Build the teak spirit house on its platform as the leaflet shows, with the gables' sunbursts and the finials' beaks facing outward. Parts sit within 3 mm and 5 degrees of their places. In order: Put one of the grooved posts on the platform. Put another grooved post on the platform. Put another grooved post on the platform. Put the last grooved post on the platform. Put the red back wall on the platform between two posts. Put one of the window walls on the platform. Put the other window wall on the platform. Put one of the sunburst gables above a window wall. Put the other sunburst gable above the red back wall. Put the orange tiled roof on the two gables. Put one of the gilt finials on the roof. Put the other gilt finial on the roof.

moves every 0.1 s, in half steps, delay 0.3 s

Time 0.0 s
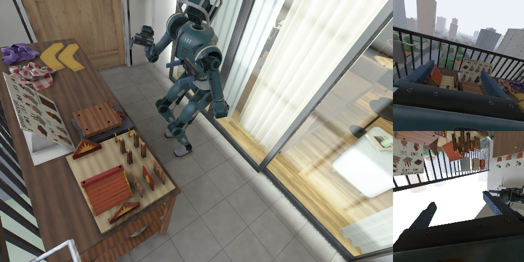C548 R453668543499509400599511500110e458728634 L504637454416506446446497584110e579702476

hold
R500496500 L500496500
R500486500e500486500 L500486500e500486500
R500474500e502472502 L500474500e500474502
R500462500e502462502 L500462500e500462500
R500454500e496456496 L500452500e500452496
R500450500e494454495 L500450500e501448494
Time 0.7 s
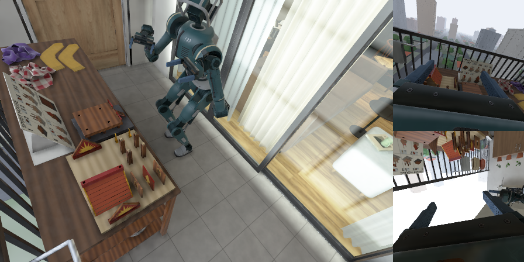C548 R453665543499509400599511500110e457725634 L504633454416506446446497584110e579699476

R500452500e494456495 L500452500e502452496
R500458500e500460500 L500460500e500460500
R500460500e500460500 L500460500e500460500
R500462500e502462502 L500462500e500464502
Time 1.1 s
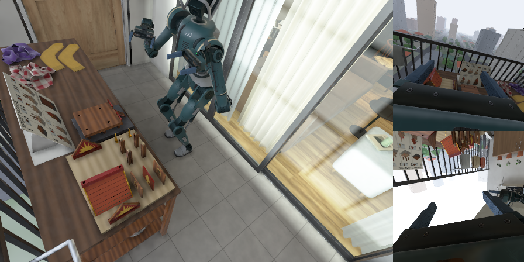C548 R453654543499510400599511500110e456715633 L504622454416506446446497584110e579688475

R500460500e500460500 L500460500e500460500
R500460500e500460500 L500460500e500460500
R500460500e500460500 L500460500e500460500
R500462500e502460502 L500462500e500462502
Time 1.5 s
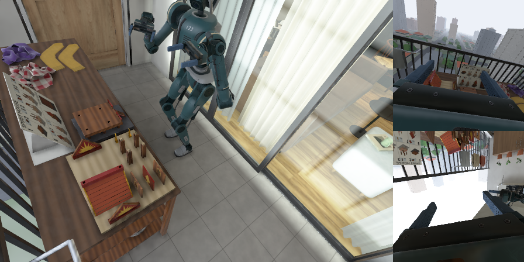C548 R453645543499509400599511500110e456706633 L504614454416506446446497584110e579679475

R500460500e502460502 L500462500e500462502
R500462500e502460502 L500462500e498464502
R500468500e507466507 L500468500e497470506
R500482500e509478507 L500482500e499484506
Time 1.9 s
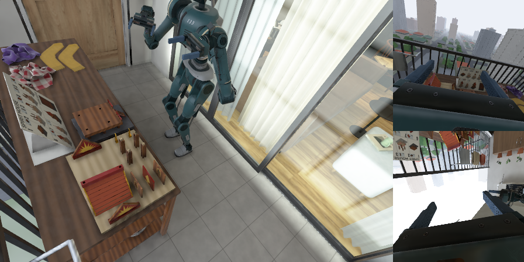C548 R453636543499510400599511500110e456697633 L504605454416506446446497584110e579670475

hold
hold
L500498500
hold
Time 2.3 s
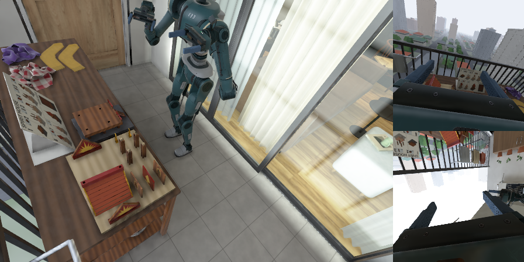C548 R453632543499509400599511500110e458692634 L504601454416506446446497584110e578666476

hold
hold
B501502501
B502505502
B503507503
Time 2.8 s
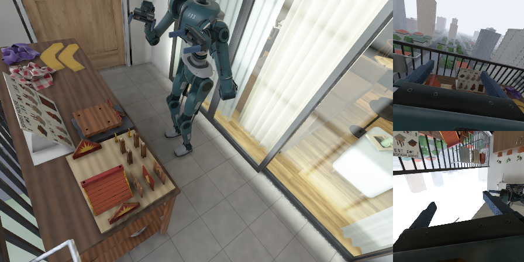C548 R453632543499509400599511500110e458692634 L504600454416506446446497584110e579666476

B504510504
B506512506
B507515507
B508517508
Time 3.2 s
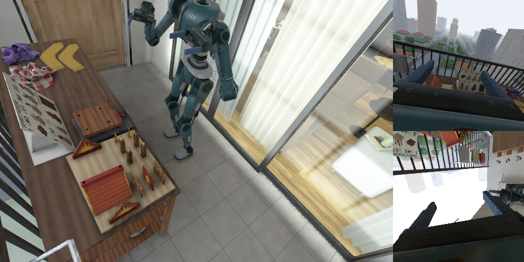C548 R453632540499509400599511500110e458692632 L505600451416506446446497584110e579666474

B508520509
B509522510
B511524510
B512526511
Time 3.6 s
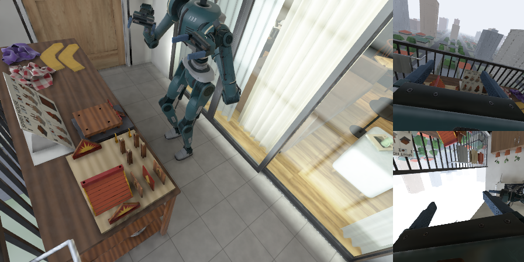C548 R455632531502509400599511503110e457692623 L509600443417506444444497583110e582666468

B512528513
B513530514
B513531514
B514533514
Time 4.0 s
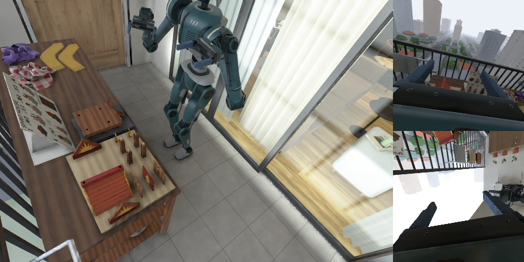C548 R459632514505509401599511506110e458692605 L516600428420506441441497580110e589666455

B515535515
B516536516
B516536517
B516537517
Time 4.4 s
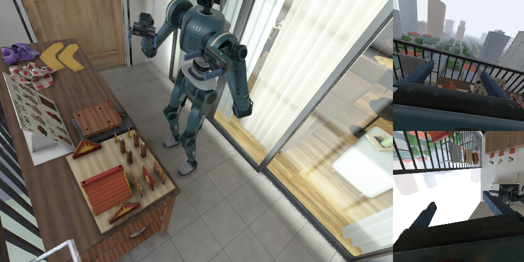C548 R463632497509509401599511510110e458692590 L524600414422506438437497578110e595666445

B516538517
B517539517
B517539518
B517540518
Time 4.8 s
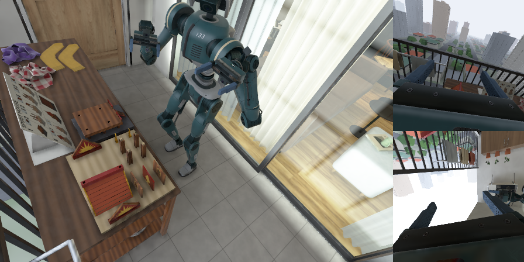C548 R471632473515509402598511516110e461692563 L536600393426506433433497574110e607666427

B517540518
B517539517
B517539517
B516539517
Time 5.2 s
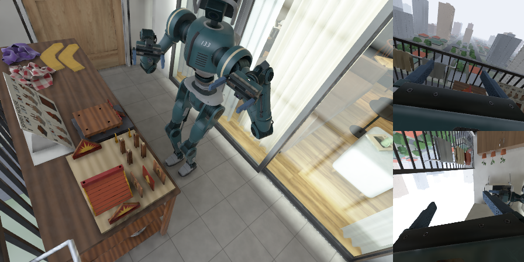C548 R480632450520509403597511521110e465692540 L549600374430506429429497570110e618666412

B516538517
B516537517
B516536516
B515535516
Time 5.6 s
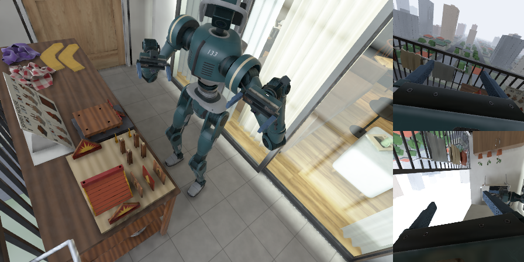C548 R488632431525509404596511526110e469692523 L561600359433506426426497567110e626666401

B514533515
B514531514
B513530513
B512529513
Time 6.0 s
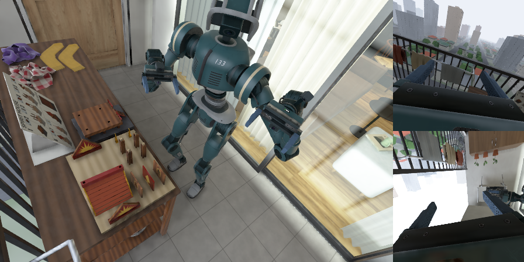C548 R498632411530510405595511531110e474692502 L575600343437507423423497563110e638666388

B511527512
B511524511
B510522510
B509520509
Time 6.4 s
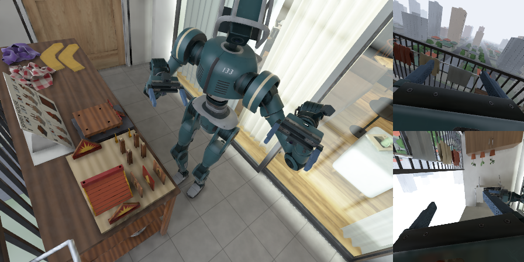C548 R507632396534510406593511535110e479692485 L587600330440506420420497560110e648666378

B508518508
B507515507
B506513506
B504510505
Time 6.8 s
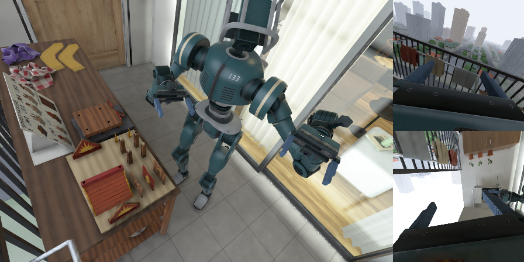C548 R514632384536510407592511537110e484692472 L595600321442506419418497558110e655666370

B503508503
B502505502
B501503501
hold
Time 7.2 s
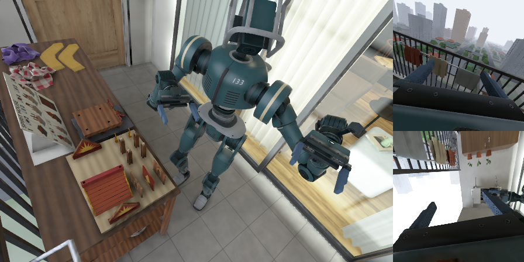C548 R519632378538509408591511539110e487692463 L601600316444506418417497556110e661666366

hold
hold
hold
hold
hold
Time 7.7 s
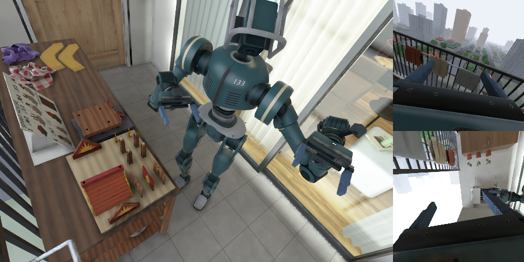C548 R519632377538509408591511539110e487692463 L601600316444506417417497556110e661666365

R504498502500498498500
R512494503500494496500e494498501
R520490504497490492500e490494503
R527486506497486488500e486494503
R533484509499482484500e484492503
R539480513498478482500e482488504
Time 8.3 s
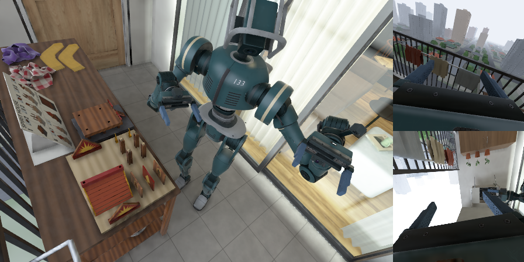C548 R521631378541508409590509542110e486691463 L601600316444506417417497556110e661666365

R542476517498476478500e478486504
R544472522502474474500e474486506
R542468527503470468500e472482506
R540468527507468463500e471480508
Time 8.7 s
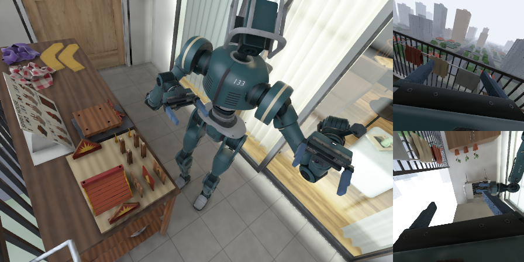C548 R529627380555501416584499555110e482689463 L601600316444506417417497556110e661666365

R534466527511470459500e471478508
R526460528514470455500e469476511
R516458527520468450500e467474511
R506458520526470448500e467472513
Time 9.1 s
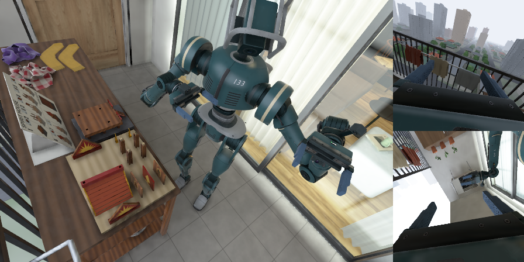C548 R537621385569490428569479569110e478686464 L601600316444506417417497556110e661666365

R493458511529474443500e467470515
R478460502535476439500e467468517
R463464489541480434500e467468519
R450472474545486434500e469466519
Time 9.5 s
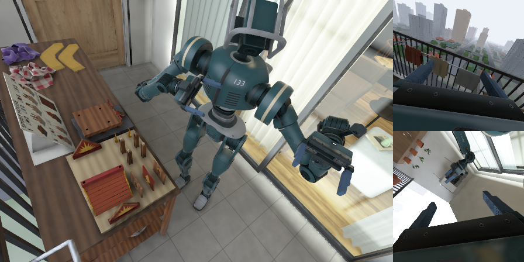C548 R541612390577472442538447576110e470680467 L601600316444506417417497556110e661666365

R437482461548490432500e470464521
R424496450552496429500
R411514441554502429500
R398532436556508429500e474462526
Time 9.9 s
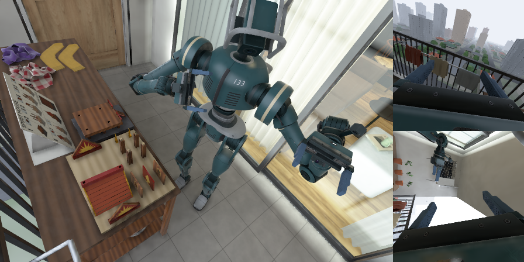C548 R533604388567454441493418557110e463672471 L601600316444506417417497556110e661666365

R390552437558516431500e476462528
R383574444560522431500e478460530
R380590456559526433500
R381604472559532435500
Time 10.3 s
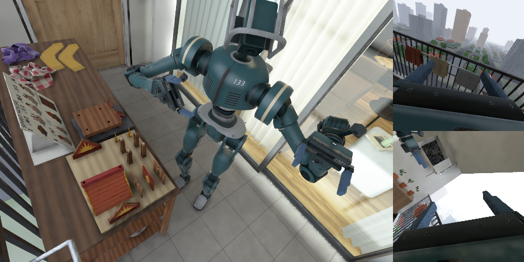C548 R514606375540453421447418522110e457664476 L601600316444506417417497556110e661666365

R383618490559536437500e484460529
R388624509557540441500e485460531
R394626529556542445500e489462531
R406622548554544447500e492466527
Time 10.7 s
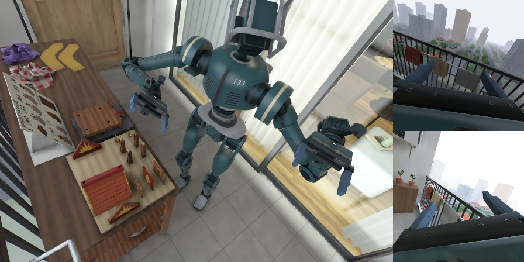C548 R485629365500489401411455505110e452654485 L601600316444506417417497556110e661666365

R417618565552544451500e494470529
R434610576548542456500e496474526
R447598585545542460500e498478524
R457586590543542464500e498478524
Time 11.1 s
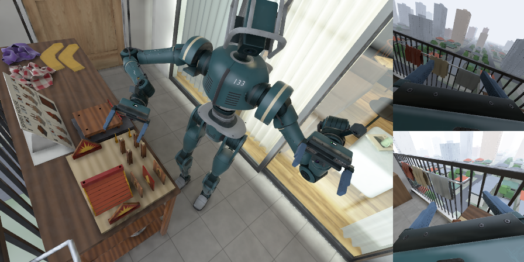C548 R465653371475530408403486521110e450648490 L601600316444506417417497556110e661666365

R468572591539538469500e500478520
R479560586536534473500e500480518
R487550581532530475500e500482520
R492538573528526478500
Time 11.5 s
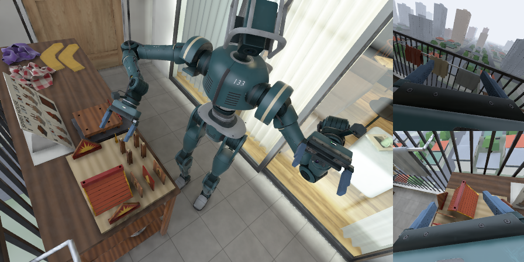C548 R452675389465567435413503550110e450643496 L601600316444506417417497556110e661666365

R497530562525522482500
R498522552521518486500
R502516542517514489500
R503510530511510491500e500490504
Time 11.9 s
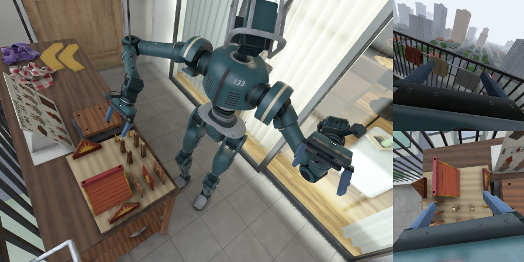C548 R449687407468587462428504570110e450639501 L601600316444506417417497556110e662666365

R502506518506506496500
hold
R500500502502500500500
hold
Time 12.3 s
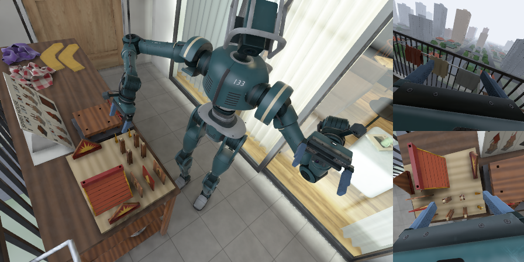C548 R449691417473594477437501577110e450638503 L601600316444506417417497556110e661666365

R500500498
R500502498500500500460
R500512500500500500460
R500524500500500500460
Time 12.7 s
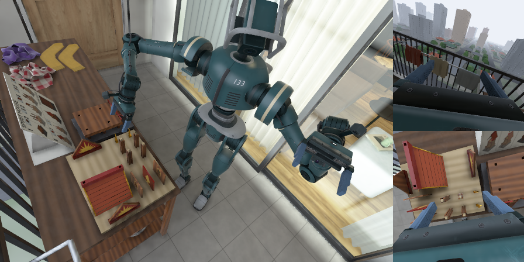C548 R449691418473594479438500578110e450637503 L601600316444506417417497556110e661666365

R500538500500500500460
R500550500500500500460
R500558500500500500467
R500562500
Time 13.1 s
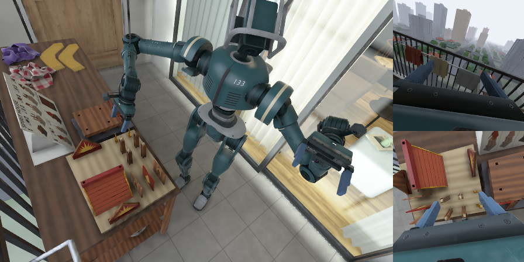C548 R449693418473594479438500578088e450638503 L601600316444506417417497556110e661666365

R500554500
R500542500
R502530502
R500520500
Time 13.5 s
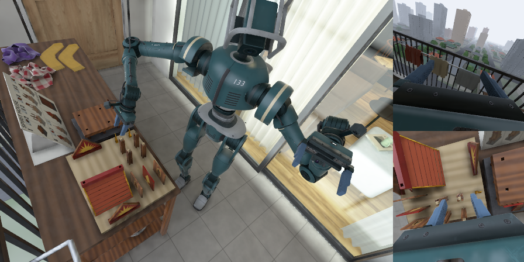C548 R449707418474594479438500578047e451644501 L601600316444506417417497556110e661666365

R500512500
R500506500
hold
hold
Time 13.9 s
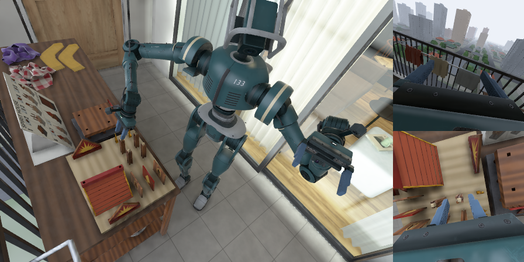C548 R449713418474594479438500578046e451645501 L601600316444506417417497556110e661666365

hold
R500514498
R500530498498500500500
R502546498498500498500
R502556500
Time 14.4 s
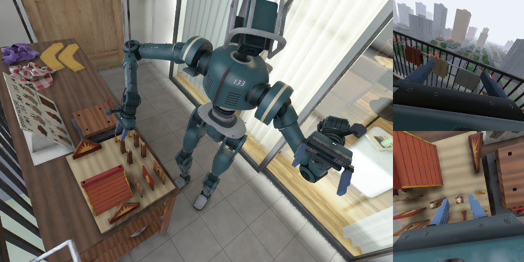C548 R449714418474594479438500578046e451645501 L601600316444506417417497556110e661666365

R500558500e503516488
R500550500
R500538500
R502526500
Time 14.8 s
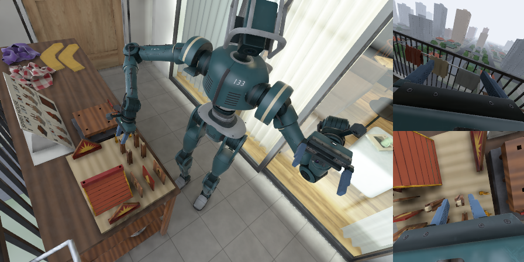C548 R449723417474594478438501578046e452649500 L601600316444506417417497556110e661666365

R500514500
R500508500
hold
hold
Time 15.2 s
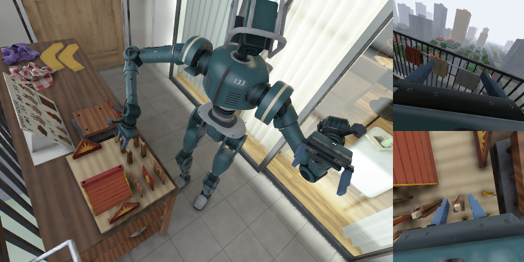C548 R449732417474594478438501578046e452652497 L601600316444506417417497556110e661666365

R500500500500500500460
R500500500500500500460
R500500500500500500460
hold
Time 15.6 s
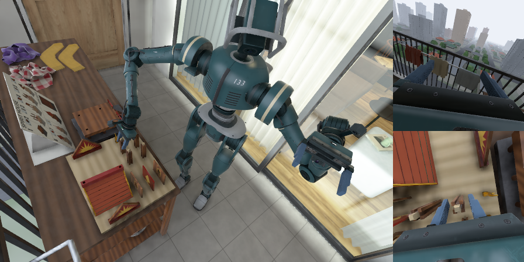C548 R449733417474594478438501578045e452653497 L601600316444506417417497556110e661666365

hold
hold
hold
hold
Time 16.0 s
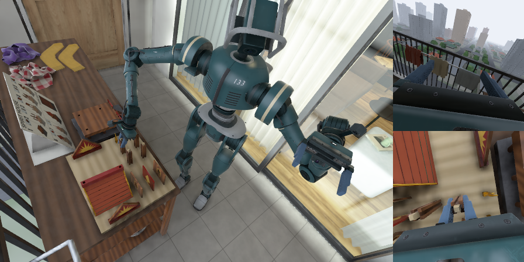C548 R449733417474594478438501578022e452653497 L601600316444506417417497556110e661666365

R500492500
R500482500
R500470500
R498458502
R494438502
R487422507
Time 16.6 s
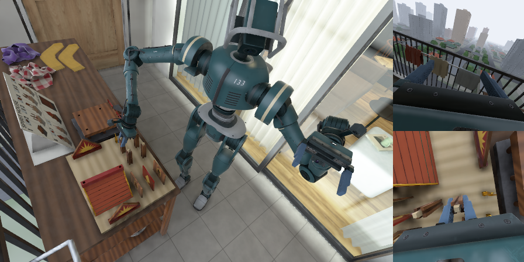C548 R449729417474594478438501578022e452651498 L601600316444506417417497556110e661666365

R468418521
R449426534
R429444544
R414466551
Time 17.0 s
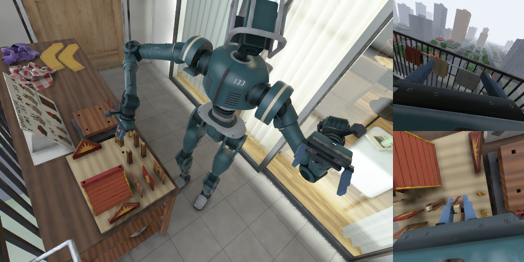C548 R446714420474594478438501578022e451644504 L601600316444506417417497556110e661666365

R408486556500502500500
R407496558
R409502558
R409504558
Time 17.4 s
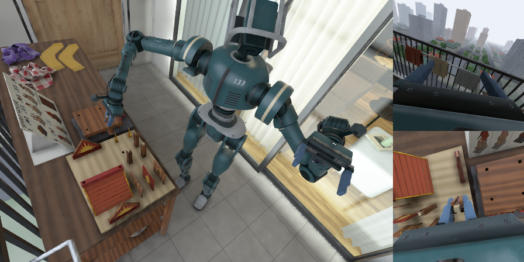C548 R431705429474594478438501578022e453638512 L601600316444506417417497556110e661666365

R409506558
R407504558
R407504558
R411506558
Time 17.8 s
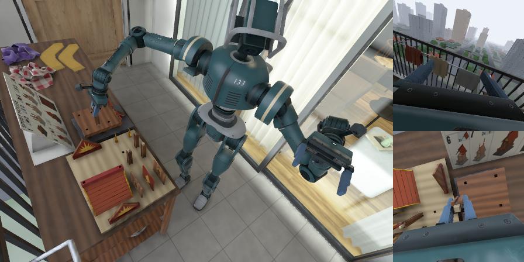C548 R410706441474594478438501579022e455635518 L601600316444506417417497556110e661666365

R420510553e493502485
R431514544498500502500
R448516530
R466520521
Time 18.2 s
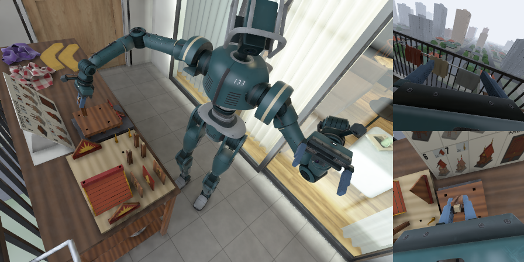C548 R388708455474594478438502579022e455636517 L601600316444506417417497556110e661666365

R481516512
R492512505
hold
R500502500
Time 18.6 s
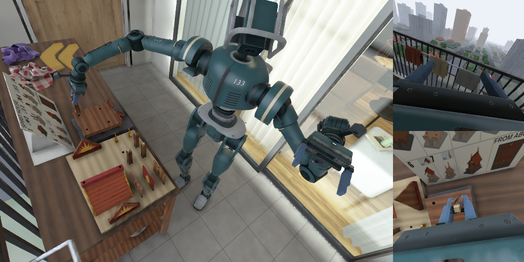C548 R379711461473594477438502579022e453638513 L601600316444506417417497556110e661666365

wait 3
R502502502
R502506502500500502500
R502508502
R502510502
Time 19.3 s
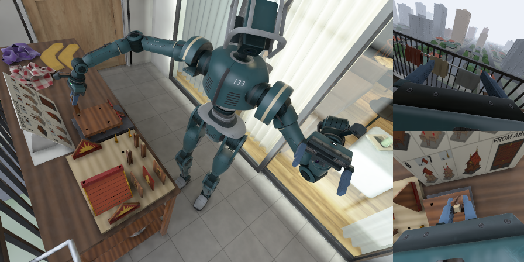C548 R379712461473593477438502579022e453639513 L601600316444506417417497556110e661666365

R500510502
R500508500
R500508500
R500510500
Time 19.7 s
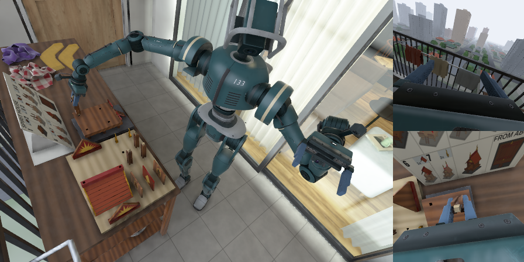C548 R379714461472593477438501579022e453639513 L601600316444506417417497556110e661666365

R500510500
R500510500
R500510500
R500508498
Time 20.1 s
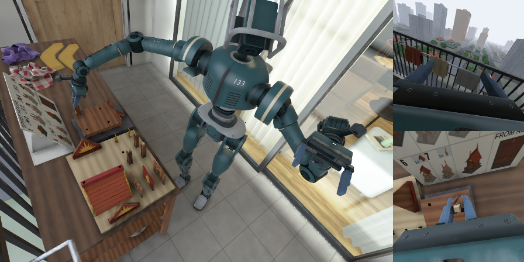C548 R379716461472593477438501579022e453640513 L601600316444506417417497556110e661666365

R500506498
hold
R500504500
hold
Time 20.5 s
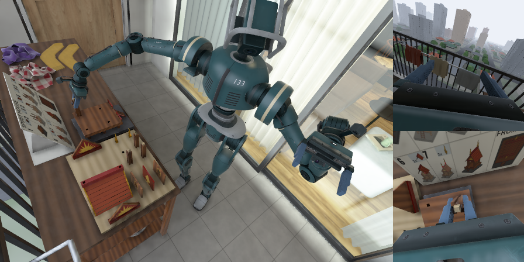C548 R379718461472593477438501579022e453641512 L601600316444506417417497556110e661666365

hold
R500500500
hold
hold
hold
R500500500500500500515
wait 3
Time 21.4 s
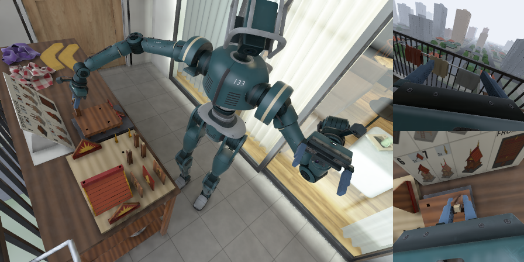C548 R379718461472593477438501579023e453641512 L601600316444506417417497556110e661666365

R500494500
R500478500
R504456500
R514434495
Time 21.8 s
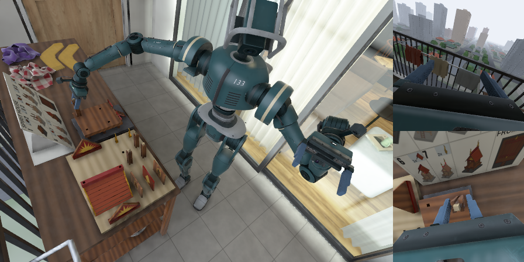C548 R379718461472593477438501579037e453641512 L601600316444506417417497556110e661666365

R531430489
R562448477502498498500
R587472467502498496509
R599494464502500496500
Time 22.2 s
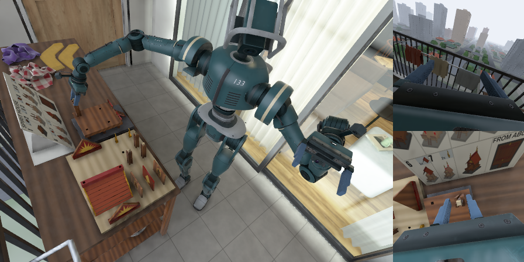C548 R381709461472593477438501579037e454637515 L601600316444506417417497556110e661666365

R603510463
R603516461502500496500
R603516461
R601516463502500496500
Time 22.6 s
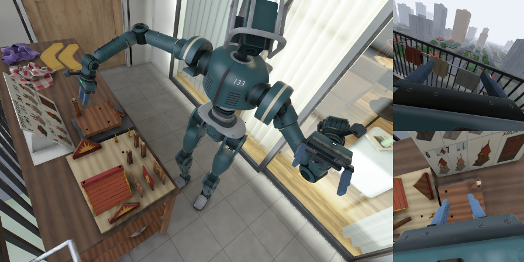C548 R398701454474594478438501578046e458632523 L601600316444506417417497556110e661666365

R601518463
R601518461502500496500
R603516461
R601516461502500498500
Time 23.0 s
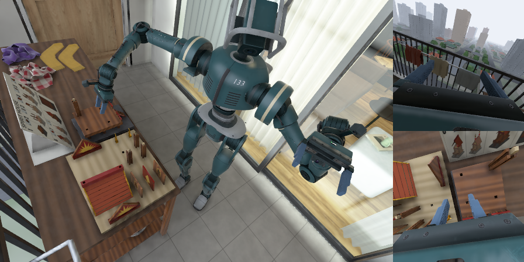C548 R424705445476595480438501578046e458632524 L601600316444506417417497556110e661666365

R597518464502500498500e483520461
R591520464502500496500
R580520469
R564524479502500498500
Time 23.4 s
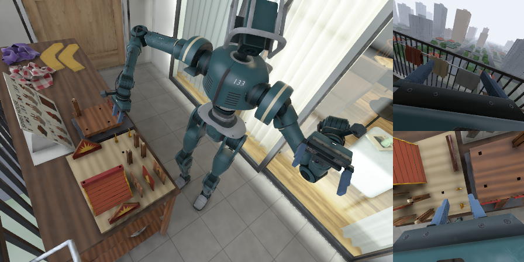C548 R443708438477595481438501579046e456636520 L601600316444506417417497556110e661666365

R547522484
R527520490
R514516495
R504510498
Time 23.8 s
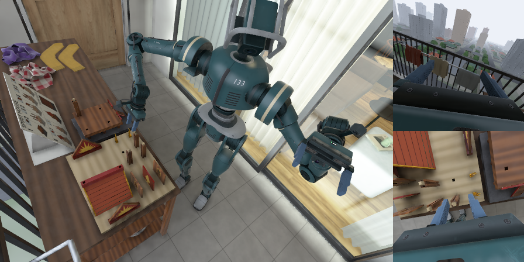C548 R462713431479596482438501579046e453643510 L601600316444506417417497556110e661666365

R502506498
hold
hold
hold
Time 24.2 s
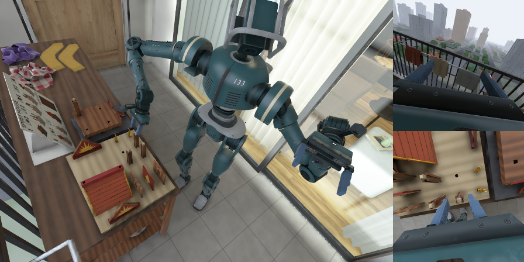C548 R465716430479596482438501579046e453645508 L601600316444506417417497556110e661666365

R500512500
R502526500
R502540500
R500548498502500498500
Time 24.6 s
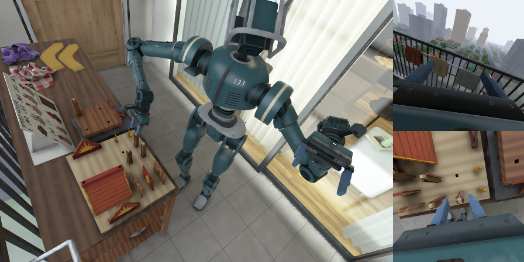C548 R465717430479596482438501579046e453645508 L601600316444506417417497556110e661666365

R500550498
R500544500
R502532500
R500522502
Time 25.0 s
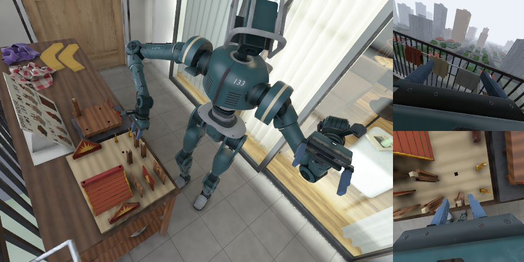C548 R465728430480597483439501579046e453650505 L601600316444506417417497556110e661666365

R500512500
R500506500
R500502500
hold
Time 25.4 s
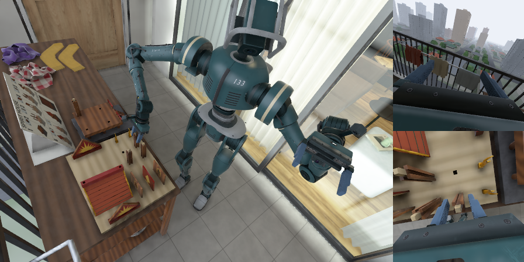C548 R465733430480597483439501579046e454652505 L601600316444506417417497556110e661666365

R500500500500500500460
R500500500500500500460
R500500500500500500460
hold
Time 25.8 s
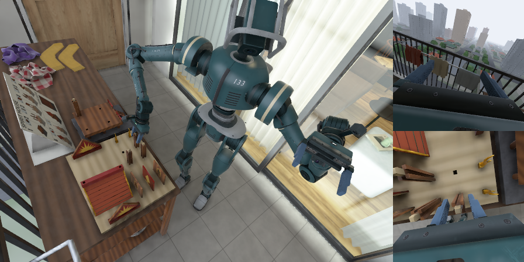C548 R465733430480597483438501579045e454652504 L601600316444506417417497556110e661666365

hold
hold
hold
hold
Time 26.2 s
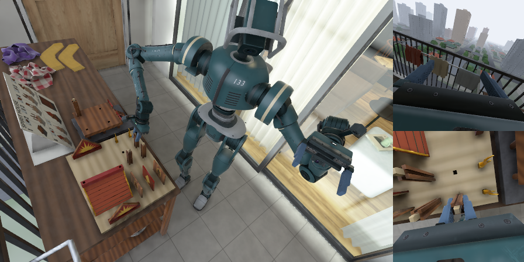C548 R465733430480597483439501579022e454652504 L601600316444506417417497556110e661666365

R500492500
R500484500
R500472500
R498460500
R491440507
R481426516
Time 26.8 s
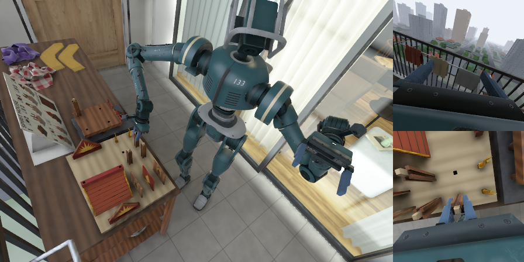C548 R465731430480597483438501579022e454651505 L601600316444506417417497556110e661666365

R468418527
R455418536
R442428547500500500500
R432444554
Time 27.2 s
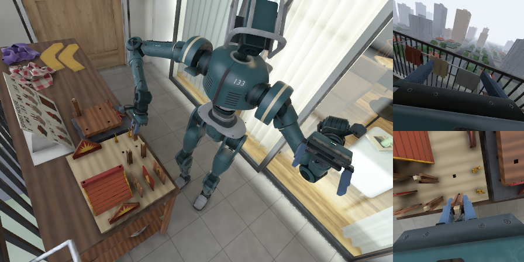C548 R462717432480596483438501579022e453645510 L601600316444506417417497556110e661666365

R425472561
R419494565
R417506567
R416510569
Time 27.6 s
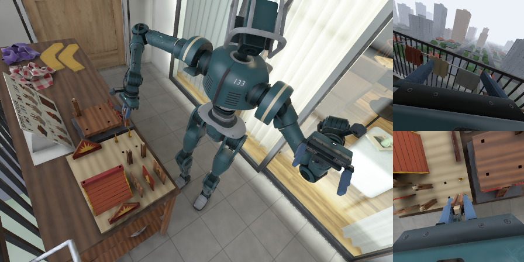C548 R447702445480596483438501579022e459631527 L601600316444506417417497556110e661666365

R418512569
R417510567
R417512567e509496513
R419512567e507502507
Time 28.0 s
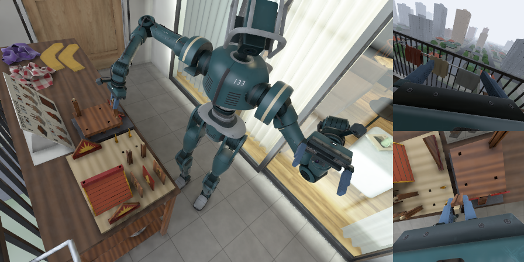C548 R428704459480596482438501579022e465625534 L601600316444506417417497556110e661666365

R427514560
R440518551
R455522536500500502500
R470522525
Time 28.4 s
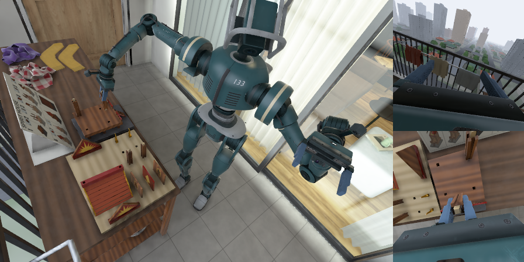C548 R412706472480596482438502579022e466625536 L601600316444506417417497556110e661666365

R483516513
R492512505
hold
hold
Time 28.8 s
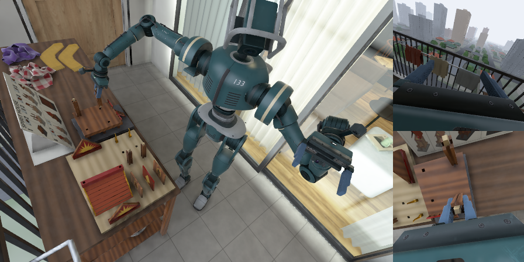C548 R403711480479596482438501579022e465626534 L601600316444506417417497556110e661666365

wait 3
R502502500
R502506500502500500500
R502508500
R502510500
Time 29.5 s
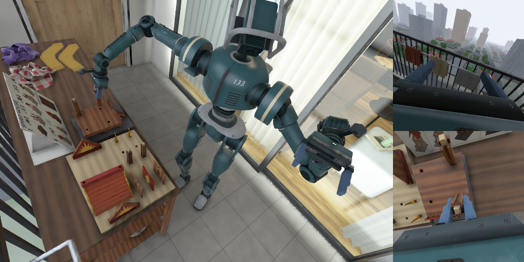C548 R403712480479596482438501579022e465626534 L601600316444506417417497556110e661666365

R500510500
R500510500
R500508500
R500508500
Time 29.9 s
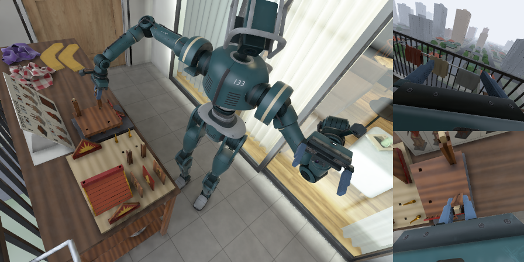C548 R403714480479596483438500579022e464627533 L601600316444506417417497556110e661666365

R500510500
R502510500
R502510500
R502510500
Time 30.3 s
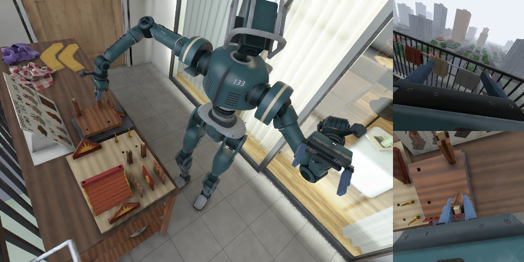C548 R403716480479596483438500579022e464627533 L601600316444506417417497556110e661666365

R500508500
hold
hold
R500502502500500500515
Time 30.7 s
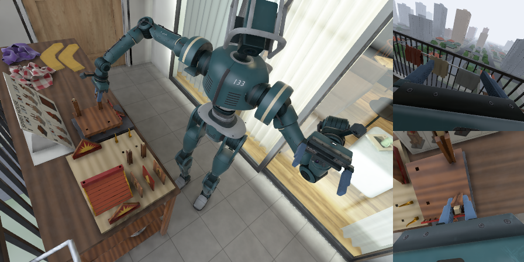C548 R403718480479596483438500579022e463628532 L601600316444506417417497556110e661666365

hold
R500500500
hold
R500488500
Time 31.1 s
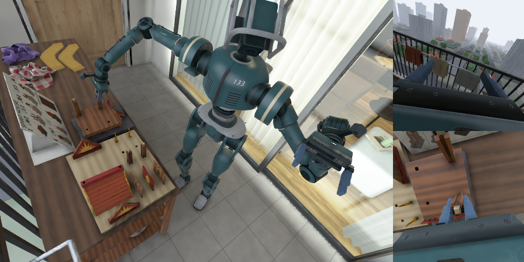C548 R403718480479596483438500579030e463628532 L601600316444506417417497556110e661666365

R500472500
R502450498
R505428492
R516426475
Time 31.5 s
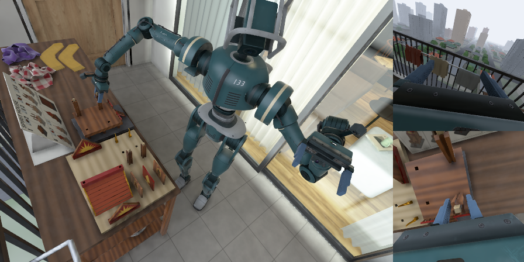C548 R403717480479596483438500579037e464627533 L601600316444506417417497556110e661666365

R536444449498500500500
R552472429498500502509
R559496419
R561510415498498500500
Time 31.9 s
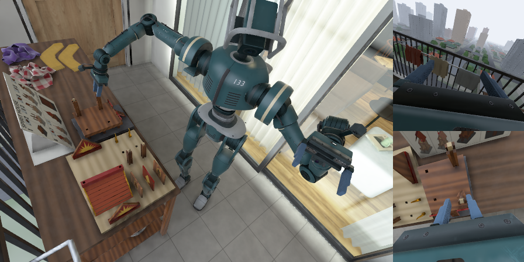C548 R405704477479596483438500579037e466624536 L601600316444506417417497556110e661666365

R561514415498498500500
R563516414
R563516414498498502500
R563514414e468528449
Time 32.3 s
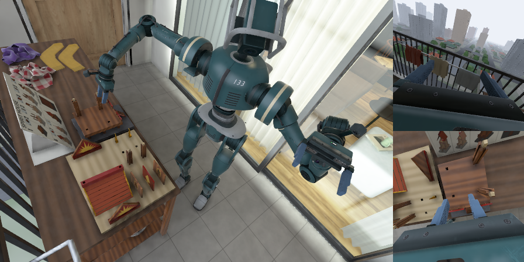C548 R418701460478596482438500578046e464626533 L601600316444506417417497556110e662666365

R563514416498500502500
R561512415498500502500
R563516416498498500500
R561514415
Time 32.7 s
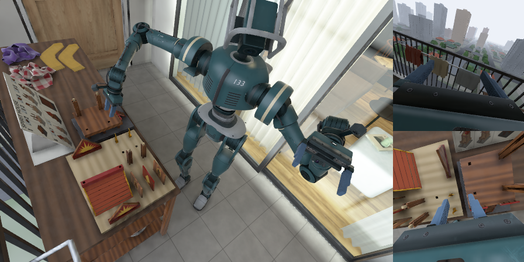C548 R434705439477595480437501578046e456634520 L601600316444506417417497556110e661666365

R561516417498500502500
R559516419498500502500
R556518425
R549520436498498500500
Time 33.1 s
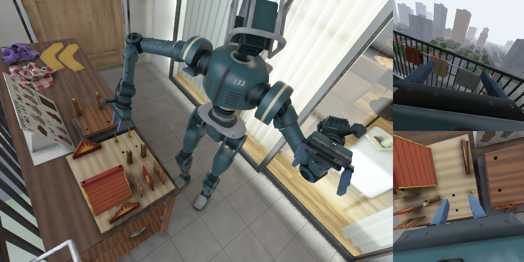C548 R447708421476595479437501577046e451644502 L601600316444506417417497556110e661666365

R538522451e501518444
R525522468e503514460
R514518481
R507514491
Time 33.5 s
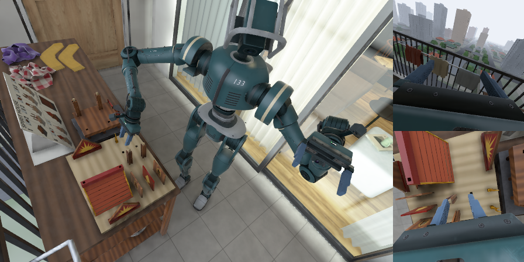C548 R458712407476595479437501577046e451650490 L601600316444506417417497556110e661666365

R502508496
R500506500
hold
R500500500
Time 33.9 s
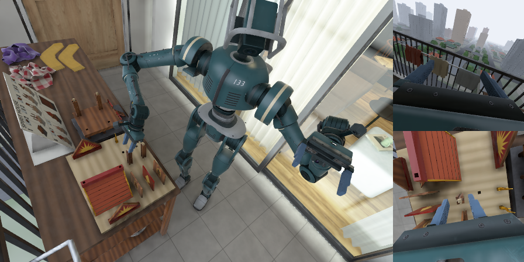C548 R462716402476594478436501577046e451653483 L601600316444506417417497556110e661666365

hold
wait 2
R500512500
R500526502
R500540502
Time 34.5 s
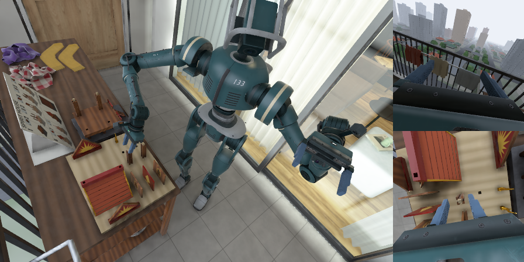C548 R462717402476594478436501577046e451653483 L601600316444506417417497556110e661666365

R500548500
R500548500
R498542500
R500532500
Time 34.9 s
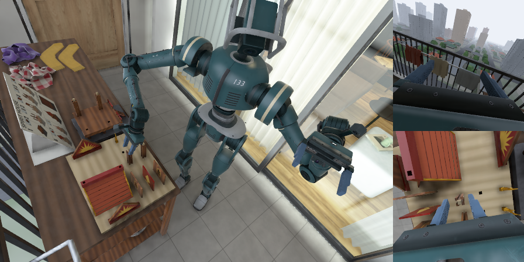C548 R462722402476595478436501577046e452655483 L601600316444506417417497556110e661666365

R500522500
R500512500
R500506500
hold
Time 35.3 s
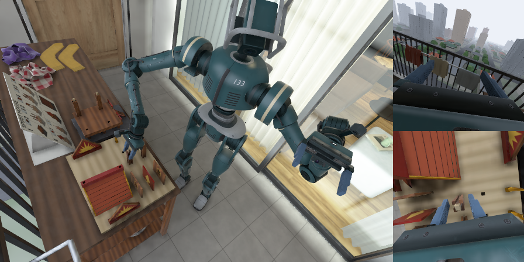C548 R462731402476595478436501577046e454659482 L601600316444506417417497556110e661666365

hold
R500500500498500500460
R500500500498500500460
R500500502500500500460
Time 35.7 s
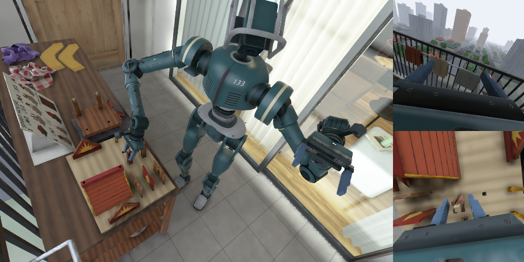C548 R462733402476595478436502577046e454660482 L601600316444506417417497556110e661666365

R500500500500500500463
hold
R500500500
hold
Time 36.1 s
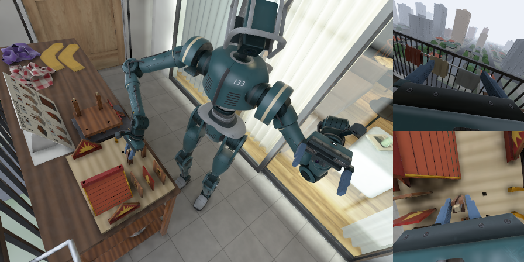C548 R462733402476594477436502577023e454660482 L601600316444506417417497556110e661666365

hold
R500494500
R500484500
R500472500
R496462502e492478503
R481454510
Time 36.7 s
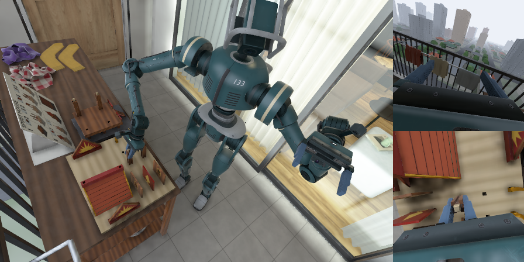C548 R462732402476594477436502577022e454660483 L601600316444506417417497556110e661666365

R462452521502502500500
R439458535
R421466545
R416476549
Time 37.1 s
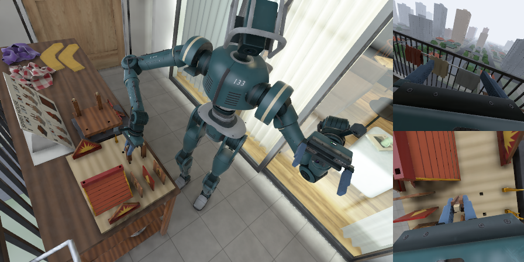C548 R460724403475594477436502577022e452655485 L601600316444506417417497556110e661666365

R414480549
R414482547
R414482547500502502500
R414482549
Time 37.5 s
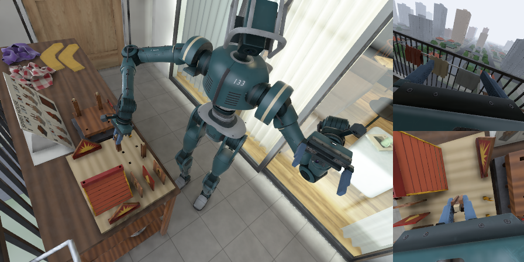C548 R444717412475594478437502577022e451648496 L601600316444506417417497556110e661666365

R414480549e503472530
R414482549500502500500
R414484549
R423490545
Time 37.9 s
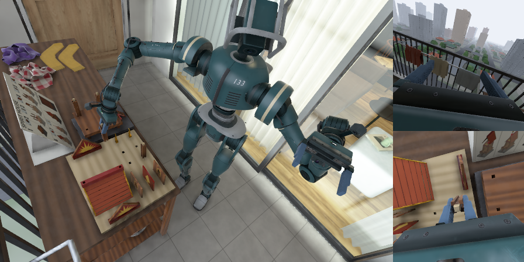C548 R425713422474594478437501578022e452643505 L601600316444506417417497556110e661666365

R435496538
R448504530
R464510521
R481512510
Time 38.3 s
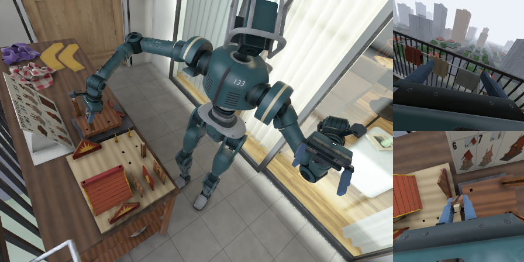C548 R407709433475594478438501578022e452639510 L601600316444506417417497556110e661666365

R492510505
R500506502
hold
R500500500
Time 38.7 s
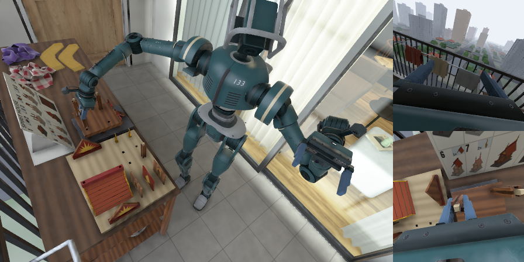C548 R398711437474594478438501579022e452640509 L601600316444506417417497556110e661666365

hold
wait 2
R500504500
R502508500498500502500
R502510502
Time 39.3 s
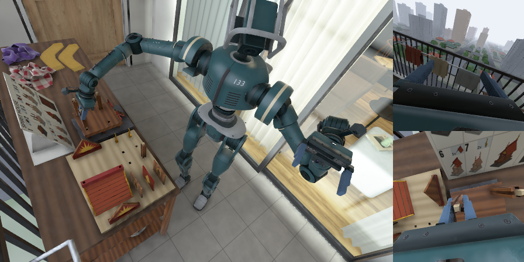C548 R398712438474594478438501579022e452640509 L601600316444506417417497556110e661666365

R500510502
R500510500
R500510500
R500510500
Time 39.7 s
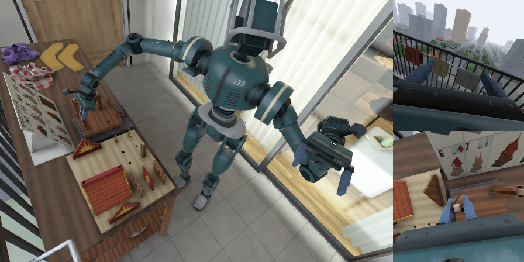C548 R398713438473594477438501579022e452640510 L601600316444506417417497556110e661666365

R500510500
R500508500
R500508500
R500510500
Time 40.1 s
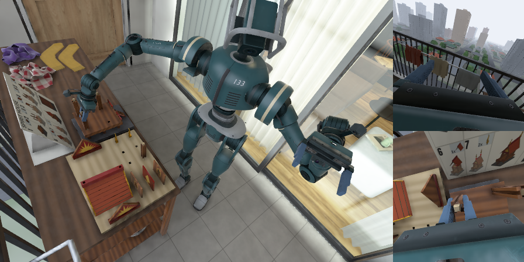C548 R398716438473594477438501579022e452641509 L601600316444506417417497556110e661666365

R500510500
hold
hold
hold
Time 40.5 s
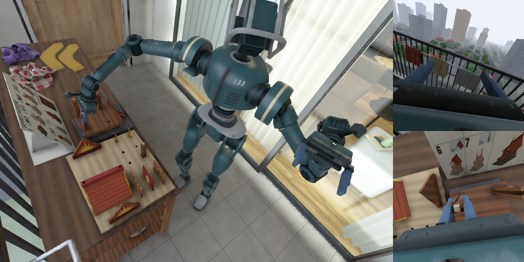C548 R398718438473594478438501579022e452642509 L601600316444506417417497556110e661666365

R500504500500500500515
hold
hold
hold
R500490500
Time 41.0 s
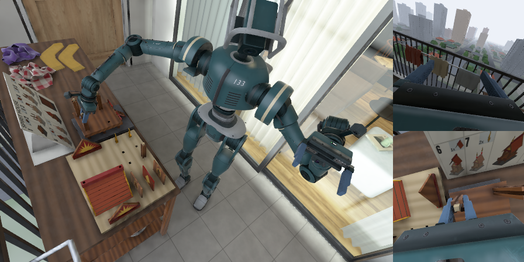C548 R398718438473594478438501579027e452642508 L601600316444506417417497556110e661666365

R500474500
R504452498
R516434497
R537432489502500498500
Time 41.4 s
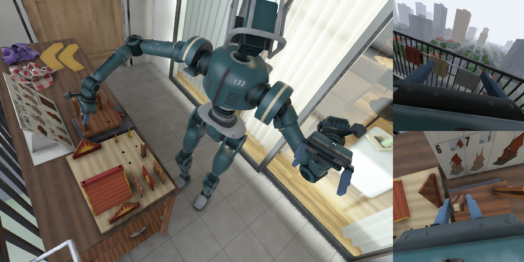C548 R398718438473594478438501579037e452642509 L601600316444506417417497556110e661666365

R563440481
R582460475502500498509
R590480472502500498500
R594500470502500496500
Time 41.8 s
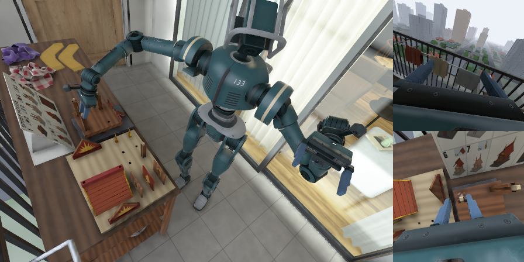C548 R404703436474594478438501578037e453637513 L601600316444506417417497556110e661666365

R596514470e495500486
R596520470502500498500
R596520470502500498500
R596524472502500496500
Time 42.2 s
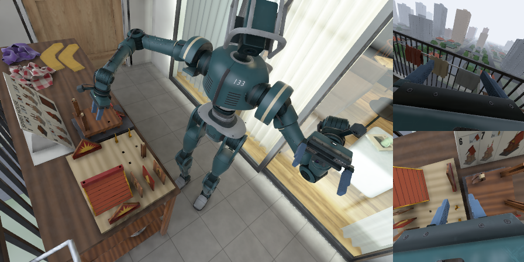C548 R422699431475595479438501579046e453637514 L601600316444506417417497556110e661666365

R596522472502498496500
R594522472
R594522470502500498500
R592522472502500496500
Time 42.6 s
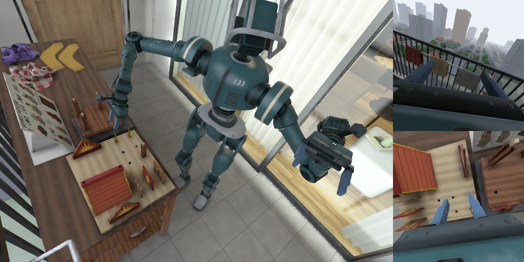C548 R446705424477595481438501579046e451640507 L601600316444506417417497556110e661666365

R584524475
R570526478502500498500
R555526483
R537522489e503516470
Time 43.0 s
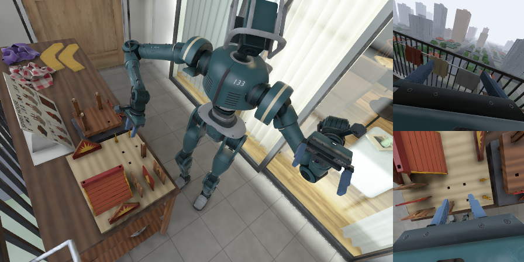C548 R464709418479596482438501578046e451646498 L601600316444506417417497556110e662666365

R522520494
R510514497
R506510499
hold
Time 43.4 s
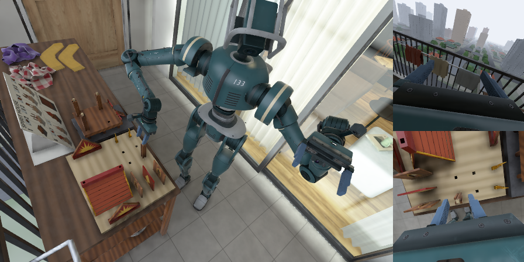C548 R476714415480596483438501579046e451652489 L601600316444506417417497556110e661666365

R500502500
hold
hold
hold
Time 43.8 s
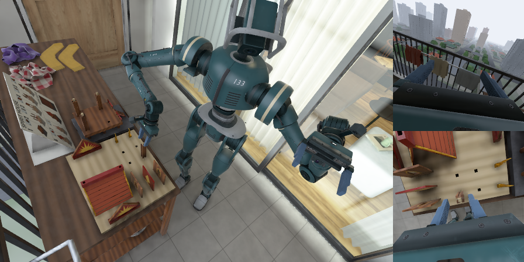C548 R478716414480596483438501579046e452653488 L601600316444506417417497556110e661666365

R498512500
R498526500
R500540500
R500548500
R500548500
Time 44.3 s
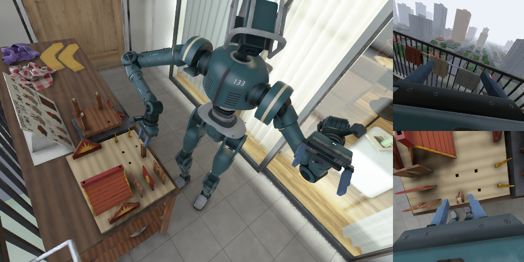C548 R478718414480596483438501579046e452654488 L601600316444506417417497556110e661666365

R500544500
R500534500
R500522502
R500512500
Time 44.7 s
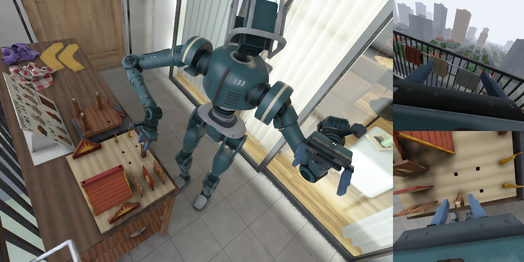C548 R478727414480596483438501579046e453658487 L601600316444506417417497556110e661666365

R500506500
hold
hold
R500500500500500500460
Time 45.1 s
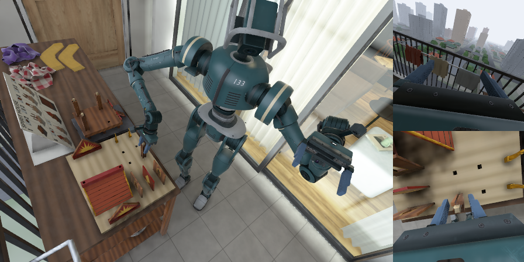C548 R478733414480596483438501579046e454660487 L601600316444506417417497556110e661666365

R500500500500500500460
R500500500500500500460
R500500500500500500464
hold
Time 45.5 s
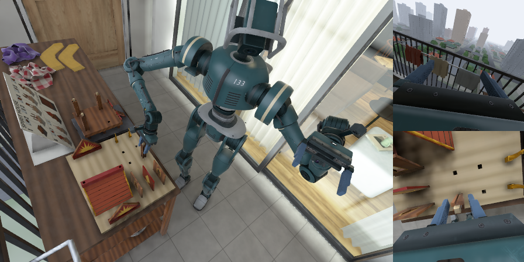C548 R478733414480596483438501579040e454660487 L601600316444506417417497556110e661666365

hold
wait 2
R500492500
R500484500
R500474500
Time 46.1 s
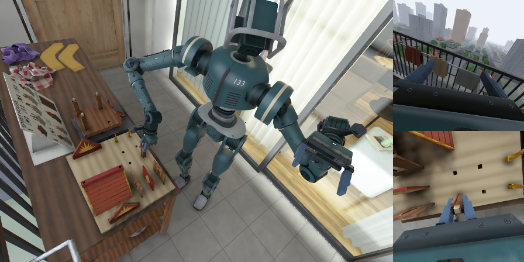C548 R478733414480596483438501579022e454660487 L601600316444506417417497556110e661666365

R496464502e490476503
R483452511
R468444525
R447448541
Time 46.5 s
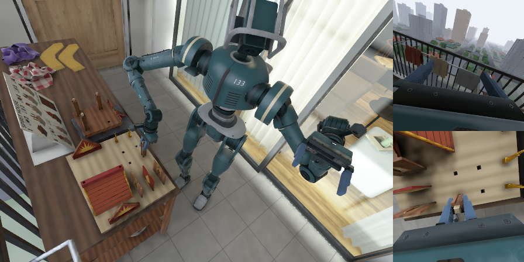C548 R477728415480596482438501579022e453657488 L601600316444506417417497556110e661666365

R432456552
R426464556
R426466556
R424466557
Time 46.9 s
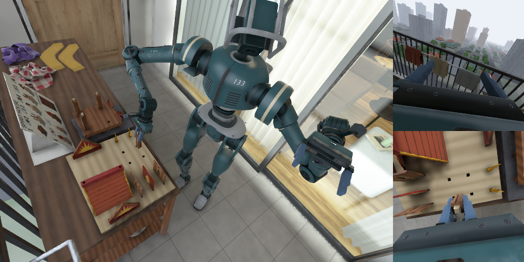C548 R466716423480596482438501578022e451647501 L601600316444506417417497556110e661666365

R423468559
R423474559
R421478561
R421486561
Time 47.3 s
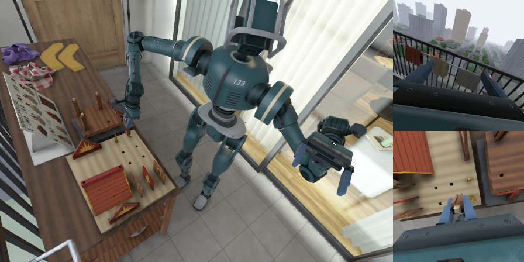C548 R452710434480596482438501578022e454639513 L601600316444506417417497556110e661666365

R423496559
R430508554
R442516545
R459520532500502502500
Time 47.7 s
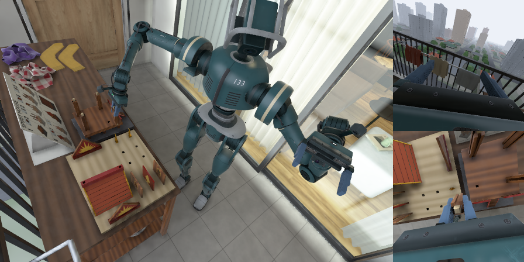C548 R435706447480596482438501578022e459632526 L601600316444506417417497556110e661666365

R474524520
R487520511
R496514502
hold
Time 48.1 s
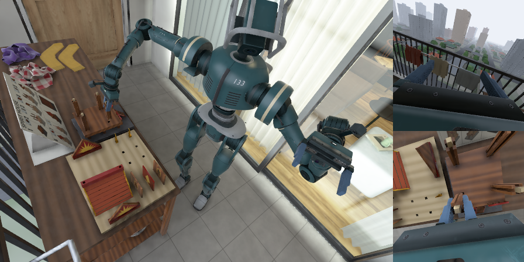C548 R423709455479596482439501579022e461629529 L601600316444506417417497556110e661666365

R500502500
hold
hold
hold
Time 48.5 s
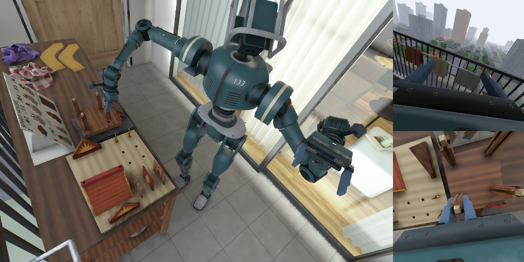C548 R422712456479596482439501579022e461630529 L601600316444506417417497556110e661666365

R500502500
R500506500
R500508500500498498500
R500510500
R500510500500500500500
R498508500
R500508500
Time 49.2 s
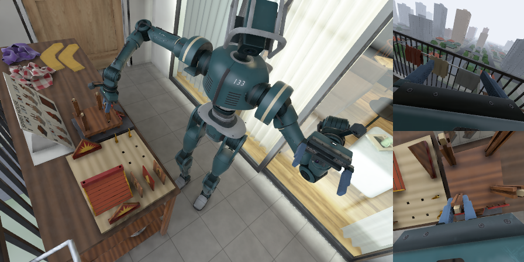C548 R422713456479596482438501579022e461630529 L601600316444506417417497556110e661666365

R500510500
R500510500
R500510500
R500510500
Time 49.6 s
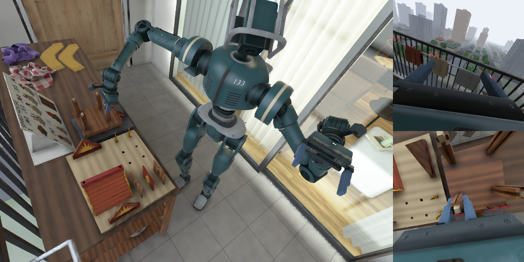C548 R422715456479596482438501579022e460631528 L601600316444506417417497556110e661666365

R500510500
R500508500
hold
hold
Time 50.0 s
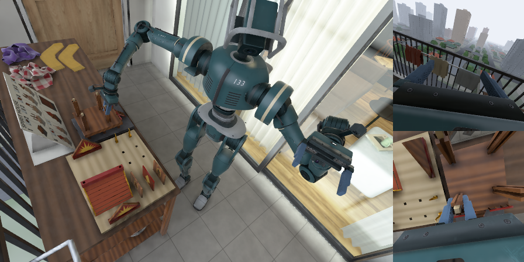C548 R422718456479596482438501579022e460632527 L601600316444506417417497556110e661666365

hold
R500502500500500500515
hold
R500502500
hold
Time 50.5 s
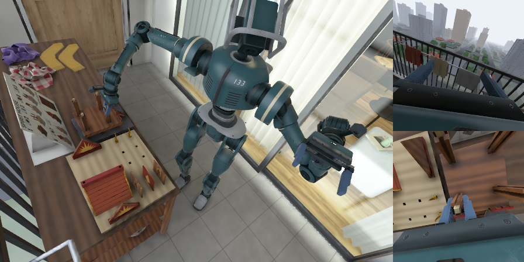C548 R422718456479596482438501579022e460632527 L601600316444506417417497556110e661666365

R500490500
R500472500
R502448498500496500500
R507426493500488500500
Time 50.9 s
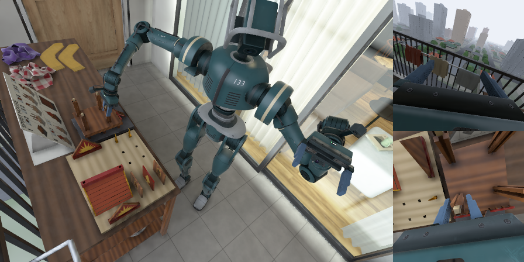C548 R422718456479596482438501579037e460632527 L601600316444506417417497556110e661666365

R520424476500478498500
R542440450502468498500
R556468429502464498491
R562492423502464498500
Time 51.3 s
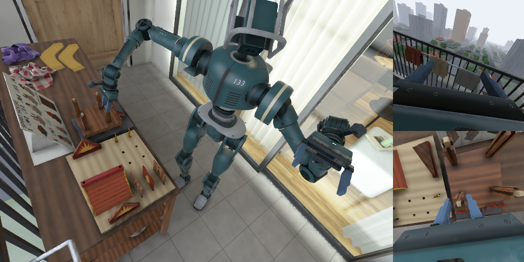C548 R423705455480596481433501574037e462628530 L601600316444506417417497556110e661666365

R562508427502464500500
R560516431502464500500e474524450
R559518433502462498500e476522448
R557518433502462500500e477524446
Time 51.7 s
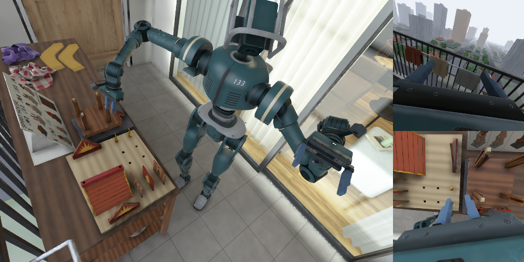C548 R434700442487597478418501557028e459631525 L601600316444506417417497556110e661666365

R557522435502464500500e479524440
R555520435502464498500
R553518437502464498500
R553520439502464500500
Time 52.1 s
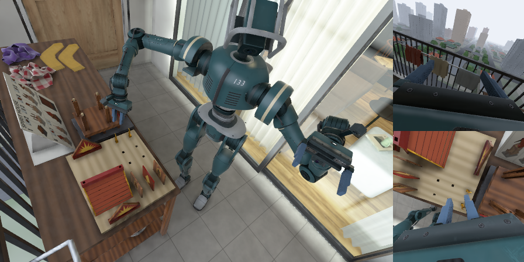C548 R449704426494597477404501528028e452638510 L601600316444506417417497556110e661666365

R555520437500462500500
R555520437500462500500
R557520435502464500500
R557520435502464502500
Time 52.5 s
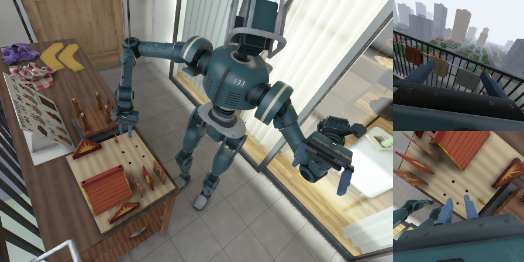C548 R459708413501597477400502503028e450643499 L601600316444506417417497556110e661666365

R557520433502464502500
R560522431502464500500e515518412
R560524431502464500500e519514414
R559526433500466502500
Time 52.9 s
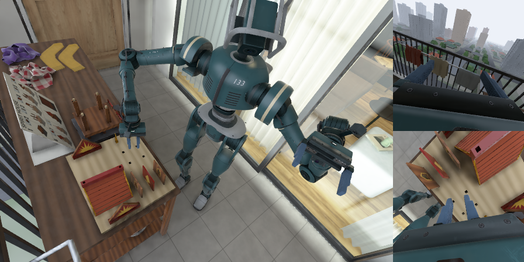C548 R471712399507598479403501475028e450649482 L601600316444506417417497556110e661666365

R549526442500472502500
R538526455500480500500
R528526470500486500500
R515522485500490500500
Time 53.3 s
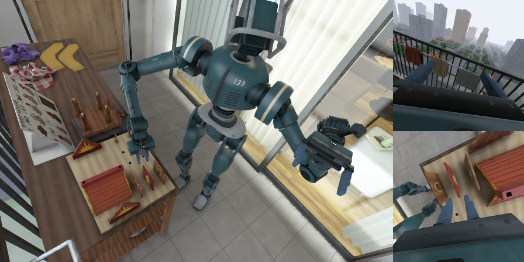C548 R485718384512598483414502450028e455653463 L601600316444506417417497556110e661666365

R505514492500494500500
R504508496
hold
R500502500
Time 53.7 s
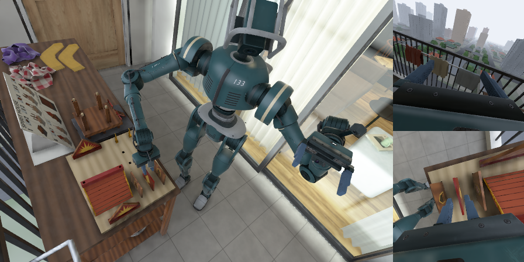C548 R491723377513598485421502439028e459656454 L601600316444506417417497556110e661666365

hold
hold
hold
R500514502
R500528502
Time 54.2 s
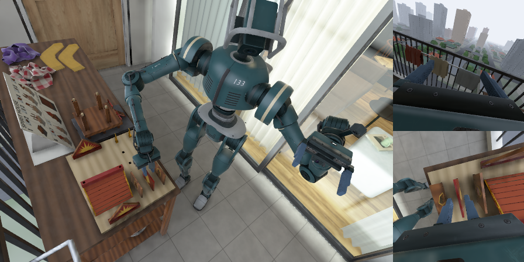C548 R491725376514598485421502439028e460657453 L601600316444506417417497556110e661666365

R500542502
R500546500
R500538500
R500526502
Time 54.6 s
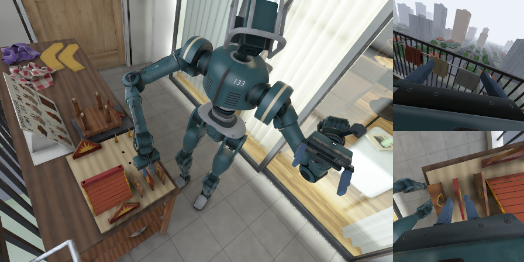C548 R491729376514598485421502439028e461658453 L601600316444506417417497556110e661666365

R500514500
R500508500
R500504500
hold
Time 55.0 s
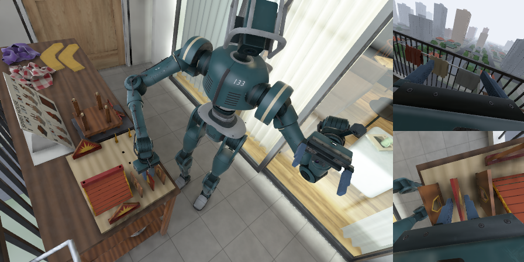C548 R491736376514598485421502439028e463662453 L601600316444506417417497556110e661666365

R500500500500500500472
hold
hold
hold
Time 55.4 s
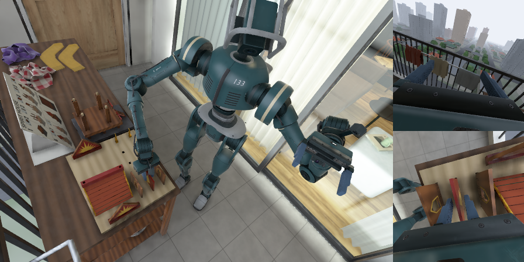C548 R491737377514598485421502439024e463662453 L601600316444506417417497556110e661666365

hold
hold
hold
hold
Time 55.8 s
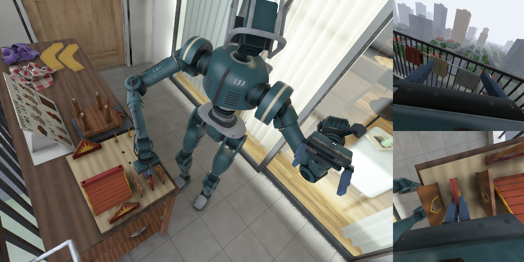C548 R491737376514598485421502439005e463662453 L601600316444506417417497556110e661666365

R500492500
R500484500
R500472500
R496460502e486476503
R483446511
R466440525
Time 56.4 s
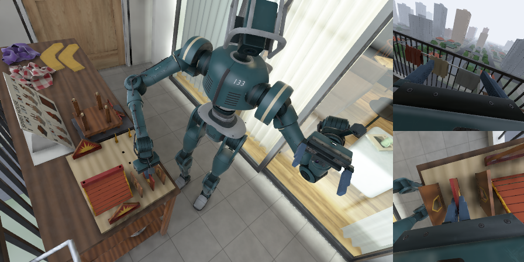C548 R491734377514598485421502439005e462661453 L601600316444506417417497556110e661666365

R447442541
R432448550
R424454555
R422458557
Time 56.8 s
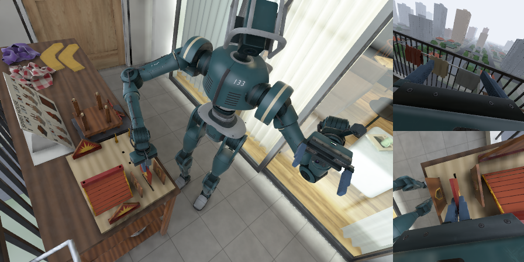C548 R484721382513598485421501439005e456654460 L601600316444506417417497556110e661666365

R422458557e480468568
R421458559e483464566
R421460559
R420460557
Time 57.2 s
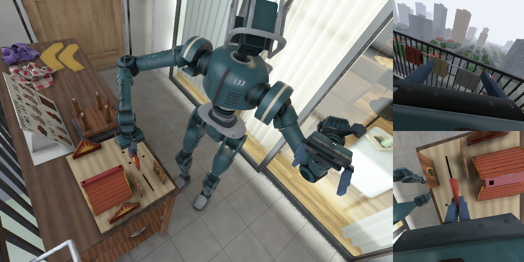C548 R469713392513598485421501439005e451649472 L601600316444506417417497556110e661666365

R422460557
R422458557
R420458557
R421460559
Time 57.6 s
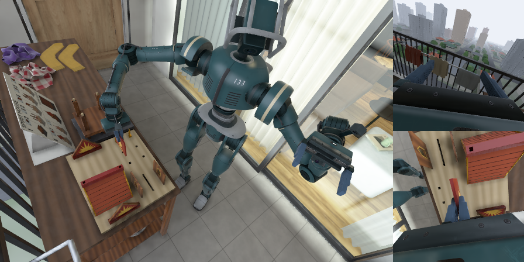C548 R452703405513598485421501438005e449642486 L601600316444506417417497556110e661666365

R421460559
R422458557
R422458557
R422460557e502476518
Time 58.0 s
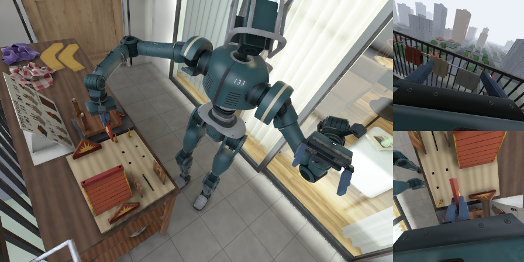C548 R432693420513598485421501438005e449637498 L601600316444506417417497556110e661666365

R423462559
R421462559500500502500
R419468559
R419478559
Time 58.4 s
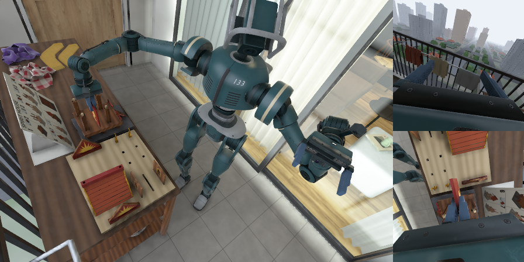C548 R417685430513598485421501438005e449634502 L601600316444506417417497556110e661666365

R426494554
R438510545
R456522530
R473528518
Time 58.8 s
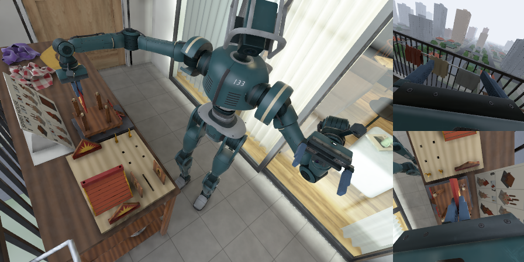C548 R397679445513598484421500438005e449631499 L601600316444506417417497556110e661666365

R487524507
R496516502
hold
hold
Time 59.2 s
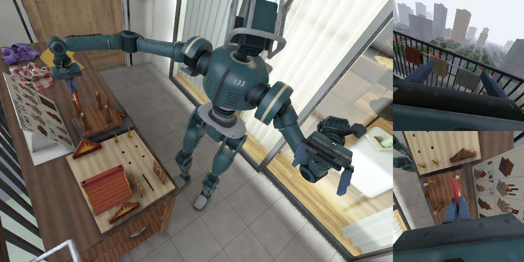C548 R390684450512598485421500438005e448632496 L601600316444506417417497556110e661666365

R500500500
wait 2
R500502500
R500504498
R500508498500500502500
R500510498
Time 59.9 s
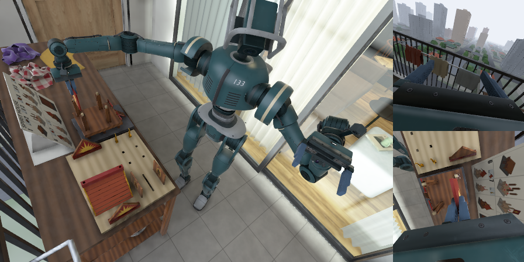C548 R390685450512598485421500438005e448633496 L601600316444506417417497556110e661666365

R500512500
R500512500
R500510500
R500506500
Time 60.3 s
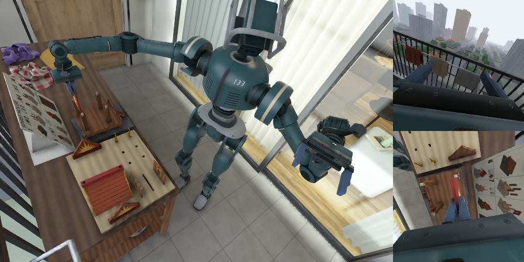C548 R390688450511598485421499438005e448634496 L601600316444506417417497556110e661666365

R500504500
hold
hold
hold
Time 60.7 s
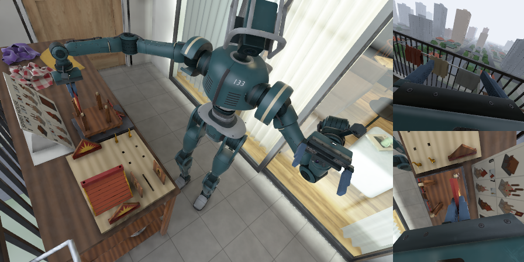C548 R390689450511598485421499438005e448634496 L601600316444506417417497556110e661666365

hold
R500502500
hold
R500504500
R500504500
R500506500
R500506500
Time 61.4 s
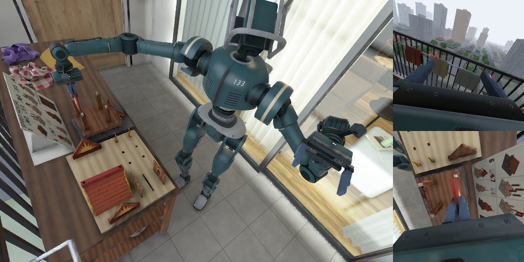C548 R390690450511598485421499438005e448635496 L601600316444506417417497556110e661666365

R502508500
R502506500
hold
R500500500
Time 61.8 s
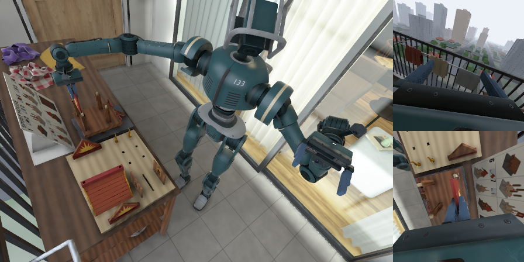C548 R390691450511598485421499438005e448635496 L601600316444506417417497556110e661666365

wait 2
R500512500
R500526500
R500542500
R498554500
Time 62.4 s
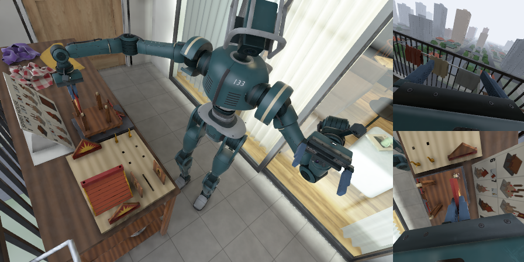C548 R390692450511598485421499438005e448636496 L601600316444506417417497556110e661666365

R498564500
R500568502e501522484
R500564502e503518484
R500552500
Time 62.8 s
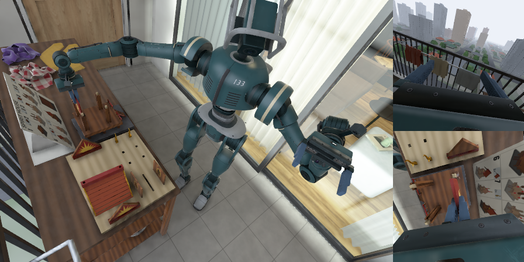C548 R390701450511598485421500438005e449639495 L601600316444506417417497556110e661666365

R500538500
R500524500
R500514500
R500508500
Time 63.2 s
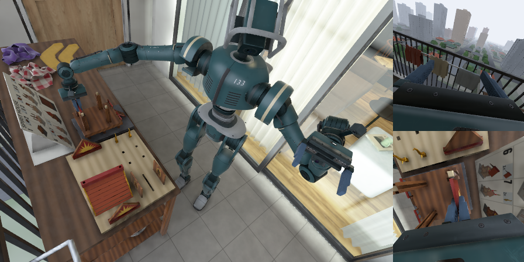C548 R390715450511598485421500438005e449644491 L601600316444506417417497556110e661666365

hold
hold
hold
R500500500
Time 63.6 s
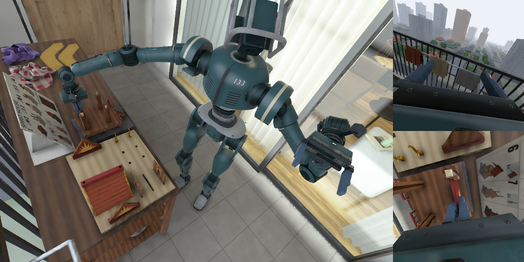C548 R390718450511598484421499438005e449645489 L601600316444506417417497556110e661666365

hold
hold
hold
R500502500500500500515
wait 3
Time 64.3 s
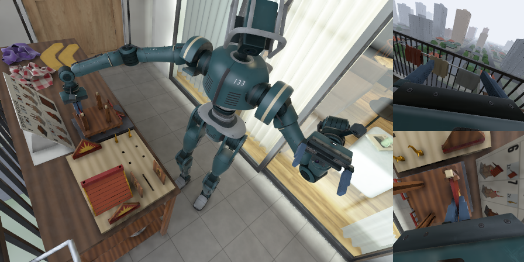C548 R390718450511598485421499438005e449645489 L601600316444506417417497556110e661666365

R500492500
R500478500
R502458498
R507434491
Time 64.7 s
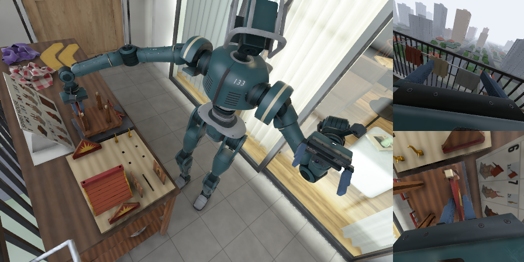C548 R390718450511598485421499438020e449645489 L601600316444506417417497556110e661666365

R522426478498500498500
R545438458496500496500
R563456438
R574476430498500496500
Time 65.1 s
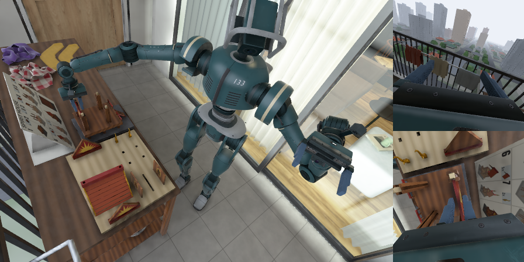C548 R391707448511598484421499438020e449640495 L601600316444506417417497556110e661666365

R578492427496500496508e501496506
R576500425496500494500e499498494
R576500425496500494500
R578500425496500496500
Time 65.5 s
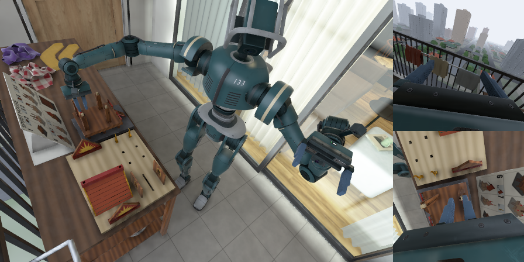C548 R404699437513598483421499438020e449639499 L601600316444506417417497556110e661666365

R578502425496498496500
R576502425496498494500
R576500427496500494500
R578500427494500497500e499508464
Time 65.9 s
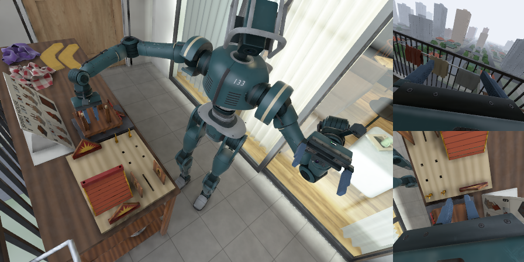C548 R423699419516597479421500439028e449640495 L601600316444506417417497556110e661666365

R578500425494500497500e498504456
R578500425496500496500
R576502425496500496500
R576500425496500496500
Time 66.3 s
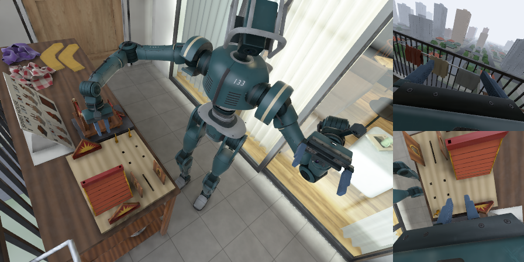C548 R438699404519595476421500438028e449642489 L601600316444506417417497556110e661666365

R576504427496500496500
R576510427496500496500
R574524430496500496500e517516438
R567542436496500496500e521520442
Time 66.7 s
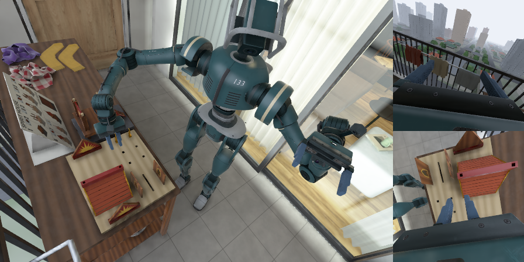C548 R455699388522594474421501438028e449644477 L601600316444506417417497556110e661666365

R558556445496500496500
R546568454496500498500
R535568465496500498500
R526560478
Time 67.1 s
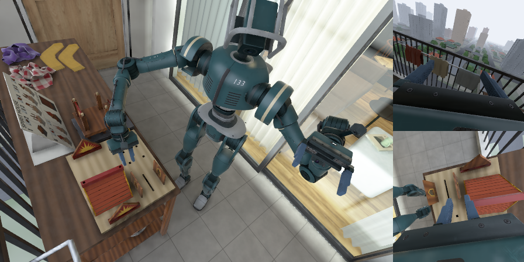C548 R472704373524593471421501438028e453648463 L601600316444506417417497556110e661666365

R515548487
R507532491498500500500
R504520496
R502512500
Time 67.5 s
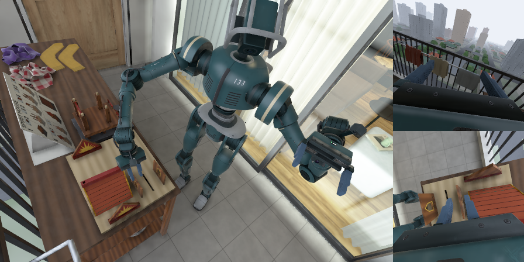C548 R480719364526591469421502438028e459656455 L601600316444506417417497556110e661666365

hold
R500502500
hold
hold
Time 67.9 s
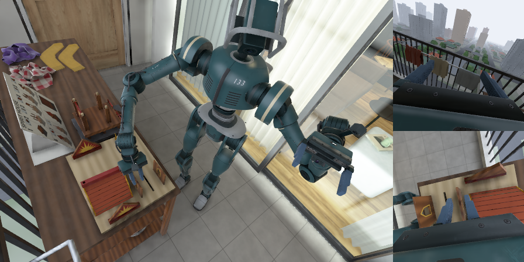C548 R481724363526591468421501438028e461659454 L601600316444506417417497556110e661666365

R498514500
R498530502
R500542502
R500546500
R500540500
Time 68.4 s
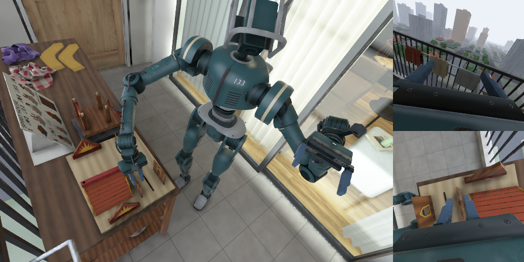C548 R481725363526591468421501438028e461659453 L601600316444506417417497556110e661666365

R500528500e506506496
R500516502
R500506500
hold
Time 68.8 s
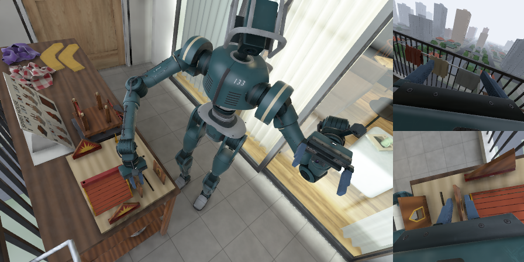C548 R481735363526591468421501438028e464664452 L601600316444506417417497556110e661666365

hold
R500500500500500498472
hold
R500500500500500500500
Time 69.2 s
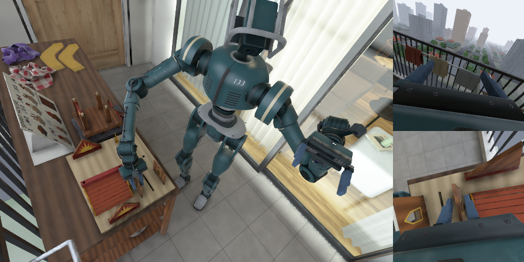C548 R481737364526591468421501438028e465664452 L601600316444506417417497556110e661666365

R500500500
hold
hold
hold
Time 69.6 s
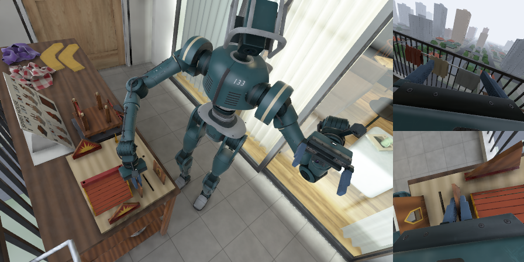C548 R481737364527591468421501438006e465664452 L601600316444506417417497556110e661666365

hold
R500494500
R500484500
R500470500
R498458500
R496438502500508500500
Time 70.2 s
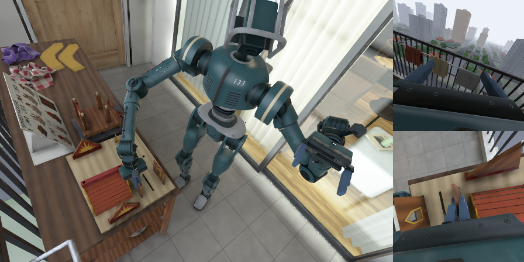C548 R481735364527591468421501438006e464663452 L601600316444506417417497556110e661666365

R493420507500516500500
R485408513500522500500
R478400522502528500500e467450535
R470400529502532498500e467448541
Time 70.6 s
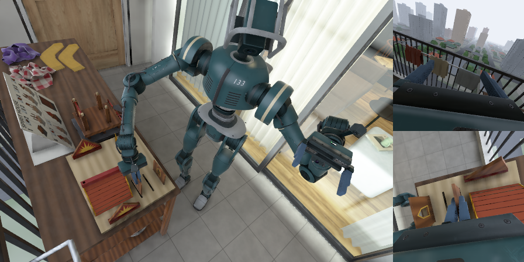C548 R481725364525591467419501442006e461660454 L601600316444506417417497556110e661666365

R467404533500532498500e472456545
R465406537500534500500e476458544
R461408541500536500500e480458544
R456414546500536500500e482458550
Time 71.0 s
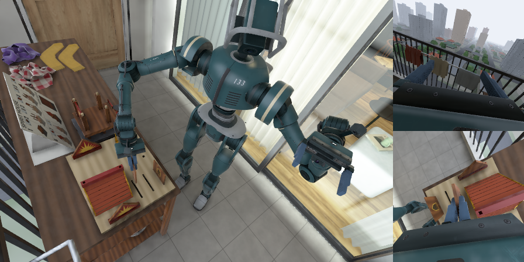C548 R475703369517591463408502461006e454650462 L601600316444506417417497556110e661666365

R450428552502536498500
R441448563500538498500
R436472572500536500500
R432490574500536500500
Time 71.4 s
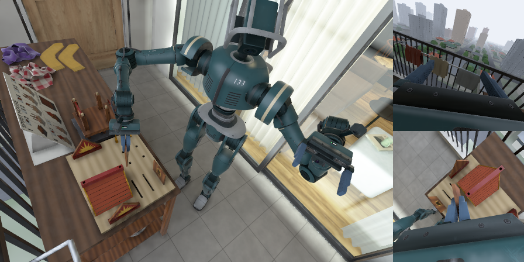C548 R466683379506591459401501487006e449641473 L601600316444506417417497556110e661666365

R430500576502538500500
R428504578502538500500
R430504578500536500500
R428504580500536500500
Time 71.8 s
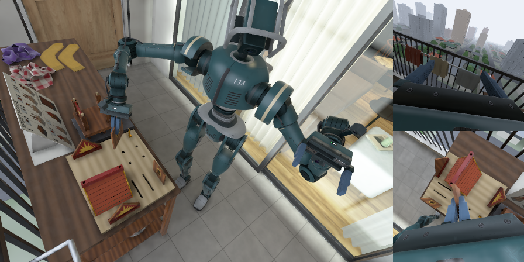C548 R450678397493591460402502520006e448636493 L601600316444506417417497556110e661666365

R427502580500536500500
R427502582500536500500
R427504584500536502500
R427506584502534500500
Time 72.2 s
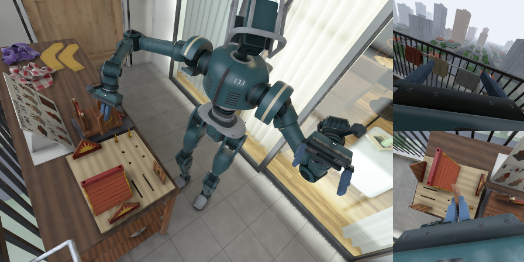C548 R434679415483591463411502546006e451634509 L601600316444506417417497556110e661666365

R429506582502532500500
R436508574500528500500
R445512565500524502500
R460516548500516502500
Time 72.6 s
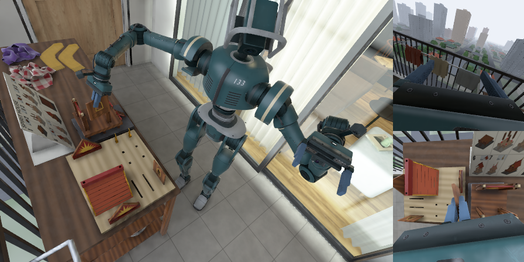C548 R418680433474592470426501567006e456631520 L601600316444506417417497556110e661666365

R473518532500512500500
R485516517
R493512507500504500500
R498506502
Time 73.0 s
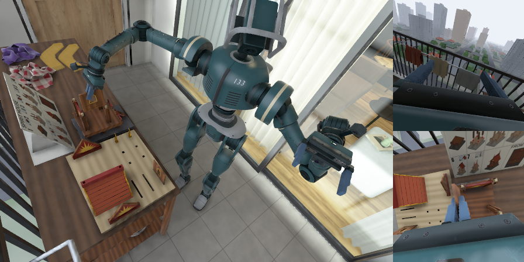C548 R409682443470591473435501576006e458630525 L601600316444506417417497556110e661666365

hold
hold
hold
R500500500
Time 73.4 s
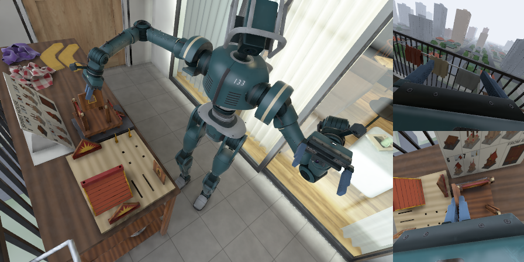C548 R407685445469591474438501578006e459630525 L601600316444506417417497556110e661666365

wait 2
R500502500
R500506500
R502508500
R502510500
R500510500
R500508500
R500508500
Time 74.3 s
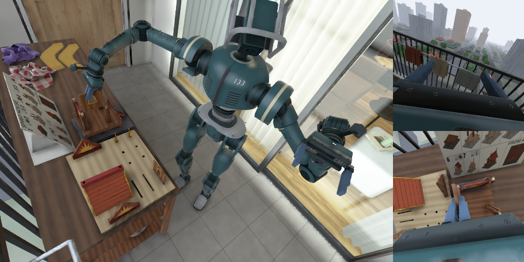C548 R407686445469591474438501578006e459630525 L601600316444506417417497556110e661666365

R500510500
R500508500
R500506500
hold
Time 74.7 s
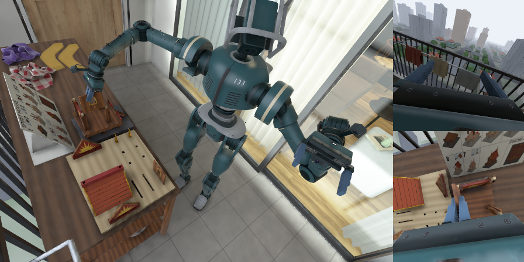C548 R407688445469591474438501578006e459630525 L601600316444506417417497556110e661666365

hold
hold
hold
R500500500
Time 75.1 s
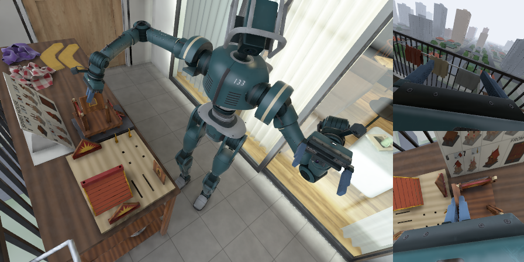C548 R407689445469591474438501578006e458630525 L601600316444506417417497556110e661666365

R500502500
R500504502
R500504502
R500504500
R500504500
R500506500
R500508500
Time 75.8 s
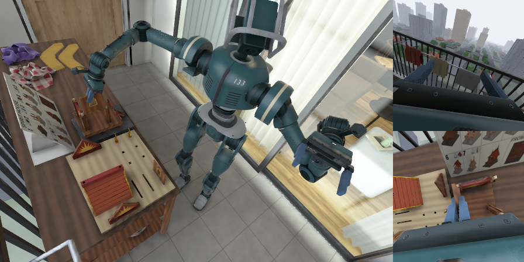C548 R407690445469591474438501578006e459630525 L601600316444506417417497556110e661666365

R500508500
hold
hold
hold
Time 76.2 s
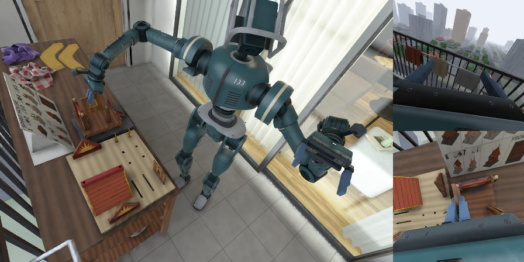C548 R407691445469591474438501578006e458630525 L601600316444506417417497556110e661666365

R500512500
R500526500
R500542500
R500554500
R500564500
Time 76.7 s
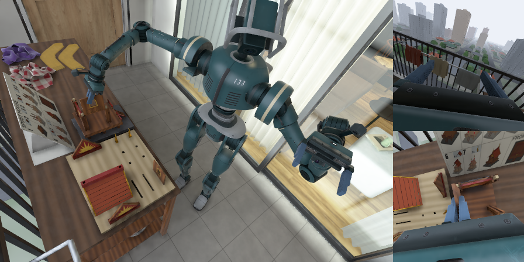C548 R407694445469591474438501578006e458631524 L601600316444506417417497556110e661666365

R502568500
R502562500e493510487
R500552500e493508485
R498536500500500502500
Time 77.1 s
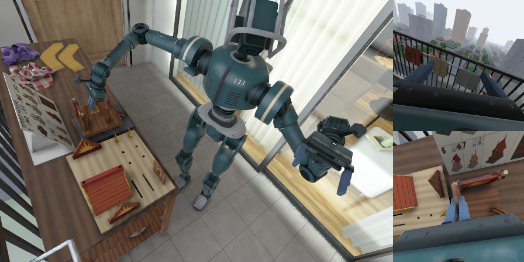C548 R407704445469591474438502578006e457633523 L601600316444506417417497556110e661666365

R502526500
R502514500
R500508500
hold
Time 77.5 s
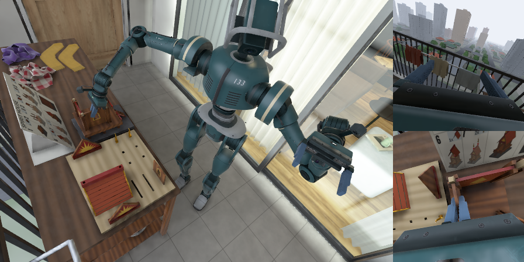C548 R407716445469591474438501578006e456636520 L601600316444506417417497556110e661666365

hold
R500500500
hold
hold
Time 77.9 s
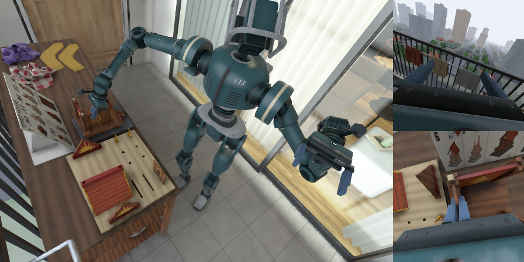C548 R407718445469591474438501578006e456636519 L601600316444506417417497556110e661666365

hold
R498502500500500500515
hold
R500500500
hold
R500498500
R500486500
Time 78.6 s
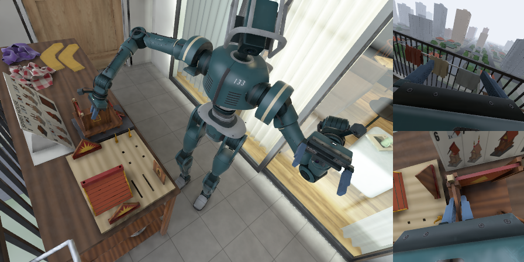C548 R407718445469591474438501578021e456636519 L601600316444506417417497556110e661666365

R500470500
R513450493500494500500
R529436482500484500500
R553452465502474498500
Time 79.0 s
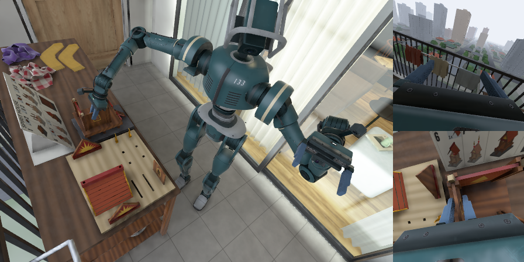C548 R407717445469591474438501578021e456636520 L601600316444506417417497556110e661666365

R576480447502468498508
R587500442502464498500
R586510445502464498500
R582514447500464498500
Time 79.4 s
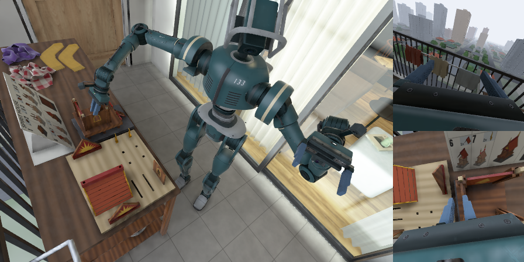C548 R414705441472592471429501571021e457633522 L601600316444506417417497556110e661666365

R578514449500462500500
R576512451502462500500
R574514452502464498500e487514465
R574514454502464498500
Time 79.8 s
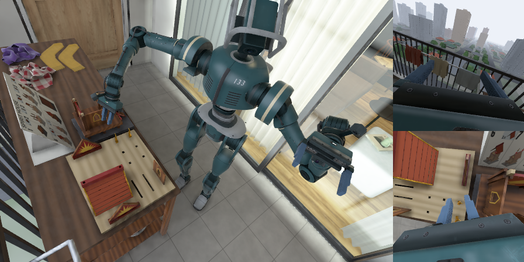C548 R433707429482592465413501549029e455636518 L601600316444506417417497556110e661666365

R574512454502462500500
R573514456502462500500
R573514456502464500500
R573512456502464500500
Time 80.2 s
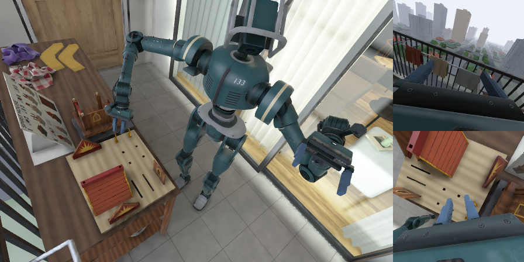C548 R449709418493593463403501522029e453639511 L601600316444506417417497556110e661666365

R575512456502464500500
R574512454500464498500e495518438
R576514453502462500500
R576514453502462500500
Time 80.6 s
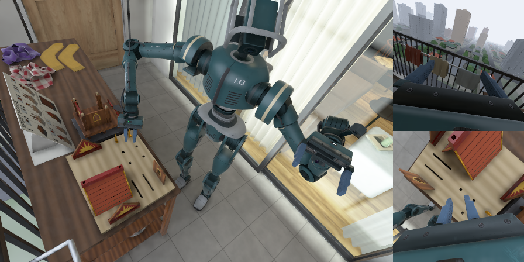C548 R466712409503593464400501494029e451645500 L601600316444506417417497556110e661666365

R580516451502464500500
R580518451500466500500
R576520453500468500500
R563522463502474500500
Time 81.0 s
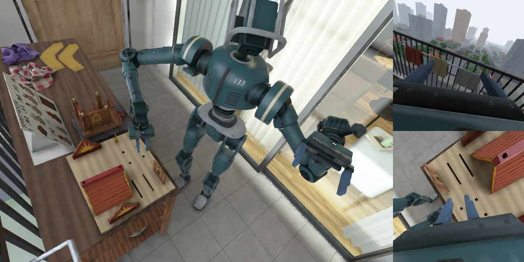C548 R485716397515594468407502462029e451651481 L601600316444506417417497556110e661666365

R550522472500482500500
R533520481500488500500e511508467
R517518491500492500500
R506512496500496500500
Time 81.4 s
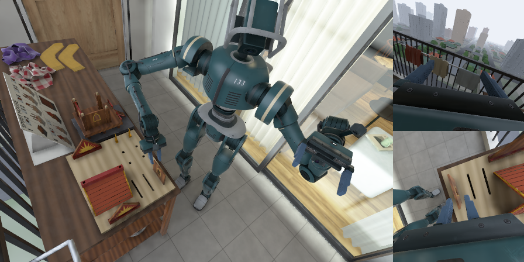C548 R499720388521594472417502444029e454655469 L601600316444506417417497556110e661666365

R502508500500498500500
R500504500
hold
hold
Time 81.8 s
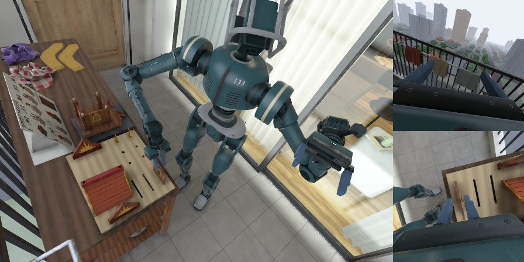C548 R504724386523594474421502439029e456657464 L601600316444506417417497556110e661666365

R500514498
R500530498498500500500
R502544500
R500548500
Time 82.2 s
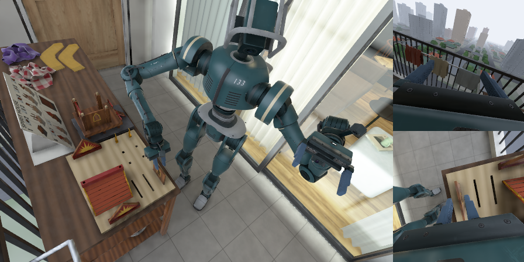C548 R504724386523594474421502438029e456657464 L601600316444506417417497556110e661666365

R500540500
R500528500
R500516500
R500508500
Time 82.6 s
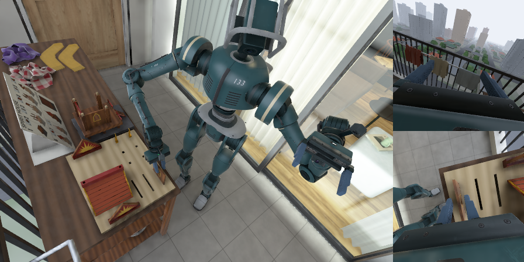C548 R504734385523594473421502439029e459662464 L601600316444506417417497556110e661666365

hold
hold
R500500500500500500472
hold
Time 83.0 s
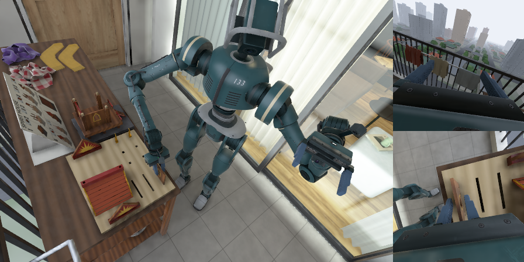C548 R504737385523594473421501439029e460663464 L601600316444506417417497556110e661666365

hold
hold
hold
hold
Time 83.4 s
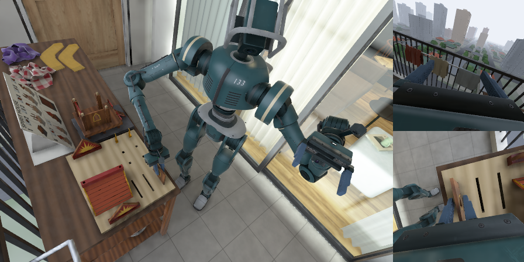C548 R504737385523594473421501439018e460664464 L601600316444506417417497556110e661666365

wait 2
R500492500
R500484500
R500472500
R496460502
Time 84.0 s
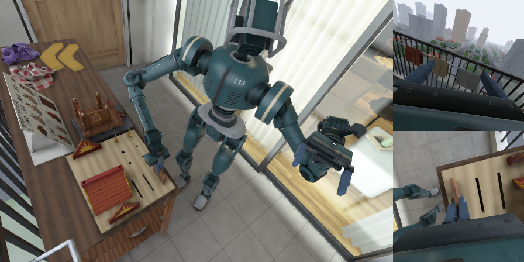C548 R504737385523594473421502438006e459663464 L601600316444506417417497556110e661666365

R483446511500506500500
R468438525500514500500
R447438541500520500500e471458557
R432444550500524500500e470454575
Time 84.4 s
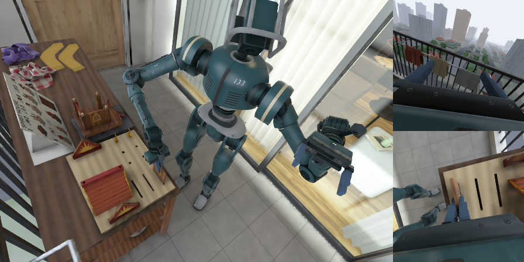C548 R503730386523594473421501439006e457660466 L601600316444506417417497556110e661666365

R426450554500528500500
R423452559502530498500
R421454559502532500500
R421454559500532500500
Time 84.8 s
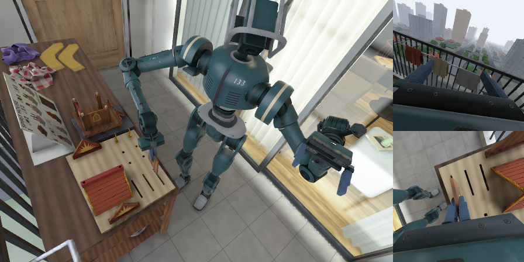C548 R491717395517594469412501453006e451651481 L601600316444506417417497556110e661666365

R420454557500532500500
R422454557502534500500
R421454559502536500500
R421454559500536500500
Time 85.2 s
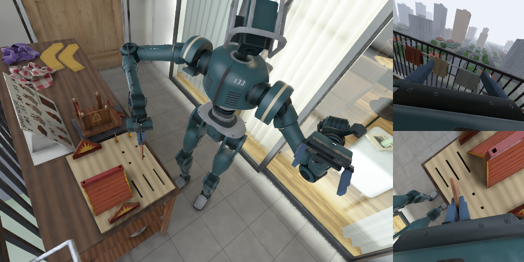C548 R473706408510594466403501475006e450642500 L601600316444506417417497556110e661666365

R421454559500536500500
R421454559500536500500
R421454559502536500500
R421454561502536500500
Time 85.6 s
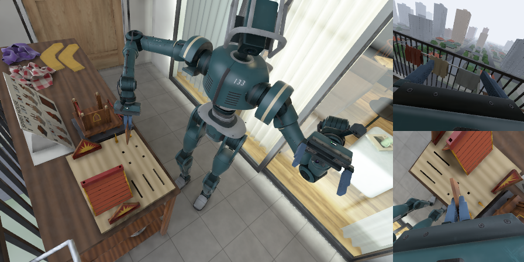C548 R458697419502594465400501499006e453636512 L601600316444506417417497556110e661666365

R421456561500536500500
R419458561500534500500
R417464563500534500500
R417472565500534502500
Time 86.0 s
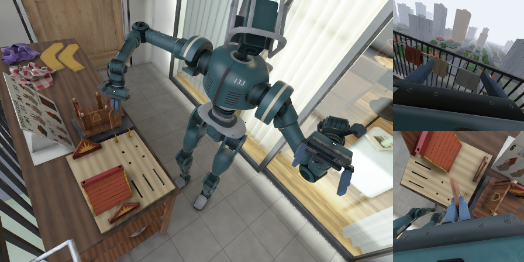C548 R438686434491594467405502530006e459629526 L601600316444506417417497556110e661666365

R417484565500532502500
R413494568500532500500
R413504566500530500500
R415508565502530502500
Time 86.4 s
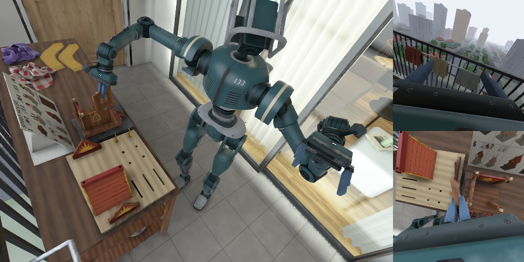C548 R422679446484594470414501551006e462626531 L601600316444506417417497556110e661666365

R425512561502526502500
R436514552500520500500
R453518536500514500500
R468522525500510502500
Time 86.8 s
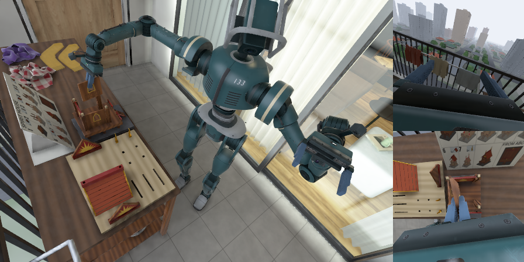C548 R403679461477594475428501569006e463626532 L601600316444506417417497556110e661666365

R483518513500506502500
R494512504500504500500
hold
R500502500
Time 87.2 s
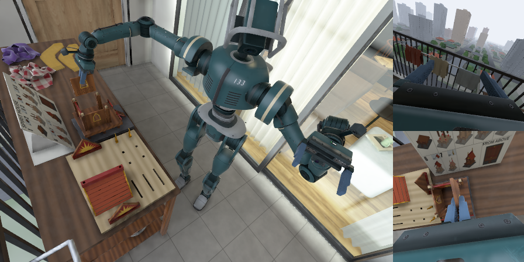C548 R392683470474594478437501578006e462627531 L601600316444506417417497556110e661666365

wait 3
R500502500
R502506500500500502500
R502508500
R500508500
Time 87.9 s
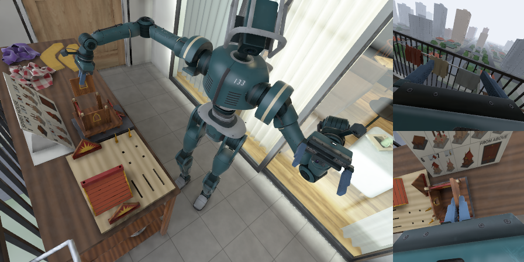C548 R391685470474594478438501579006e462627530 L601600316444506417417497556110e661666365

R500510500
R500510500
R500508500
R500508500
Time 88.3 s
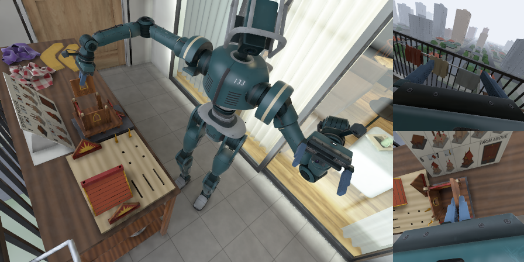C548 R391686470473594478438501579006e462627531 L601600316444506417417497556110e661666365

R500508500
R500506500
hold
hold
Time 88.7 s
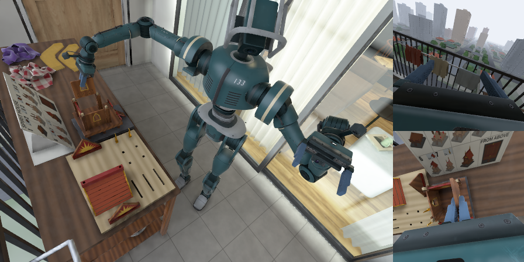C548 R391688470473594478438501579006e462627530 L601600316444506417417497556110e661666365

hold
R500500500
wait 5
R500502500
R500504500
R502506500
R502508500
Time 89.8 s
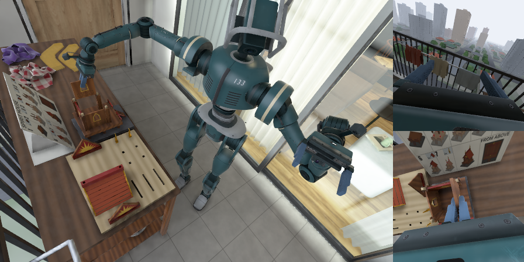C548 R391689470473594478438501579006e462627530 L601600316444506417417497556110e661666365

R500508500
R500506500
hold
hold
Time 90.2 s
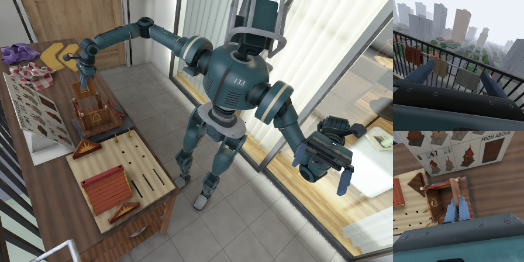C548 R391691470473594478438501579006e462627530 L601600316444506417417497556110e661666365

hold
R500512500
R498528500
R498542500
R500554500
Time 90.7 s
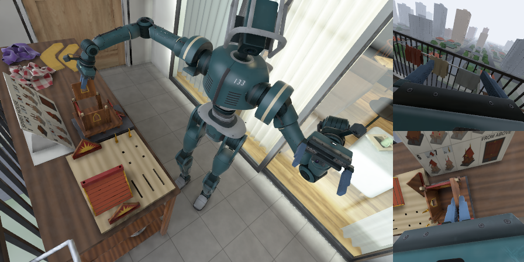C548 R391691470473594478438501579006e462627530 L601600316444506417417497556110e661666365

R502564500
R502568500
R500562500
R500554500
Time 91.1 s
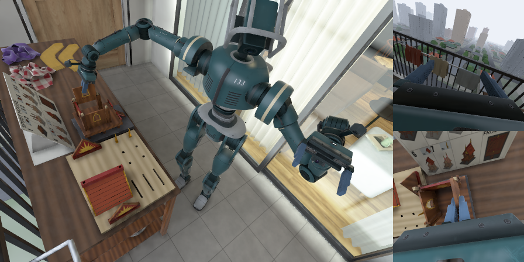C548 R391700470473594478438501579006e461629529 L601600316444506417417497556110e661666365

R502538500
R502524500
R500514500
R500508500
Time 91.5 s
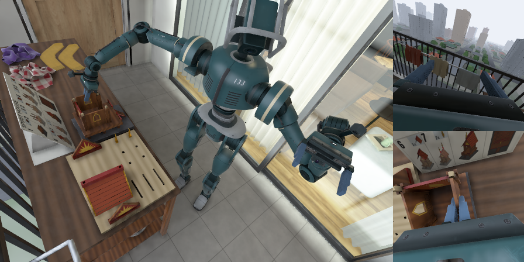C548 R391714470473594478439501579006e459632525 L601600316444506417417497556110e661666365

hold
hold
hold
hold
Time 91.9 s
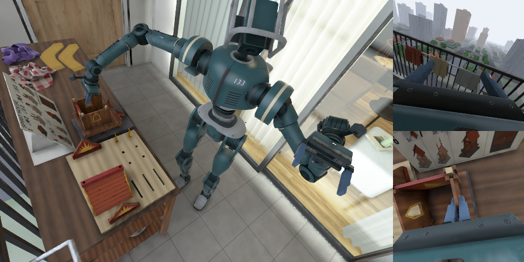C548 R391718470473594478439501579006e458634524 L601600316444506417417497556110e661666365

R500502500
R500504500
R500506500
R500500500
hold
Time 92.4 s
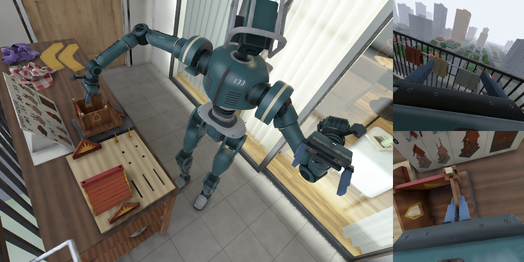C548 R391718470473594478439501579006e458634524 L601600316444506417417497556110e661666365

hold
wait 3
R500500502500500500515
hold
hold
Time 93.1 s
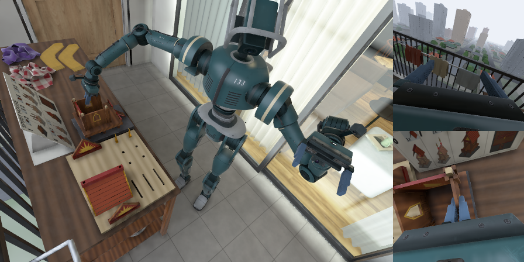C548 R391718470473594478439501579006e458634524 L601600316444506417417497556110e661666365

hold
R500498500
R500482500
R502462498
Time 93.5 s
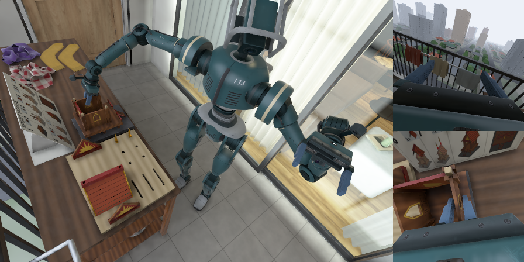C548 R391718470473594478439501579021e458634524 L601600316444506417417497556110e661666365

R504444482
R509434461500500500514
R515438435
R519446414502500498500
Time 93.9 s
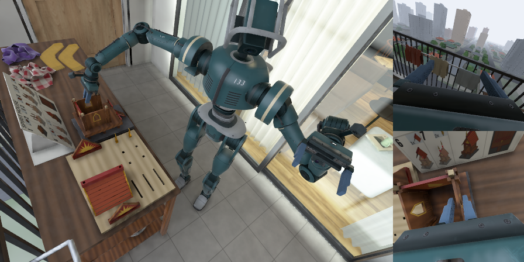C548 R391713470473594478439501579021e459633525 L601600316444506417417497556110e661666365

R522456402
R521464398
R521476396500500498500
R521492396502500498500
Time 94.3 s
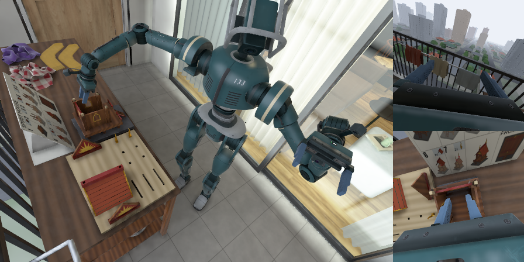C548 R395700454474594479438501579035e457632523 L601600316444506417417497556110e661666365

R522520402
R521548410500498498500e486528429
R518564422e490528431
R514566433500500500500
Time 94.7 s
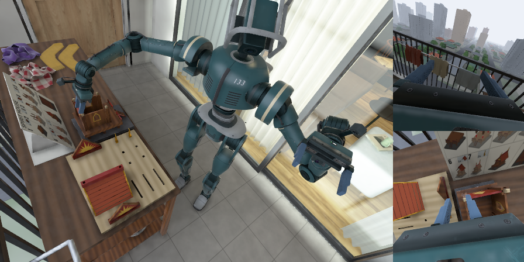C548 R400696431475595479438501579035e452638509 L601600316444506417417497556110e661666365

R512560451
R509550467500500500500
R504536480
R501526490
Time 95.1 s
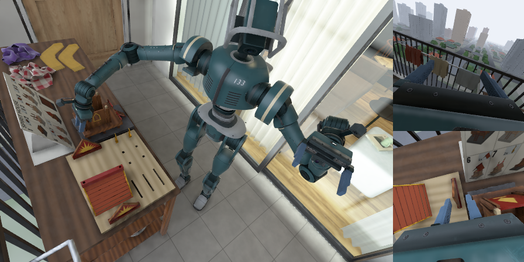C548 R404710415477595480438501579035e450644493 L601600316444506417417497556110e661666365

R500516496500500500500
hold
R500502500
hold
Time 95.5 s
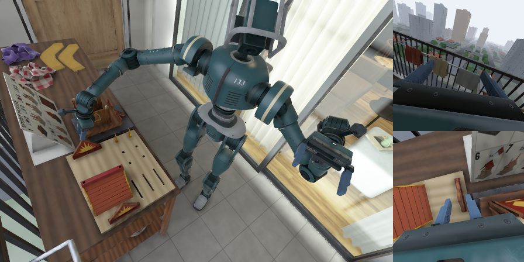C548 R404717411477595480438501579035e450649487 L601600316444506417417497556110e661666365

hold
R500512500
R500524500
R500538500
R500548500
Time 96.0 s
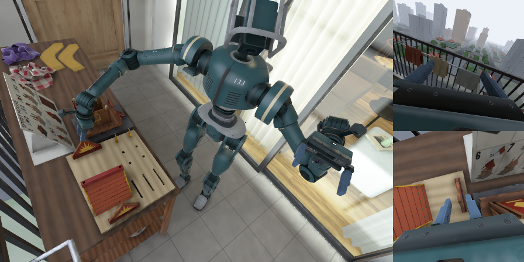C548 R404718411477595480438502579035e450649487 L601600316444506417417497556110e661666365

R500548500
R502542500
R500532500
R500522500
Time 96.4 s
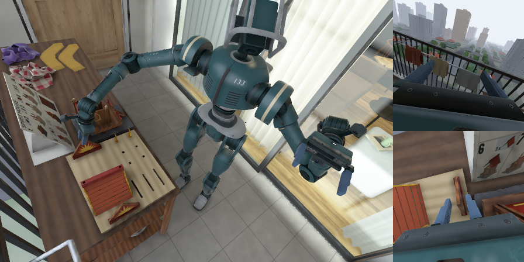C548 R404727411477595480438502579035e451653485 L601600316444506417417497556110e661666365

R500512500
R500506500
hold
hold
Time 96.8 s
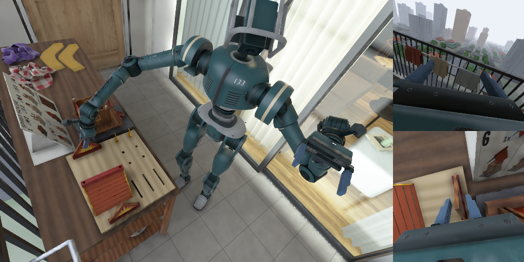C548 R404734411477595480438502579035e453656483 L601600316444506417417497556110e661666365

R502500500500500500466
hold
hold
hold
hold
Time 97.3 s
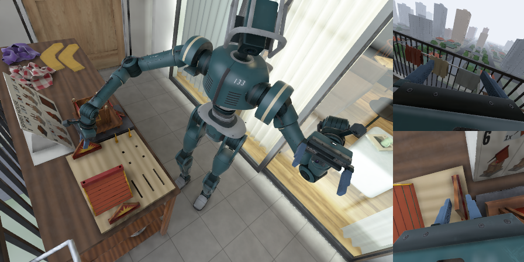C548 R405734411477595480438502579029e453656483 L601600316444506417417497556110e661666365

hold
hold
hold
R500492500
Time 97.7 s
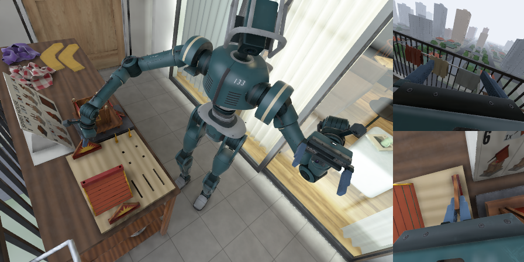C548 R405734411477595480438502579008e453656483 L601600316444506417417497556110e661666365

R500484500
R498470500
R498456500e491476511
R500436500e487466515
R502418500
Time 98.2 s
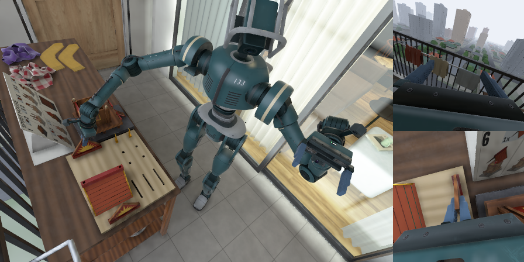C548 R405732411477595480438501579007e453656483 L601600316444506417417497556110e661666365

R500402500
R500394502500498500500
R503400508500490500500
R503408514500482498500
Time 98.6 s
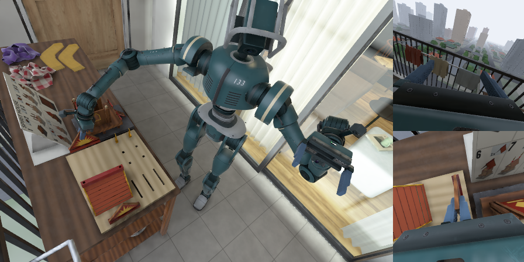C548 R405716411476595480438501579007e450649487 L601600316444506417417497556110e661666365

R504426522502474498500
R504442528500466500500
R505456536500464500500
R508464542500462500500
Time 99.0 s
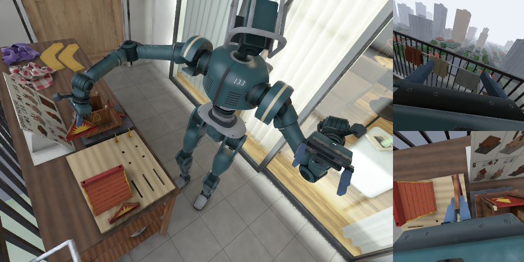C548 R405693414480595477428501570007e449640494 L601600316444506417417497556110e661666365

R508474544500462500500
R508482546500462500500
R508488546500462500500
R508490547500462500500
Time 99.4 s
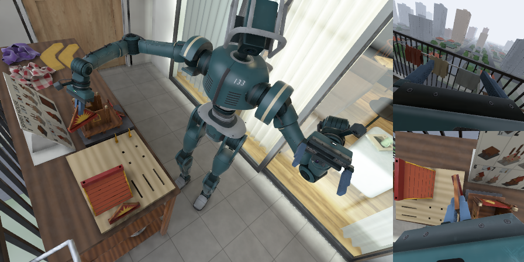C548 R407685423486595472412501547007e450637504 L601600316444506417417497556110e661666365

R508494547500464500500
R508496547500464500500
R508496547500462500500
R508496549502462500500
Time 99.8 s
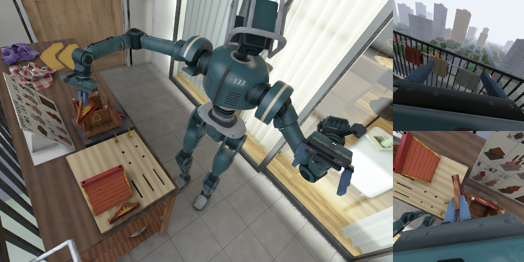C548 R408682432494595469403501523007e452635510 L601600316444506417417497556110e661666365

R508498549502462500500
R508498549500462500500
R510498551500462500500
R511498553500462500500
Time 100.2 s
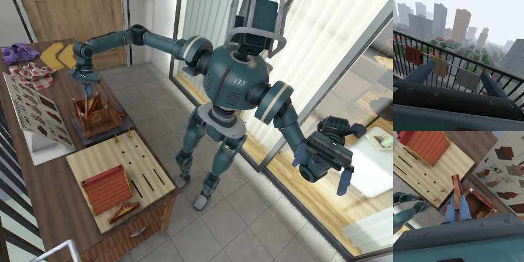C548 R410682443502595469400500494007e455633518 L601600316444506417417497556110e661666365

R509500553500462500500
R507502556500464500500
R509506553500468500500
R508508547500472500500
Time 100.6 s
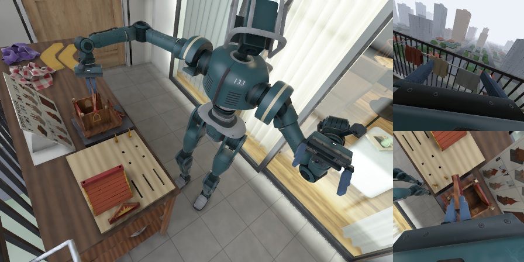C548 R412681454511595471406500465007e458630523 L601600316444506417417497556110e661666365

R505512538502476500500
R504514528502482500500
R503512514500490500500
R500508504500496500500
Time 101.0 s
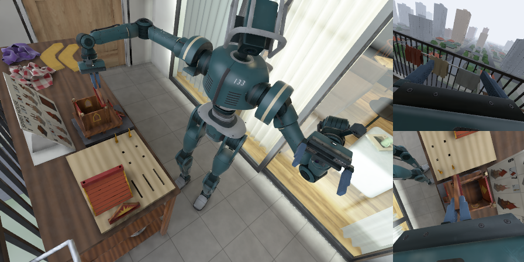C548 R414683465517595474417500444007e460628528 L601600316444506417417497556110e661666365

R500504502500498500500
R500502500
hold
hold
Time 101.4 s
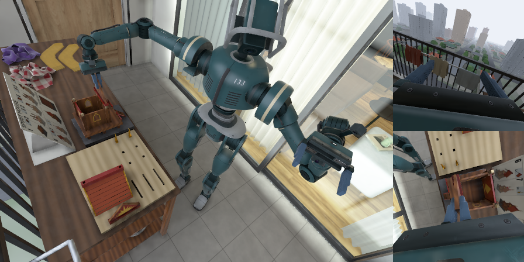C548 R414685468519595476421500438007e461628529 L601600316444506417417497556110e661666365

hold
R500502500
R500506498
R500508498
R500508500
R500508500
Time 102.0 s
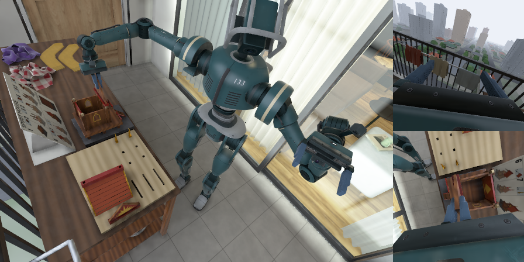C548 R414686468519595475421500438007e461628529 L601600316444506417417497556110e661666365

R500510500
R500510500
R500508500
R500508500
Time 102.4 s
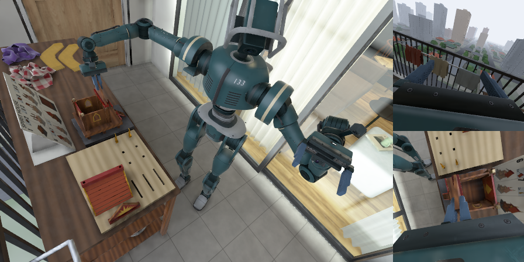C548 R414688468519595476421500438007e461628528 L601600316444506417417497556110e661666365

R500508500
R500508500
R500510500
hold
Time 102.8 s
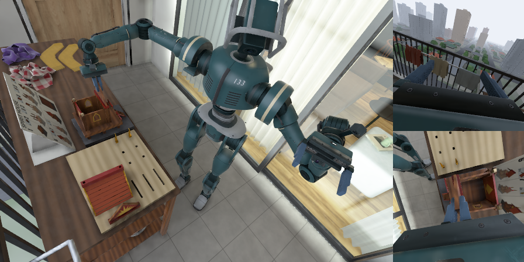C548 R414690468519595476421500438007e461628528 L601600316444506417417497556110e661666365

hold
R500502500
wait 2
R500504500500500502515
hold
R500502500500500500500
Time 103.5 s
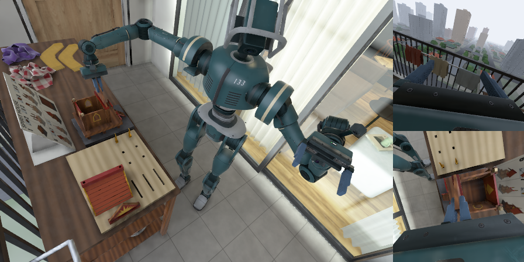C548 R414691468519595475421500438007e460629528 L601600316444506417417497556110e661666365

hold
R500490500
R500472500
R503454492500502500500
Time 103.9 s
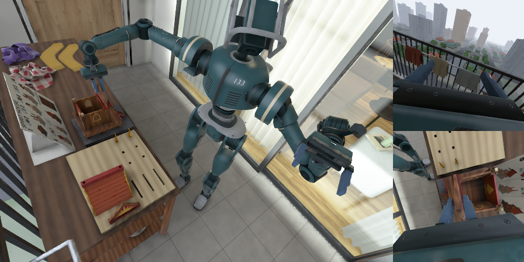C548 R414692468519595475421500438022e461628528 L601600316444506417417497556110e661666365

R510444475500508500500
R520456450500516500500
R532484423498522498500
R538508406498526498500
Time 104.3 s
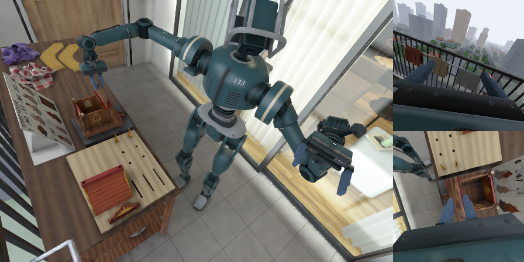C548 R415684466518595475420499439022e461628529 L601600316444506417417497556110e661666365

R540520404498528498500
R540522404498528498512e479514468
R540524404498530498500
R536524405498532500500
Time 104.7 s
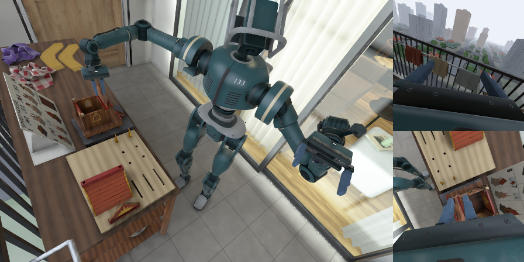C548 R422682449515595471411500454022e459629526 L601600316444506417417497556110e661666365

R538526406498534500500
R538524406496534500500
R538524406496534498500
R538526406498536498500
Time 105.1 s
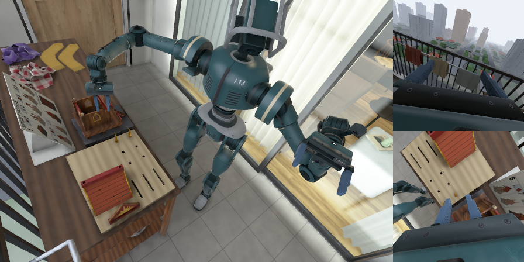C548 R431687428508594467403500476034e454634517 L601600316444506417417497556110e661666365

R538526406498536500500e486522425
R538524406498536500500
R536522409496536500500
R536524409496536500500
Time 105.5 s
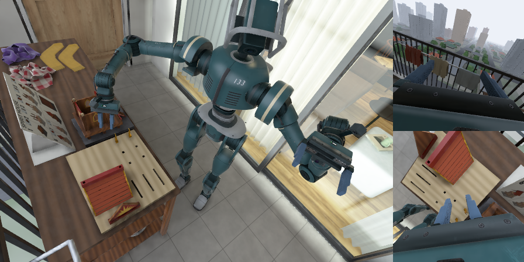C548 R439693407500594465400501503034e450640503 L601600316444506417417497556110e661666365

R538526406498536500500
R536526407498534500500
R536524409496534502500
R539524410498534502500
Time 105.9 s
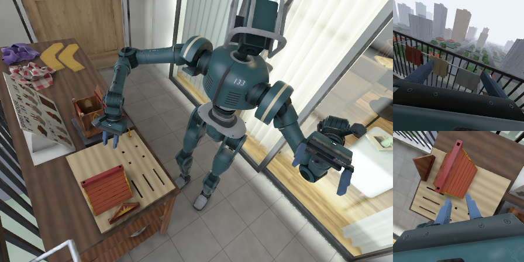C548 R449700384489593465406501533034e450647478 L601600316444506417417497556110e661666365

R538524408498532500500e540512398
R538524408498530500500
R536524409496530502500
R537528413498528502500
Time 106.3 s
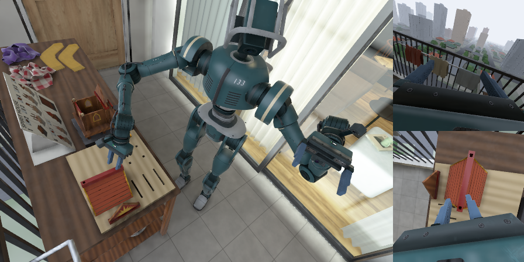C548 R456705366481593468415501553034e455651461 L601600316444506417417497556110e661666365

R535530419498524502500
R528528431498520500500
R522528448498516500500
R513524465498510502500
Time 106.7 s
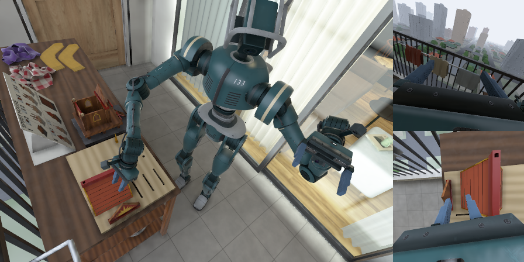C548 R464711346474592472429501570034e468654438 L601600316444506417417497556110e661666365

R506522481500506500500
R501516492500504500500
R500510496
R500506498
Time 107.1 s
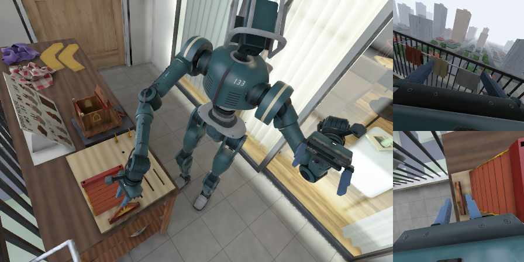C548 R469717336470592474437501578034e484654425 L601600316444506417417497556110e661666365

hold
hold
hold
R500512500
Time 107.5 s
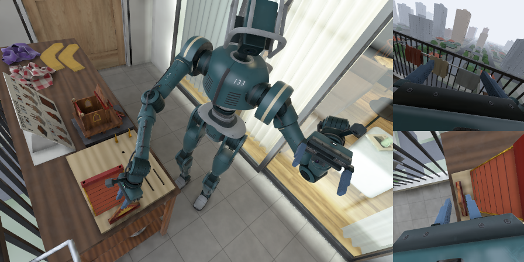C548 R469719335470592475438502578034e487654423 L601600316444506417417497556110e661666365

R500524500
R502538500500502500500
R500548500
R500548500
R500542500
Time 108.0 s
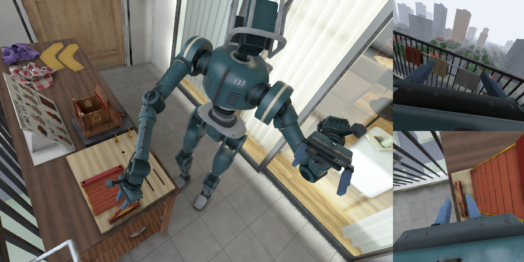C548 R469722335470592475438502579034e490656422 L601600316444506417417497556110e661666365

R500532500
R502522500
R502512500
R500506500
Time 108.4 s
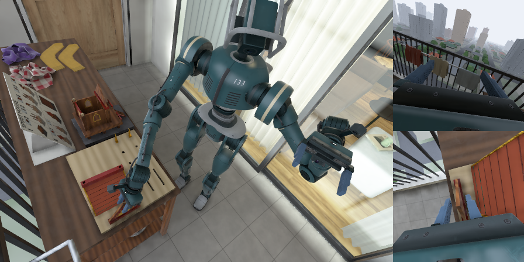C548 R469733335470592475439502579034e498658419 L601600316444506417417497556110e661666365

hold
hold
hold
R498500500500500500466
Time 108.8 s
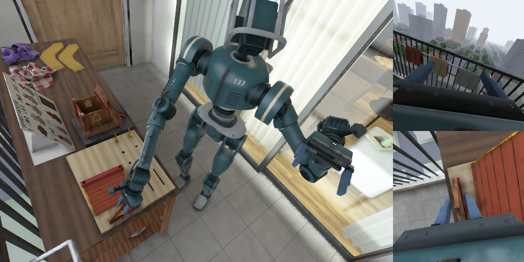C548 R469735335470592475439502579034e501658418 L601600316444506417417497556110e661666365

hold
hold
hold
hold
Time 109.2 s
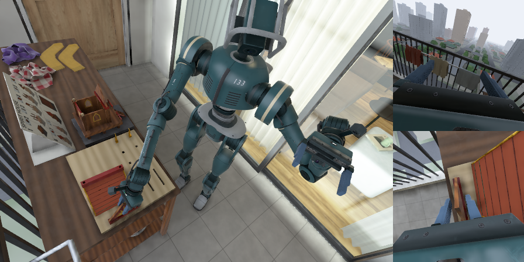C548 R469735335470592475439502579029e501658418 L601600316444506417417497556110e661666365

hold
hold
hold
R500494500
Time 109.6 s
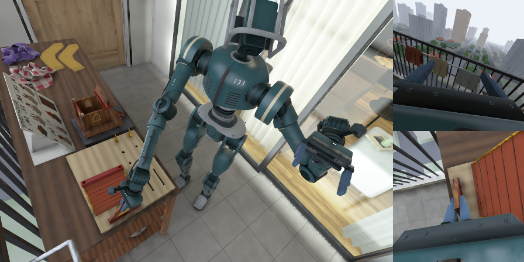C548 R469735335470592475439502579008e501658418 L601600316444506417417497556110e661666365

R500484500
R500472500498502500500
R498458502500504500500
R491438509500510500500e449478514
R483422513500516500500
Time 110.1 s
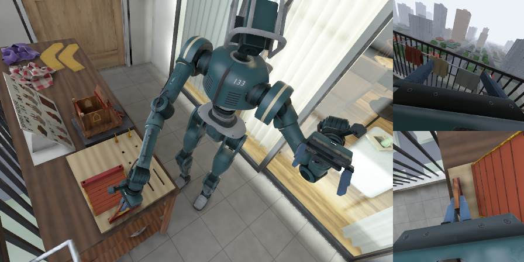C548 R469733335470592475439502579007e498658419 L601600316444506417417497556110e661666365

R472412524500520500500
R462406531500524500500
R455406538500526500500
R451410542500528498500
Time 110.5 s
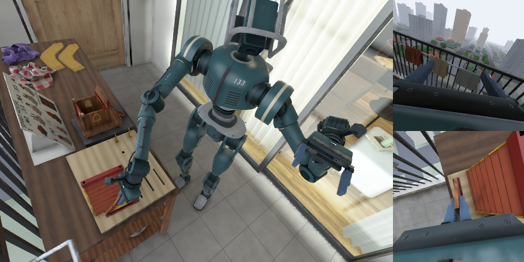C548 R467718337468592477446502584007e487654423 L601600316444506417417497556110e661666365

R450412546500530498500
R448414549502530500500e462458523
R444420553502530500500e464458523
R441430559500532500500e464470529
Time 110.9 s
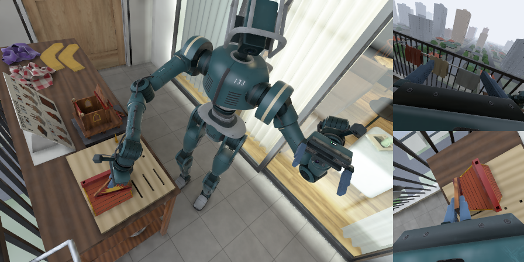C548 R457698346464592484464502593007e475648429 L601600316444506417417497556110e661666365

R434452570500532500500e461482541
R428474576500532500500e462492545
R429490582500532500500e462498551
R431498586502532500500e467502555
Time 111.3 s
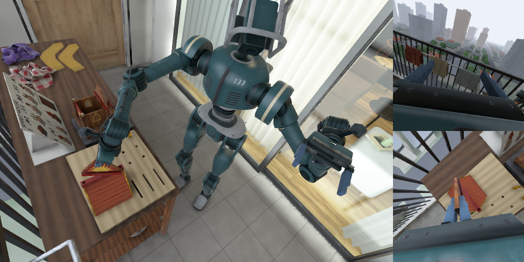C548 R444681358461592493487502599007e467640435 L601600316444506417417497556110e661666365

R431502588502534500500e471504557
R433504588500534500500e473504558
R437502590500532500500e475504560
R439502591500532500500e477500560
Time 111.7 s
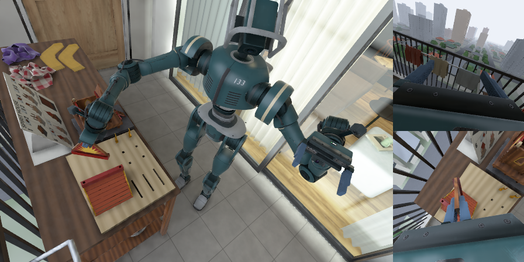C548 R428679377461592503511501599007e458639447 L601600316444506417417497556110e661666365

R442502595500532500500
R446500593500530500500
R446502595500530500500
R448502597502530500500
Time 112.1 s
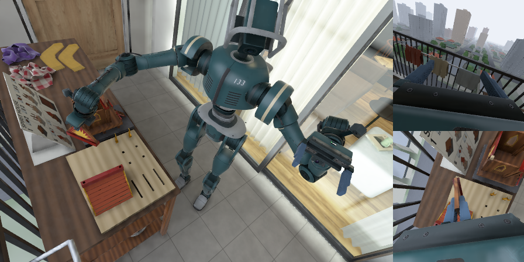C548 R413680400463592514539501592007e451640464 L601600316444506417417497556110e661666365

R450502599502530500500
R454502598500528500500
R456504600500526500500e495490561
R458504598500526500500
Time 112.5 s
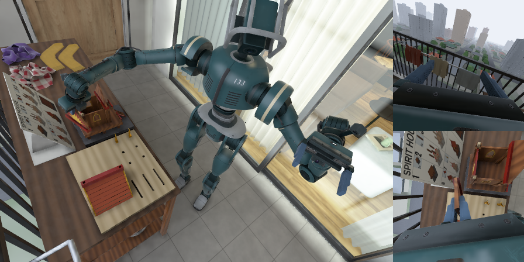C548 R401680421468592523559501581007e449640476 L601600316444506417417497556110e661666365

R463506589500522500500
R470512577500518500500
R479516556500512502500
R487518537500508502500
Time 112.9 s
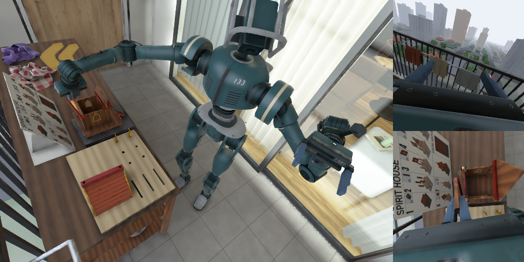C548 R392681443473592528573501568007e448639488 L601600316444506417417497556110e661666365

R494514521502506500500
R497512508
hold
hold
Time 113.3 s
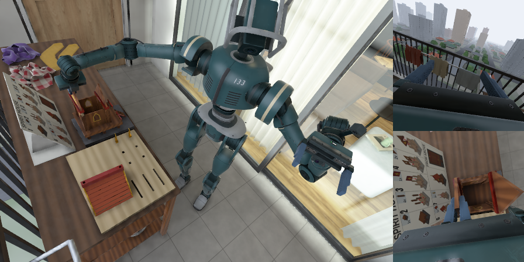C548 R388685452474592530578501562007e449640493 L601600316444506417417497556110e661666365

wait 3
R500502500
R502504500
R502506500
R502508500
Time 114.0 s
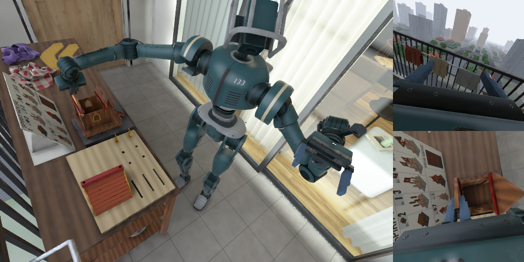C548 R388686452475592531578501562007e449640493 L601600316444506417417497556110e661666365

R500510500
R500510500
R500508500
R500508500
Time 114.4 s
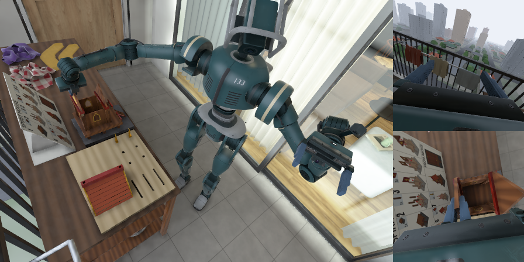C548 R388687452475592531578501562007e449641493 L601600316444506417417497556110e661666365

R500508500
R500508500
R500508500
R500510500
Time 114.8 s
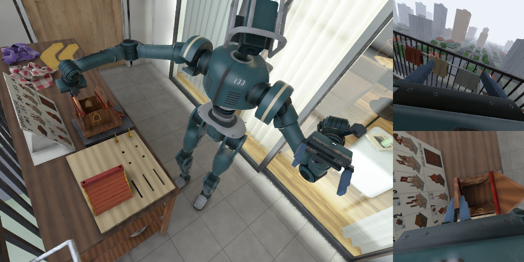C548 R388689452475592531578501562007e449641493 L601600316444506417417497556110e661666365

R500508500
hold
hold
hold
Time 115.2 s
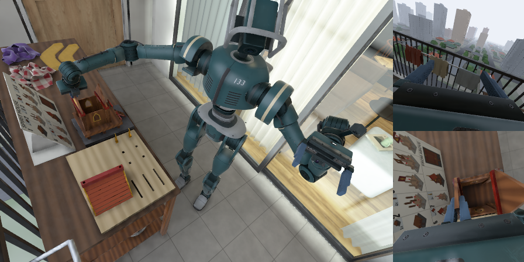C548 R388691452475592531578501562007e449642493 L601600316444506417417497556110e661666365

hold
R500502500
R500504500
R500506500
R500500500
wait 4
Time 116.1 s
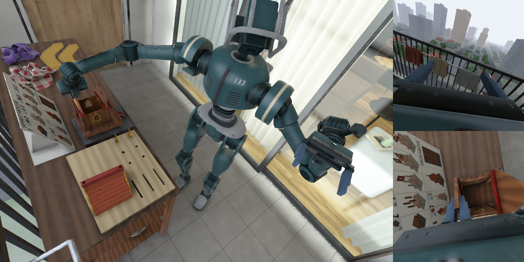C548 R388692452475592531578501562007e449642493 L601600316444506417417497556110e661666365

hold
R500500500500500500515
hold
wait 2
R500498500
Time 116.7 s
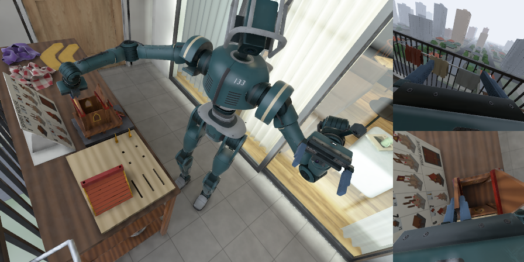C548 R388692452475592531578501562017e449642493 L601600316444506417417497556110e661666365

R500484500
R502466498
R507446487500494500500
R516436473500484500500
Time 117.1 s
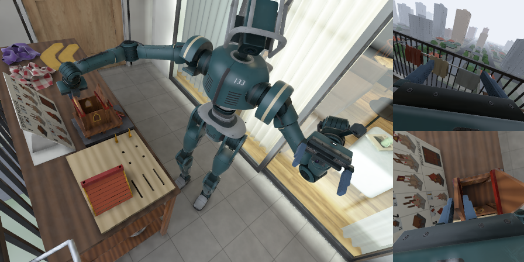C548 R388690452475592531578501562022e449642493 L601600316444506417417497556110e661666365

R532452447500474500500
R544478424500468500518
R547502416500466498500
R545516420500466498500
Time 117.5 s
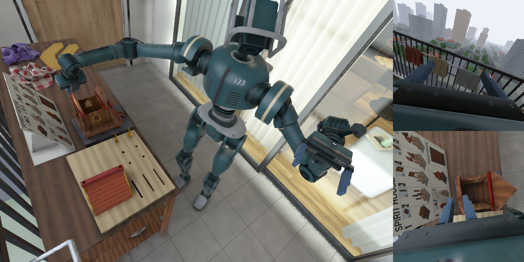C548 R392679445471592527570501571022e448639492 L601600316444506417417497556110e661666365

R544524424500464498500e500506474
R542526426500464500500
R542524428498464500500
R542526430498464498500
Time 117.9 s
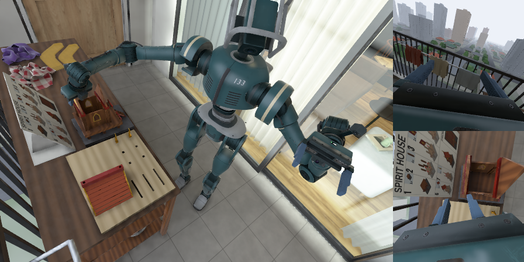C548 R401680430466592520552501585040e448641487 L601600316444506417417497556110e661666365

R540526432500464498500
R538526433500464498500
R538526433500464500500
R540526432500464500500
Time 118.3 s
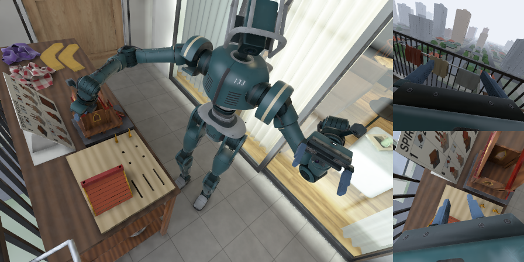C548 R412687412463592508523501597040e449644480 L601600316444506417417497556110e661666365

R542524432498466498500
R540524432498466498500
R542526430500464500500e511508459
R544526428500464500500e512506455
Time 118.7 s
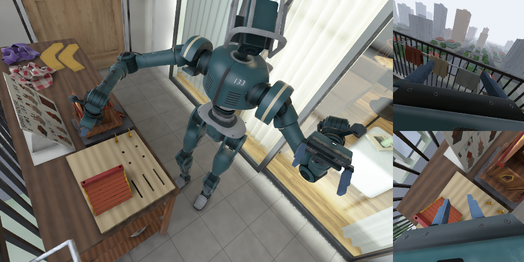C548 R420692399462593499499501600040e450646474 L601600316444506417417497556110e661666365

R546526426500464498500e514506457
R546528426500464498500
R546530426500466500500
R544534430500468500500
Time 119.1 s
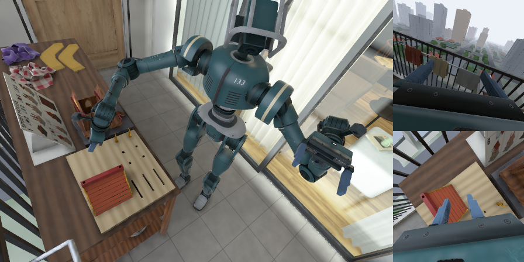C548 R429698383464593489472501596040e453649465 L601600316444506417417497556110e661666365

R537532445500476500500
R529530459498482500500
R516524473498488498500
R507520485500492500500
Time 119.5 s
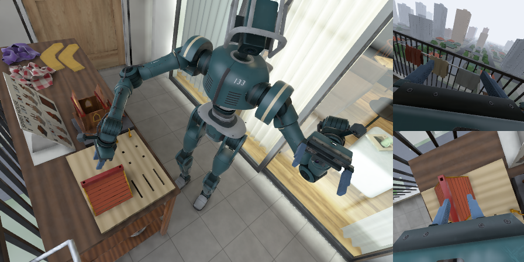C548 R440706366469593480448501585040e459652452 L601600316444506417417497556110e661666365

R505512494500494500500
R502508498
hold
hold
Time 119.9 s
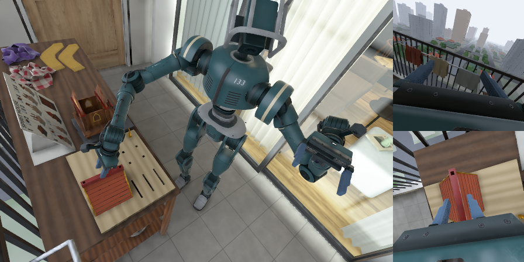C548 R443710362471593478442501581040e461654449 L601600316444506417417497556110e661666365

hold
R500510500
R500522500
R500532498
R500534498
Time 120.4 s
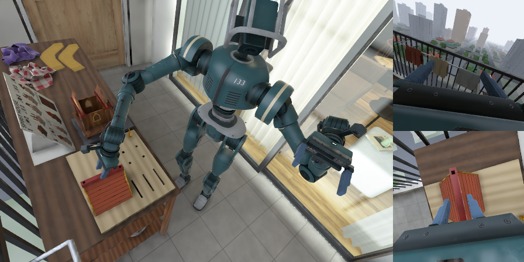C548 R443710362471593477442502581040e462654449 L601600316444506417417497556110e661666365

R500530500
R500522500
R500512500
R500504500
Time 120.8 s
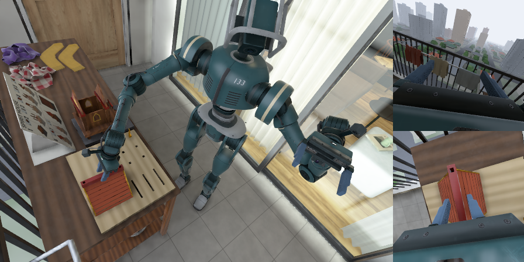C548 R443718362471593478442502581040e464657448 L601600316444506417417497556110e661666365

hold
R500500500500500500460
hold
hold
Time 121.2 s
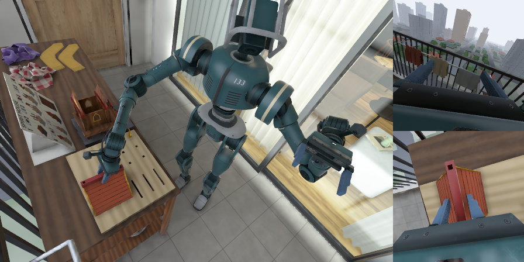C548 R443720362471593477442502581040e464658448 L601600316444506417417497556110e661666365

hold
hold
hold
hold
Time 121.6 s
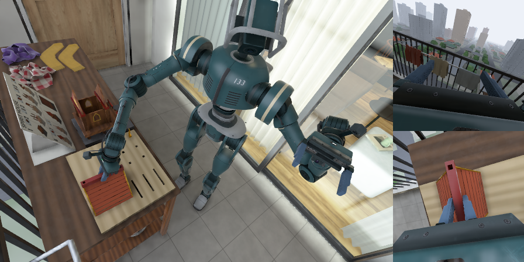C548 R443720362471593477442502581018e464658448 L601600316444506417417497556110e661666365

hold
R500494500
R500484500
R498470502
R497458506e485480511
R492442521e474472526
R485432537e467470543
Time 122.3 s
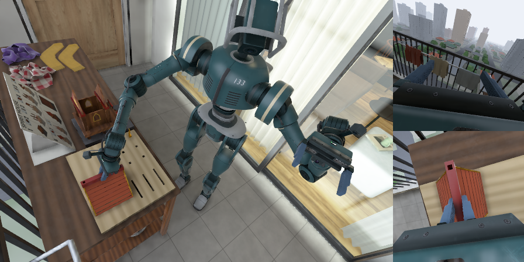C548 R443718362471593478442502581018e463657449 L601600316444506417417497556110e661666365

R476424552
R473420562
R471418567
R470422567500498500500
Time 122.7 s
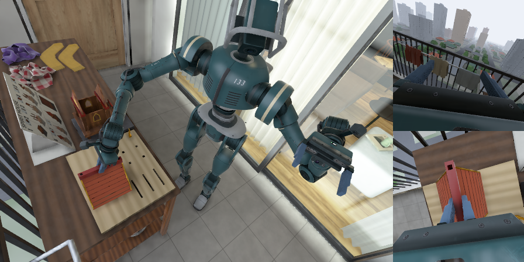C548 R441707367471593477441502581018e458652454 L601600316444506417417497556110e661666365

R470422567
R472422569
R472420569
R470420569e489464557
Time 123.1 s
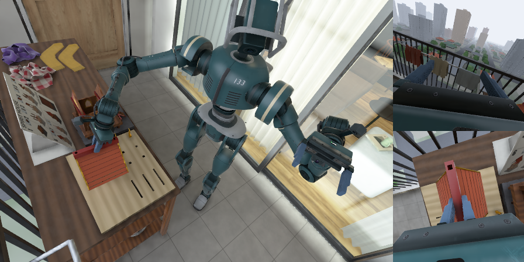C548 R435689381471593477441502581018e452646467 L601600316444506417417497556110e661666365

R470422569e491460557
R470422567
R472422569500498500500
R472420569
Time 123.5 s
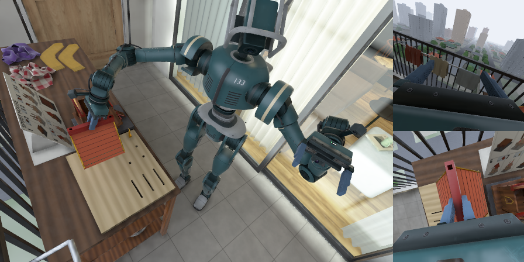C548 R427670398471593477440502580018e448636484 L601600316444506417417497556110e661666365

R470422569
R470422567
R470426569
R468436575
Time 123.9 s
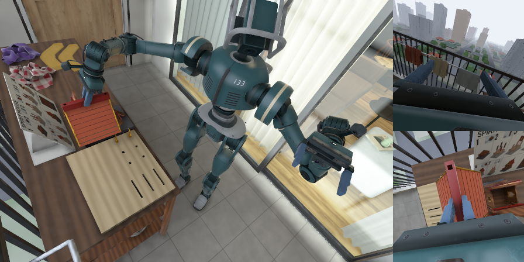C548 R422655411471593476440502580018e448632492 L601600316444506417417497556110e661666365

R465466581
R463502583
R465540579500498502500e525500578
R470564571
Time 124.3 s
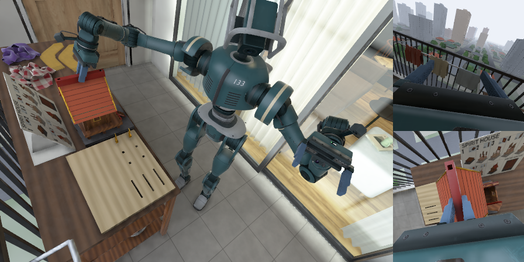C548 R414638429471593476439502580018e450627504 L601600316444506417417497556110e661666365

R471576567
R473576560
R476570554
R482562546
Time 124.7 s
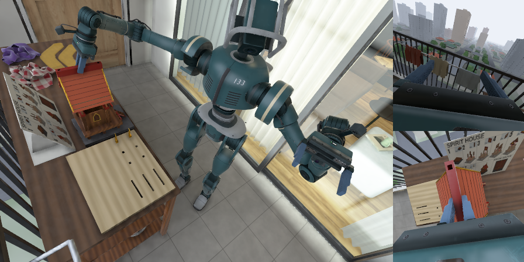C548 R407646444470592476439501579018e454627517 L601600316444506417417497556110e661666365

R489550531
R494538521
R497524510
R498514504
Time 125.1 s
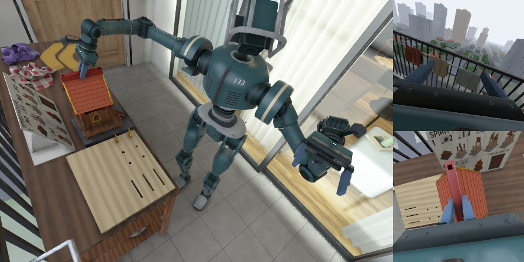C548 R402662456471592476439501579018e460626528 L601600316444506417417497556110e661666365

hold
hold
hold
hold
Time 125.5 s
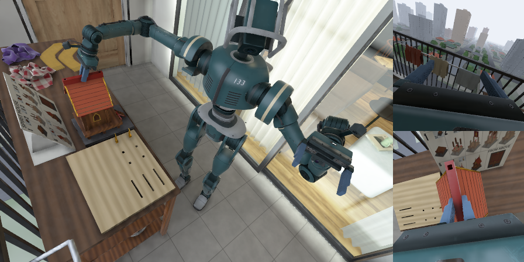C548 R400669458471593476439501579018e462626530 L601600316444506417417497556110e661666365

hold
R500500500
R500504500
R500506500
R500508500
R500508502
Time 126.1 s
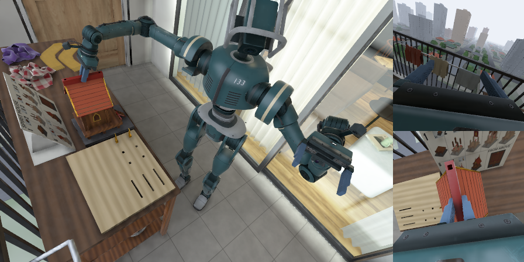C548 R400669458471593476439501579018e462626530 L601600316444506417417497556110e661666365

R500508502
R502510500
R502510500
R500508500
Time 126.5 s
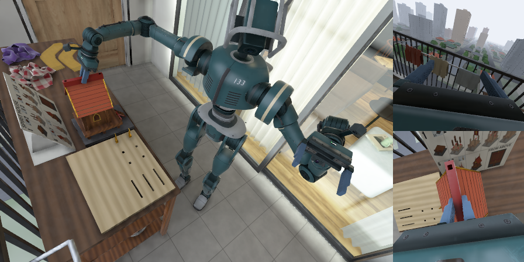C548 R400671458471593476439501579018e462626530 L601600316444506417417497556110e661666365

R500508500
R500510500
R500510500
R500508500
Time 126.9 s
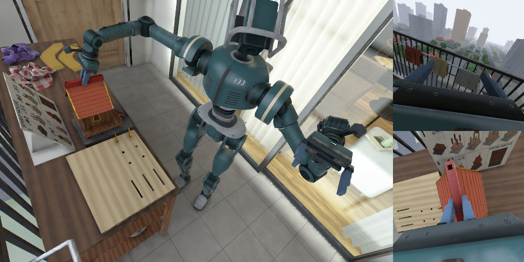C548 R400674458471593476439501579018e462626531 L601600316444506417417497556110e661666365

R502508500
R502508500
R500508500
R500506500
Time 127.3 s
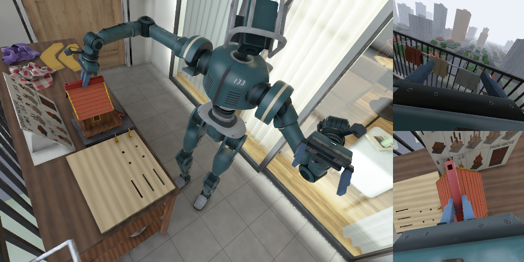C548 R400676458471593476439501579018e462626531 L601600316444506417417497556110e661666365

hold
hold
R500504500500500500515
hold
R500502500
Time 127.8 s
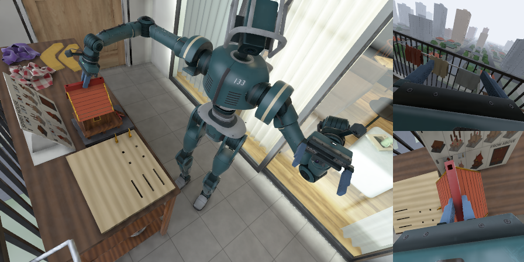C548 R400678458471593476439501579018e462626530 L601600316444506417417497556110e661666365

hold
R500496500
R500480500
R500462500
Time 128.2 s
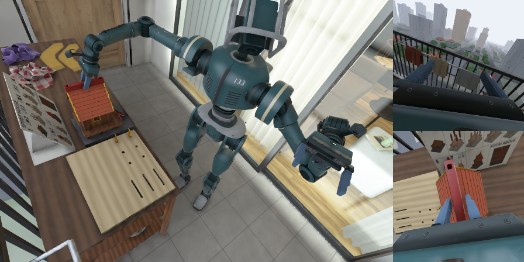C548 R400678458471593476439501579033e462626530 L601600316444506417417497556110e661666365

R504446498500510500500
R509436493500520500500
R521448486500530498500
R532466477500536498500
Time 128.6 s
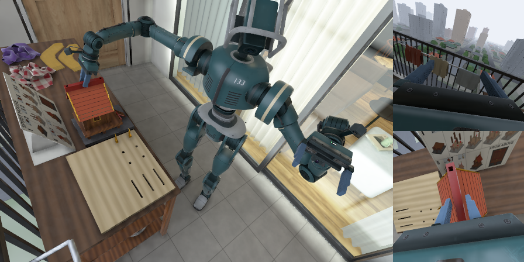C548 R400674458471593476439501579033e462626530 L601600316444506417417497556110e661666365

R540490471500538500500
R540506471502538500503
R540518473502538498500
R536524475500538498500
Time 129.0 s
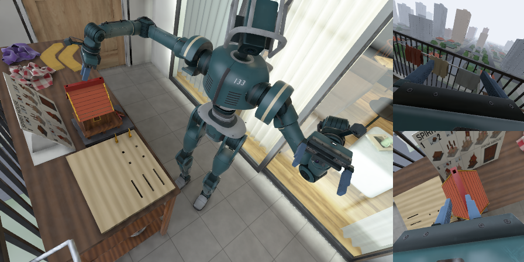C548 R405663455467593483457501590033e460627528 L601600316444506417417497556110e661666365

R534526477500538498500
R534526477500538498500
R534526477500538498500e483506469
R534528479500538500500e485506465
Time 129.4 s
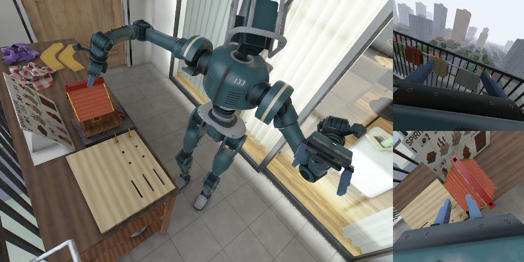C548 R413666449464593494485501599036e457629522 L601600316444506417417497556110e661666365

R534526479500538500500e487518467
R534530479500538498500e487522463
R530534479498538498500e489520465
R529534482500538498500e489516463
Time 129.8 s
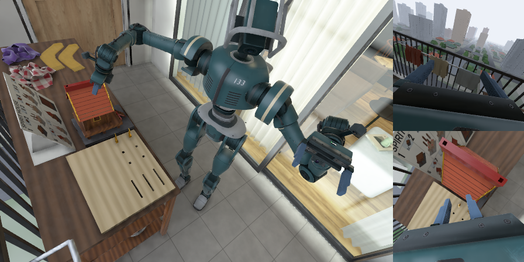C548 R422673444465593505517501598036e453633513 L601600316444506417417497556110e661666366

R529538484500538498500e491516465
R529542484500538500500e493520466
R527548484500538500500e495524468
R523552486498538498500e497524470
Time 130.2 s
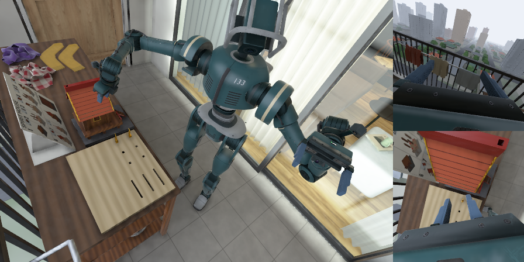C548 R429680440469594515545501589036e450637505 L601600316444506417417497556110e661666365

R521558488498536498500e500526474
R519566490500534500500e502530476
R513584493500522500500
R508600495
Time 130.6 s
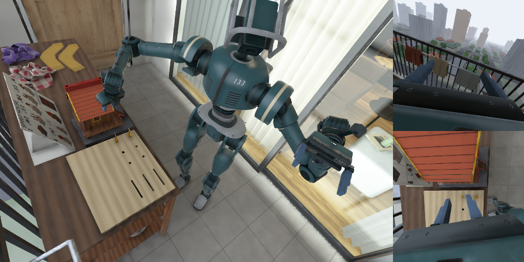C548 R434689437475594522567501574036e450641499 L601600316444506417417497556110e661666365

R502602498498502500500
R500594500
R500576500
R500558500
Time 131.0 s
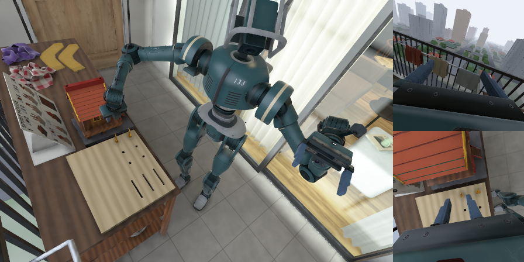C548 R437708435479594526578500562036e451648495 L601600316444506417417497556110e661666365

R500540500
R500526500
R500516500
R500508500
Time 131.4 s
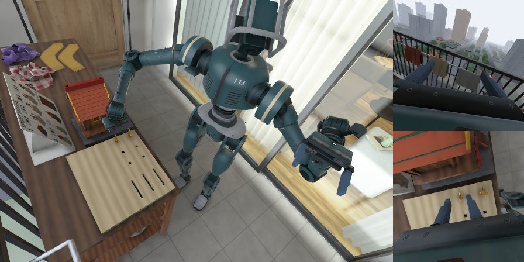C548 R437726435479594526579500561036e453655493 L601600316444506417417497556110e661666365

hold
hold
hold
R500514500
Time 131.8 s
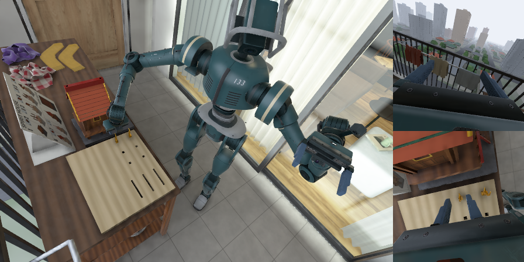C548 R437729435479594525579501562036e453656493 L601600316444506417417497556110e661666365

R500532498
R500552498e507518483
R500562500e508520481
R500562500500502500500e511524483
R500556500e511524483
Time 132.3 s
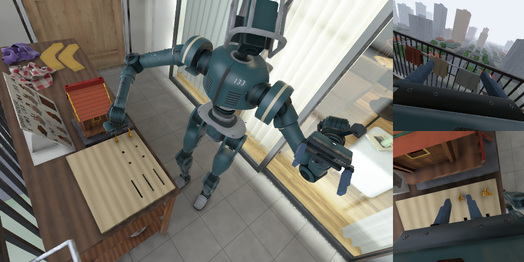C548 R437734435479594526579501561036e454659491 L601600316444506417417497556110e661666365

R500542500500500500500
R500528500
R500516500
R500508500
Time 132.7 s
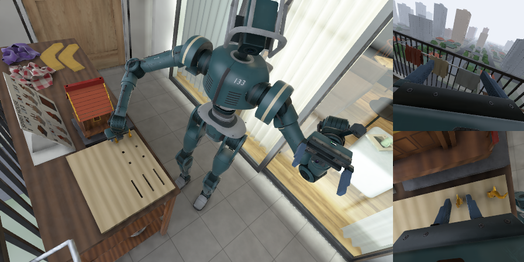C548 R437746435480594526580500561036e456663488 L601600316444506417417497556110e661666366

hold
hold
R500500500500500500464
hold
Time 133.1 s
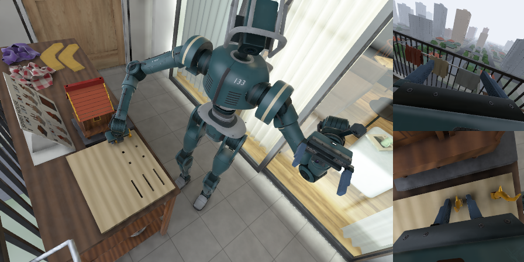C548 R437751435480594526579500561036e457665487 L601600316444506417417497556110e661666365

hold
hold
hold
hold
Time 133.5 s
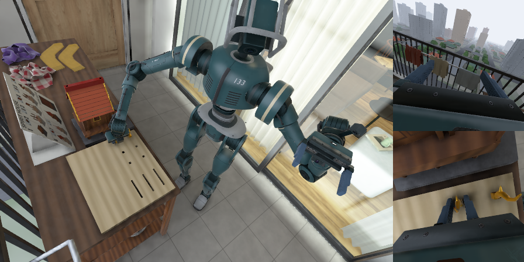C548 R437751435480594526579500561017e457665487 L601600316444506417417497556110e661666365

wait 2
R500492500
R500484500
R500472500
R500460500
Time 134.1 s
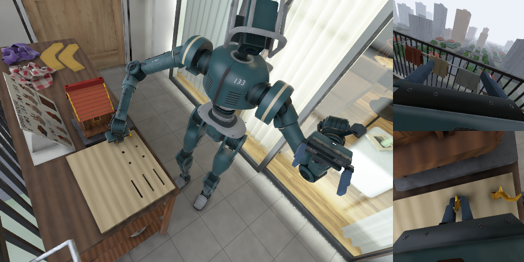C548 R437751435480594526579500561013e457665487 L601600316444506417417497556110e661666365

R498440500
R496422500500496500500
R490410503500482500500
R482406504502470500500e482450530
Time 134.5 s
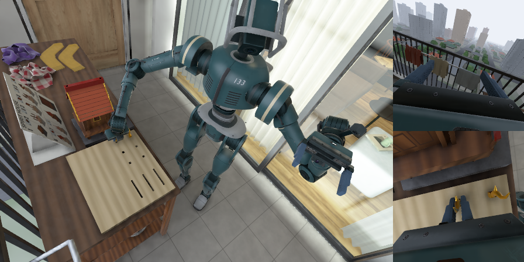C548 R437745435480594526579500561013e456662488 L601600316444506417417497556110e661666365

R476408504502466500500
R474416506500466498500
R470424507500464500500
R466428507500464500500
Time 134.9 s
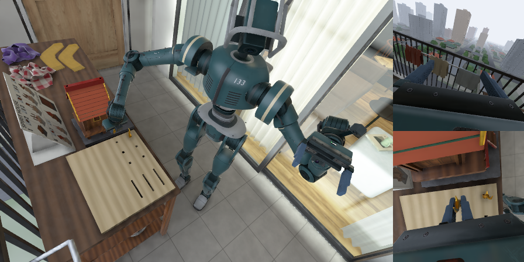C548 R434723436475594522568501573013e452651496 L601600316444506417417497556110e661666365

R464432507500464500500
R462436507500464500500
R460438507500464500500
R463440509500464500500
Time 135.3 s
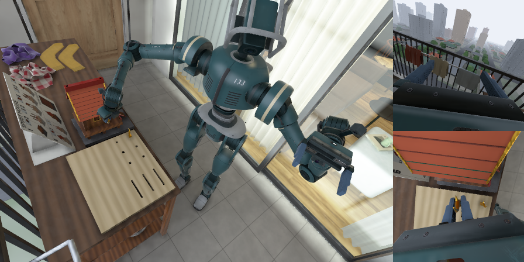C548 R427706437470594514546501589013e451643504 L601600316444506417417497556110e661666365

R463440509500464502500
R463440509502466500500
R462438507500466500500
R464440507500464500500
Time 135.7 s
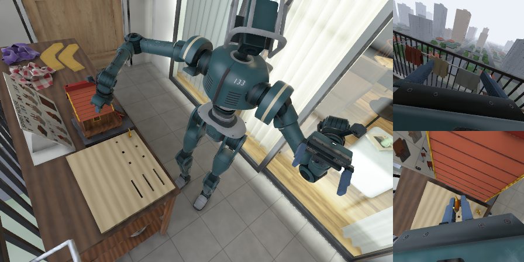C548 R420694438467594506522502597013e452639508 L601600316444506417417497556110e661666365

R463440509500464500500
R463438509500464500500
R461438509500464502500
R457438510500464502500
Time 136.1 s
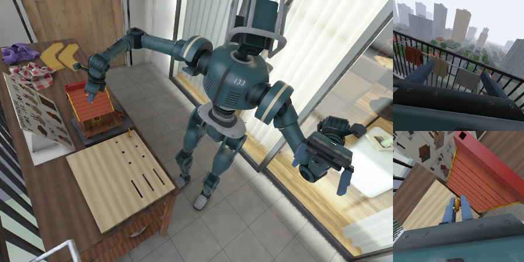C548 R411678441467594496492501600013e453633513 L601600316444506417417497556110e661666365

R449442512500464500500e496482494
R441452515500464500500
R437474517500468502500
R439500517500472502500
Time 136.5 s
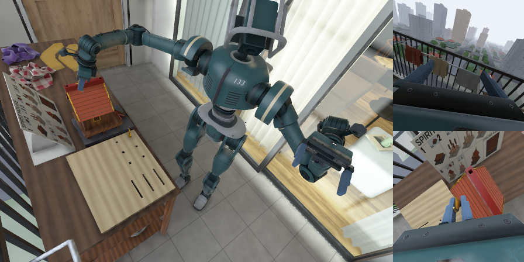C548 R403666442468594488468501595013e453631514 L601600316444506417417497556110e661666365

R455518512500478502500
R471526508502484502500
R486522503502490500500
R496516500500496500500
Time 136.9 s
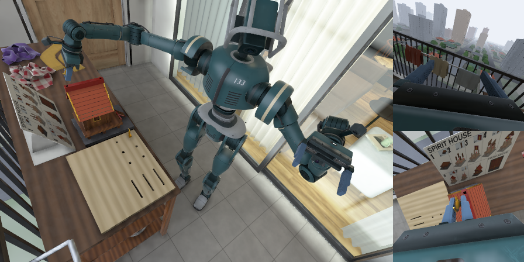C548 R388661446472594479444502583013e452630510 L601600316444506417417497556110e661666365

R500508500
R500502500500498500500
R500500500
hold
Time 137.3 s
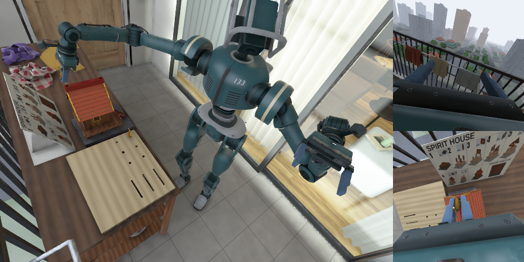C548 R385665447473594478439501579013e451630510 L601600316444506417417497556110e661666365

hold
R500502500
R500506500
R500510500
R500510500
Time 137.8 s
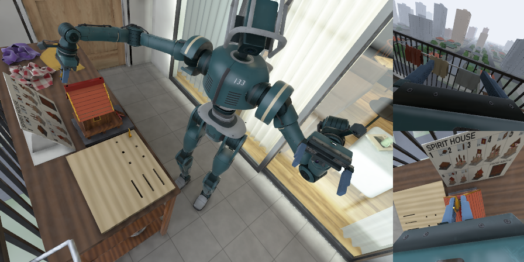C548 R385665447474594478438501579013e451631510 L601600316444506417417497556110e661666365

R500510500
R500510500
R500510500
R500510500
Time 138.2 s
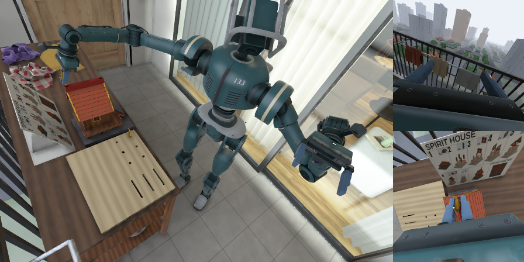C548 R385667447474594478438501579013e452631510 L601600316444506417417497556110e661666365

R500510500
R500510500
R500512500
R500512500
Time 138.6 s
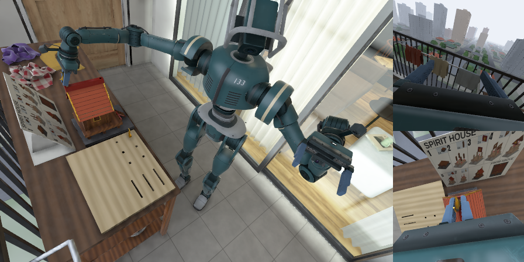C548 R385669447474594478438501579013e452631510 L601600316444506417417497556110e661666365

R500508502
hold
hold
hold
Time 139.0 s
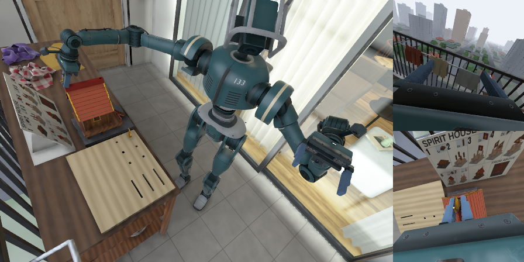C548 R385671447473594478438501579013e452632511 L601600316444506417417497556110e661666365

R500504500502500500515
hold
hold
hold
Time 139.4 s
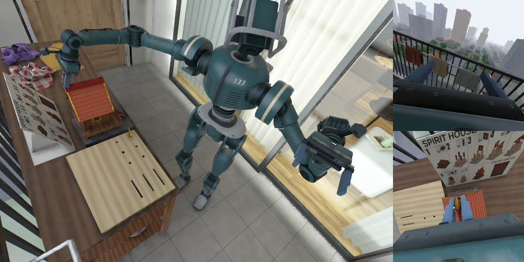C548 R385671447473594478438501579014e452632511 L601600316444506417417497556110e661666365

R498494502
R498478502
R500450500
R502426500
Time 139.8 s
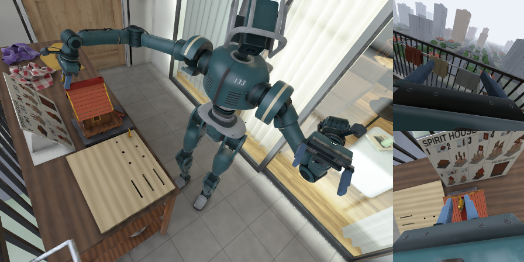C548 R385671447473594478438501579028e452632511 L601600316444506417417497556110e661666365

R510410499500492498500
R522404498502480498500
R542432498502470498500
R570484496502466498500
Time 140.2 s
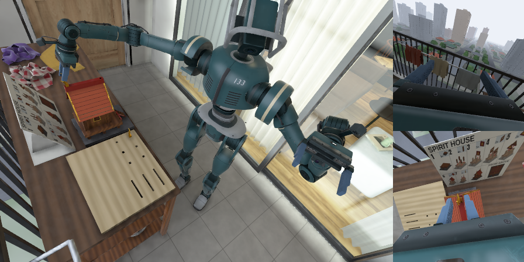C548 R386659447474594478438501578028e451630509 L601600316444506417417497556110e661666365

R580530497504464498508
R576556498504464498500
R566568496502464496500
R558574497504464496500
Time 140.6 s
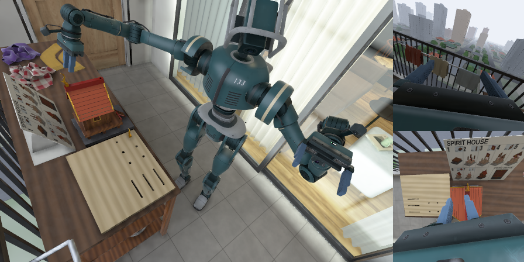C548 R397649446480595474422500562028e452627510 L601600316444506417417497556110e661666365

R554574499504464498500
R550572500502464498500
R550570500502464498500
R550568498504464498500
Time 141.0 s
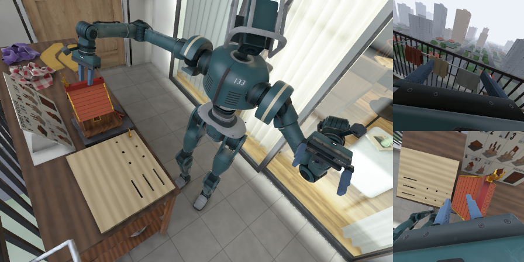C548 R411663446489596473408500538036e456629521 L601600316444506417417497556110e661666365

R548568498504464500500
R548568500504464500500
R550570500504464500500
R550570500504464500500
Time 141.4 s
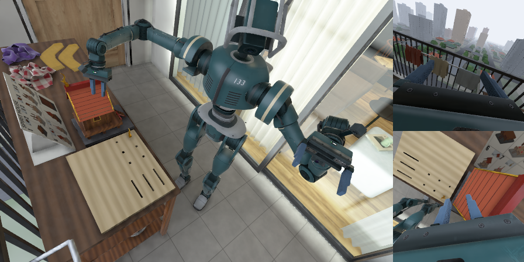C548 R423679445498596474401501512036e459629526 L601600316444506417417497556110e661666365

R550570500504464500500
R550572500502464500500
R550574500502466502500
R552576500504466502500
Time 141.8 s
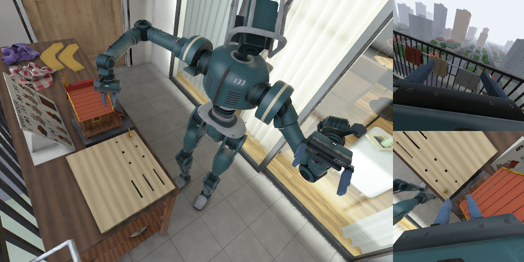C548 R434694445504597477401501484036e459630526 L601600316444506417417497556110e661666365

R552578500504466502500
R550578502502468502500e490518481
R542570500502472500500
R530554499502480500500
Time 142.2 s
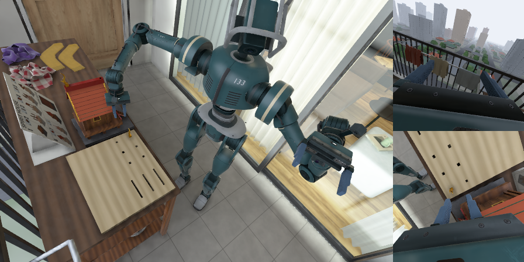C548 R445711445509598481409501458036e458633525 L601600316444506417417497556110e661666365

R520544502502486502500
R510530501500490502500
R504518500500494500500
R502510500
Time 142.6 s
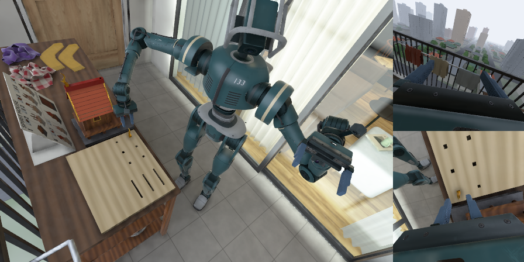C548 R454725446512598485419501442036e457637520 L601600316444506417417497556110e661666365

R500504500
hold
hold
R500500500
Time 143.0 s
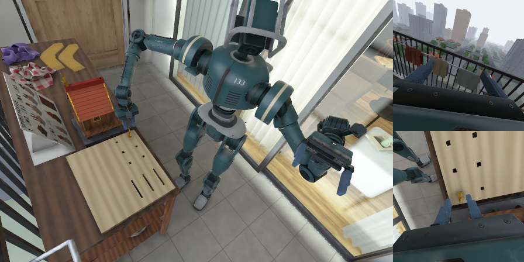C548 R454729446513598485421501439036e456640519 L601600316444506417417497556110e661666365

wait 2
R500516500
R498532502500498500500
R498550502
R500562500
R500562498
R500554500
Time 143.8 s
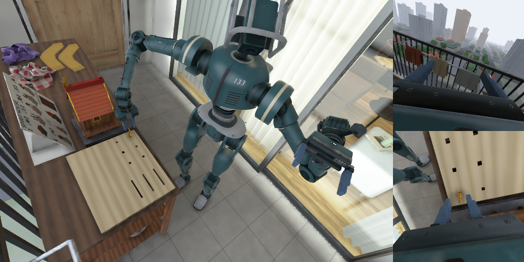C548 R454733446513598485421501438036e456641518 L601600316444506417417497556110e661666365

R500540500
R500528500
R498516500
R500508500
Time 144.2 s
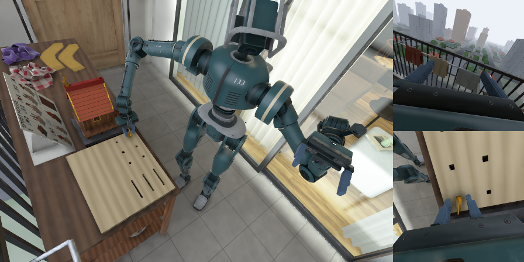C548 R454746446513598485421501438036e456647513 L601600316444506417417497556110e661666365

hold
hold
R500500500500500500464
hold
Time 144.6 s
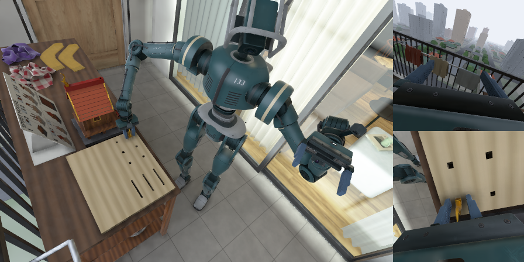C548 R454750446513598485421501438036e456650512 L601600316444506417417497556110e661666365

hold
hold
hold
hold
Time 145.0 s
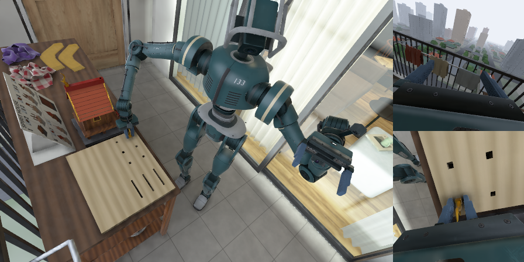C548 R454750446513598485421501438015e456650512 L601600316444506417417497556110e661666365

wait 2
R500492500
R500484500
R500472500
R502460500
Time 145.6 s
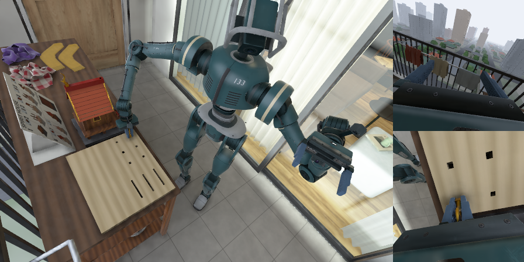C548 R454750446513598485421501438013e456650512 L601600316444506417417497556110e661666365

R500440500
R500422500
R500408500
R500400500
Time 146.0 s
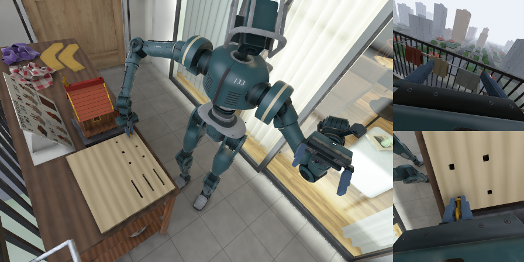C548 R454744446513598485421501438013e456647514 L601600316444506417417497556110e661666365

R500396500
R500396500
R498396502
R496400502500504500500
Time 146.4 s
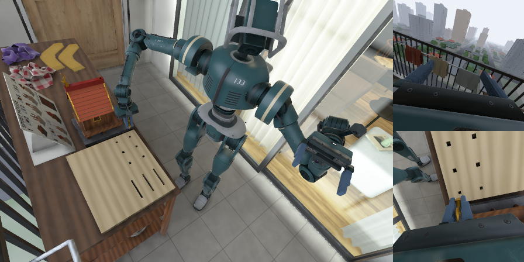C548 R454721446512598485421500438013e457636522 L601600316444506417417497556110e661666365

R492416505500518498500
R489436507500530498500
R483448509500536500500
R479454512500536500500
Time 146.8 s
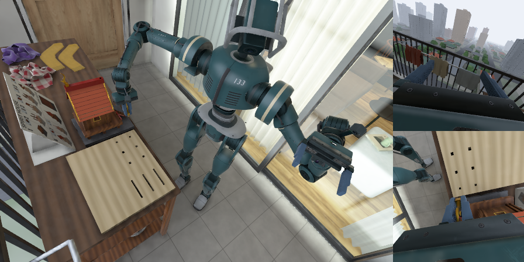C548 R454701446512598485421500439013e459631526 L601600316444506417417497556110e661666365

R479458512500536500500
R477462514500536500500
R475466514500536500500
R473468516500536498500
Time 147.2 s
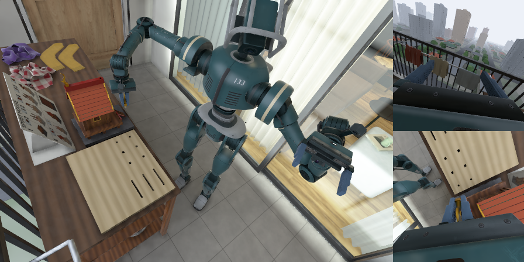C548 R450687449507598482407500464013e463626531 L601600316444506417417497556110e661666365

R471470516500536500500
R471472518500536500500
R471476518500536500500
R469476519500536500500e505502510
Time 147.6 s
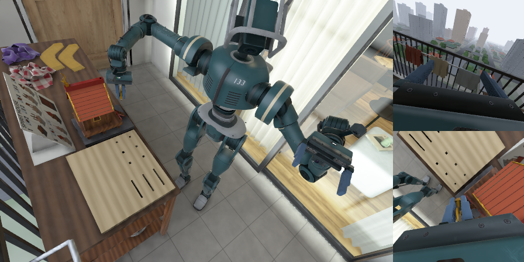C548 R445681452503598481401501488013e464624533 L601600316444506417417497556110e661666365

R468478521500534500500
R468478521500534500500
R468480521502536500500
R468480523502536500500
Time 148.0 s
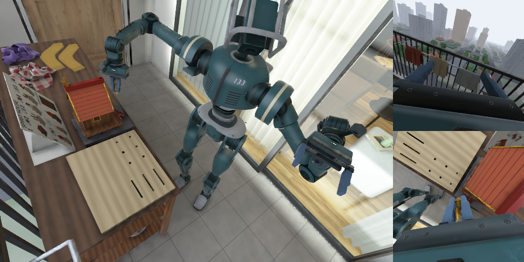C548 R438675456498598481401501515013e466623536 L601600316444506417417497556110e661666365

R466478523500536500500
R464478523500536502500
R464480525500536502500
R462480527500536500500
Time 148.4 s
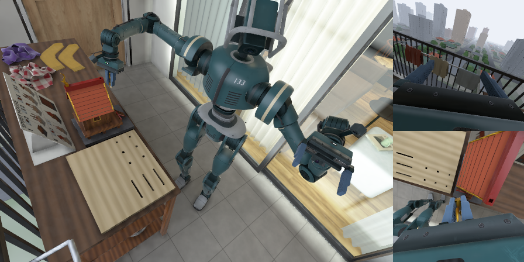C548 R431670460493598483409501541013e467623537 L601600316444506417417497556110e661666365

R464482525500532500500
R466488523500528500500
R471496518500522500500
R479502514500514500500
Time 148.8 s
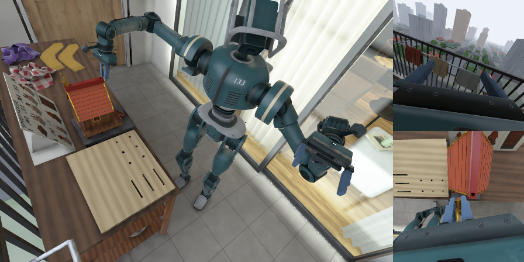C548 R423665466488598485424501565013e468622537 L601600316444506417417497556110e661666365

R489506509500510500500
R496508504
R498504500500502502500
hold
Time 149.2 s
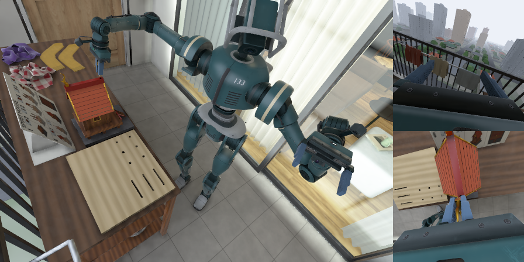C548 R417664470486598487436501577013e467622537 L601600316444506417417497556110e661666365

hold
hold
hold
R500502500500500498500
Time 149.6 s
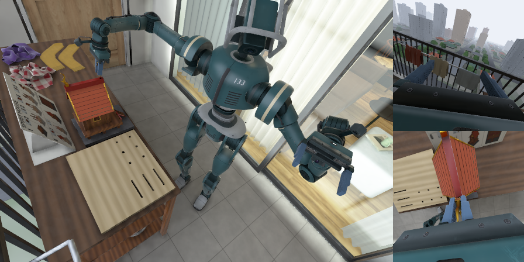C548 R416665470485598488438500579013e467622537 L601600316444506417417497556110e661666365

R500506500
R502510500
R502510502
R500510502
R500510500
R500510500
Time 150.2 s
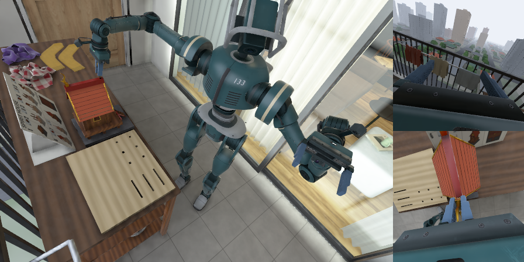C548 R416666470486598488438501579013e468622537 L601600316444506417417497556110e661666365

R500510500
R500510500
R500510500
R500510500
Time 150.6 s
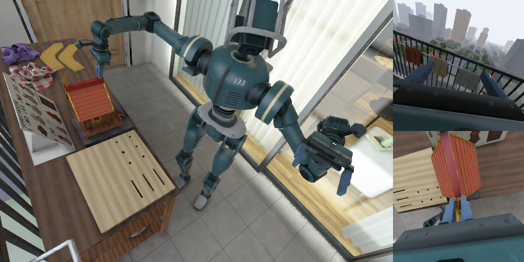C548 R416668471486598488438501579013e468622537 L601600316444506417417497556110e661666365

R500510500
R500508500
hold
hold
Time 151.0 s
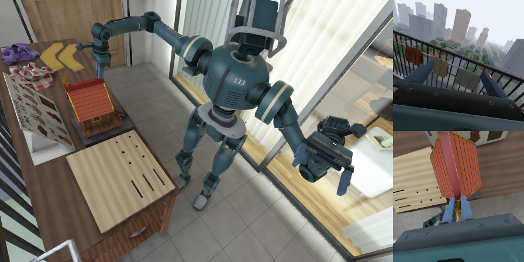C548 R416671471486598488438501579013e468622537 L601600316444506417417497556110e661666365

R500502500502500500519
hold
hold
hold
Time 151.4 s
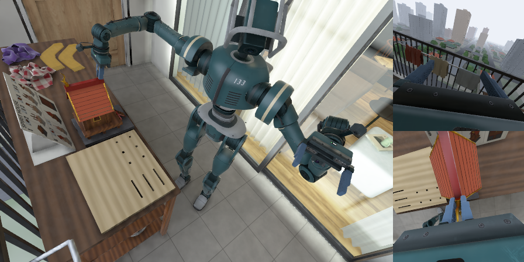C548 R416671471486598488438501579013e468622537 L601600316444506417417497556110e661666365

R500498500500500500540
R500486500500500500540
R504470502500500500540
R508452505500500500540
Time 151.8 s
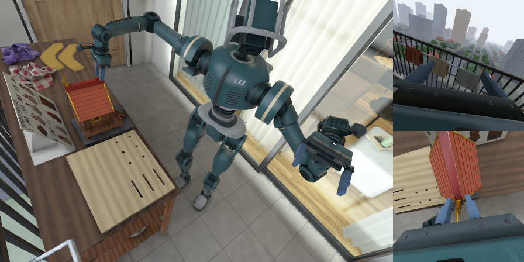C548 R416672471486598488438500579036e468622537 L601600316444506417417497556110e661666365

R511438509500500500540
R519430510500500500540
R527430510500500500533
R541446509
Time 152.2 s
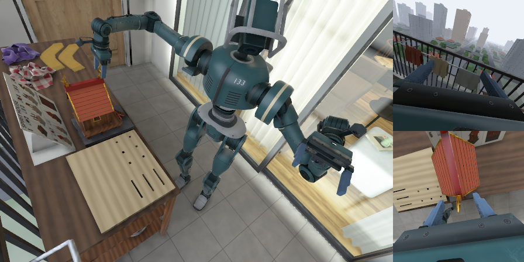C548 R418662472486598488438500579077e468622538 L601600316444506417417497556110e661666365

R551468508500500498500e515502517
R547482508e517500517
R537492505e517496517
R522498502e511498511
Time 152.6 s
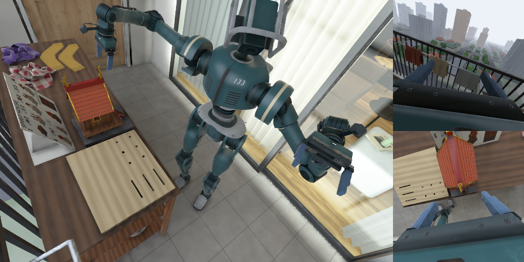C548 R426650474486598488438500579110e471621540 L601600316444506417417497556110e661666365

R512498501
hold
hold
hold
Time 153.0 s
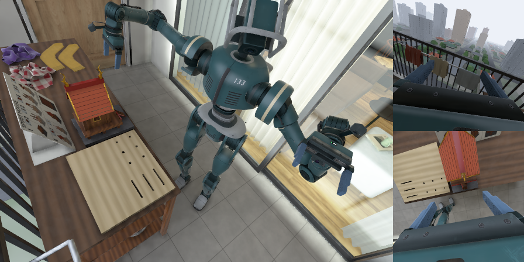C548 R432649475486598488438500579110e473621542 L601600316444506417417497556110e661666365

hold
hold
hold
hold
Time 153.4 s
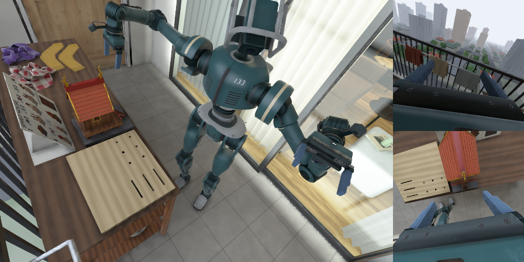C548 R432649475486598488438501579110e473621543 L601600316444506417417497556110e661666365

hold
hold
hold
hold
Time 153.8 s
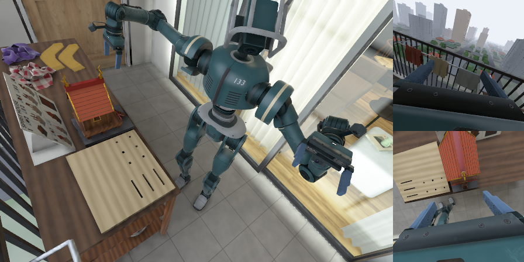C548 R432649475486598488438501579110e473621542 L601600316444506417417497556110e661666365

done
